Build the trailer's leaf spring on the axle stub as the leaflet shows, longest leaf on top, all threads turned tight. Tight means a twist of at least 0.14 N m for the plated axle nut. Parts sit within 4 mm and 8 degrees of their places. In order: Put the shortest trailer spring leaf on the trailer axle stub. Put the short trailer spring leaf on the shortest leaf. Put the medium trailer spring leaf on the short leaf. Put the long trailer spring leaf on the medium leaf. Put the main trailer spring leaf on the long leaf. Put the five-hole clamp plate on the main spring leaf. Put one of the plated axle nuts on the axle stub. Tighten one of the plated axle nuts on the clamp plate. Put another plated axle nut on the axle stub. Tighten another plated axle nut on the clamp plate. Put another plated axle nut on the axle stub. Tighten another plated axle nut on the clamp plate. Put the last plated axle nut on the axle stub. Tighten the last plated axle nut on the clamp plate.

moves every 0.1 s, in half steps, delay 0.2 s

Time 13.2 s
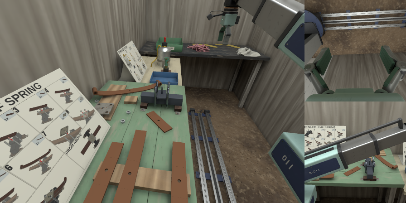C534 R598540455500600500516500599096e599490431

hold
B500503500
B500512500
B500524500
B500536500
B499546500
B499554501
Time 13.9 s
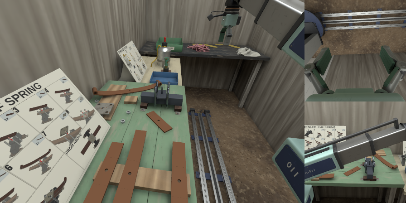C534 R596540446500600500516500599096e598490422

B500560501
B500564500
B499566500
B499565501
B500562501
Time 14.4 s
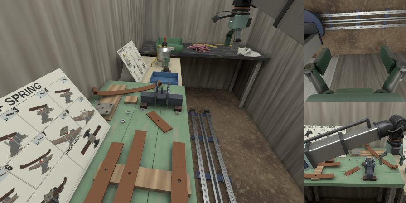C534 R592540417500600500516500599096e594490397

B500557500
B499550500
B499541500
B500531500
B501519500
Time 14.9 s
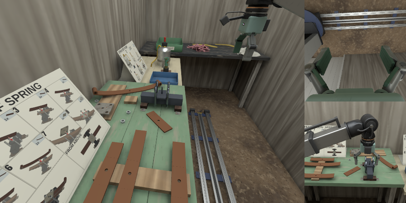C534 R587539384500600500515500599096e588490360

B500508500
hold
hold
hold
hold
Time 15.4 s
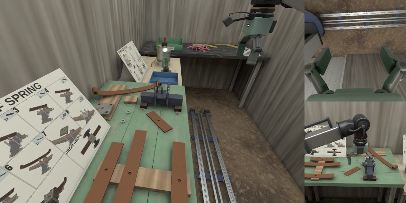C534 R586540379500600500515500599096e588490355

hold
R476518499500508500500
R450538499500516500468
R416562499501526502500
R393580497501534502500
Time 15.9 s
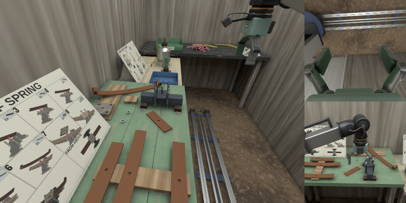C534 R585541379500600500517500598096e587490355

R376592498501540502500
R369598496503542501500
R365600496503544501500
R365602496501544502500
R365600496501544504500
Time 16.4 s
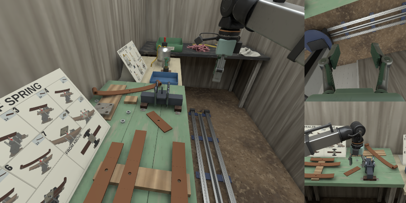C534 R563557379500600501541500591064e570503355

R365600496501544504500
R365600496501544504500
R365602496501544502500
R367600495501544502500
R371594496501542502500
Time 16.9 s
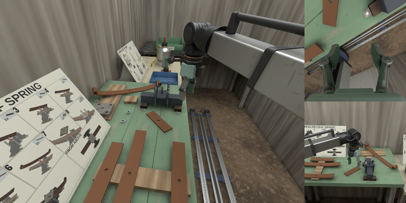C534 R536577378499600502566499575064e547521354

R391580496501536504500
R417562497501526504500
R450538499501516502500
hold
hold
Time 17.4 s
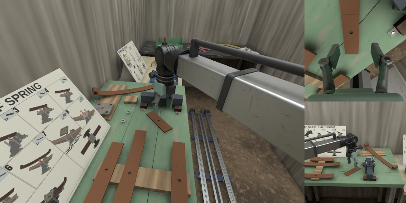C534 R514594378498600503583500556064e527536353

hold
hold
R498514501498500501500
R496530501
R495550504497500499500
R495560504497500497500
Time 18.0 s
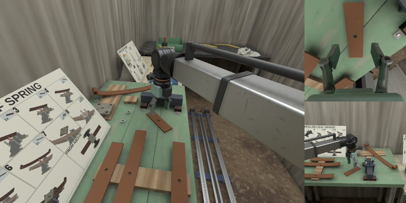C534 R512596377498600503584500554064e524538353

R497562503
R497554503497500497500
R498540501
R500528500
R500516500
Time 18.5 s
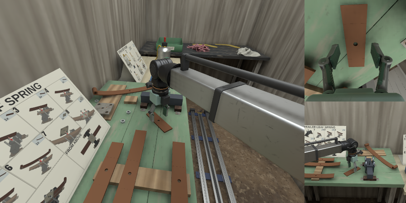C534 R511606378499600501584500554064e522548355

hold
hold
hold
hold
R500500500500500500460
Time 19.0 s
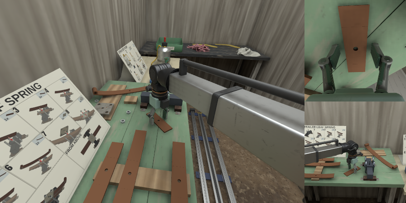C534 R511610378500600500584500554064e522551356

R500500500500500500460
R500500500500500500460
R500500500500500500460
R499500498500500500490
R500500500500500500490
R500500500500500500490
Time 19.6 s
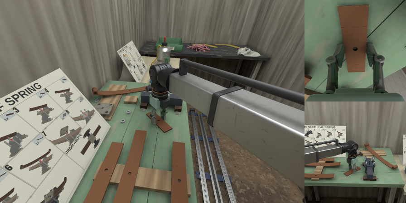C534 R511610378500600500584500554044e522551356

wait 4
R500472500
R500440500
R500398500
R500366500
R501354504500504500500
R503356512500508500500
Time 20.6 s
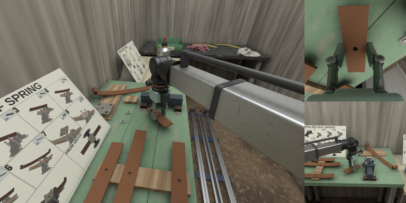C534 R511598378500600500584500554044e522540356

R506380532500520500500
R509408555500532500500
R513438581500548500500
R514460600500558500500
R516476610500564500500
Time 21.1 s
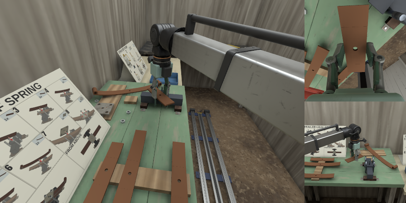C534 R512576384500600500590500544044e522522360

R517486612500566500500
R516494605500564500500
R514500595500558500500
R511504571500544500500
R509506548500528500500
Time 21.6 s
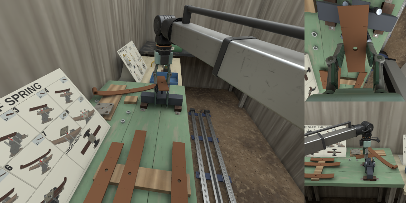C534 R515572405500600500600500502044e524518380

R503504525
R502502510500506500500
hold
hold
R500498500
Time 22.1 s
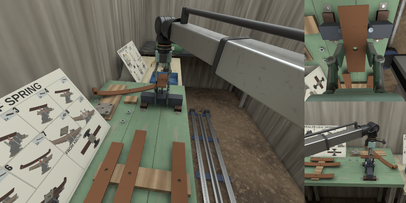C534 R516574413500600499599500486044e525519390

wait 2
R499502498
R499508498
R501512497
R501512497502502499500
R501512497
R501512497
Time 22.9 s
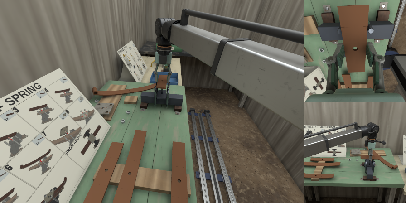C534 R516575413500600499599500486044e525520390

R500514500
R500514500
R500514500
R500514500
R500514500
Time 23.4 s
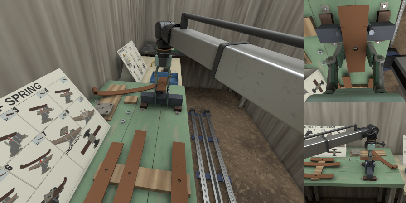C534 R516578412500600500599500485044e525522389

R500514500
R500512500
R502512499
R502512499
R502514499
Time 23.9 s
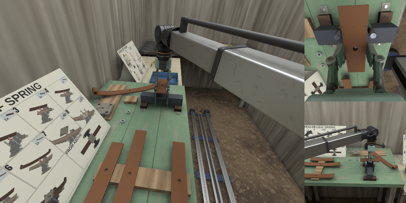C534 R516582412500600500599500485044e525526389

R499514498
R499514498
R500512500
R500512500
R500514500
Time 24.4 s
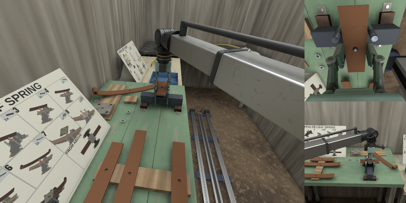C534 R516584412500600500599500485044e525528389

R500514500
R500514500
R500514500
R500514500
R500512500
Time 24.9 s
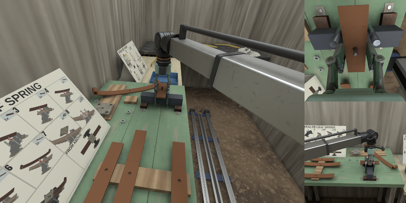C534 R516588412500600500599500485044e525531389

R500512500
R500512500
R499514498
R499514498
hold
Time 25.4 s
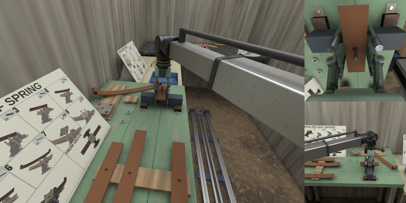C534 R516591412500600500599500485044e525534389

R500504500
hold
R500504500500500500500
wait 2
R500502500500500500519
hold
R500500500
hold
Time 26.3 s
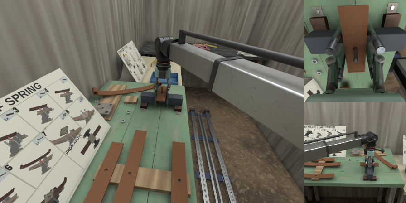C534 R516592412500600500599500485051e525535389

hold
hold
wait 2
R500470500
R500436500
R499398496
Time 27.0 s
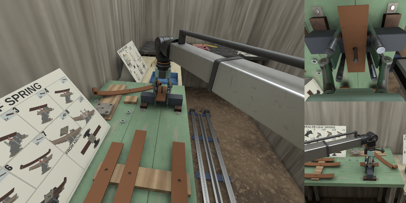C534 R516592412500600500599500485064e525534389

R495378487
R480394461
R466426432
R448472396
R436508373
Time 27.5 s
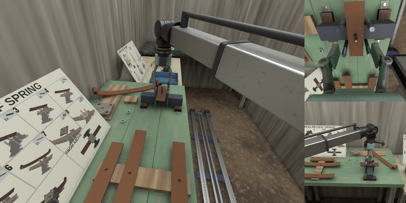C534 R515574411500600500599500485064e524519387

R428528357
R425536351
R425540349
R424540347498500501500
R424540347
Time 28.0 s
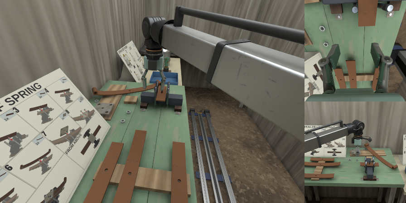C534 R502574383500600500599500485064e512521358

R424540347
R425540349
R425540349497500499500
R424540347
R424540347
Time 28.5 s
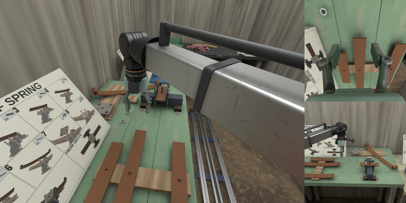C534 R488582356500600500599500485064e502526336

R425540349
R428538357
R438532378
R451524405498498501500
R473514442
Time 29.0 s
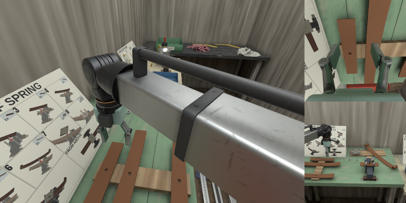C534 R471591324501600499599499485064e488534305

R486508469
hold
hold
hold
hold
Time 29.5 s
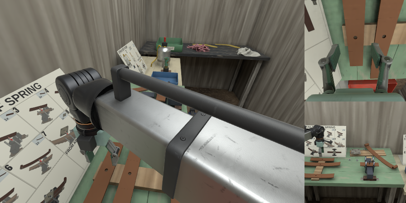C534 R467593314501600499599499486064e485536299

R501520502
R501540502503502501500
R501560504
R503564501
R503554501
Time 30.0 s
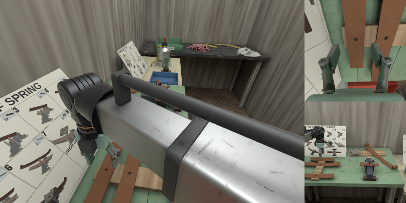C534 R467598314501600499599499485064e486540299

R501540502
R500524500
R500512500
hold
hold
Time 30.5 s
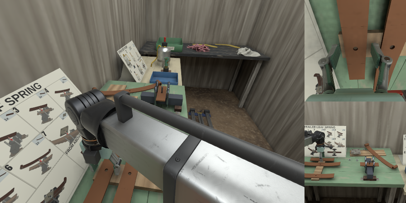C534 R467606314500600500599500485064e486547299

R500500500502500499460
R500500500502500499460
R500500500500500500460
R500500500500500500460
R502502499500500500460
R500502500500500500490
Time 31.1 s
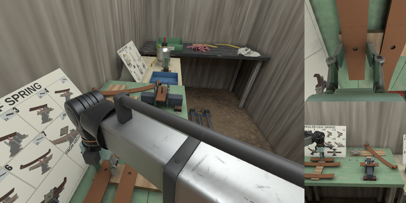C534 R467606314500600500599500485044e486547298

R500502500500500500490
R500502500500500500490
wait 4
R506482509
R513462521
R525442546
R537428571
R548430597
R555434611
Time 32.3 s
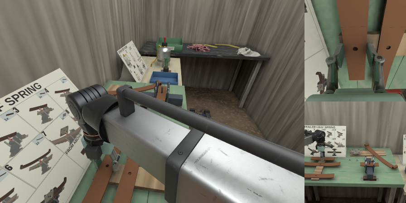C534 R468602317500600500599500485044e487543300

R562440622
R565442625
R565442625
R565442625
R565442625
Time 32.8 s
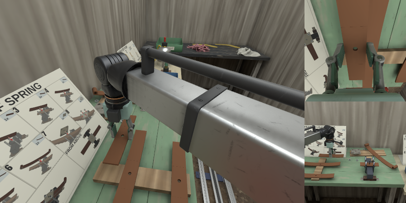C534 R479589338500600500599500485044e496533320

R564442627
R566446627
R566454627
R566466628
R568476632
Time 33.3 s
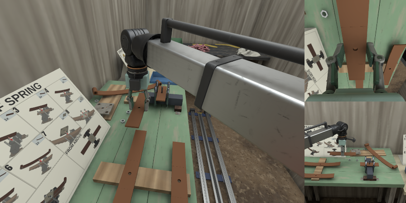C534 R492578363500600500599500485044e506523343

R569486634
R569492634
R568496632
R566498628
R558504613
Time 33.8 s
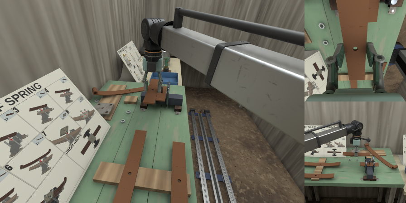C534 R505574390500600500599500485044e516519367

R546508589
R529512557
R517510532
R507506512
R501502504
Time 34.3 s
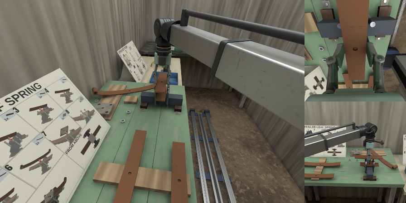C534 R516575411500600500599500485044e525520387

hold
hold
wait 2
R500498500
R500502500
R500506500
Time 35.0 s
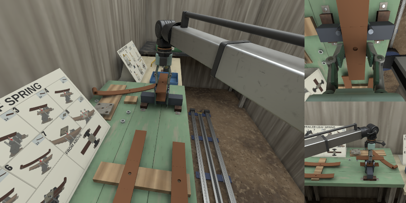C534 R516577412500600500599500485044e525521389

R500510500
R500512500
R500514500
R500514500
R499512498
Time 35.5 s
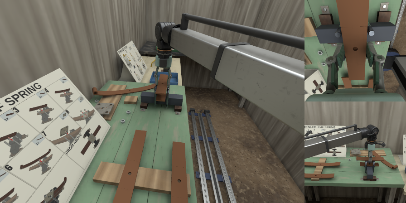C534 R516579412500600500599500485044e525523389

R499512498
R499512498
R500512500
R500512500
R502512499
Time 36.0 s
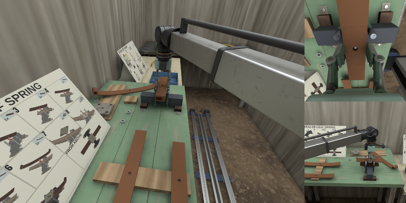C534 R516582412500600500599500485044e525526389

R502512499
R500512500
R500512500
R500512500
R500512500
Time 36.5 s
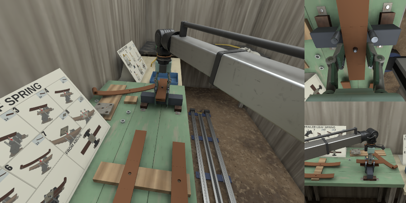C534 R516585412500600500599500485044e525529389

R500512500
R500514500
R499514498
R499512498
R499512498
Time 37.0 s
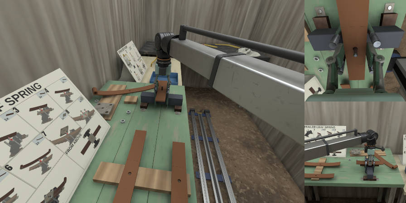C534 R516588413500600500599500485044e525531389

R500510500
hold
hold
R502502499500500500519
hold
R500500500
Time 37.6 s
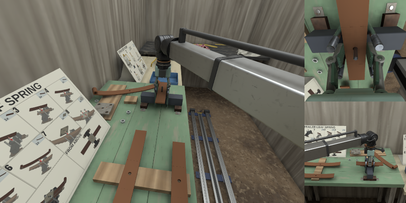C534 R516590412500600500599500485044e525534389

hold
hold
R500500500
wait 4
R500470500
R500438500
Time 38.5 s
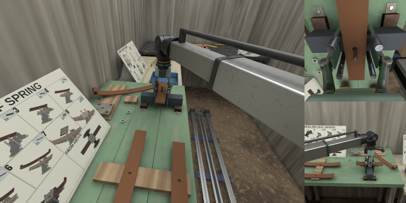C534 R516590412500600500599500485064e525534389

R500398496
R501380487
R503394460
R505426427
R507470389
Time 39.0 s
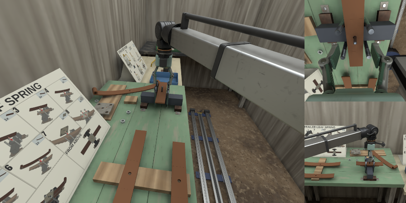C534 R516575411500600500599500485064e525522388

R508506363498498501500
R509528346
R511540338
R511542334
R511542334
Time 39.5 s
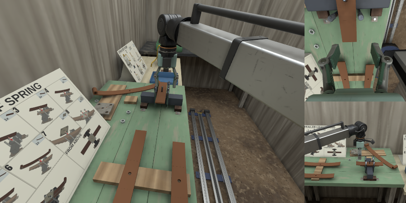C534 R518573385500600500599500485064e528518362

R511542334498500501500
R509544335
R511544334
R511542334
R511542334498500501500
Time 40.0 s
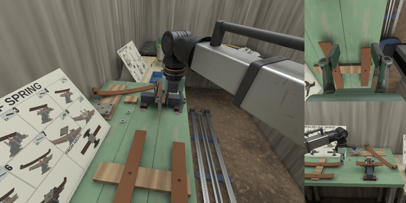C534 R520581352500600500599500485064e532526330

R511542334
R511542338
R509538346
R510534369
R509526397498500501500
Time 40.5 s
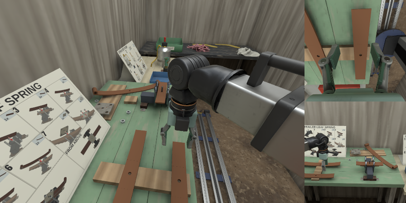C534 R522590319499600499599501485064e536533299

R504516436
hold
hold
hold
hold
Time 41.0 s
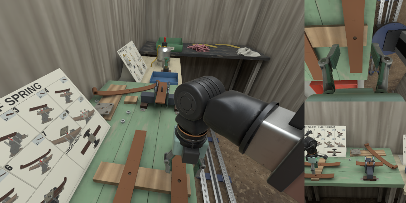C534 R523593306499600499599501485064e538536287

hold
R500520500
R500540500502500499500
R497558499
R497562499
R497554499502502499500
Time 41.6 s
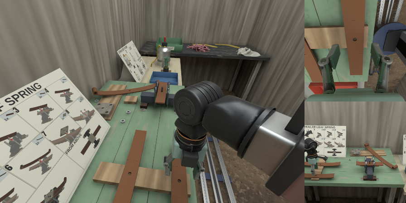C534 R523598306499600499599501485064e538540286

R500540500
R500522500
hold
R500504500
hold
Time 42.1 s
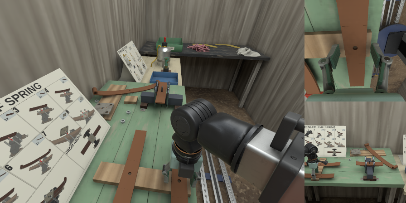C534 R523605306500600500599500485064e538546286

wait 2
R500500500500500500460
R500500500500500500460
R500500500500500500460
R500500500500500500460
R500500500500500500490
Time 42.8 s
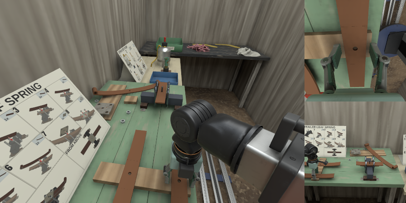C534 R523606306500600500599500485044e538546286

R500500500500500500490
R500500500500500500490
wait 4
R500480511
R500458526
R497436557
R494424588
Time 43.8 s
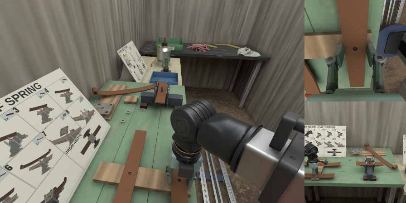C534 R523604307500600500599500485044e538545287

R492426620
R492430637
R491434646
R493436649
R491436650
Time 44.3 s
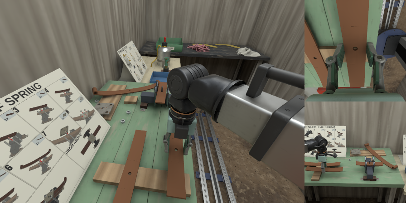C534 R521590329499600499599500485044e535534308

R491436650
R491438650
R492442652
R493452654
R491462654
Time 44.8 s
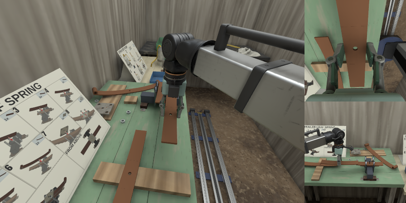C534 R520579356500600499599500485044e532525331

R491476656
R490486659
R491492661
R492496658
R493500639
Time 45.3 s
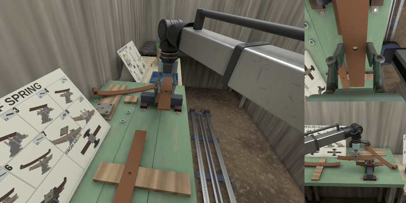C534 R518574390500600499599500485044e528519367

R493506613
R497510574
R497510542
R499506518
hold
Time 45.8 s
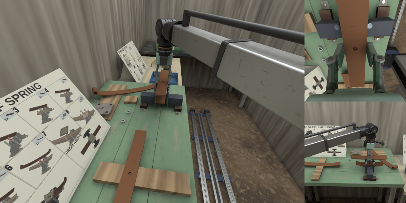C534 R516576411500600500599500485044e526521388

hold
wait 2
R500498500
R502500499
R502506499
R502508499
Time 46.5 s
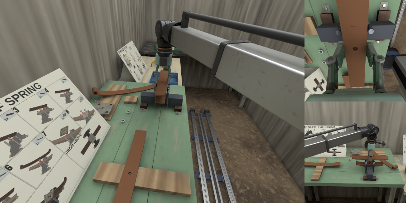C534 R516577412500600500599500485044e526521389

R500510500
R500510500
R500512500
R500512500
R499512498
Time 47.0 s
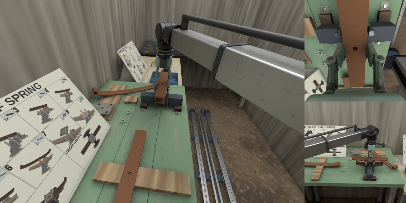C534 R516580412500600500599500485044e526524389

R499512498
R499512498
R500510500
R502510499
R502510499
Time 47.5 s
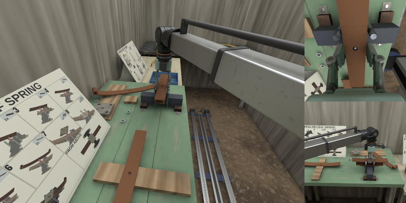C534 R516583412500600500599500485044e526526389

R502512499
R500512500
R500512500
R500512500
R499512498
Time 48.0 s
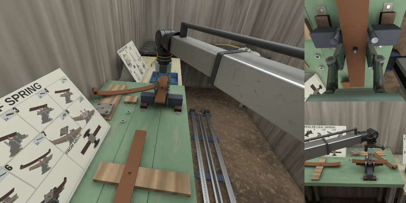C534 R516586412500600500599500485044e526529389

R499512498
R499510498
R500510500
hold
hold
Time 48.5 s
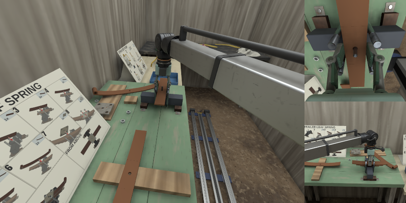C534 R516589412500600500599500485044e526532389

hold
R500504500499500498519
R500502500
hold
R500500500
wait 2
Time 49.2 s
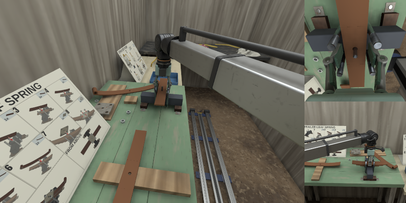C534 R516589412500600500599500485064e525533389

hold
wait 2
R500470500
R500438500
R500400496
R497382488
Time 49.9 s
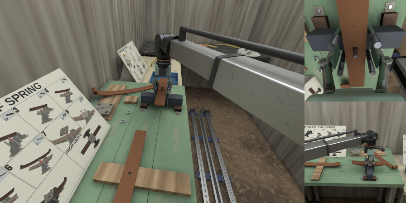C534 R516588412500600500599500485064e525532389

R490396463
R480426433
R467472397
R461508369
R457530354
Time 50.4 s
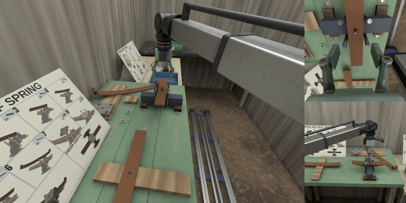C534 R514568406500600500599500485064e523514381

R454542346500498500500
R453544344
R452544343
R452544343498500501500
R452546343
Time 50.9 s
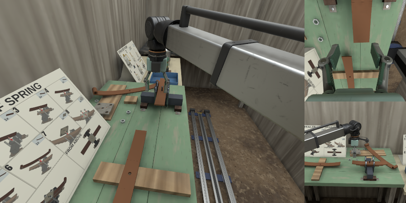C534 R506574377501600500599499485064e516520352

R452546343497500499500
R452544343
R452544343
R455544344
R455544346498498501500
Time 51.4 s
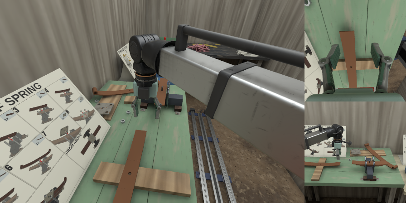C534 R496583346501600499599499485064e509528323

R456542352
R463536375
R470528404498500501500
R483516440
hold
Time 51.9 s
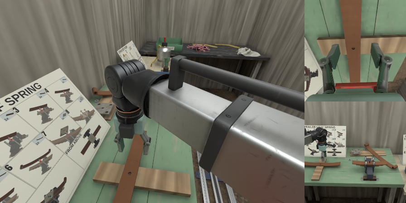C534 R488591319501600499599499486064e505534301

hold
hold
hold
hold
R500520500
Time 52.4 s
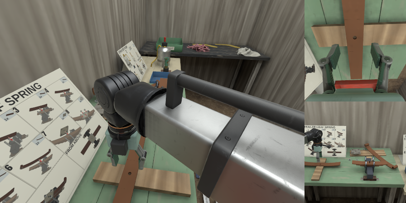C534 R486593311501600498599499486064e503536295

R499540498
R497558499501502502500
R497562499
R500554500
R500540500
R500524500
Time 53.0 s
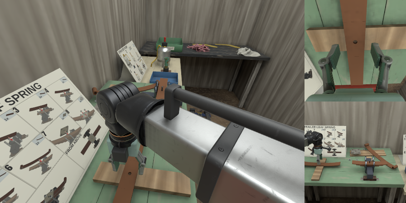C534 R485602311500600499599499485064e503544295

R500510500502500499500
hold
hold
R500500500
hold
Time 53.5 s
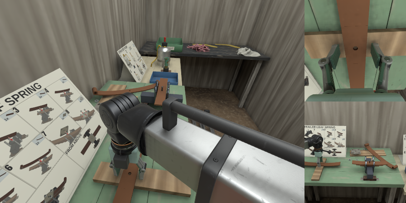C534 R486606311501600499599499485064e503546295

R500500500500500500460
R500500500500500500460
R500500500500500500460
R500500500500500500460
R500500500500500500490
R500500500500500500490
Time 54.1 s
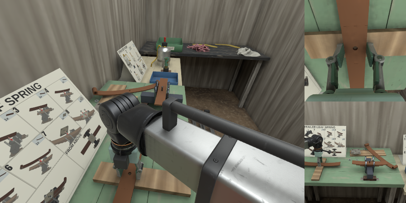C534 R486605311501600499599499485044e503546294

R500500500500500500490
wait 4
R504478511
R512452525
R526424554
R539404581
R551400607
R557402621
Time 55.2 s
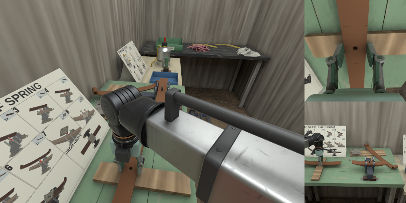C534 R487600315501600499599499485044e505542297

R563406630
R564408634
R564416634
R563428630
R553446612
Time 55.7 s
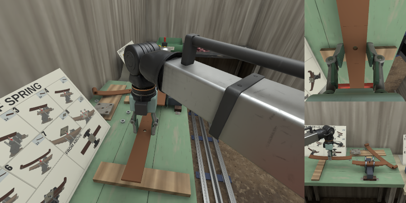C534 R498582338500600499599499485044e513526318

R542466589
R527480556
hold
hold
hold
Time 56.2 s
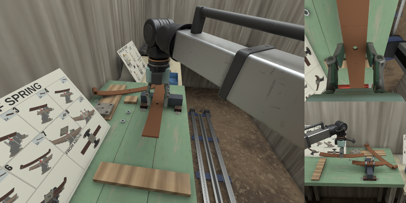C534 R508572360500600499599499485044e520518339

hold
B500498500
B500492500
B500480500
B500465500
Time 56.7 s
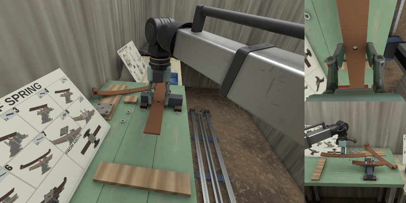C534 R509572361501600500599499485044e521518340

B501452500
B501444499
B500441499
B500441500
B500445500
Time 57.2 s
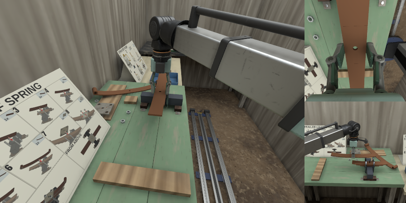C534 R512572383501600499599499485044e523518359

B501452500
B501464500
B500478500
B500492500
hold
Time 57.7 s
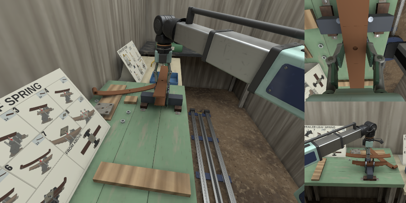C534 R516572409501600499599499485044e528518386

hold
hold
hold
hold
R501488504
R503486507
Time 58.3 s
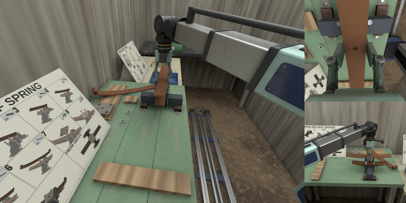C534 R516572409501600499599499485044e528518388

R503498512
R504518516
R501528514
R502526510
R501514504
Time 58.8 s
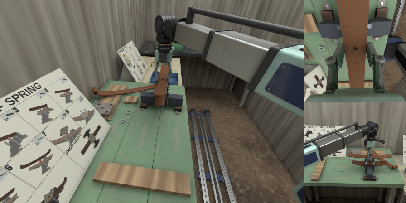C534 R516573411501600499599499485044e528518390

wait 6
R499494498
hold
hold
R501496497
R501498497498498501500
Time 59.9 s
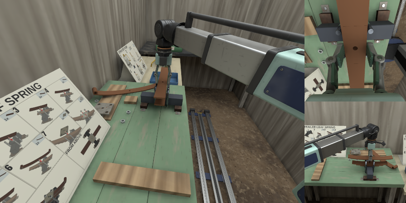C534 R516576412501600499599499485044e528522391

R500502496
R499506498
R499508498
R500510500
R500510500
R500510500
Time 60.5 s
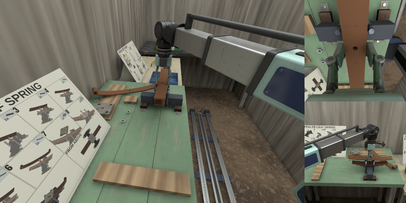C534 R516578412500600498599499486044e528523391

R500510500
R501510497
R501510497
R502510499
R500510500
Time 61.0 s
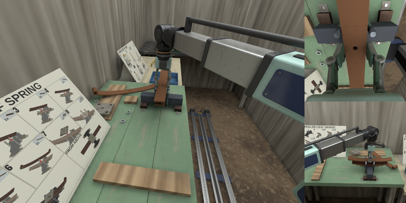C534 R516581412500600499599499486044e528525391

R500512500
R499510498
R499510498
R499510498
R502510499
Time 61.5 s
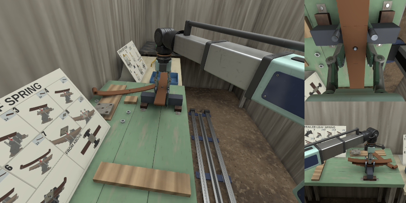C534 R516584412500600499599499486044e528529391

R502510499
R502510499
R499508498
hold
hold
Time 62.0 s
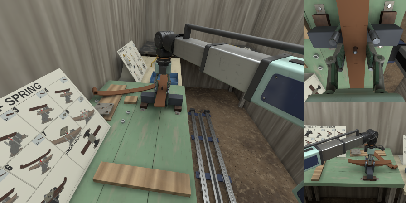C534 R516587412500600499599499486044e528531391

R500498500500500500519
R500500500
hold
hold
hold
hold
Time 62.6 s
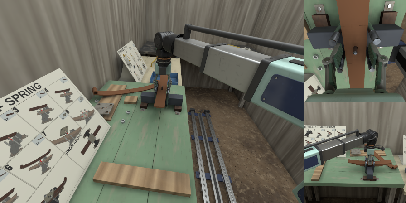C534 R516587412500600499599499486063e528531390

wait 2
R498474501
R495446504501504502500
R485412510501510502500
R472396522499518503500
R450408537499530503500
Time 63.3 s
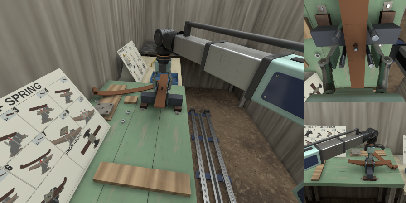C534 R516581412500600499599500484064e528525391

R433438553499540503500
R416486566497550503500
R404528573497558503500
R398560578497562503500
R396576578497564503500
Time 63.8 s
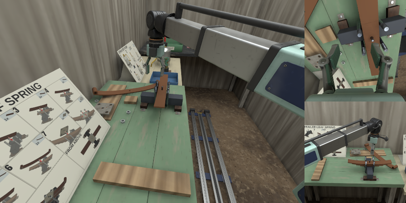C534 R505570421498600499592501462064e520515399

R395582581497564503500
R396584580497564503500
R398584578498562505500
R402580574498558505500
R419568562497550503500
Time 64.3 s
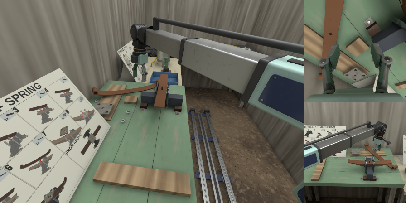C534 R482586438495600498564501423064e498530418

R438550549497538503500
R462530528499524503500
R480516514
hold
hold
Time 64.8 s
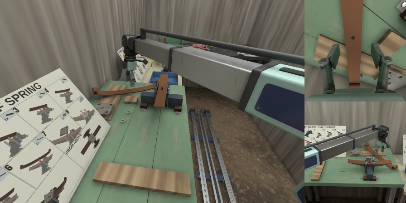C534 R470596447493600498543501410064e488539428

hold
hold
R500518500
R498538501502500499500
R496558501504502499500
R496564500
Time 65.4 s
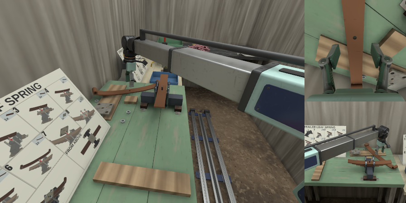C534 R470598447492600498542502409064e488541428

R496556500504502499500
R497540499
R498522501
R500512500
hold
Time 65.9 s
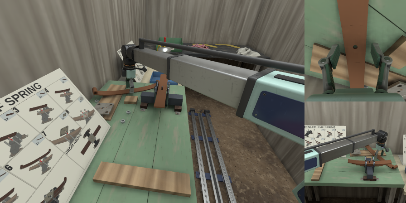C534 R469608448493600500541503409064e487549427

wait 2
R500500500500500500460
R500500500500500500460
R500500500500500500460
R500500500500500500460
R500500500500500500460
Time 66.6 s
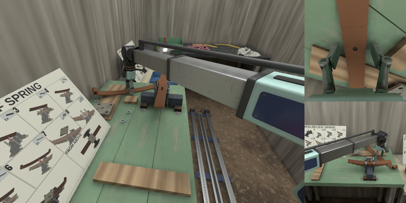C534 R469609448493600500541503409062e487550427

R500500500500500500490
R500500500500500500490
R500500500500500500490
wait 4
R502476499500498500500
R505450496500496500500
R518414486500488500500
R536390473502480499500
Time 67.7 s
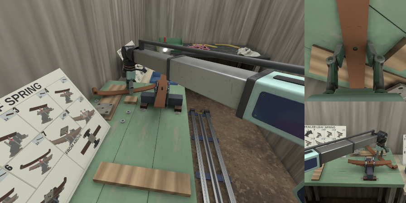C534 R469608448493600500542503409044e487549427

R558378457502468499500
R577382444503458497500
R586386435503450497500
R593394431503448497500
R595402430502448495500
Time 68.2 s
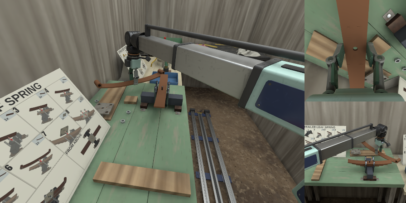C534 R478589441494600500559504419044e494534421

R597410429502446495500
R598430426502446495500
R599454424500444496500
R601482423500444496500
R600502426500444496500
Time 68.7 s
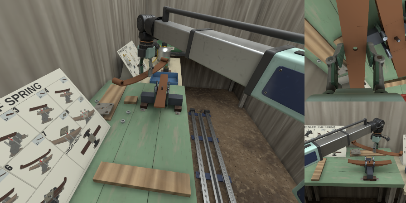C534 R499572425497600500588503452044e513517404

R586514435500450496500
R570520448500460496500
R545518467501476497500
R525514481
R512506491500496500500
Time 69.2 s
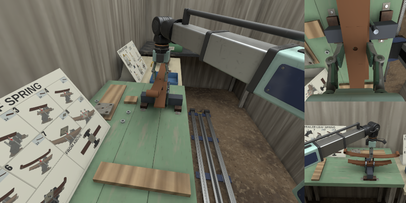C534 R515575413500600500599500483044e527520391

hold
hold
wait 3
R501496497
R501498497
R501502497
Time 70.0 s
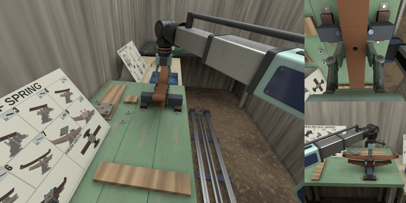C534 R516577412500600500599500485044e529522390

R501506497
R499508498
R499508498
R500506500
R502506499
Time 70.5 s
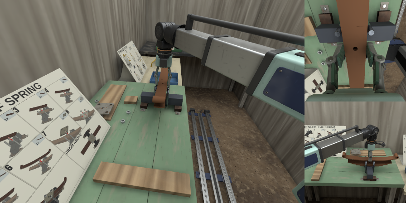C534 R516579412500600500599500485044e529524390

R502508499
R502508499
R500508500
R500508500
R499508498
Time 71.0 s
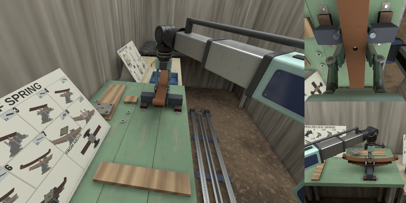C534 R516582412500600500599500485044e529526390

R501508497
R501508497
R502506499
R500506500
hold
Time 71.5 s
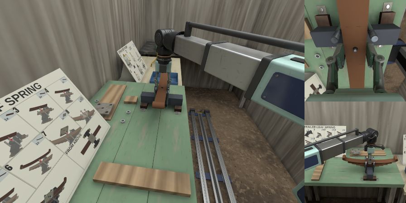C534 R516585412500600500599500485044e529529390

hold
R500496500500500500519
R500500500
hold
hold
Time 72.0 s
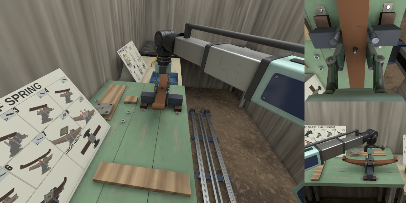C534 R516586412500600500599500485044e528530390

hold
hold
hold
R500472500
R499442498500498500532
R490416497500488500500
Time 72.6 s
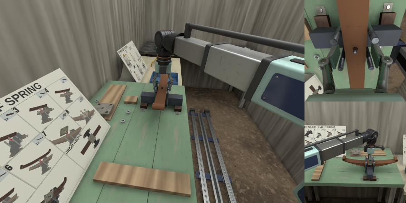C534 R516586412500600501599500485064e529530390

R478414494499472498500
R455440490499444498500
R436472485499420498500
R417504481500400500500
R408522479498388501500
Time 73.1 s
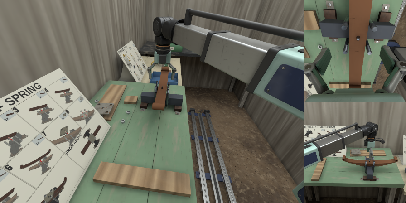C534 R514573411501600500600500498096e526519390

R405530478498382501500
R402534477498378501500
R402534477500378500500
R402536477500378500500
R402536477500378500500
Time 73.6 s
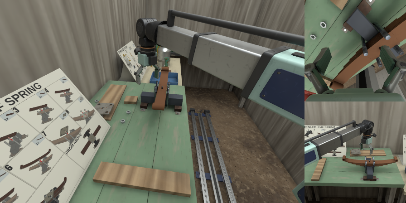C534 R494576407500600500569500572096e507522386

R402536477498378501500
R402536477498378501500
R402536477498378501500
R402534477498378501500
R402534477499378503500
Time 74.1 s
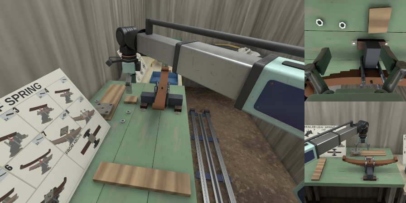C534 R477583403501600500500500600096e493527384

R402536477499378503500
R402536477499380503500
R403534478501380502500
R408532479500386500500
R423528481500402500500
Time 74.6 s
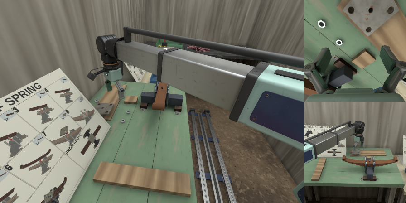C534 R455591398500600499421501561096e471535381

R440522485500424500500
R464514491499454503500
R481506495499476503500
hold
hold
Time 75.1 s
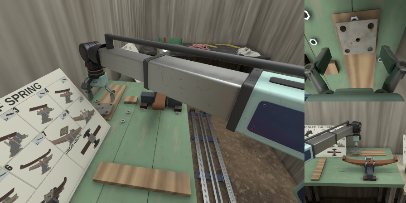C534 R442595395500600499400500509096e461538379

hold
hold
R501520502
R499540503502500499500
R499558503
R499564503
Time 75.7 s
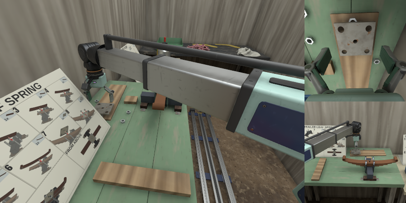C534 R442597395500600499400500507096e461540379

R501554502
R501540502
hold
R500512500
hold
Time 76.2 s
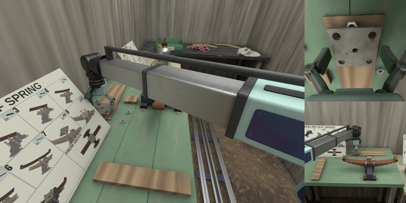C534 R442607395500600500400500507096e461549379

hold
hold
R500500500500502500460
R500500500500502500460
R500500500500500500460
hold
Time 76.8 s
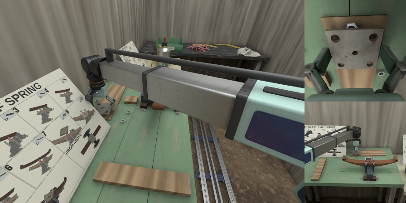C534 R442608395500600500400500507096e461549379

R500500500500500500490
R500500500501500502490
R500500500501500502490
hold
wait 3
R510478503
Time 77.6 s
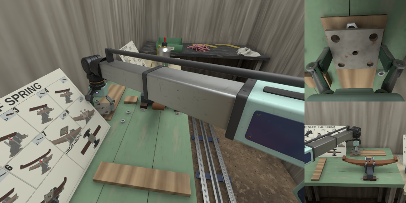C534 R442608395500600500400500507089e461549379

R522456506
R552430512500502500500
R580416517
R604414523500504500500
R623414526
R630418530500504500500
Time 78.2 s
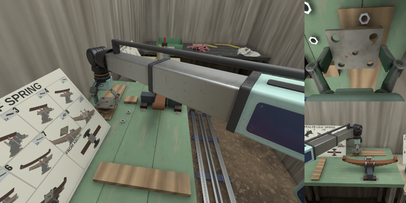C534 R452597398500600500400500508089e471539380

R635420530499504498500
R636426532499504498500
R637432531499504498500
R642444532500504500500
R646460532500504500500
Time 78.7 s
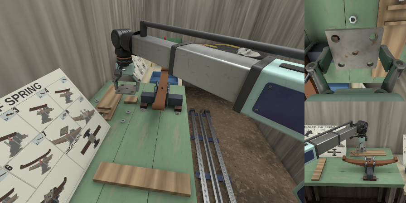C534 R479582404500600500401500511089e495526385

R649476533500504500500
R647488534501504497500
R630498530501504497500
R606508522501504497500
R569512516
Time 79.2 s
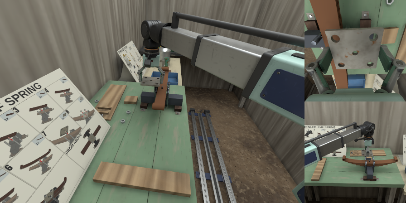C534 R507577410500600500401500514089e521522389

R538514509500502500500
R517508504
hold
hold
hold
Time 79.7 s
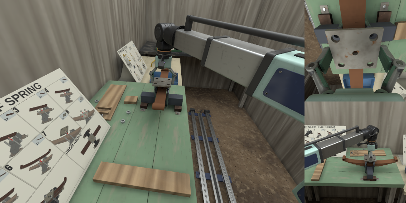C534 R516579412500600500401500515089e529524391

hold
R500498500
R499500498
R499504498
R499508498
R500510500
R500512500
R500512500
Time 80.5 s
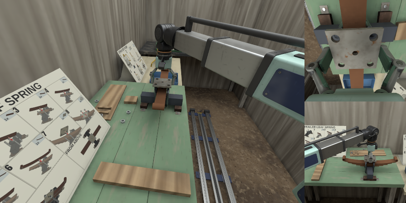C534 R516580412500600500401500515089e529525391

R500512500
R500512500
R502512499
R502512499
R502512499
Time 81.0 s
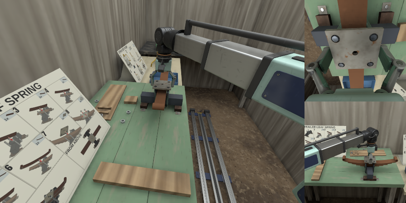C534 R516583412500600500401500515089e528528391

R500512500
R500512500
R500512500
R500510500
hold
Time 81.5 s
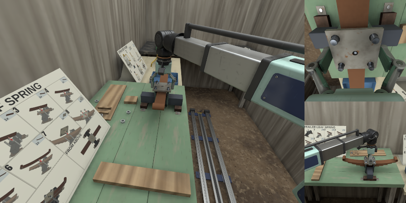C534 R516587412500600500401500515089e529531391

hold
R500502500500500500510
hold
hold
R500500500
hold
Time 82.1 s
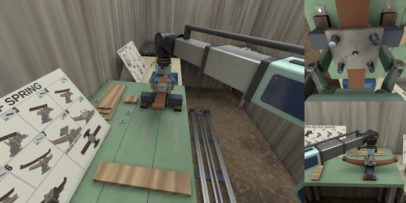C534 R516587412500600500401500515090e528531391

hold
hold
hold
R500472500
R499442498500500500460
R497404497500500500460
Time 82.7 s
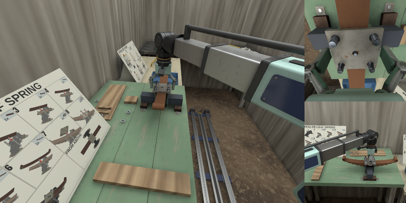C534 R516587412500600500401500515096e529531391

R490382496500498500460
R469386487500492500460
R443406475500486500471
R411444460500480500500
R385482449500474500500
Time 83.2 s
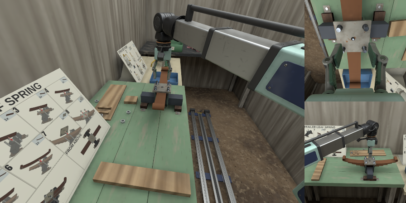C534 R513567411500600500401500512035e525513389

R380526447500472500500
R385562449500474500500
R395594454500476500500
R406614458500478500500
R413624461498480501500
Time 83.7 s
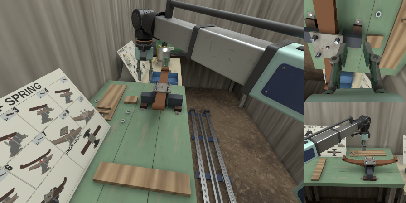C534 R493569402500600500400500496034e509514383

R421624465498482501500
R434606470501486502500
R449582475501488502500
R468550485
hold
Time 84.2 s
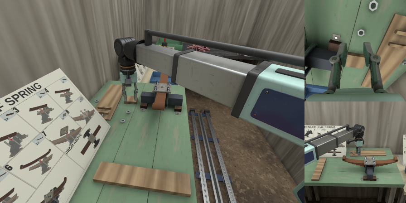C534 R476594394500600500402500483034e492537376

hold
hold
hold
R500520500
R501540502
R501558502
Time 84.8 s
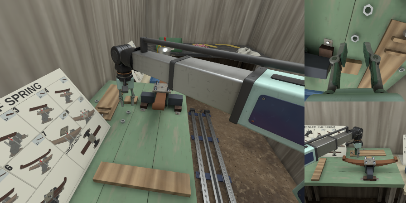C534 R474597393500600500402500481034e491539375

R501564502
R500554500
R498540501
R500524500
hold
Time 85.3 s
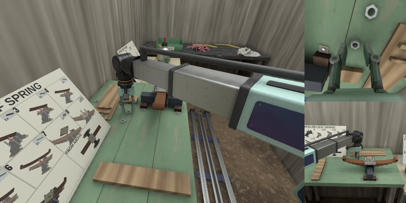C534 R474608394500600500402500481034e491549375

R500504500
hold
hold
R500500500500498500466
hold
hold
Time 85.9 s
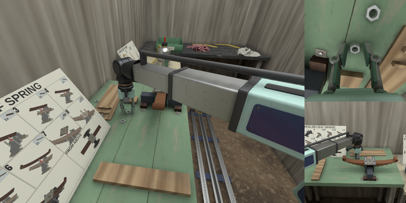C534 R474610394500600500402500481034e491550375

hold
hold
hold
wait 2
R505478502500504500500
R512452504500508500500
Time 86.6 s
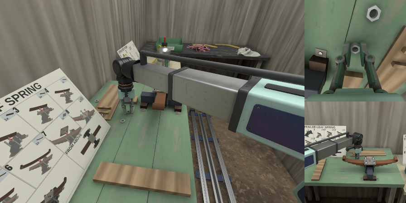C534 R474610394500600500402500480018e491550375

R528420510500514500500
R545400514500522500500
R560390521500530500500
R572384525500536500500
R580386528500540500500
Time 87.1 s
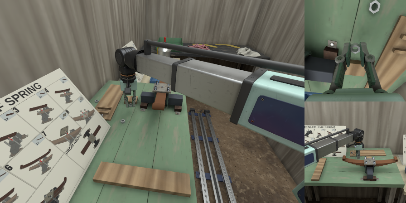C534 R479595396500600500400500491018e496538377

R585394530499542498500
R595416533499546498500
R600440535499550498500
R593470534500548500500
R580492528500540500500
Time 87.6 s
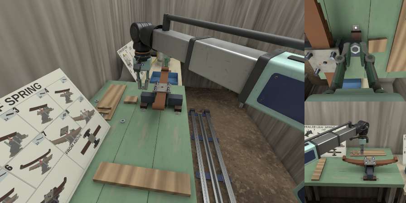C534 R497576402500600500402500521018e511521382

R553508520500526500500
R530512512500514500500
R513510506
R505506502
hold
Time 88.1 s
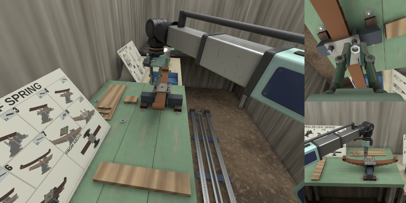C534 R507576406500600500408500538018e521521385

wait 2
R500502500
R500504500501502497500
R499506498
R499510498
R500514500500500500500
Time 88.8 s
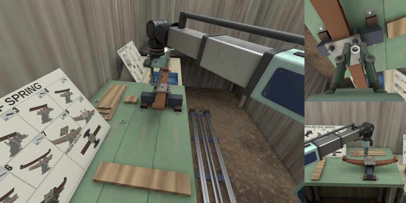C534 R508576406500600500408500539018e521522385

R500516500
R500516500
R500514500
R500514500
R500512500
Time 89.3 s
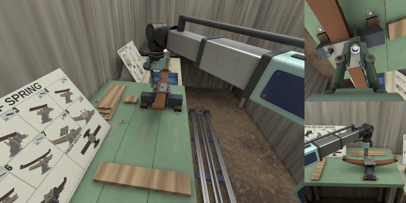C534 R508579406500600500408500539018e521524385

hold
hold
R500506500500548500500
R500506500500594500500
R500506500500632500500
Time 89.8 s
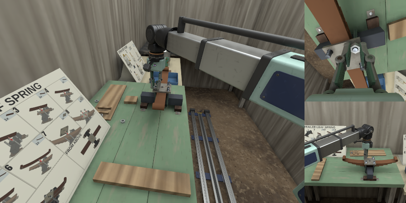C534 R508580406500600500410500543018e521525385

R500506500500648500500
R500506500500654500500
R500506500500656500500
R500506500500658500500
R500506500500658500500
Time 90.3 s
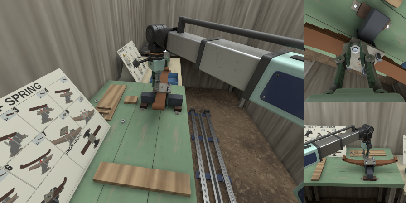C534 R508580406500600500473500596018e521525385

R500506500500658500500
R500506500500658500500
R500506500502656499500
R500506500502656499500
R500506500502656499500
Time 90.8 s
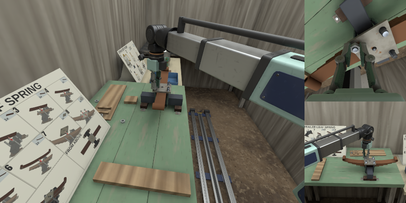C534 R508580406500600500578500562018e521525385

R500506500500658500500
R500506500500658500500
R500506500500658500500
R500506500500658500500
R500508500502658499500
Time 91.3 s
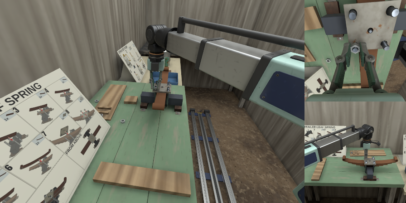C534 R508580406500600500592500462018e521525385

R500508500502658499500
R500508500502656499500
R500508500500656500500
R500508500500650500500
R500508500500622500500
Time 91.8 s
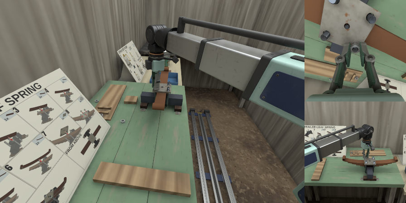C534 R508580406501600500522500402018e521525385

R500508500500586500510
R500506500500548500500
R500506500500524500500
R500506500
hold
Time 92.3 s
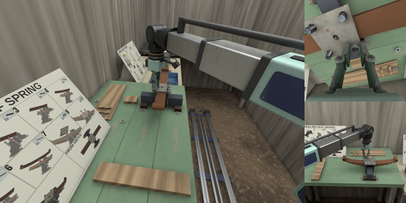C534 R508581406500600500457500410024e521525385

hold
hold
R500500500500452500500
R500500500500406500500
R500500500500368500500
R500498500500354500500
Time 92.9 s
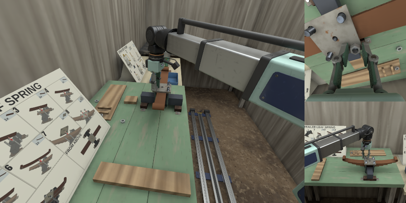C534 R508581406500600500458500409028e521526385

R500498500500348500500
R500498500500346500500
R500500500500344500500
R500500500500344500500
R500498500500344500500
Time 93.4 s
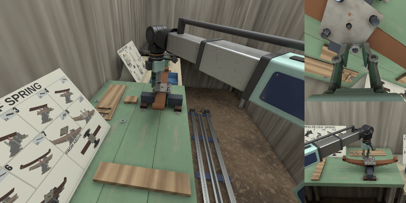C534 R508581406500600500559500419028e521526385

R500498500500346500500
R500498500499346498500
R500500500499346498500
R500500500499344498500
R500498500500344500500
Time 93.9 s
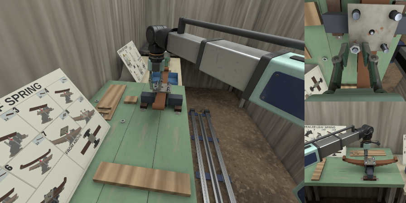C534 R508581406500600500599500512028e521525385

R500498500498344501500
R500498500500346500500
R500498500500346500500
R500498500500346500500
R500498500500344500500
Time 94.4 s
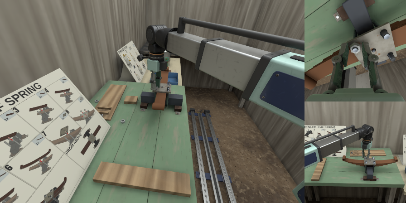C534 R508581406500600500538500593028e521525385

R500500500500344500500
R500500500500344500500
R500500500500346500500
R500498500500346500500
R500498500500350500500
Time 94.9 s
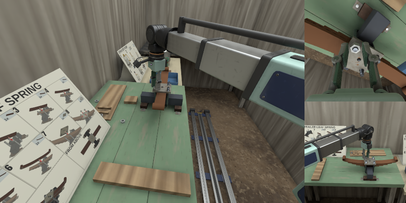C534 R508580406500600500437500578028e521525385

R500498500500380500500
R500500500500416500472
R500500500500454500500
R500500500500478500500
hold
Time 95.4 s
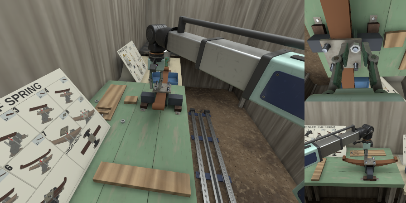C534 R508580406500600500400500509028e521525385

hold
hold
hold
hold
R500500500500548500500
R500500500500594500500
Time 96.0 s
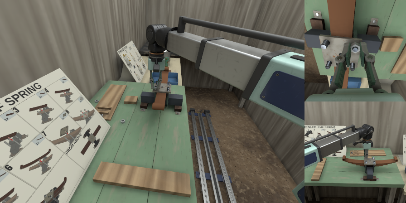C534 R508580406500600500400500499018e521525385

R500500500500632500500
R500500500500646500500
R500500500500652500500
R500500500500654500500
R500500500500656500500
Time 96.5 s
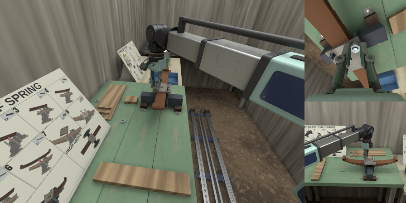C534 R508580406500600500422500563018e521525385

R500500500500656500500
R500500500500656500500
R500500500500656500500
R500500500500654500500
R500500500500654500500
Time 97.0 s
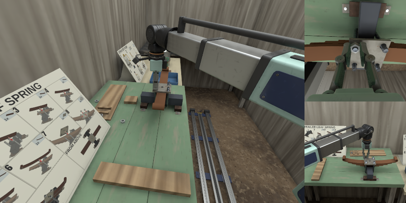C534 R508580406500600500517500598018e521525385

R500500500500654500500
R500500500500656500500
R500500500500656500500
R500500500500656500500
R500500500500656500500
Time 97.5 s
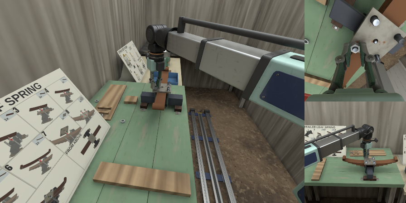C534 R508580406500600500597500523018e521525385

R500500500500656500500
R500500500500656500500
R500500500500654500500
R500500500500654500500
R500500500500654500500
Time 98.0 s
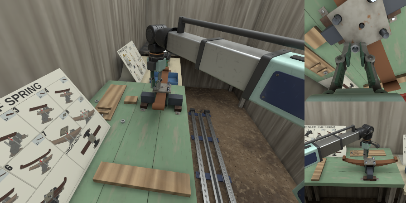C534 R508580406500600500575500434018e521525385

R500500500500656500500
R500500500500650500500
R500500500500620500500
R500500500500584500510
R500500500502548499500
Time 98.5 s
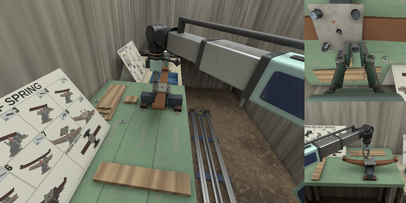C534 R508580406500600500481500402018e521525385

hold
hold
R500500500500502500500
hold
hold
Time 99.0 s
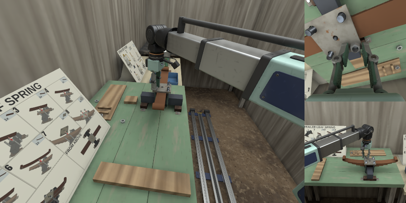C534 R508580406500600500454500411028e521525385

R500500500500452500500
R500500500500406500500
R500500500500368500500
R500500500500354500500
R500500500500348500500
R500500500500346500500
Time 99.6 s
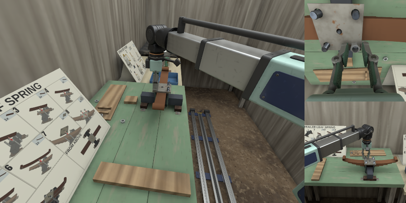C534 R508580406500600500510500401028e521525385

R500500500500344500500
R500500500500344500500
R500500500499344498500
R500500500499346498500
R500500500499346498500
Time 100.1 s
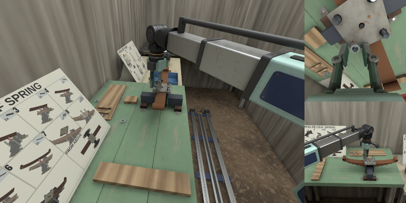C534 R508580406500600500587500451028e521525385

R500500500500346500500
R500500500500344500500
R500500500500344500500
R500500500500344500500
R500500500500346500500
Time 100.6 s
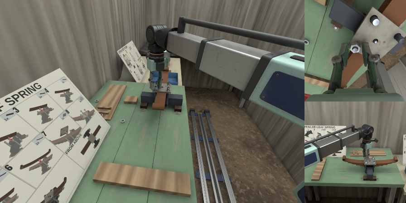C534 R508580406500600500586500552028e521525385

R500500500500346500500
R500500500500346500500
R500500500499346498500
R500500500499344498500
R500500500500344500500
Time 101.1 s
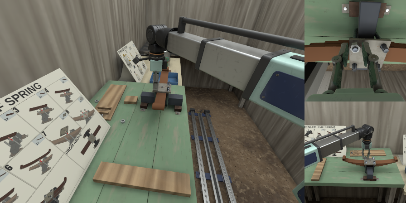C534 R508580406500600500487500599028e521525385

R500500500500344500500
R500500500500346500500
R500500500500352500500
R500500500500380500500
R500500500500416500472
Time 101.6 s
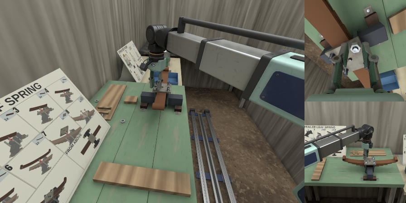C534 R508580406500600500407500537028e521525385

R500500500500454500500
R500500500500478500500
hold
hold
hold
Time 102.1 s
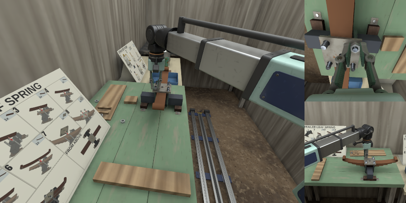C534 R508580406500600500400500500018e521525385

hold
R500500500500548500500
R500500500500594500500
R500500500500632500500
R500500500500646500500
R500500500500652500500
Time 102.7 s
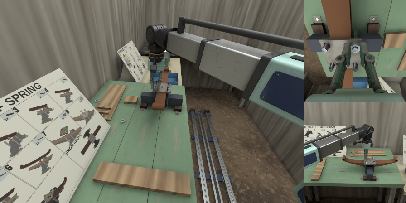C534 R508580406500600500404500528018e521525385

R500500500500654500500
R500500500500656500500
R500500500500656500500
R500500500500654500500
R500500500500654500500
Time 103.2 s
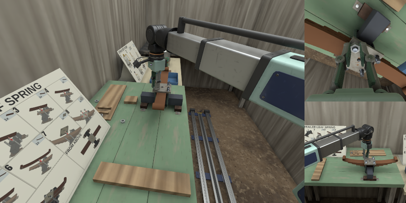C534 R508581406500600500476500597018e521525385

R500500500500654500500
R500500500500656500500
R500500500500656500500
R500500500500656500500
R500500500500654500500
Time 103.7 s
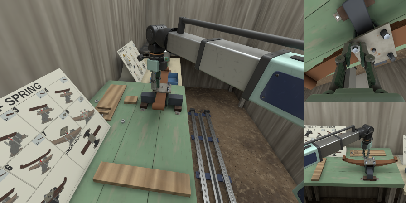C534 R508581406500600500565500576018e521525385

R500500500500654500500
R500500500500654500500
R500500500500656500500
R500500500500656500500
R500500500500656500500
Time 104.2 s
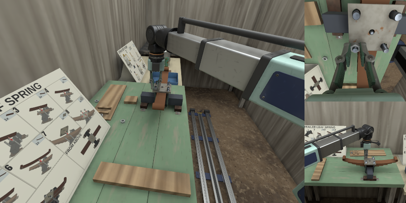C534 R508581406500600500598500481018e521525385

R500500500500654500500
R500500500500654500500
R500500500500654500500
R500500500500650500500
R500500500500620500500
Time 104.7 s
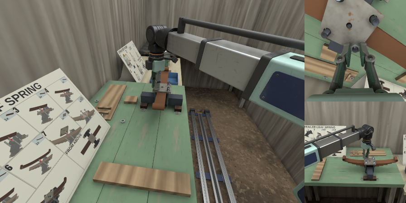C534 R508581406500600500531500405018e521525385

R500500500500584500510
R500500500500548500500
hold
hold
hold
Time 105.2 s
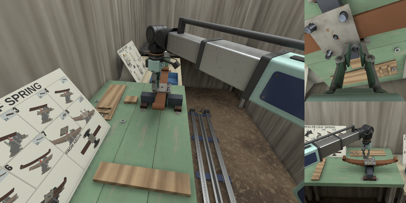C534 R508581406500600500457500410018e521525385

hold
hold
hold
R500500500500452500500
R500500500500404500500
R500500500500368500500
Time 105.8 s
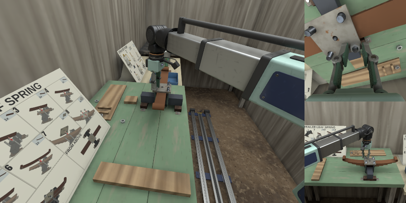C534 R508581406500600500458500409028e521525385

R500500500500352500500
R500500500500348500500
R500500500500346500500
R500500500500346500500
R500500500500344500500
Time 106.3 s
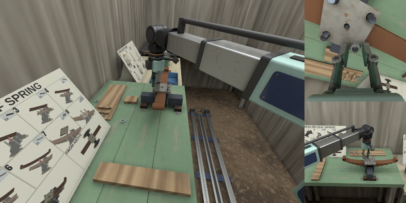C534 R508581406500600500550500414028e521525385

R500500500500344500500
R500500500500344500500
R500500500500344500500
R500500500500344500500
R500500500500346500500
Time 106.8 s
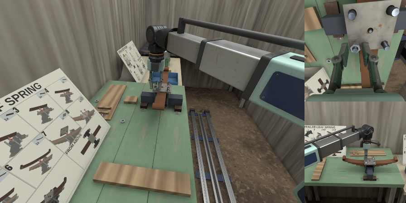C534 R508581406500600500600500492028e521525385

R500500500500346500500
R500500500500346500500
R500500500500344500500
R500500500500344500500
R500500500500344500500
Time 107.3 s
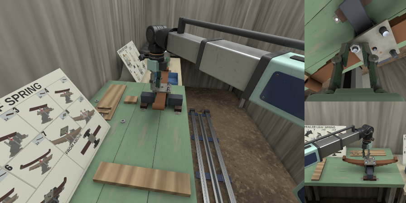C534 R508581406500600500556500583028e521525385

R500500500500344500500
R500500500500344500500
R500500500500346500500
R500500500500346500500
R500500500500346500500
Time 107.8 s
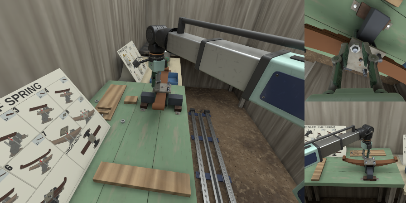C534 R508581406500600500455500589028e521525385

R500500500500350500500
R500500500500380500500
R500500500500416500472
R500500500500454500500
R500500500500478500500
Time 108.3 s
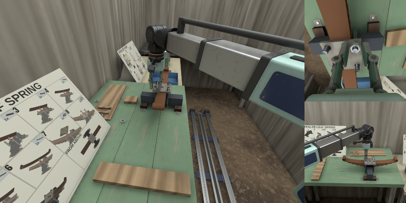C534 R508581406500600500400500509028e521525385

hold
hold
hold
hold
R500500500500546500500
R500500500500594500500
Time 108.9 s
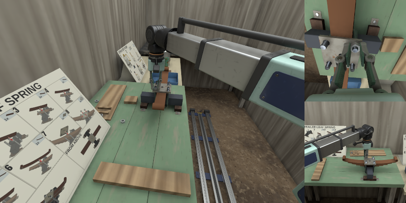C534 R508581406500600500400500499018e521525385

R500500500500632500500
R500500500500648500500
R500500500500652500500
R500500500500654500500
R500500500502654499500
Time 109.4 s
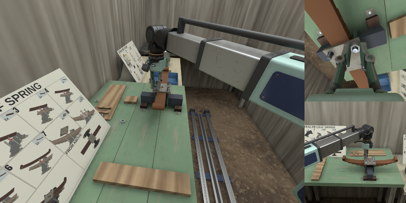C534 R508581406500600500422500563018e521525385

R500500500502656499500
R500500500502656499500
R500500500500656500500
R500500500500656500500
R500500500500656500500
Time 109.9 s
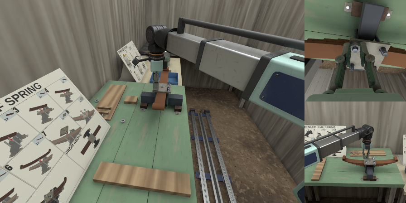C534 R508581406500600500506500600018e521526385

R500500500500656500500
R500500500500654500500
R500500500500654500500
R500500500502654499500
R500500500502656499500
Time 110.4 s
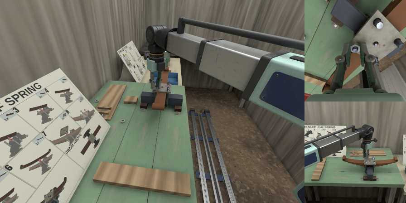C534 R508581406500600500590500543018e521526385

R500500500502656499500
R500500500500656500500
R500500500500656500500
R500500500500656500500
R500500500500656500500
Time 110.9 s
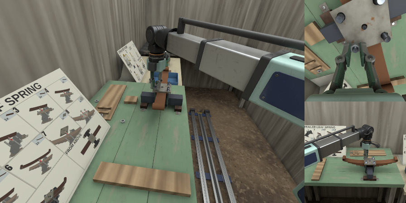C534 R508581406500600500582500443018e521526385

R500500500500656500500
R500500500500650500500
R500500500500620500500
R500500500500582500510
R500500500500546500500
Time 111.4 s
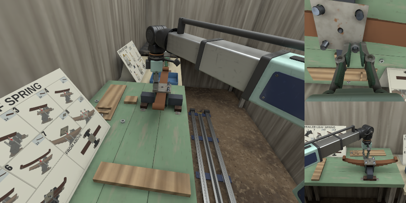C534 R508581406500600500490500401018e521526385

hold
hold
hold
hold
hold
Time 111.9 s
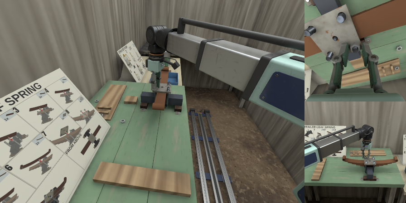C534 R508581406500600500454500411028e521526385

R500500500500454500500
R500500500500408500500
R500500500500370500500
R500500500500354500500
R500500500500350500500
R500500500500348500500
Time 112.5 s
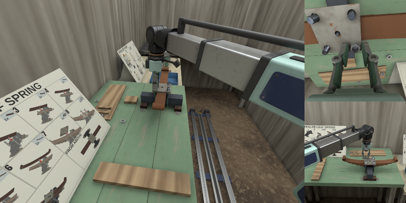C534 R508581406500600500500500400028e521526385

R500500500500346500500
R500500500500346500500
R500500500500346500500
R500500500500348500500
R500500500500348500500
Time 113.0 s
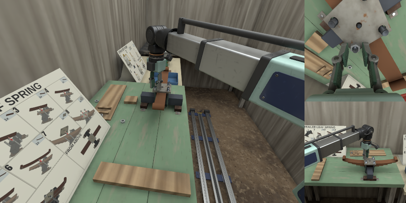C534 R508581406500600500586500450028e521526385

R500500500500348500500
R500500500500346500500
R500500500500346500500
R500500500500346500500
R500500500500346500500
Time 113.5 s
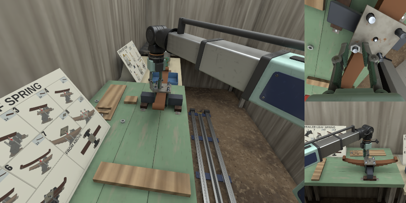C534 R508581406500600500592500540028e521526385

R500500500500348500500
R500500500500348500500
R500500500500348500500
R500500500500346500500
R500500500500346500500
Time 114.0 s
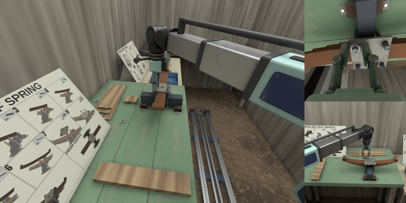C534 R508581406500600500501500600028e521526385

R500500500500346500500
R500500500500346500500
R500500500500352500500
R500500500500382500500
R500500500500418500472
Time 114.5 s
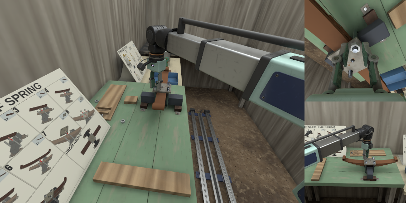C534 R508581406500600500414500550028e521526385

R500500500500454500500
hold
hold
hold
hold
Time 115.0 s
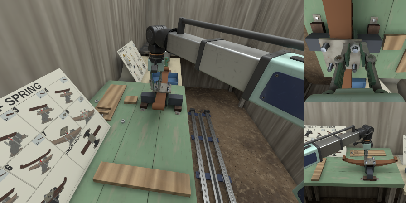C534 R508581406500600500400500507018e521526385

hold
hold
R500500500500544500500
R500500500502590499500
R500500500502626499500
R500500500502640499500
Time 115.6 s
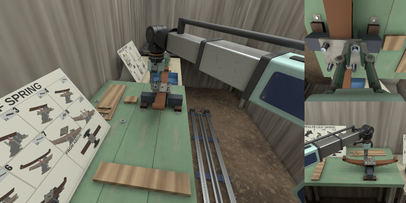C534 R508581406500600500401500516018e521526385

R500500500500644500500
R500500500500646500500
R500500500500648500500
R500500500500648500500
R500500500500648500500
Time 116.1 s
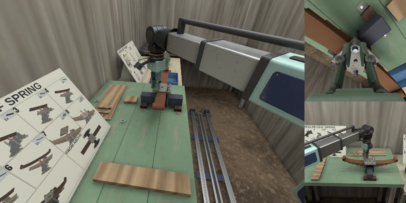C534 R508581406500600500456500590018e521526385

R500500500500648500500
R500500500500648500500
R500500500500648500500
R500500500500648500500
R500500500500648500500
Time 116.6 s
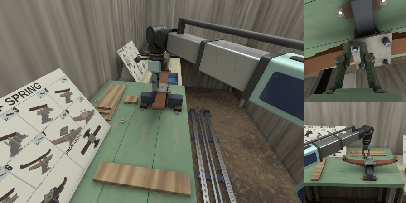C534 R508581406500600500544500590018e521526385

R500500500500648500500
R500500500500648500500
R500500500500648500500
R500500500500648500500
R500500500500648500500
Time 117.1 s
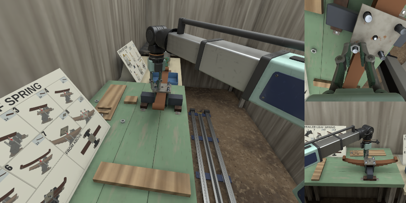C534 R508581406500600500600500501018e521526385

R500500500500648500500
R500500500500648500500
R500500500500648500500
R500500500500648500500
R500500500500644500500
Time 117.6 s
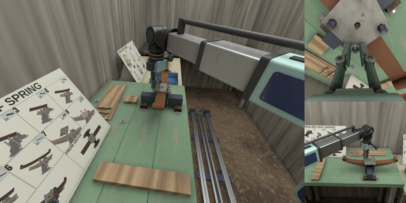C534 R508581406500600500562500421018e521526385

R500500500500626500500
R500500500500604500500
R500500500500574500500
R500500500500552500500
R500500500500538500500
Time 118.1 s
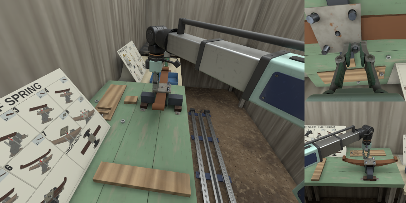C534 R508581406500600500471500404018e521526385

R500500500500496500500
hold
hold
hold
hold
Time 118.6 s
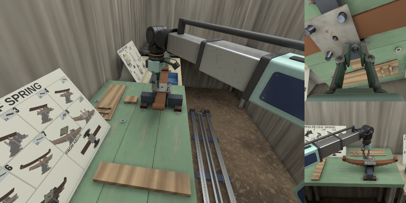C534 R508581406500600500459500409018e521526385

R500500500500504500500
R500500500500510500516
hold
hold
hold
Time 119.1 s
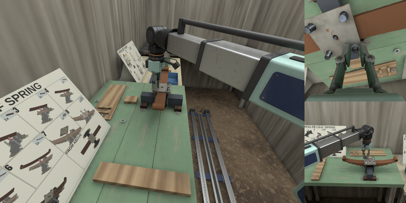C534 R508581406500600500459500409019e521526385

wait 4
R501500502
hold
hold
R497476499500498500500
R494452496500492500500
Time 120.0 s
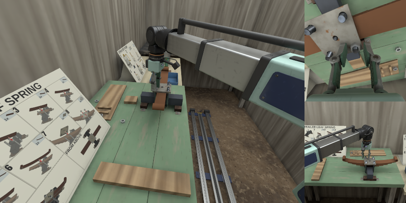C534 R508581406500600500458500409034e521526385

R480436487500472500500
R466438475500450500500
R448456461500422500500
R435476451500400500500
R425492442500388500500
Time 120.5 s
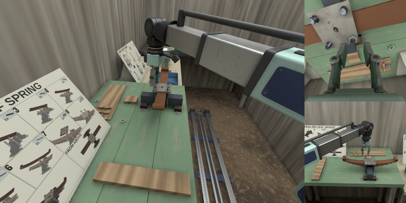C534 R505573404500600500469500405034e519519384

R422506441500382500500
R422524439500380500500
R422546439500378500500
R422572439500378500500
R420590439500378500500
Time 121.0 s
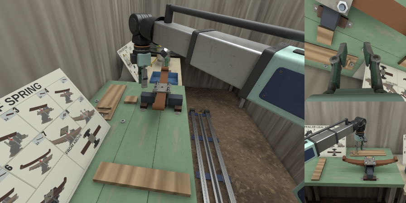C534 R491571394500600500541500409034e507517374

R422600441500380500500
R426600444500386500500
R438586452500404500500
R450568462498424501500
R469542476498452501500
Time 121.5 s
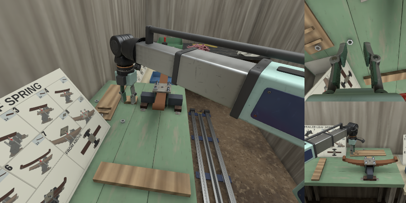C534 R476588382500600500595500468034e493532364

hold
hold
hold
hold
hold
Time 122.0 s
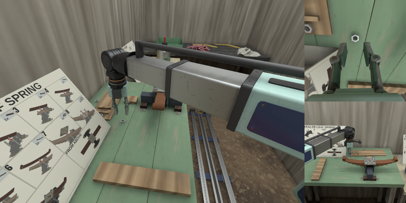C534 R469597377500600500600500502034e488539360

R500520500
R500538500
R500558500500498500500
R500562500
R500554500
R500540500
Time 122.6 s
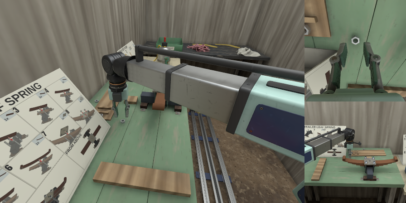C534 R469603377500600500600500502034e488546360

hold
hold
R500504500
hold
hold
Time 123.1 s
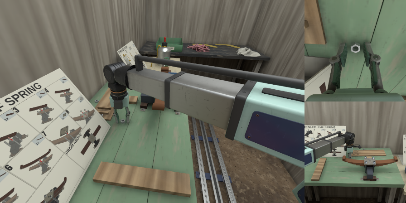C534 R469609377500600500600500503034e488550360

hold
R500500500503500501466
hold
hold
R500500500500500500500
hold
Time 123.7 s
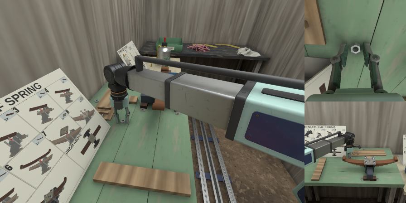C534 R469610377500600500600500503024e488550360

hold
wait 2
R506478504500490500500
R512454513500478500500
R526430528500452500500
R539418543500426500500
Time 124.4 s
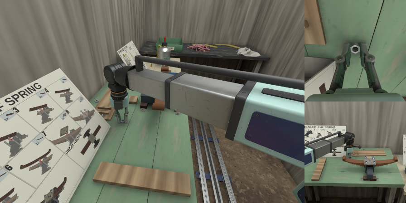C534 R470608377500600500600500505018e488548360

R553414556499400498500
R561414566499384498500
R567416570499376498500
R568418572500372500500
R568418572500370500500
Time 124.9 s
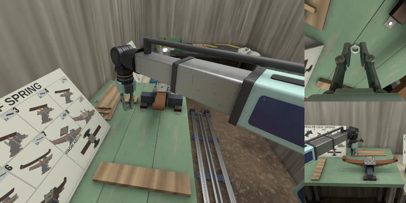C534 R478592387500600500581500559018e497534370

R568422574502370499500
R566430575502370499500
R568446574502370499500
R568464572500370500500
R568480572500370500500
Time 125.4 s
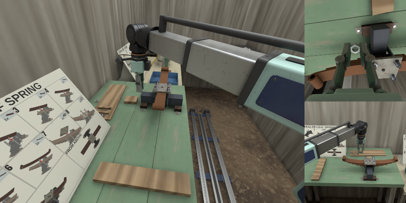C534 R492577401500600500506500600018e508521383

R566492573500370500500
R565498571502374499500
R558504563502390499500
R548510550502410499500
R531514535502438499500
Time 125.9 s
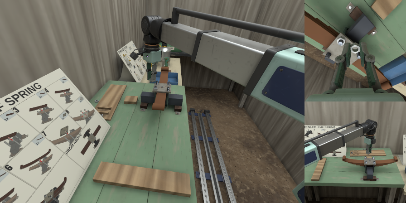C534 R505573415499600500427500568018e519519395

R518516519
R507512508500484500500
hold
hold
hold
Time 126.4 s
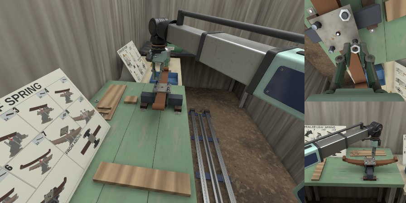C534 R510576421500600500408500540018e522521399

hold
R500502500
R498504501499498498500
R498506501
R498510501
R500512500
R500514500
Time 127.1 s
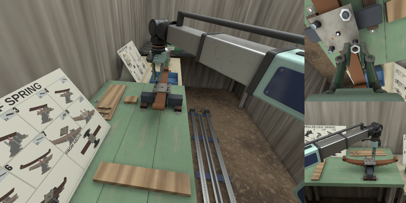C534 R510576421500600500408500539018e522522400

R500516500
R500516500
R500516500
R500512500
hold
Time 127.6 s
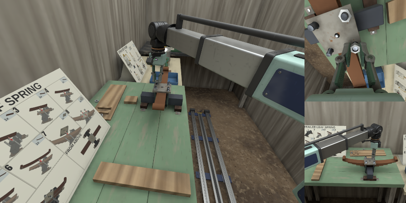C534 R510579421500600500408500538018e522525400

hold
R500506500500548500500
R500506500502596499500
R500506500502634499500
R500506500502650499500
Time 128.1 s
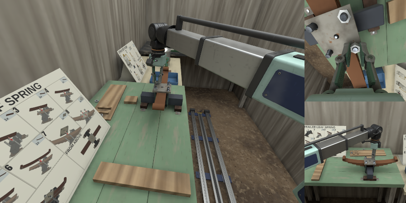C534 R510580421500600500409500543018e522525400

R500506500500656500500
R500506500500658500500
R500506500500660500500
R500506500500660500500
R500506500500660500500
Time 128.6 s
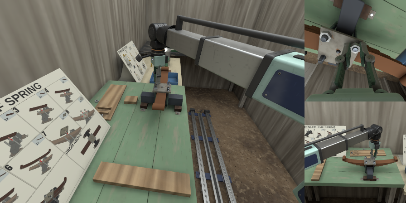C534 R510580421500600500494500600018e522525400

R500506500500660500500
R500506500502660499500
R500506500502660499500
R500506500500658500500
R500506500500658500500
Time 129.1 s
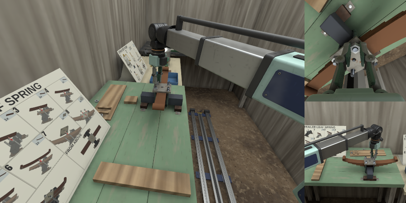C534 R510580421500600500580500561018e522525400

R500506500500658500500
R500506500500660500500
R500506500500660500500
R500506500500660500500
R500506500500660500500
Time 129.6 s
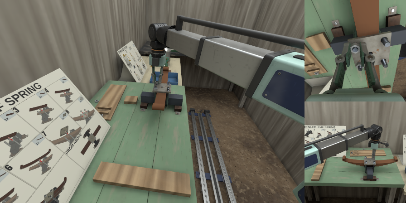C534 R510580421500600500591500459018e522525400

R500506500502660499500
R500506500502660499500
R500506500502652499500
R500506500500622500500
R500506500500586500510
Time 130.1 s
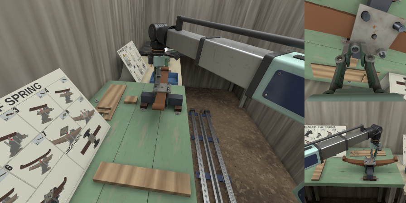C534 R510580421500600500496500400018e522525400

R500506500500550500500
hold
hold
R500500500
hold
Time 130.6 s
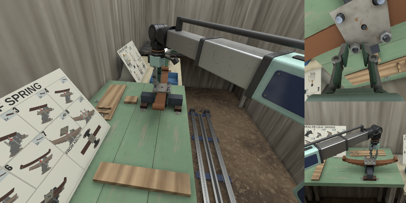C534 R510581421500600500450500414028e522526399

hold
R500500500500452500500
R500500500500406500500
R500500500500368500500
R500500500500354500500
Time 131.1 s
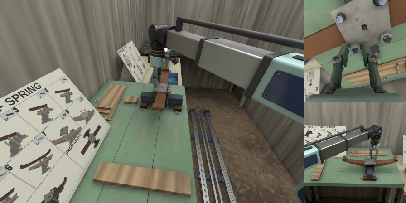C534 R510581421500600500467500406028e522526399

R500498500500348500500
R500498500500346500500
R500498500500346500500
R500500500500346500500
R500500500499346498500
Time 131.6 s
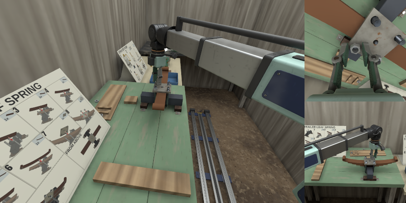C534 R510581421500600500563500422028e522525399

R500500500499346498500
R500498500499346498500
R500498500498346501500
R500498500498346501500
R500498500500346500500
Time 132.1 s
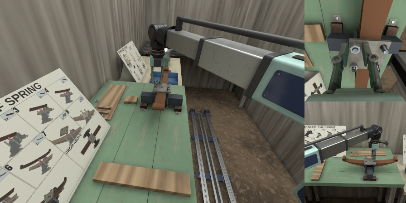C534 R510581421501600500600499506028e522525399

R500500500500346500500
R500500500500346500500
R500500500500346500500
R500498500500346500500
R500498500500346500500
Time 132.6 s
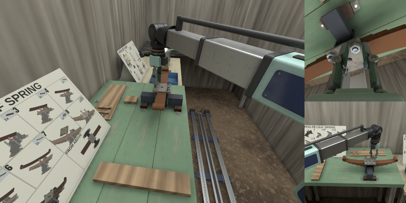C534 R510581421500600500544500590028e522525399

R500498500500346500500
R500500500500346500500
R500500500500344500500
R500498500500344500500
R500498500500352500500
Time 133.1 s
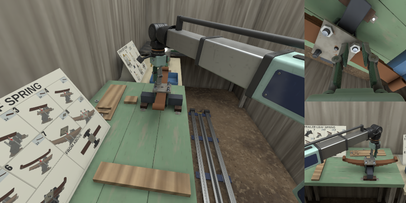C534 R510580421500600500436500576028e522525399

R500498500500382500500
R500500500500418500472
R500500500500454500500
R500500500500478500500
hold
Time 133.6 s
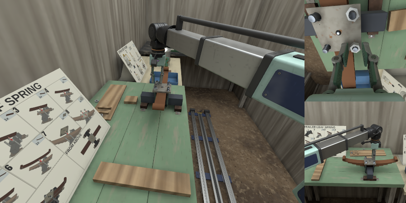C534 R510580421500600500401500512022e522525399

hold
hold
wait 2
R500500500500546500500
R500500500500594500500
R500500500500632500500
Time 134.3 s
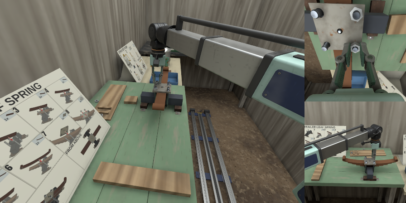C534 R510580421500600500400500509018e522525399

R500500500500646500500
R500500500500650500500
R500500500500652500500
R500500500500654500500
R500500500500654500500
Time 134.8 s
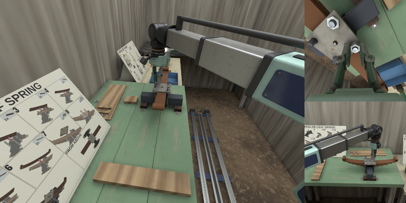C534 R510580421500600500435500576018e522525399

R500500500500654500500
R500500500500654500500
R500500500500654500500
R500500500500654500500
R500500500500656500500
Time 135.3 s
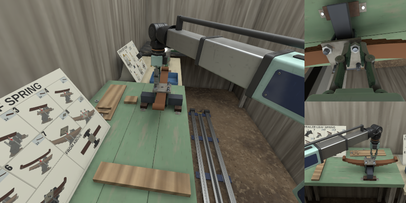C534 R510580421500600500534500594018e522525399

R500500500500656500500
R500500500500654500500
R500500500500654500500
R500500500500654500500
R500500500500654500500
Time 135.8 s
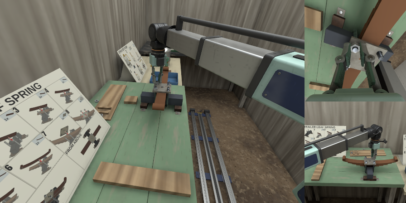C534 R510580421500600500600500506018e522525399

R500500500500654500500
R500500500500654500500
R500500500500654500500
R500500500500654500500
R500500500500654500500
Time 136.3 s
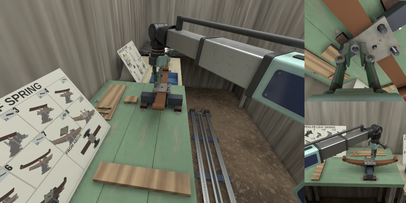C534 R510580421500600500563500423018e522525399

R500500500500650500500
R500500500500620500500
R500500500500584500510
R500500500500546500500
hold
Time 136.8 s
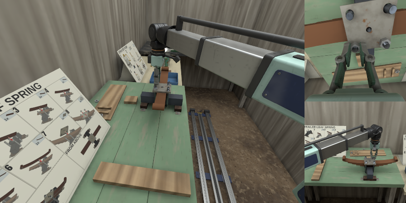C534 R510580421500600500463500407018e522525399

hold
hold
hold
hold
R500500500500454500500
R500500500500408500500
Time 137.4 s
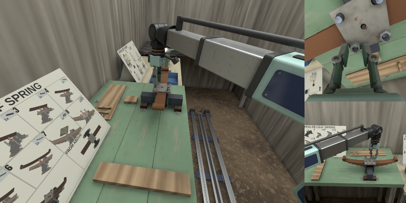C534 R510580421500600500450500413028e522525399

R500500500500370500500
R500500500500354500500
R500500500500350500500
R500500500500348500500
R500500500500346500500
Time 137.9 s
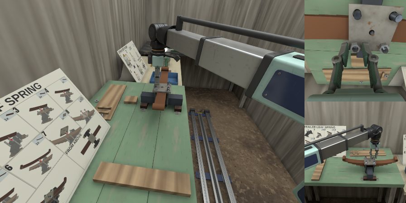C534 R510580421500600500505500400028e522525399

R500500500500346500500
R500500500500346500500
R500500500500346500500
R500500500500346500500
R500500500500348500500
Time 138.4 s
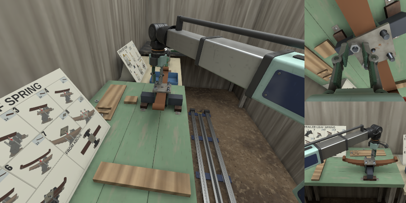C534 R510580421500600500593500464028e522525399

R500500500500348500500
R500500500500348500500
R500500500500346500500
R500500500500346500500
R500500500500346500500
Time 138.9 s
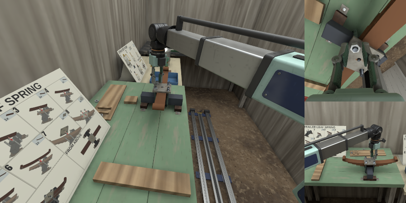C534 R510580421500600500578500563028e522525399

R500500500500346500500
R500500500500346500500
R500500500500346500500
R500500500500346500500
R500500500500348500500
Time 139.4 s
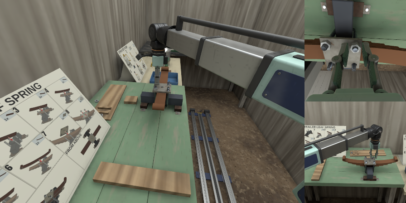C534 R510580421500600500484500599028e522525400

R500500500500348500500
R500500500500352500500
R500500500500382500500
R500500500500416500472
R500500500500454500500
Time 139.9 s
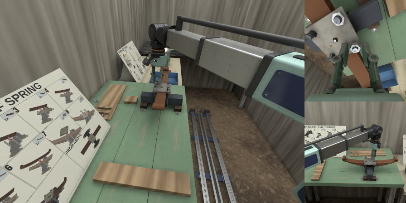C534 R510580421500600500411500546028e522525400

hold
hold
hold
hold
hold
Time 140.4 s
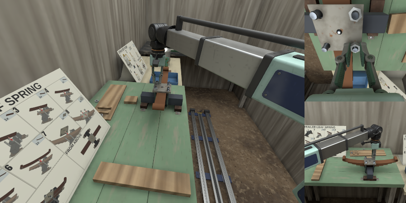C534 R510580421500600500401500510018e522525400

hold
R500500500500546500500
R500500500500592500500
R500500500500630500500
R500500500500646500500
R500500500502650499500
R500500500502652499500
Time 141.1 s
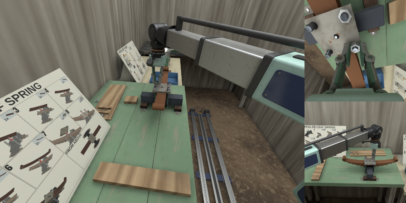C534 R510580421500600500411500546018e522525400

R500500500500654500500
R500500500500654500500
R500500500500654500500
R500500500500654500500
R500500500500654500500
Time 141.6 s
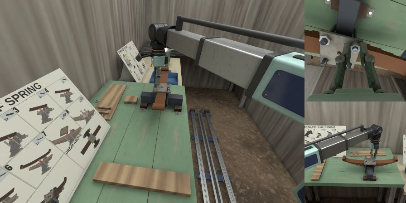C534 R510580421500600500505500600018e522525399

R500500500500654500500
R500500500500654500500
R500500500500654500500
R500500500500652500500
R500500500500652500500
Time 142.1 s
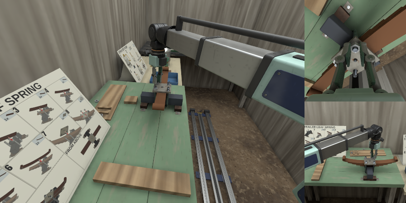C534 R510581421500600500584500554018e522525400

R500500500500654500500
R500500500500654500500
R500500500500654500500
R500500500500654500500
R500500500500654500500
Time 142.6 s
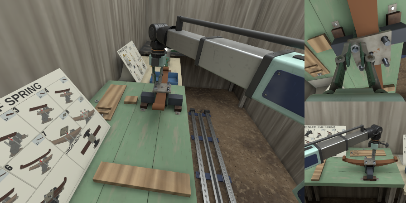C534 R510581421500600500584500445018e522525400

R500500500500654500500
R500500500500654500500
R500500500500648500500
R500500500500618500500
R500500500500582500510
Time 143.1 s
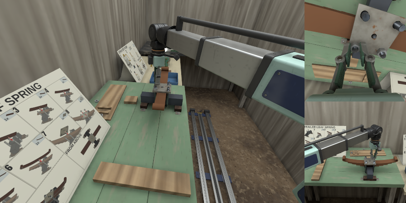C534 R510581421500600500494500400018e522525399

R500500500500546500500
hold
hold
hold
hold
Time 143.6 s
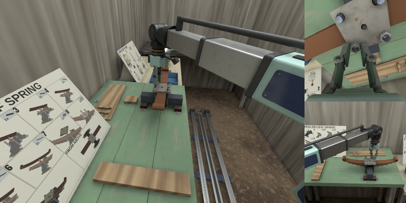C534 R510581421500600500450500413028e522525399

hold
R500500500500454500500
R500500500500406500500
R500500500500368500500
R500500500500352500500
R500500500500346500500
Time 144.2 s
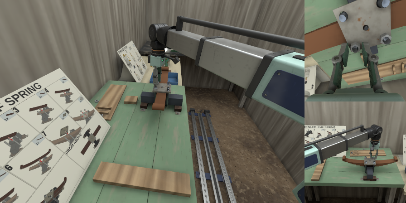C534 R510581421500600500476500403028e522525399

R500500500500346500500
R500500500500344500500
R500500500500344500500
R500500500500344500500
R500500500500346500500
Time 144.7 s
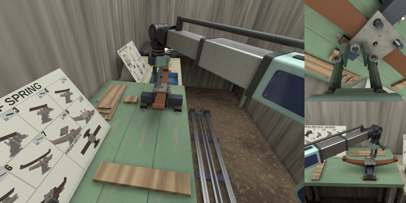C534 R510581421500600500564500423028e522525399

R500500500500346500500
R500500500500344500500
R500500500500344500500
R500500500500344500500
R500500500500344500500
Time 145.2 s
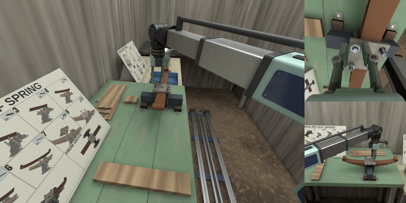C534 R510581421500600500598500518028e522525399

R500500500500344500500
R500500500500344500500
R500500500500346500500
R500500500500346500500
R500500500500346500500
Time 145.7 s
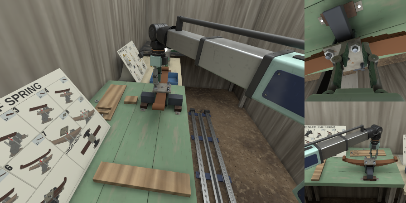C534 R510581421500600500532500595028e522525400

R500500500500344500500
R500500500500344500500
R500500500500344500500
R500500500500350500500
R500500500500380500500
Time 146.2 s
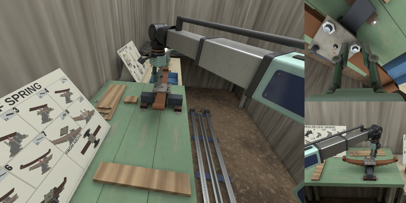C534 R510581421500600500425500566028e522525400

R500500500500416500472
R500500500500454500500
hold
hold
hold
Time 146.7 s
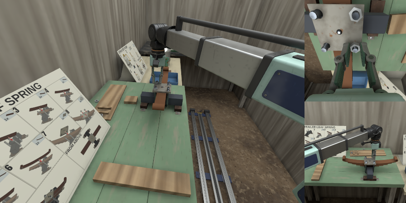C534 R510581421500600500400500507018e522525400

hold
hold
R500500500500546500500
R500502500500594500500
R500502500500632500500
R500502500500648500500
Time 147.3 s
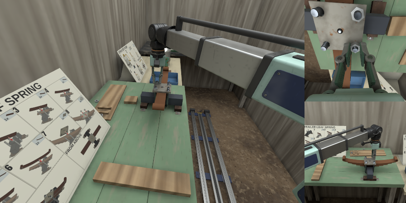C534 R510581421500600500400500508018e522525400

R500502500500652500500
R500502500500654500500
R500502500500654500500
R500502500502656499500
R500502500502656499500
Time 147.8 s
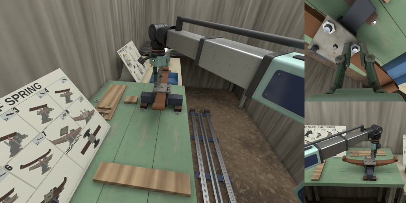C534 R510581421500600500459500591018e522525400

R500502500500656500500
R500502500500656500500
R500502500500656500500
R500502500500656500500
R500502500500656500500
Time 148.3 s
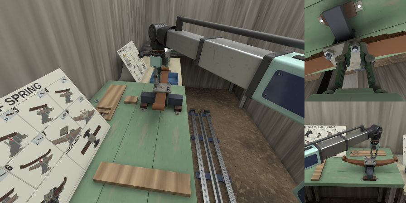C534 R510581421500600500560500580018e522525400

R500502500500656500500
R500502500500654500500
R500502500500654500500
R500502500500656500500
R500502500500656500500
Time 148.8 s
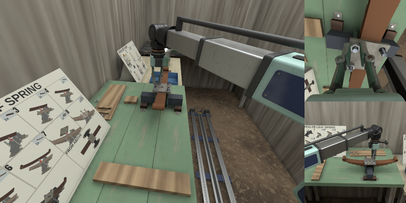C534 R510581421500600500599500487018e522526400

R500502500500656500500
R500502500500656500500
R500502500500656500500
R500502500500656500500
R500502500500650500500
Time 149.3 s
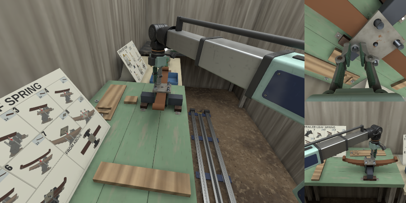C534 R510581421500600500546500411018e522526400

R500502500500620500500
R500500500500584500510
R500500500500546500500
hold
hold
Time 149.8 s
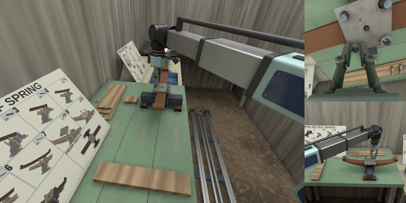C534 R510581421500600500458500409018e522526399

hold
hold
hold
R500500500500454500500
R500500500500406500500
R500500500500368500500
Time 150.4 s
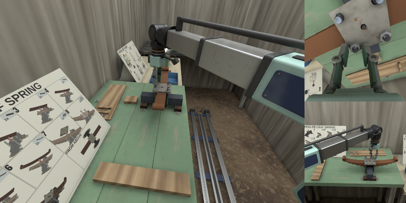C534 R510581421500600500450500414028e522526399

R500500500500354500500
R500500500500350500500
R500502500500348500500
R500502500500346500500
R500500500500346500500
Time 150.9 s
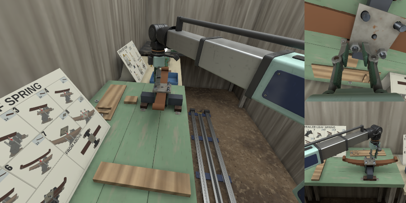C534 R510581421500600500526500403028e522526399

R500500500500346500500
R500500500500346500500
R500500500500346500500
R500500500500346500500
R500500500500346500500
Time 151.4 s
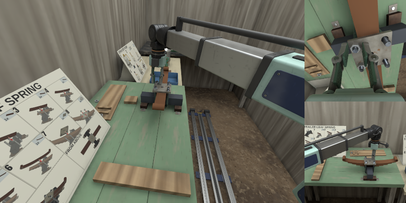C534 R510581421500600500599500485028e522526399

R500500500500346500500
R500500500500346500500
R500500500500346500500
R500500500500346500500
R500500500500346500500
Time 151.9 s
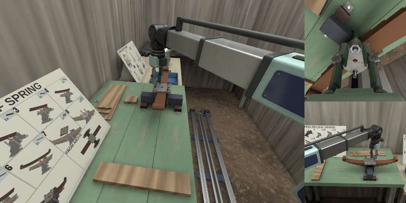C534 R510581421500600500562500578028e522526400

R500500500500346500500
R500500500500346500500
R500500500500346500500
R500500500500346500500
R500500500500346500500
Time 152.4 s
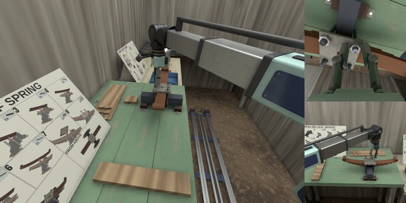C534 R510581421500600500463500593028e522526400

R500500500500352500500
R500500500500380500500
R500500500500416500472
R500500500500454500500
R500500500500478500500
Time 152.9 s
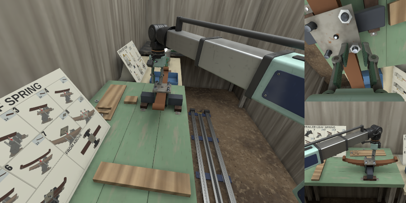C534 R510581421500600500403500522028e522526399

hold
hold
hold
hold
hold
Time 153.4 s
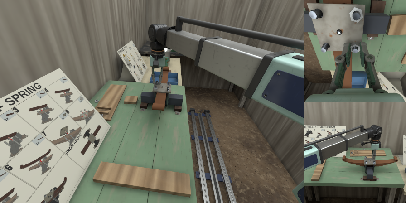C534 R510581421500600500400500508018e522526399

R500500500500544500500
R500500500501588502500
R500500500500624500500
R500500500500638500500
R500500500500644500500
R500500500500646500500
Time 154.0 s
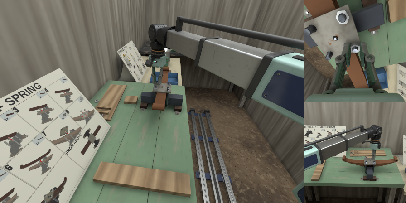C534 R510581421500600500414500551018e522526399

R500500500500646500500
R500500500500646500500
R500500500500646500500
R500500500500646500500
R500500500500646500500
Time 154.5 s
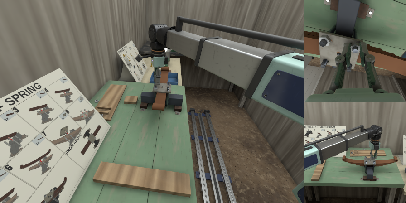C534 R510581421500600500505500600018e522526400

R500500500500646500500
R500500500500646500500
R500500500500646500500
R500500500500646500500
R500500500500646500500
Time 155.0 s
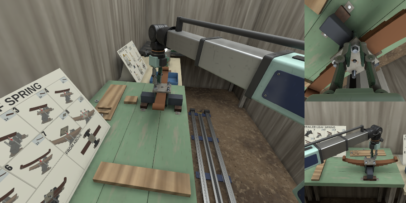C534 R510581421500600500587500550018e522526399

R500500500500646500500
R500500500500646500500
R500500500500646500500
R500500500500646500500
R500500500500646500500
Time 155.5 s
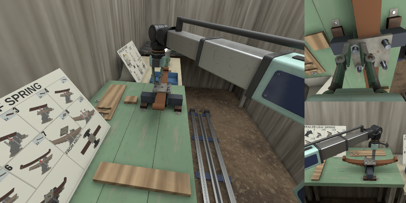C534 R510581421500600500593500463018e522526399

R500500500500646500500
R500500500500646500500
R500500500500642500500
R500500500500624500500
R500500500500602500500
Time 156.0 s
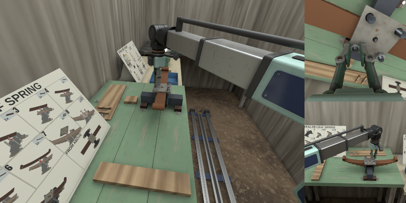C534 R510581421500600500510500401018e522526399

R500500500500574500500
R500500500500552500500
R500500500500538500500
R500500500500492500500
hold
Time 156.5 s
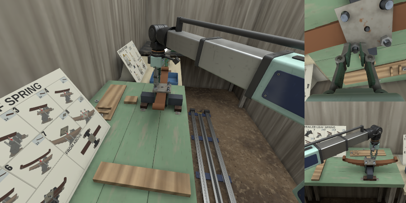C534 R510581421500600500462500407018e522526399

hold
hold
hold
R500500500500504500500
R500500500500508500516
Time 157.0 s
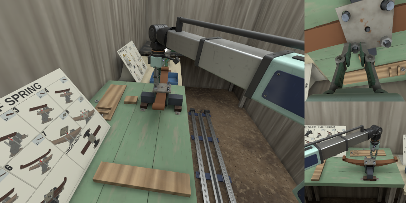C534 R510581421500600500467500406018e522526399

R500500500500510500500
hold
hold
hold
hold
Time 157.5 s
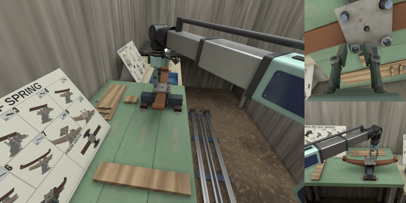C534 R510581421500600500463500407034e522526399

R497476499500496500500
R491452499500490500500
R476436499501472502500
R457438500501448502500
R433456499501422504500
R415476497501400504500
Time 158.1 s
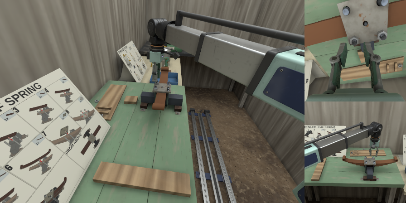C534 R508575421499600500471500404034e521521399

R404488497503388503500
R400496497504382505500
R397498496504378505500
R397500496504378505500
R395502497506378504500
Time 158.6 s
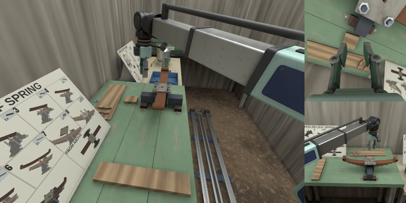C534 R489570421496600501546502411034e505516400

R395504497508378503500
R395514497509378505500
R398526498509378505500
R397542496510378504500
R398556498510378504500
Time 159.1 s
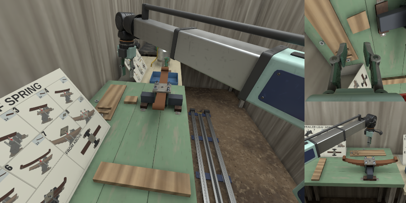C534 R468572420493600501597507476034e488517400

R397564496512378504500
R398566498512378504500
R397566496512378504500
R397566496514378503500
R399564495514380503500
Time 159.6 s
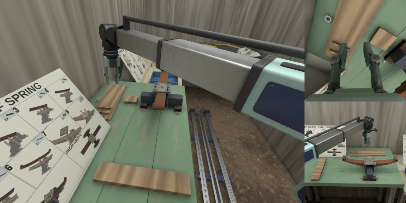C534 R448584419490599501583508556034e471528400

R403562496514386503500
R419552498514404503500
R436540497512424502500
R461526499507452501500
hold
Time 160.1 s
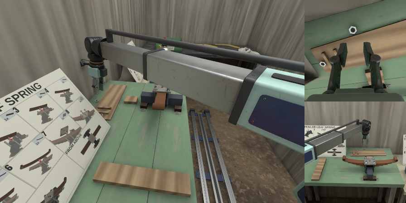C534 R430595419487599502524501597034e455538400

hold
hold
hold
hold
R498518501501494508500
R496538501500488517500
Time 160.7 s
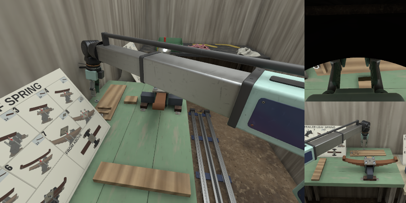C534 R427597419486599502513500599034e453540400

R494556502501484523500
R493562503503484523500
R493552503502490516500
R494538500
R496522500
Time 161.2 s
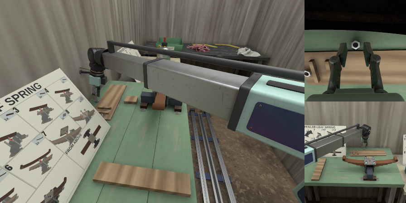C534 R427605419475597501505500600034e458547401

hold
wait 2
R500500500500498500466
hold
R500500500
hold
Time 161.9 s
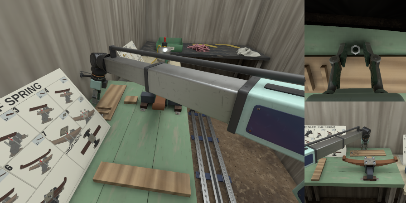C534 R426609419473596501504500600034e459552401

hold
hold
hold
hold
R503474501
R509448501500498500500
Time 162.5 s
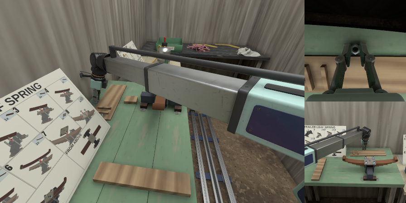C534 R426609419473596501503500600018e459552401

R532422500500490500500
R560414500501480497500
R594418499500468496500
R620424499502458495500
R637434499502452495500
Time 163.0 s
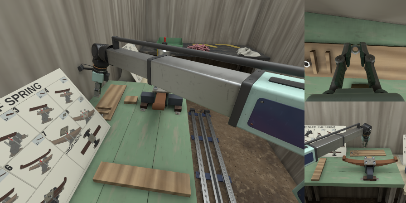C534 R433596419473596499494499600018e466540401

R644436499500450496500
R646438500500448496500
R646438500499448496500
R648440499499448496500
R648442499499448496500
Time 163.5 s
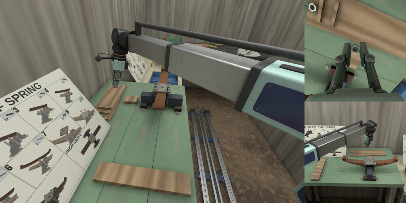C534 R458584419477597492465499594018e484531403

R651450500499448498500
R653462499497446499500
R655476500498446501500
R657486500496446501500
R657494500496446501500
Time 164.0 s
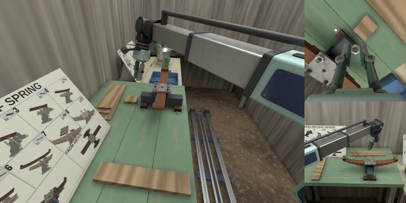C534 R491573419483597484431500572018e514520407

R653500499494446502500
R636506500496452501500
R611512499497460503500
R573516499496474501500
R541516501498484501500
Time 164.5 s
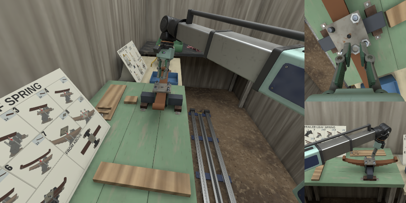C534 R518573419488596477412500547018e533520409

R517512500
hold
hold
hold
hold
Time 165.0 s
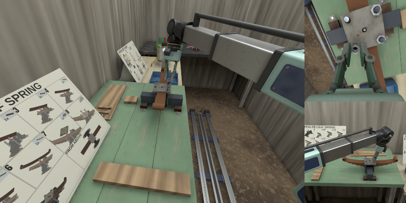C534 R525576419489596475408500539018e541523410

hold
R501500502500502500500
R501504502
R501508502
R500512500
R500514500
R500516500
R500516500
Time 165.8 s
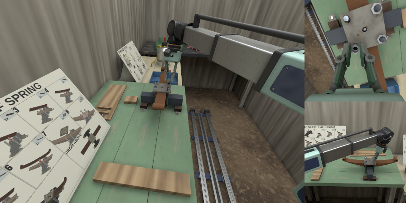C534 R525577419489596475408500539018e541524410

R500516500
R500514500
hold
hold
R500500500
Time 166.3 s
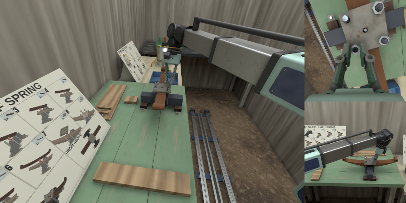C534 R525579419489596474408500539018e541526410

hold
hold
hold
R500500500500500500510
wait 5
R500502500517500493500
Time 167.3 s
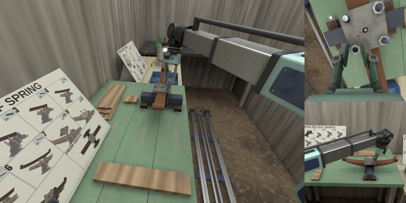C534 R525579419489596474408500539028e541526410

R501502502532500487500
R502500499543498483500
R502498499542498481472
R500498500531498486500
hold
R500498500507500497500
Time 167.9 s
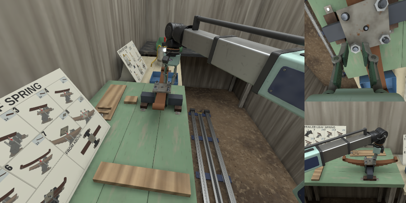C534 R525580419497600492408500539027e538525400

hold
hold
hold
R500500500500550500500
R500500500500598500500
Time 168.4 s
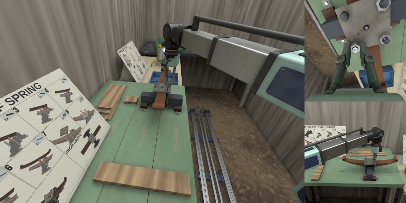C534 R525580419500600500408500539018e536524396

R500500500500636500500
R502500499500652500500
R502500499500658500500
R500500500500660500500
R500500500500660500500
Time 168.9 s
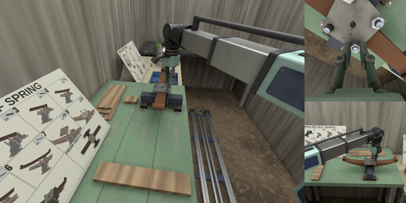C534 R525580419500600500456500590018e536524396

R500500500500660500500
R500500500500660500500
R501500502500660500500
R501500502500660500500
R501500502500660500500
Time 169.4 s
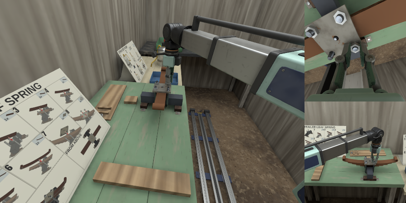C534 R525580419500600500559500581018e536525396

R500500500500660500500
R500500500500660500500
R500500500500660500500
R500500500500660500500
R503500501500660500500
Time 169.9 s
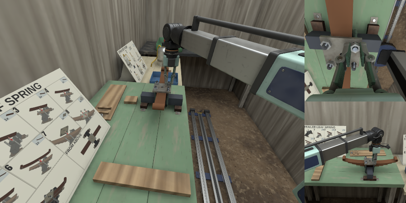C534 R525580419500600500597500474018e536525396

R503500501500660500500
R503500501500660500500
R500500500500660500500
R500500500500660500500
R500500500500654500500
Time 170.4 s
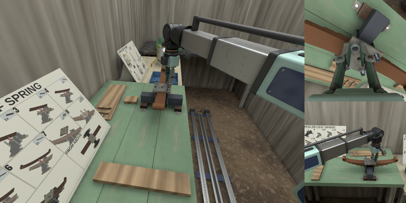C534 R525580419500600500521500402018e536525396

R502500499500624500500
R503500501500586500510
R503500501500548500500
hold
hold
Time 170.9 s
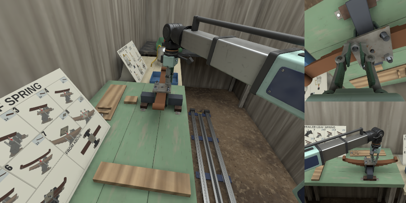C534 R525580419500600500446500416028e536525397

hold
hold
hold
R497500499500454500500
R499500498500406500500
R500500500500368500500
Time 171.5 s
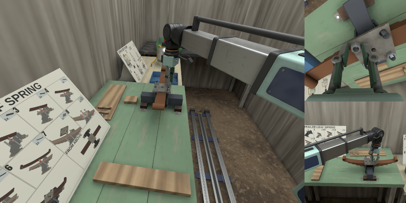C534 R525580419500600500447500415028e536525397

R500500500500354500500
R500500500500350500500
R500500500500348500500
R500500500500346500500
R500500500500346500500
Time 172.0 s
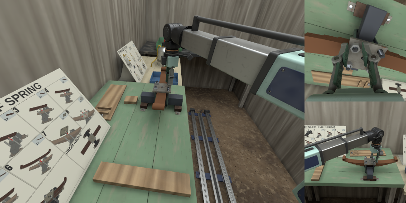C534 R525580419500600500538500408028e536525396

R500500500500346500500
R500500500500346500500
R500500500500346500500
R500500500500348500500
R500500500500348500500
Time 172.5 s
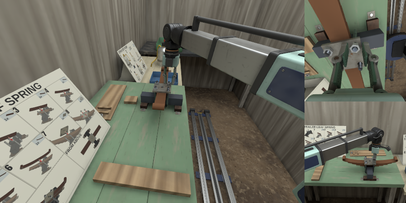C534 R525580419500600500599500488028e536525396

R500500500500346500500
R500500500500346500500
R500500500500346500500
R500500500500346500500
R500500500500346500500
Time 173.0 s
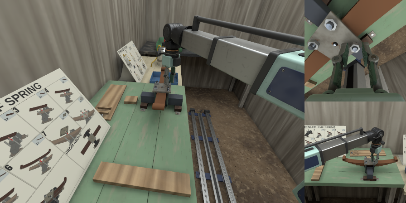C534 R525580419500600500568500573028e536525396

R500500500500346500500
R500500500500348500500
R500500500500348500500
R500500500500346500500
R500500500502346499500
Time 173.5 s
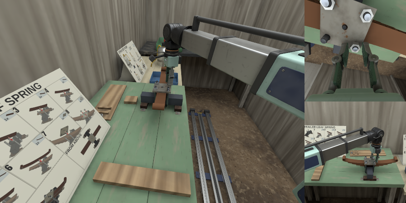C534 R525580419500600500461500592028e536525397

R500500500500352500500
R500500500500382500500
R500500500500418500472
R500500500500454500500
hold
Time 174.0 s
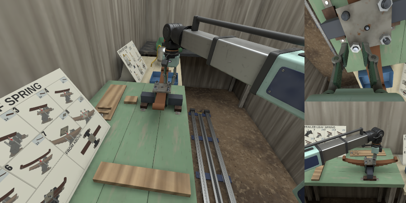C534 R525580419500600500404500527028e536525396

hold
hold
hold
R502500499500500500500
hold
hold
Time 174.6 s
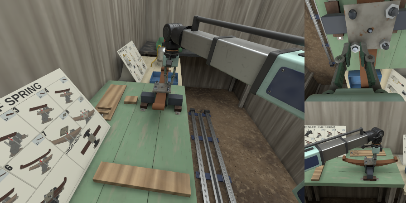C534 R525580419500600500402500517018e536525396

R500500500500546500500
R500500500500592500500
R500500500500630500500
R500500500500646500500
R500500500500652500500
R500500500500652500500
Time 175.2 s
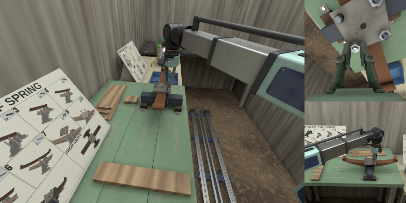C534 R525580419500600500427500568018e536525396

R500500500500652500500
R500500500500654500500
R500500500500654500500
R500500500500654500500
R500500500500654500500
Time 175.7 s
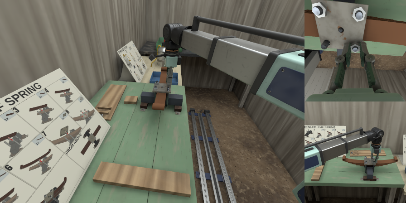C534 R525580419500600500522500597018e536525396

R501500502500654500500
R501500502500654500500
R501500502500654500500
R501500502501654502500
R501500502501652502500
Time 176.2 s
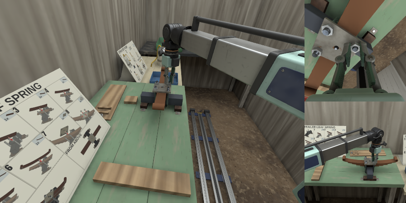C534 R525580419500600500596500529018e536525396

R501500502500652500500
R501500502500654500500
R501500502500654500500
R503500501500654500500
R503500501500654500500
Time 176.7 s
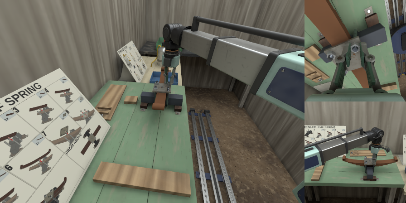C534 R525580419500600500580500440018e536525396

R503500501500654500500
R503500501500654500500
R503500501500648500500
R503500501500618500500
R502500499500582500510
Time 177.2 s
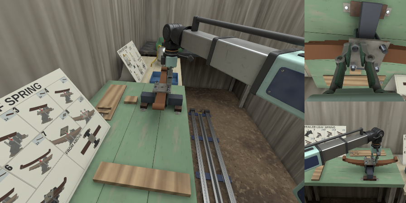C534 R525580419500600500478500402018e536525396

R502500499500546500500
hold
hold
hold
hold
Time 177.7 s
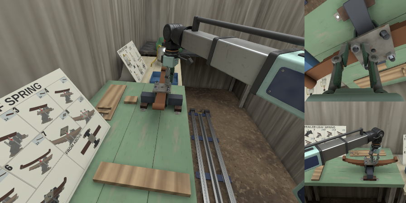C534 R525580419500600500444500417028e536525396

hold
R500500500500454500500
R500500500500408500500
R500500500500370500500
R500500500500356500500
R500500500500350500500
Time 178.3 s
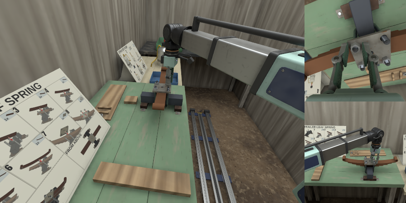C534 R525580419500600500478500402028e536525396

R500500500500348500500
R500500500500348500500
R500500500500348500500
R500500500500348500500
R500500500500346500500
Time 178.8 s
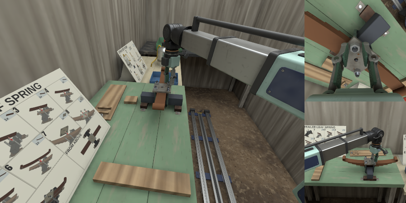C534 R525580419500600500572500431028e536525396

R500500500500346500500
R500500500500346500500
R500500500500348500500
R500500500500348500500
R500500500500348500500
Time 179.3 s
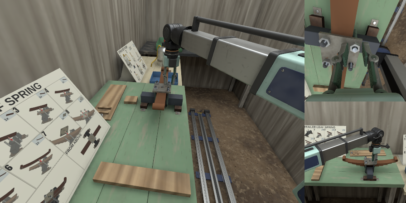C534 R525580419500600500596500528028e536525396

R500500500500348500500
R501500502500346500500
R500500500500346500500
R500500500500346500500
R500500500500348500500
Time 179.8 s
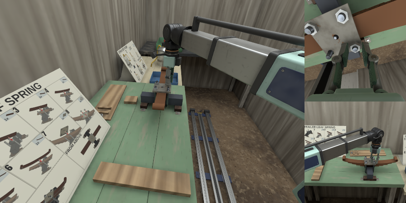C534 R525580419500600500524500597028e536525396

R500500500500348500500
R500500500500348500500
R500500500500348500500
R500500500500352500500
R500500500500382500500
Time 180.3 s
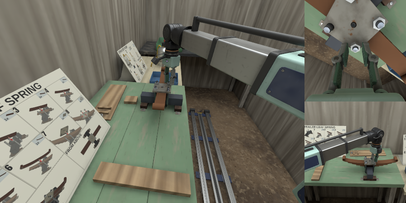C534 R525580419500600500436500577028e536525396

R500500500500418500472
R500500500500454500500
hold
hold
hold
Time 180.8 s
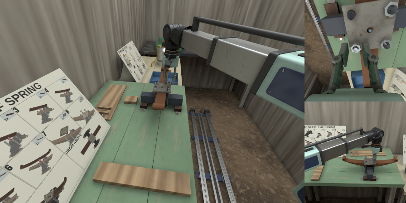C534 R525580419500600500402500521025e536525396

hold
R500500500500500500500
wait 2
R500500500500546500500
R502500499500592500500
R502500499500630500500
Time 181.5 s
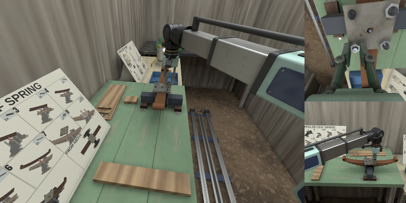C534 R525580419500600500403500523018e536525396

R500500500500644500500
R500500500500650500500
R500500500500652500500
R500500500500654500500
R500500500500654500500
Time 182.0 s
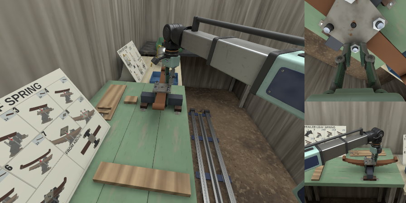C534 R525580419500600500462500592018e536525396

R500500500500654500500
R500500500500652500500
R500500500500652500500
R501500502500652500500
R501500502500654500500
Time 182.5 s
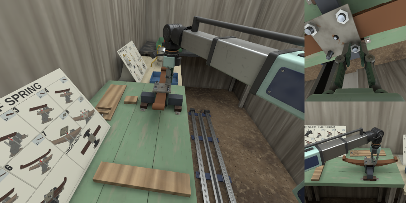C534 R525580419500600500552500585018e536525396

R501500502500654500500
R501500502500654500500
R501500502500652500500
R501500502500652500500
R501500502500652500500
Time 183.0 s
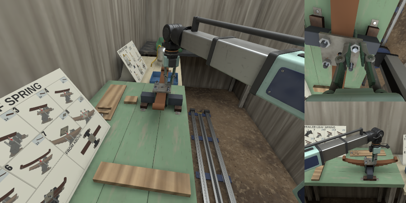C534 R525581419500600500600500497018e536525396

R501500502500654500500
R503500501500654500500
R503500501500654500500
R503500501500652500500
R503500501500652500500
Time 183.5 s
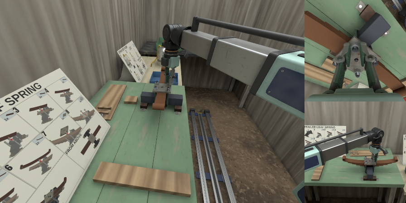C534 R525581419500600500538500408018e536525397

R502500499502648499500
R502500499502618499500
R502500499500582500510
R502500499500546500500
hold
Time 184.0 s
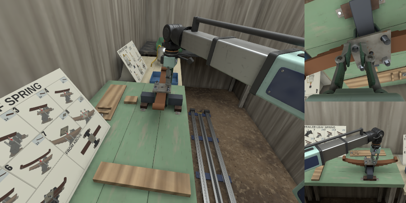C534 R525581419500600500456500410018e536525396

hold
R500500500
hold
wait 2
R500500500500454500500
R500500500500406500500
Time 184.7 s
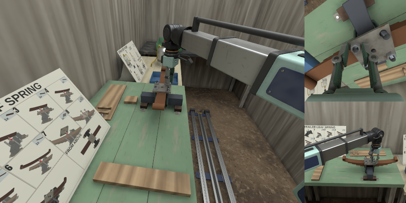C534 R525581419500600500444500417028e536525396

R500500500500368500500
R500500500500352500500
R500500500500348500500
R500500500500346500500
R500500500500344500500
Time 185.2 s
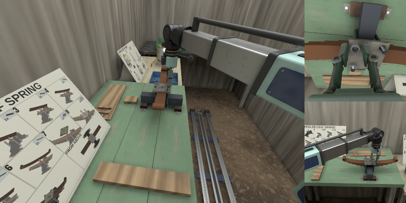C534 R525581419500600500509500400028e536525396

R500500500500344500500
R500500500500344500500
R500500500500344500500
R500500500500344500500
R500500500500346500500
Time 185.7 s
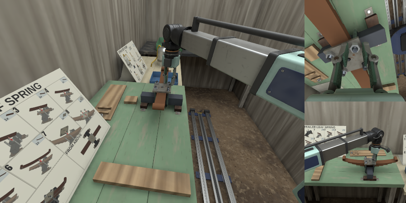C534 R525581419500600500595500470028e536525396

R500500500500346500500
R500500500500346500500
R500500500500344500500
R500500500500344500500
R500500500500344500500
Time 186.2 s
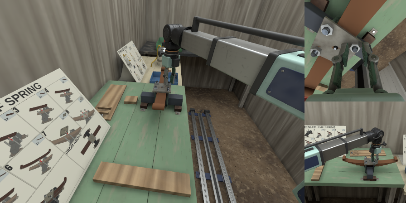C534 R525581419500600500573500568028e536525396

R500500500500344500500
R500500500500344500500
R500500500500344500500
R500500500500346500500
R500500500500346500500
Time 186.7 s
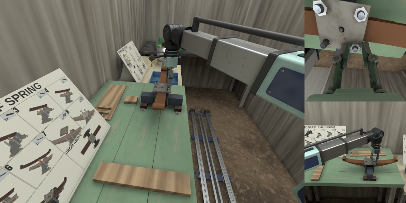C534 R525581419500600500486500599028e536525396

R500500500500344500500
R500500500500350500500
R500500500500380500500
R500500500500416500472
R500500500500454500500
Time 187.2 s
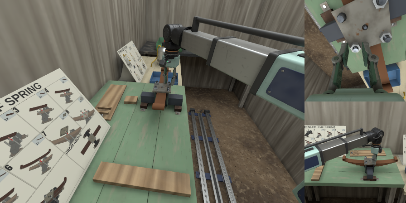C534 R525581419500600500405500531028e536525396

hold
R502500499500492500500
hold
hold
hold
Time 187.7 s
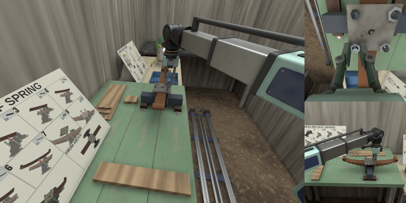C534 R525581419500600500401500511018e536525396

R502500499500548500500
R502500499500596500500
R502500499500634500500
R500500500500648500500
R500500500500654500500
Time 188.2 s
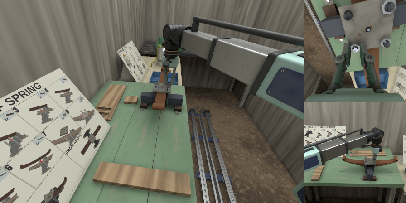C534 R525581419500600500407500538018e536525396

R500500500500654500500
R500500500500656500500
R500500500500656500500
R500500500500656500500
R500500500500656500500
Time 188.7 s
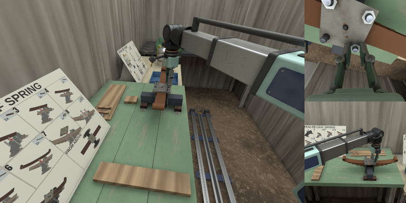C534 R525581419500600500497500600018e536525396

R500500500500656500500
R501500502500656500500
R501500502500656500500
R501500502500656500500
R501500502500656500500
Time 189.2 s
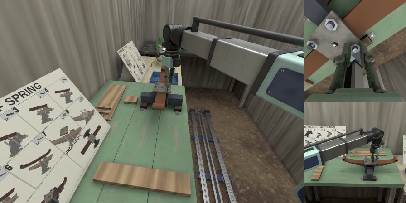C534 R525581419500600500580500560018e536525396

R501500502500654500500
R501500502500654500500
R501500502500656500500
R501500502500656500500
R501500502500656500500
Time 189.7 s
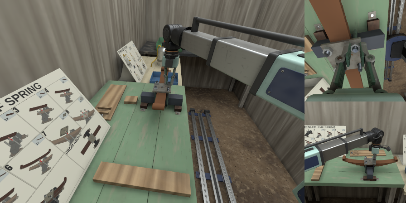C534 R525581419500600500587500450018e536526396

R503500501500656500500
R503500501500656500500
R503500501500656500500
R503500501500650500500
R503500501500620500500
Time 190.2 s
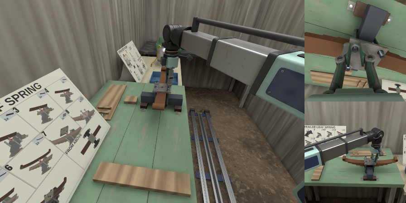C534 R525581419500600500509500400018e536526396

R502500499500584500510
R502500499500546500500
R502500499500522500500
hold
hold
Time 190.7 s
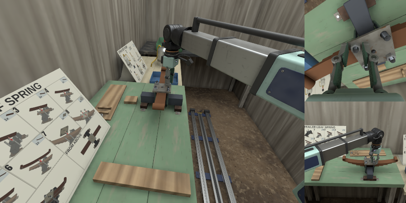C534 R526581419500600500444500417028e536526396

hold
hold
R500500500500454500500
R500500500500406500500
R500500500500370500500
R500500500500354500500
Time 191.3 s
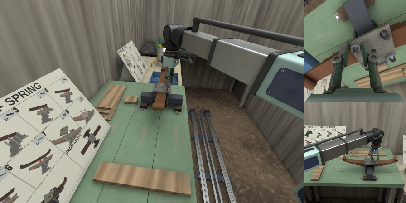C534 R525581419500600500447500415028e536526396

R500500500500350500500
R500500500500348500500
R500500500500346500500
R500500500500346500500
R500500500500346500500
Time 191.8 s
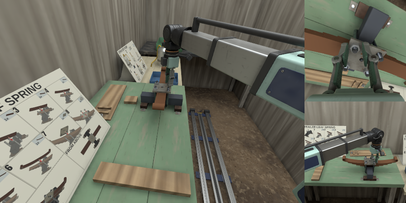C534 R525581419500600500548500412028e536526396

R498500501500346500500
R498500501500348500500
R500500500500348500500
R500500500500348500500
R500500500500346500500
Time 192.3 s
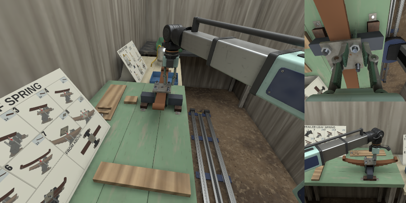C534 R525581419500600500599500487028e536526396

R500500500500346500500
R500500500500346500500
R500500500500346500500
R500500500500346500500
R500500500500346500500
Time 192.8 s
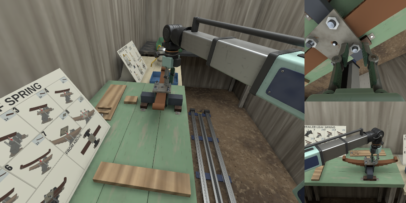C534 R525581419500600500552500585028e536526396

R500500500500346500500
R500500500500348500500
R500500500500348500500
R500500500500348500500
R500500500500352500500
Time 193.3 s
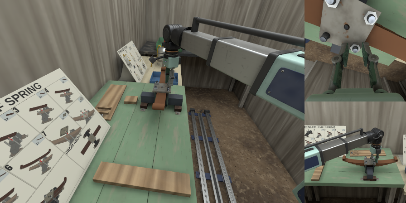C534 R525581419500600500461500592028e536526396

R500500500500380500500
R500502500501416502472
R500502500501454502500
hold
R502500499500492500500
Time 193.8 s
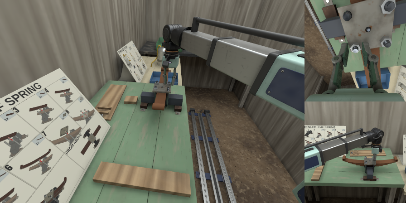C534 R525581419500600500403500523026e536526396

hold
hold
hold
R500500500500546500500
R500500500500592500500
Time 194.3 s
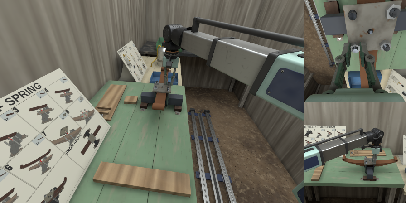C534 R525581419500600500402499517018e536526396

R500500500500628500500
R500500500500642500500
R501500502500648500500
R501500502500650500500
R501500502498650501500
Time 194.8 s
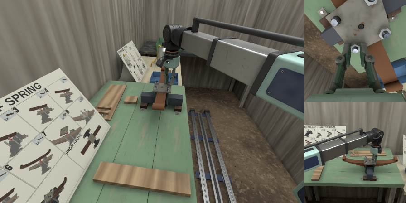C534 R525581419500600500433499575018e536526396

R500500500498650501500
R500500500498650501500
R500500500500650500500
R500500500500650500500
R501500502500650500500
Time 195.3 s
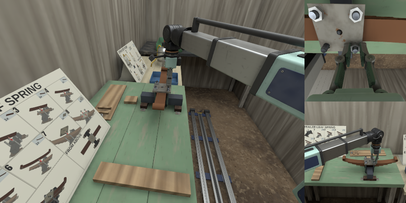C534 R525581419500600500529500596018e536526396

R501500502500650500500
R501500502500650500500
R501500502500650500500
R500500500500650500500
R500500500500650500500
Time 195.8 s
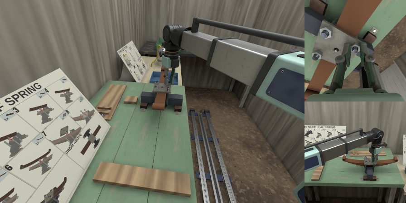C534 R525581419500600500597500525018e536526396

R500500500500650500500
R503500501500650500500
R503500501500646500500
R503500501501624502500
R500500500500596500500
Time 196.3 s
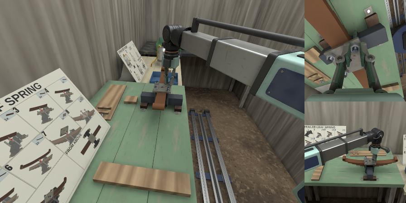C534 R525581419500600500572500430018e536526396

R500500500500566500500
R500500500500544500500
R500500500500530500500
R500500500500524500500
R500500500500522500500
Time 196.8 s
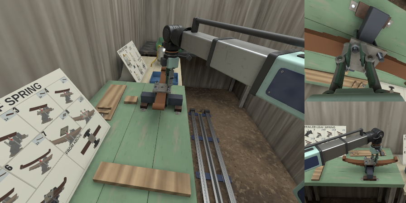C534 R525581419500600500526500403018e536526396

R500500500500522500500
R500500500500522500500
R500500500500522500500
R500500500500496500500
hold
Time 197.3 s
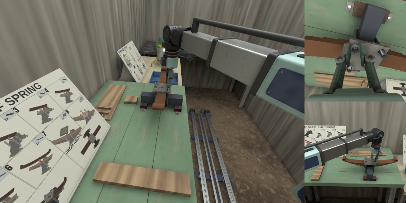C534 R525581419500600500510500401018e536526396

hold
hold
hold
R500500500500504500500
R500500500500508500516
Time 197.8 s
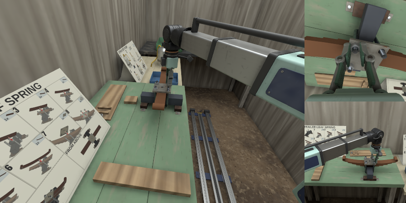C534 R525581419500600500512500401018e536526396

R500500500500510500500
hold
hold
hold
hold
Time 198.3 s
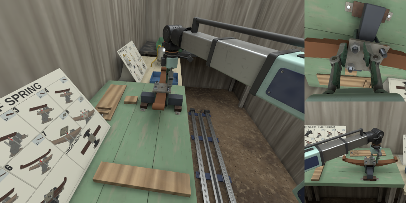C534 R525581419500600500508500400034e536526396

R500470500
R497440499500498500492
R490416496500486500500
R479412491500470500500
R461440483500442500500
R445470477500418500500
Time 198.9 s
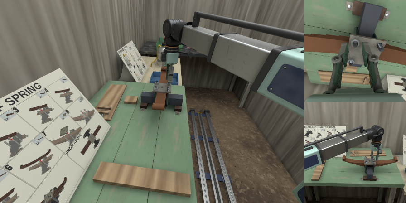C534 R524573419500600500512500401026e535517396

R430502470500398500500
R423518468500386500500
R418526466500380500500
R418530466500376500500
R415530465500376500500
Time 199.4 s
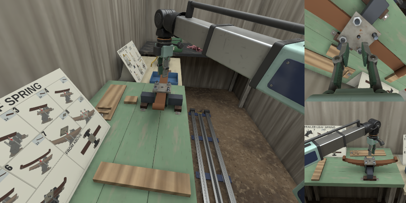C534 R513569414500600500566500425026e524515391

R417532464500376500500
R417530464500376500500
R417530464500376500500
R418530466498376501500
R417532464498376501500
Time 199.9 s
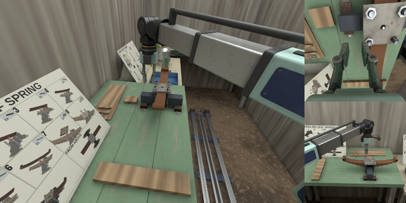C534 R498574407500600500600500492026e512520387

R417532464498376501500
R417530464500376500500
R417530464500376500500
R416530467500376500500
R415532465500376500500
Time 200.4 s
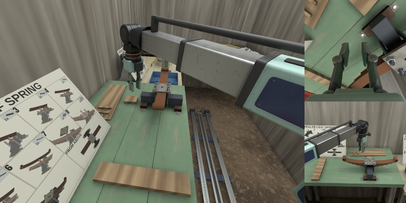C534 R481580400500600500572500569026e497525381

R417530464501376502500
R417530464501376502500
R418530466498376501500
R417532464500376500500
R418532466500376500500
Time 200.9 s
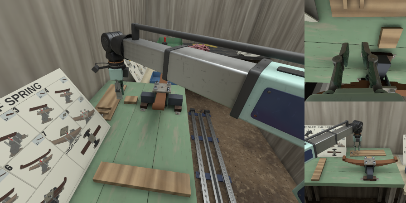C534 R463587393500600500487500599026e479531375

R419530464500378500500
R422528467500384500500
R432524471500400500500
R449520480500422500500
R469512487498452501500
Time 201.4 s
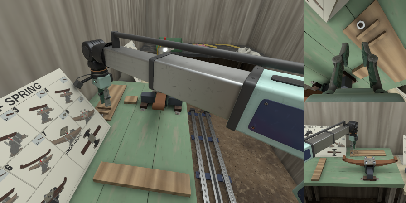C534 R448592387500600500422500563026e467535370

R484506493
hold
R497500499501496502500
hold
hold
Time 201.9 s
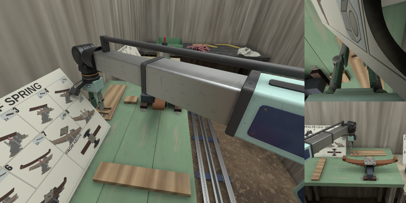C534 R442595384500600500406500533026e461538368

R500500500500500500500
R500502500
R500518500500502500500
R502538499
R502556499500502500500
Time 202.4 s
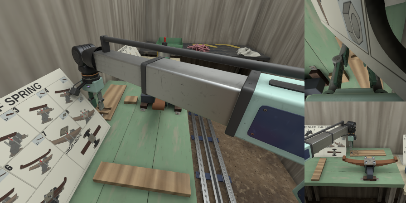C534 R441595384500600500405500532026e461538368

R502562499500502500500
R502554499
R500540500
R500524500
hold
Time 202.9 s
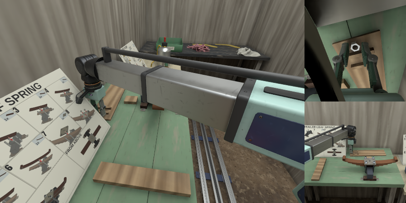C534 R442605384500600500406500533026e461546368

hold
hold
hold
R500500500500500500474
hold
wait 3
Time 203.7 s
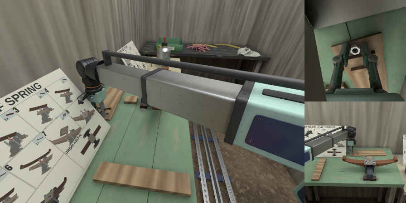C534 R442608384500600500406500533023e461549368

hold
hold
hold
R503474501
R510448503
R528422506500502500500
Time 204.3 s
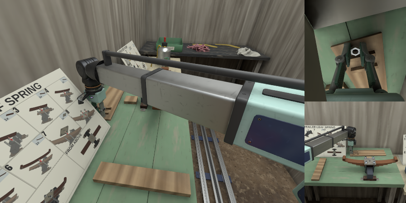C534 R442607384500600500406500533018e461548368

R554412511
R585414520
R611422525500502500500
R626428529
R633432531499504498500
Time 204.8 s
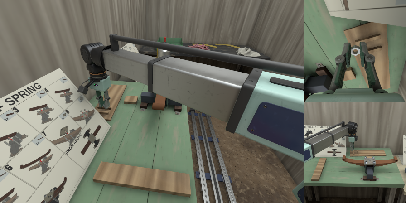C534 R451592386500600500406500534018e468537369

R635434530
R637436531
R639440530500502500500
R640448532500504500500
R642462532
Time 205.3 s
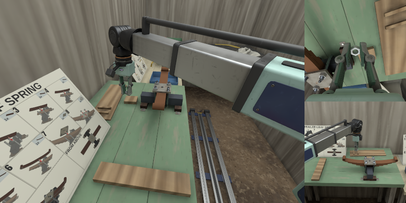C534 R480578393500600500407500536018e497523374

R644476533
R647488534501502497500
R644496533501504497500
R628504529
R601510522
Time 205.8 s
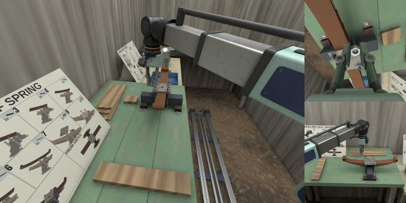C534 R509573399500600500407500538018e522519378

R566514514
R538516509
R517512504500500500500
hold
hold
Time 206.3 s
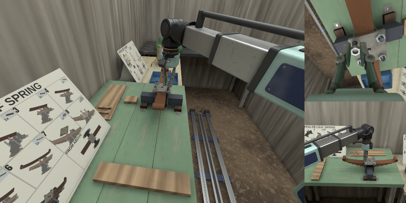C534 R522575402500600500408500539018e534521380

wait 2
R500502500
R498506501
R499510503
R498512501
R500514500
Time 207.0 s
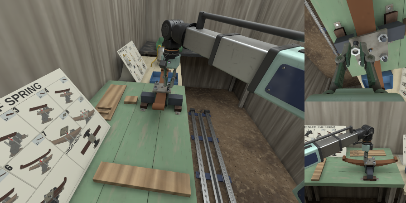C534 R523576402500600500408500539018e535521381

R500516500
R500516500
R501518502
R501514502
R501510502
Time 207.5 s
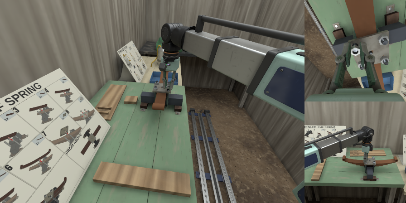C534 R522579402500600500408500539018e534524381

hold
hold
R499502503502548499500
R498502505502596499500
R498502505502634499500
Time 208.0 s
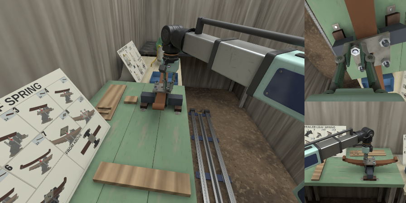C534 R522580402500600499408500540018e535525381

R499502507500650500500
R499502507500656500500
R500502506500660500500
R503502507500660500500
R503502507500660500500
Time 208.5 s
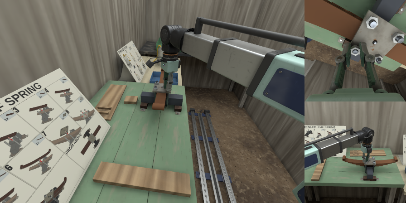C534 R521580403500600500474500597018e534525381

R504502505500660500500
R506502504500660500500
R506502504500660500500
R507502501500658500500
R507502501500658500500
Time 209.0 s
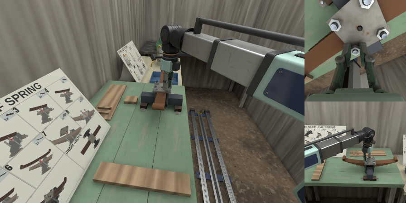C534 R522580405500600500573500568018e534525382

R508502499498658501500
R507502497498660501500
R505502496500658500500
R505502496500658500500
R504502494500658500500
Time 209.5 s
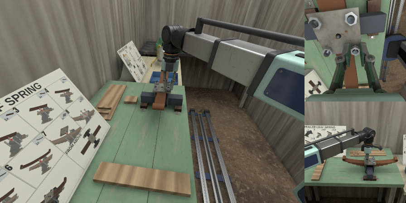C534 R523580405500600500595500467018e535525383

R502502495500658500500
R501502493501658502500
R500504494501658502500
R498504494501652502500
R497504497500622500500
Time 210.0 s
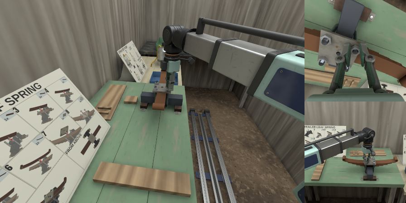C534 R524580404500600500516500401018e536525382

R497504499500584500510
R497504499500548500500
hold
hold
R500498500
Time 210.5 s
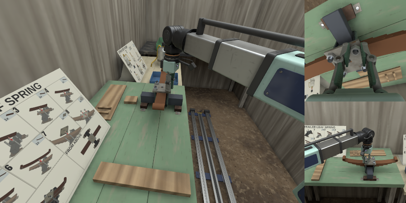C534 R524581403500600500449500414028e536526381

hold
hold
R500500500500452500500
R500500500500404500500
R498500501500366500500
R498500501500350500500
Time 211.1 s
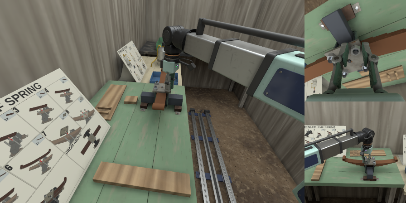C534 R524581403500600500458500409028e536526381

R498498501500346500500
R498498501500344500500
R500498500500342500500
R500500500500342500500
R500500500500342500500
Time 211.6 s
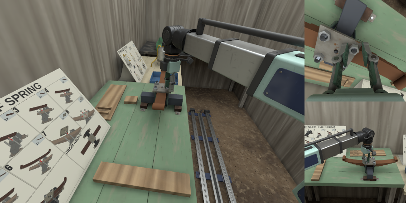C534 R524581403500600500546500411028e536525381

R498500501500342500500
R498500501500342500500
R498500501500342500500
R498500501500342500500
R500498500499344498500
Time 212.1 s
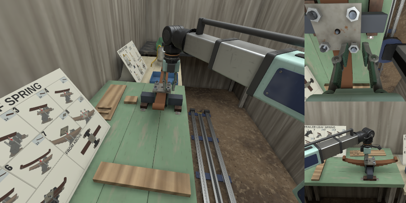C534 R524581403500600500600500499028e536525381

R500498500499344498500
R500498500500342500500
R498500501500342500500
R498500501500342500500
R498500501500342500500
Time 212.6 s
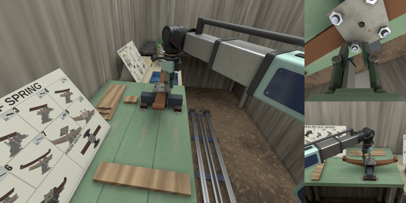C534 R523580403500600500539500592028e535525382

R498500501500342500500
R500498500500342500500
R500498500500344500500
R498498501500344500500
R498500501500348500500
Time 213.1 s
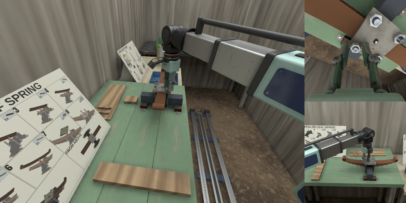C534 R523580403500600500437500578028e535525382

R498500501500378500500
R500500500500416500472
R500500500500454500500
R500500500500478500500
hold
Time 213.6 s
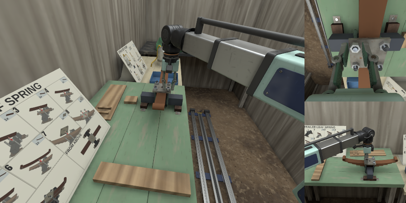C534 R523580404500600500400500504023e535525382

hold
hold
hold
R500500500500548500500
R500500500500596500500
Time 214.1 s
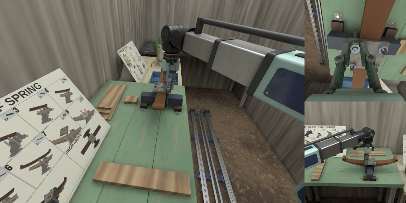C534 R523580404500600500400500498020e535525382

R500500500500634500500
R500500500500650500500
R500500500500654500500
R500500500500656500500
R500500500500658500500
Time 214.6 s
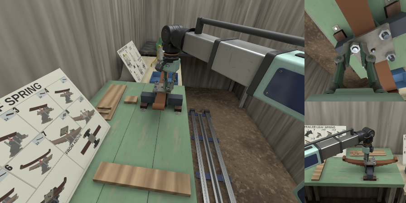C534 R523580404500600500430500571020e535525382

R500500500500658500500
R500500500500658500500
R500500500500658500500
R500500500500658500500
R500500500500658500500
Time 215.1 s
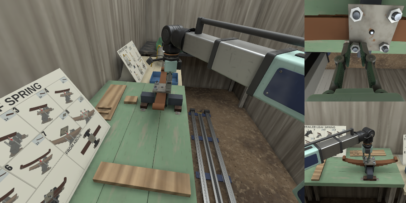C534 R523580404500600500529500596020e535525382

R500500500500658500500
R500500500500658500500
R500500500500658500500
R500500500500656500500
R500500500500656500500
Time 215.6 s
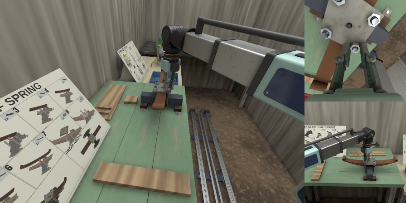C534 R523580403500600500598500519020e535525382

R500500500500658500500
R500500500500658500500
R500500500500658500500
R500500500500658500500
R500500500500658500500
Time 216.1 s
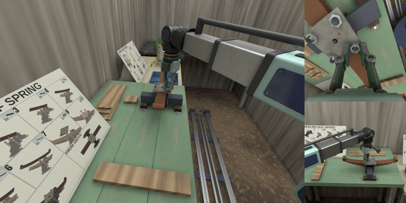C534 R523580403500600500572500430020e535525382

R500500500500658500500
R500500500500652500500
R500500500500622500500
R500500500500584500510
R500500500500546500508
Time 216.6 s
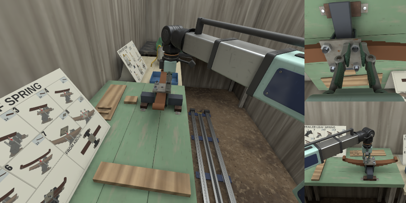C534 R523580404500600500474500403020e535525382

R500500500500522500500
hold
hold
hold
hold
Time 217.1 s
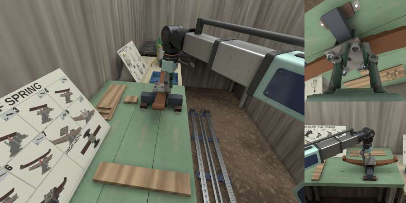C534 R523580404500600500448500415028e535525382

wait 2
R500500500500452500500
R500500500500404500500
R500500500500366500500
R500500500500352500500
R500500500500346500500
R500500500500344500500
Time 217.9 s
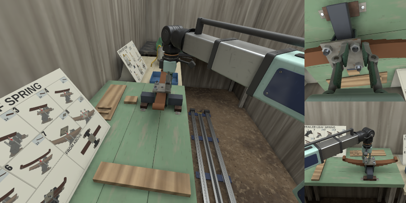C534 R523580404500600500494500400028e535525381

R500500500500344500500
R500500500500344500500
R500500500500344500500
R500500500500344500500
R500500500500344500500
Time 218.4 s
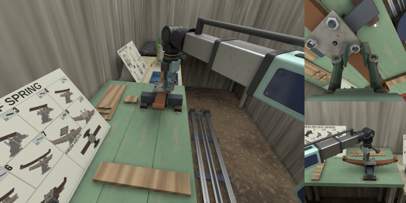C534 R523580403500600500584500446028e535525381

R500500500500344500500
R500500500499344498500
R500500500500342500500
R500500500500342500500
R500500500500342500500
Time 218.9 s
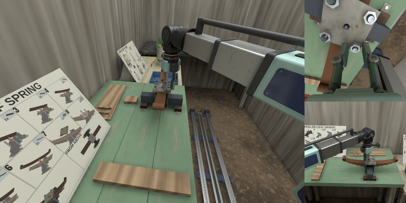C534 R523580404500600500588500548028e535525382

R500500500500344500500
R500500500500344500500
R500500500500344500500
R500500500500344500500
R500500500500344500500
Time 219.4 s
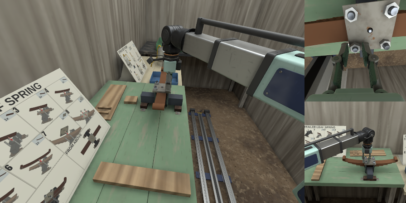C534 R523580404500600500510500599028e535525382

R500500500500348500500
R500500500500378500500
R500500500500416500472
R500500500500454500500
hold
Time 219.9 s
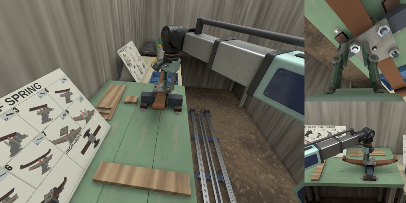C534 R523580404500600500417500555028e535525382

hold
hold
hold
hold
R500500500500546500500
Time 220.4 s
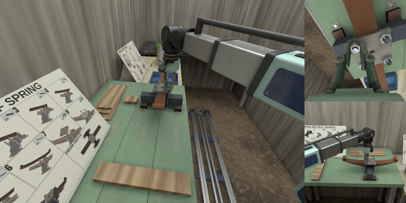C534 R523580404500600500410500543018e535525382

R500500500500594500500
R500500500500634500500
R500500500500648500500
R500500500500654500500
R500500500500656500500
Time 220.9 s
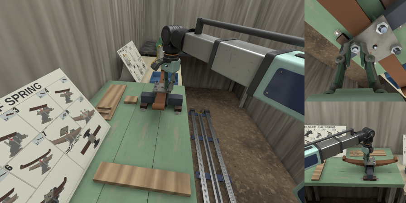C534 R523580404500600500440500580018e535525382

R500500500500656500500
R500500500500656500500
R500500500500656500500
R500500500500656500500
R500500500500658500500
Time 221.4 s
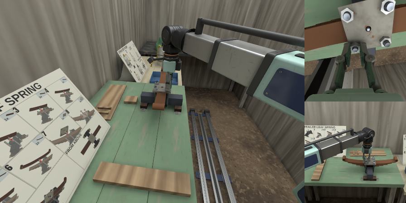C534 R523581404500600500550500586018e535525382

R500500500500658500500
R500500500500658500500
R500500500500656500500
R500500500500656500500
R500500500500656500500
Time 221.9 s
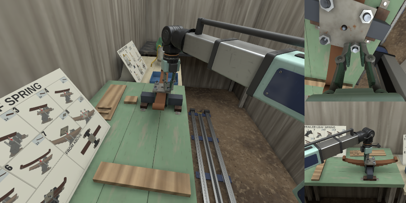C534 R523581403500600500600500508018e535525382

R500500500500656500500
R500500500500656500500
R500500500500658500500
R500500500500658500500
R500500500500658500500
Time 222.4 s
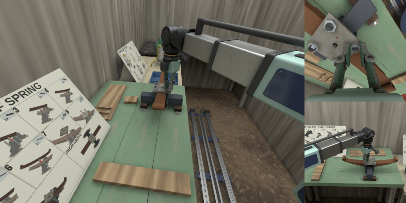C534 R523581403500600500546500411018e535526381

R500500500500650500500
R500500500500620500500
R500500500500584500510
R500500500500548500500
hold
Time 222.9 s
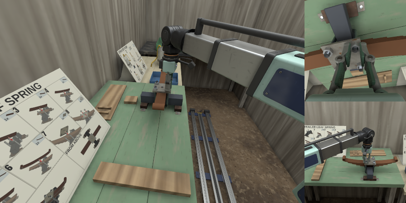C534 R523581404500600500457500410018e535526382

hold
hold
hold
hold
R500500500500452500500
R500500500500406500500
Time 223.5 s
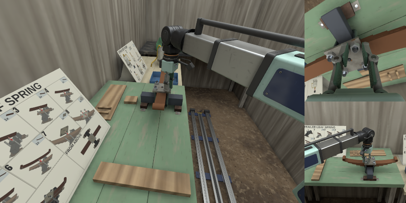C534 R523581404500600500448500415028e535526382

R500500500500370500500
R500500500500356500500
R500500500500350500500
R500500500500348500500
R500500500500346500500
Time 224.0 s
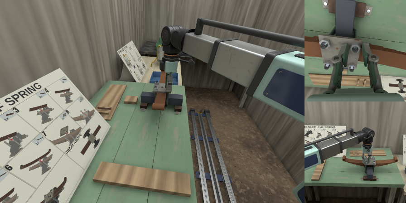C534 R523581404500600500524500403028e535526381

R500500500500346500500
R500500500500346500500
R500500500500346500500
R500500500500348500500
R500500500499348498500
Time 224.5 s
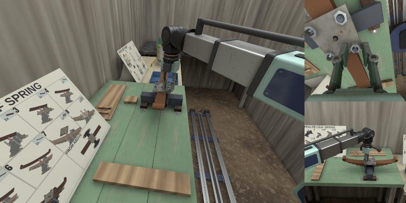C534 R523581404500600500596500472028e535526381

R500500500499348498500
R500500500500346500500
R500500500500346500500
R500500500500346500500
R500500500500346500500
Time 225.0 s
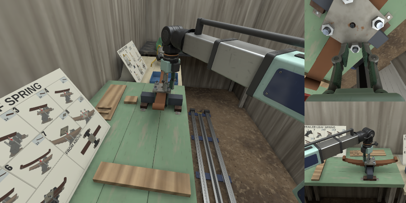C534 R523581404500600500572500569028e535526382

R500500500500348500500
R500500500500348500500
R500500500500348500500
R500500500500346500500
R500500500500346500500
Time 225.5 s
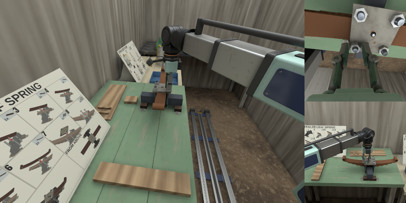C534 R523581404500600500487500599028e535526382

R500500500500346500500
R500500500500352500500
R500500500500382500500
R500500500500418500472
R500500500500454500500
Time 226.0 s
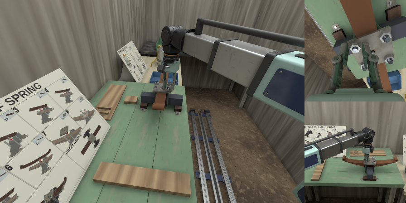C534 R523581404500600500408500539028e535526382

hold
hold
hold
hold
hold
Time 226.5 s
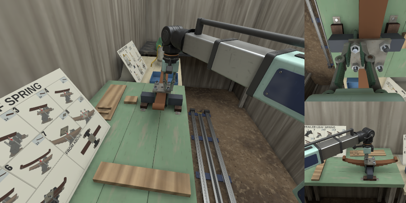C534 R523581403500600500401500513018e535526382

hold
R501500502500546500500
R501500502500592500500
R501500502500630500500
R501500502500646500500
R501500502500652500500
R501500502502654499500
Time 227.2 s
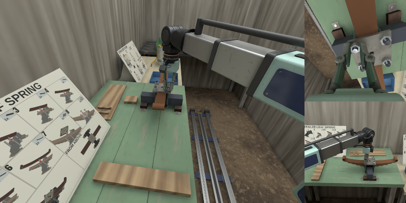C534 R523581403500600500417500556018e535526382

R501500502500654500500
R500500500500654500500
R500500500500654500500
R500500500500654500500
R500500500500654500500
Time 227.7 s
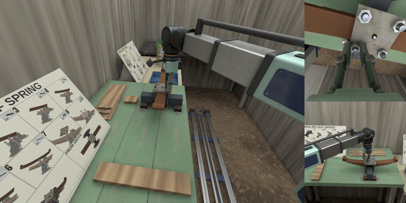C534 R523581404500600500496500600018e535526382

R500500500500654500500
R500500500500654500500
R500500500500654500500
R500500500500654500500
R500500500500652500500
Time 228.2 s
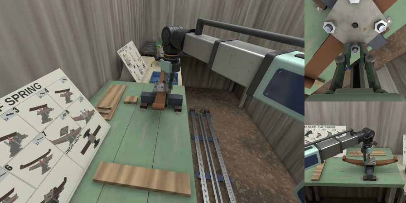C534 R523581404500600500585500553018e535526382

R500500500500652500500
R500500500500652500500
R500500500500654500500
R500500500500654500500
R500500500500654500500
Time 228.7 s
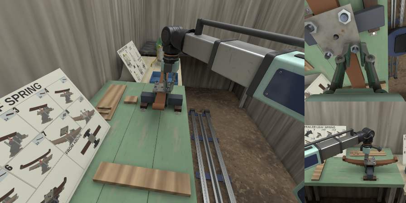C534 R523581404500600500583500444018e535526382

R500500500500654500500
R500500500500654500500
R500500500500648500500
R500500500500618500500
R500500500500582500510
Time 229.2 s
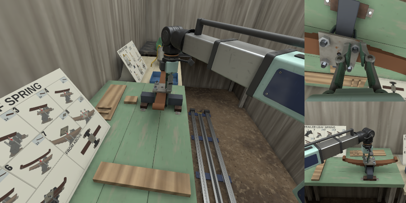C534 R523581404500600500493500400018e535526382

R500500500500546500500
hold
hold
hold
hold
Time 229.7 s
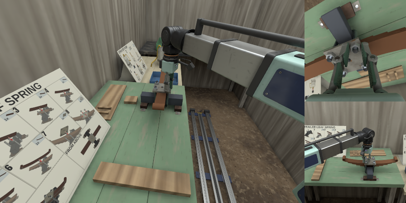C534 R523581404500600500449500414028e535526382

hold
R500500500500454500500
R500500500500406500500
R500500500500368500500
R500500500500352500500
R500500500500348500500
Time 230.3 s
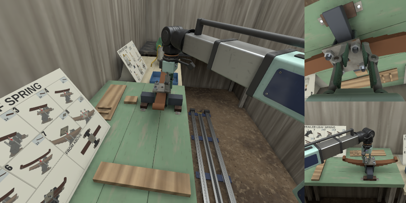C534 R523581404500600500474500403028e535526382

R500500500500346500500
R500500500500346500500
R500500500500346500500
R500500500500344500500
R500500500500344500500
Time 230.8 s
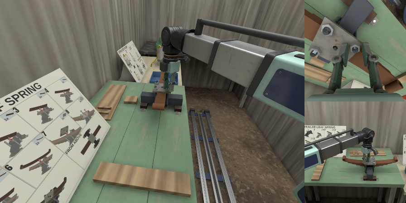C534 R523581403500600500562500422028e535526381

R500500500500344500500
R500500500500346500500
R500500500500346500500
R500500500500346500500
R500500500499344498500
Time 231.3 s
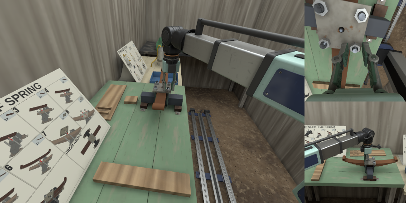C534 R523581403500600500599500516028e535526381

R500500500499344498500
R498500501500344500500
R500500500500346500500
R500500500500346500500
R500500500500346500500
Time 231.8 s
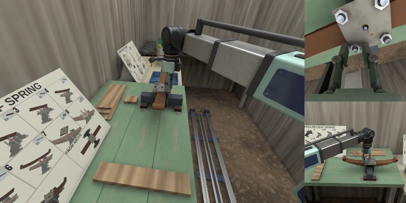C534 R523581404500600500534500594028e535526382

R500500500500344500500
R500500500500344500500
R500500500500344500500
R500500500500352500500
R500500500500380500500
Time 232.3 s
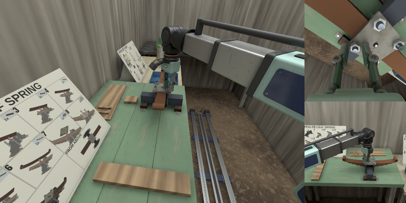C534 R523581404500600500427500569028e535526382

R500500500500416500472
R500500500500454500500
hold
R500500500500492500500
hold
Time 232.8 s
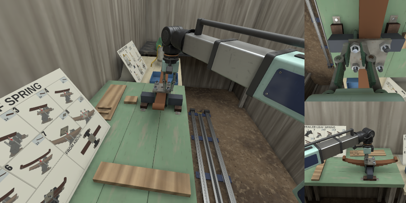C534 R523581404500600500400500509018e535526382

hold
hold
R500500500500544500500
R500500500500588500500
R500500500500624500500
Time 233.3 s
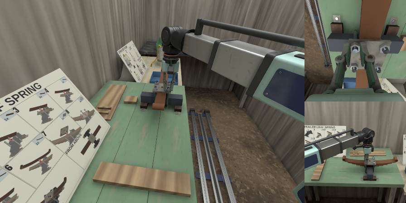C534 R523581404500600500400500507018e535526382

R500500500500638500500
R500500500500642500500
R500500500500644500500
R500500500500644500500
R500500500500644500500
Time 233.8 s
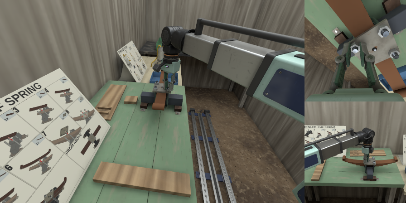C534 R523581404500600500438500579018e535526382

R500500500500644500500
R500500500500644500500
R500500500500644500500
R500500500500644500500
R500500500500644500500
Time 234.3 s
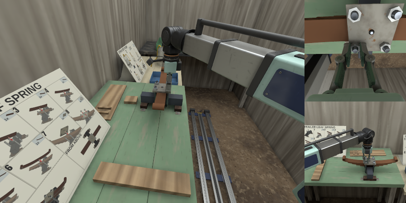C534 R523581404500600500522500598018e535526382

R500500500500646500500
R500500500500646500500
R500500500500646500500
R500500500500644500500
R500500500500644500500
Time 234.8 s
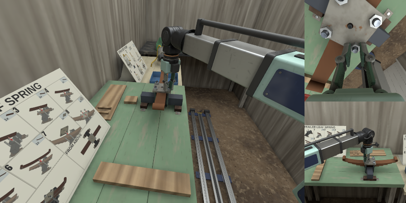C534 R523581403500600500594500535018e535526382

R500500500500644500500
R500500500500644500500
R500500500500644500500
R500500500500640500500
R500500500500620500500
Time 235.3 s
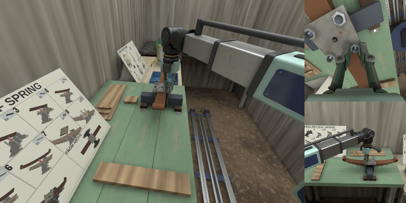C534 R523581403500600500581500441018e535526382

R500500500500596500500
R500500500500576500500
R500500500500566500500
R500500500500562500500
R500500500500560500500
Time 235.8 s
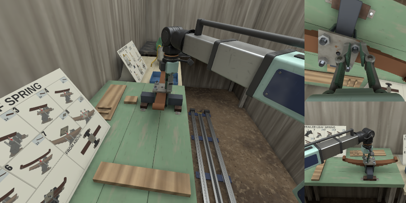C534 R523581404500600500511500401018e535526382

R500500500500560500500
R500500500500556500500
R500500500500542500500
hold
hold
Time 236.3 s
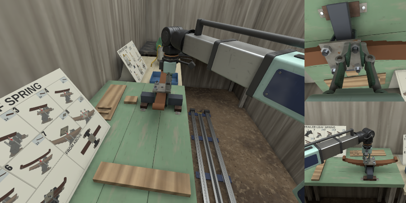C534 R523581404500600500474500403018e535526382

hold
hold
hold
R500500500500516500500
R500500500500532500500
R500500500500546500500
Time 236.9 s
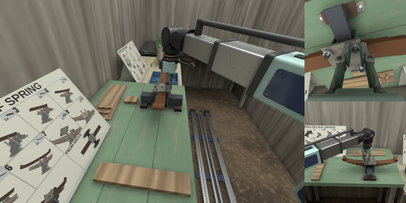C534 R523581404500600500464500407018e535526382

R500500500500552500500
R500500500500552500500
R500500500500550500500
R500500500500536500500
R500500500500522500500
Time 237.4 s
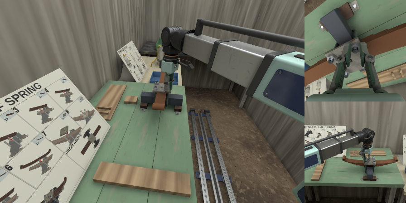C534 R523581404500600500440500420018e535526382

hold
hold
hold
hold
R500500500500500500510
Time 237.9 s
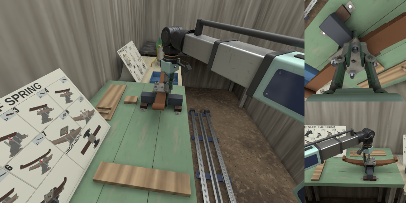C534 R523581404500600500428500431018e535526382

hold
hold
hold
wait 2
R500500500500466500500
R500500500500430500500
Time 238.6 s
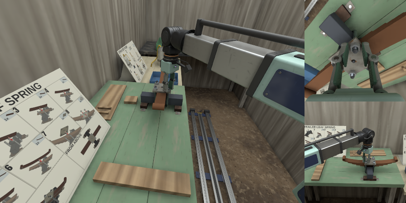C534 R523581404500600500428500431028e535526382

R500500500500402500500
R500500500500390500500
R500500500500388500500
R500500500500390500500
R500500500500408500500
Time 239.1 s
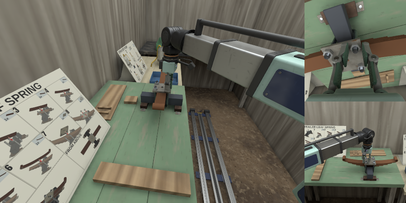C534 R523581404500600500479500402028e535526382

R500500500500432500472
R500500500500460500500
hold
hold
hold
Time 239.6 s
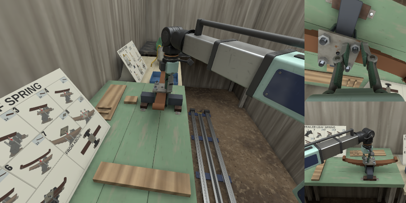C534 R523581404500600500523500403019e535526382

hold
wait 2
R500500500500520500500
R500500500500536500500
R500500500500536500500
hold
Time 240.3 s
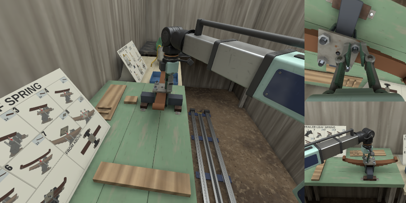C534 R523581404500600500520500402018e535526382

hold
hold
hold
hold
R500500500500522500500
R500500500500538500500
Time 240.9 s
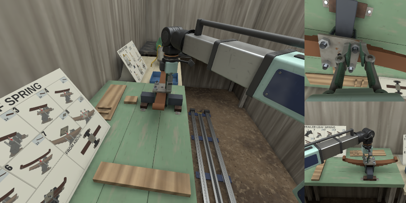C534 R523581404500600500508500400018e535526382

R500500500500538500500
hold
hold
hold
hold
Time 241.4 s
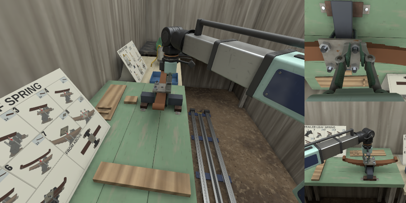C534 R523582404500600500491500400018e535526382

hold
R500500500500502500516
hold
hold
hold
hold
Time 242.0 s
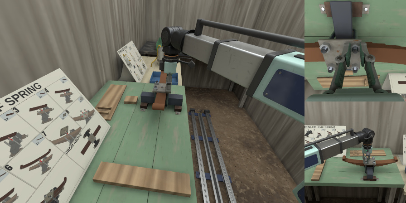C534 R523582404500600500489500401029e535526382

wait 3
R501478502
R501458504500498500500
R503442518500492500500
R505444535500486500500
R510472556500476500500
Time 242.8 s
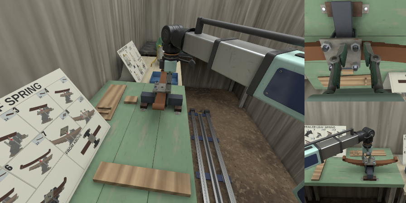C534 R523578404500600500489500401034e535522382

R511504571500470500500
R511534571500470500500
R509548559500474500500
R507546538
R504536520500490500500
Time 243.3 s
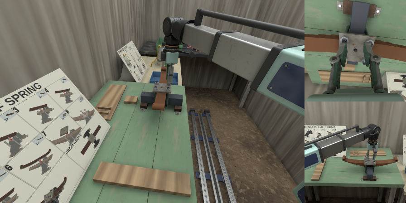C534 R525575414500600500504500400034e536520392

hold
hold
hold
hold
hold
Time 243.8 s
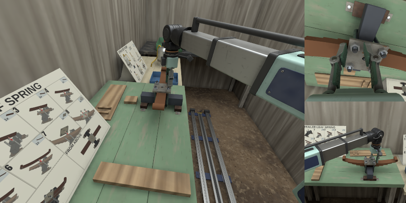C534 R525581419500600500512500401034e536526396

R500500500500500500466
hold
hold
hold
hold
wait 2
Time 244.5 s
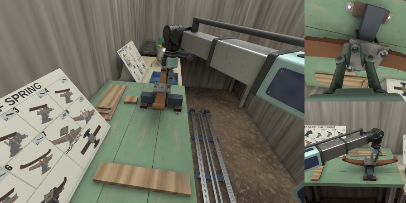C534 R525581419500600500512500401018e536526396

hold
R500502500500516500500
R500502500500532500500
R500500500500544500500
R500500500500546500500
R500500500500536500500
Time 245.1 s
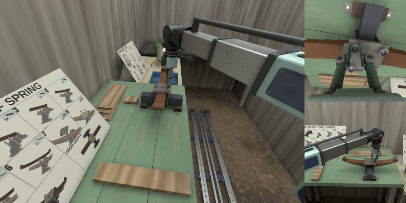C534 R525581419500600500503500400018e536526396

hold
hold
hold
hold
hold
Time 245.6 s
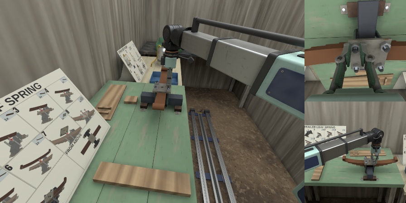C534 R525581419500600500485500401018e536526396

R500500500500502500516
hold
hold
hold
hold
hold
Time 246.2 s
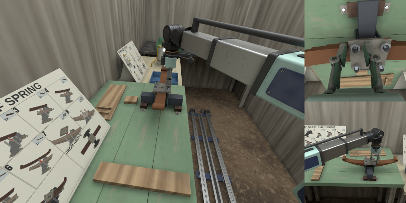C534 R525581419500600500484500401034e536526396

R500480500
R500458500
R500426500
R500404500
R500392500
R500392500
R500408500
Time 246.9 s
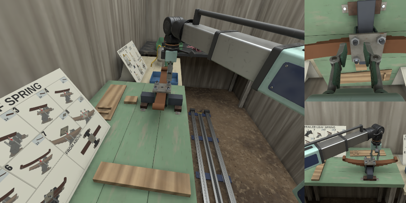C534 R525570419500600500484500401034e536514396

R500430500
R500456500
hold
hold
hold
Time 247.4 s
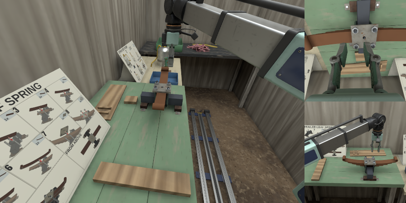C534 R525555419500600500484500401034e536503397

hold
hold
hold
hold
hold
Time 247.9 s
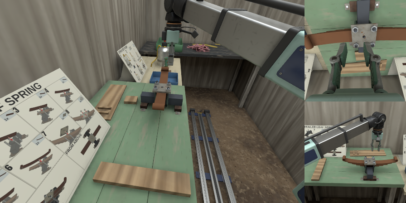C534 R525554419500600500484500401034e536502397

hold
hold
hold
hold
hold
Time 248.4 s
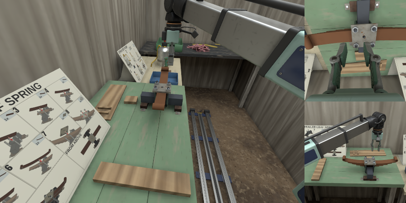C534 R525554419500600500484500401034e536502397

done
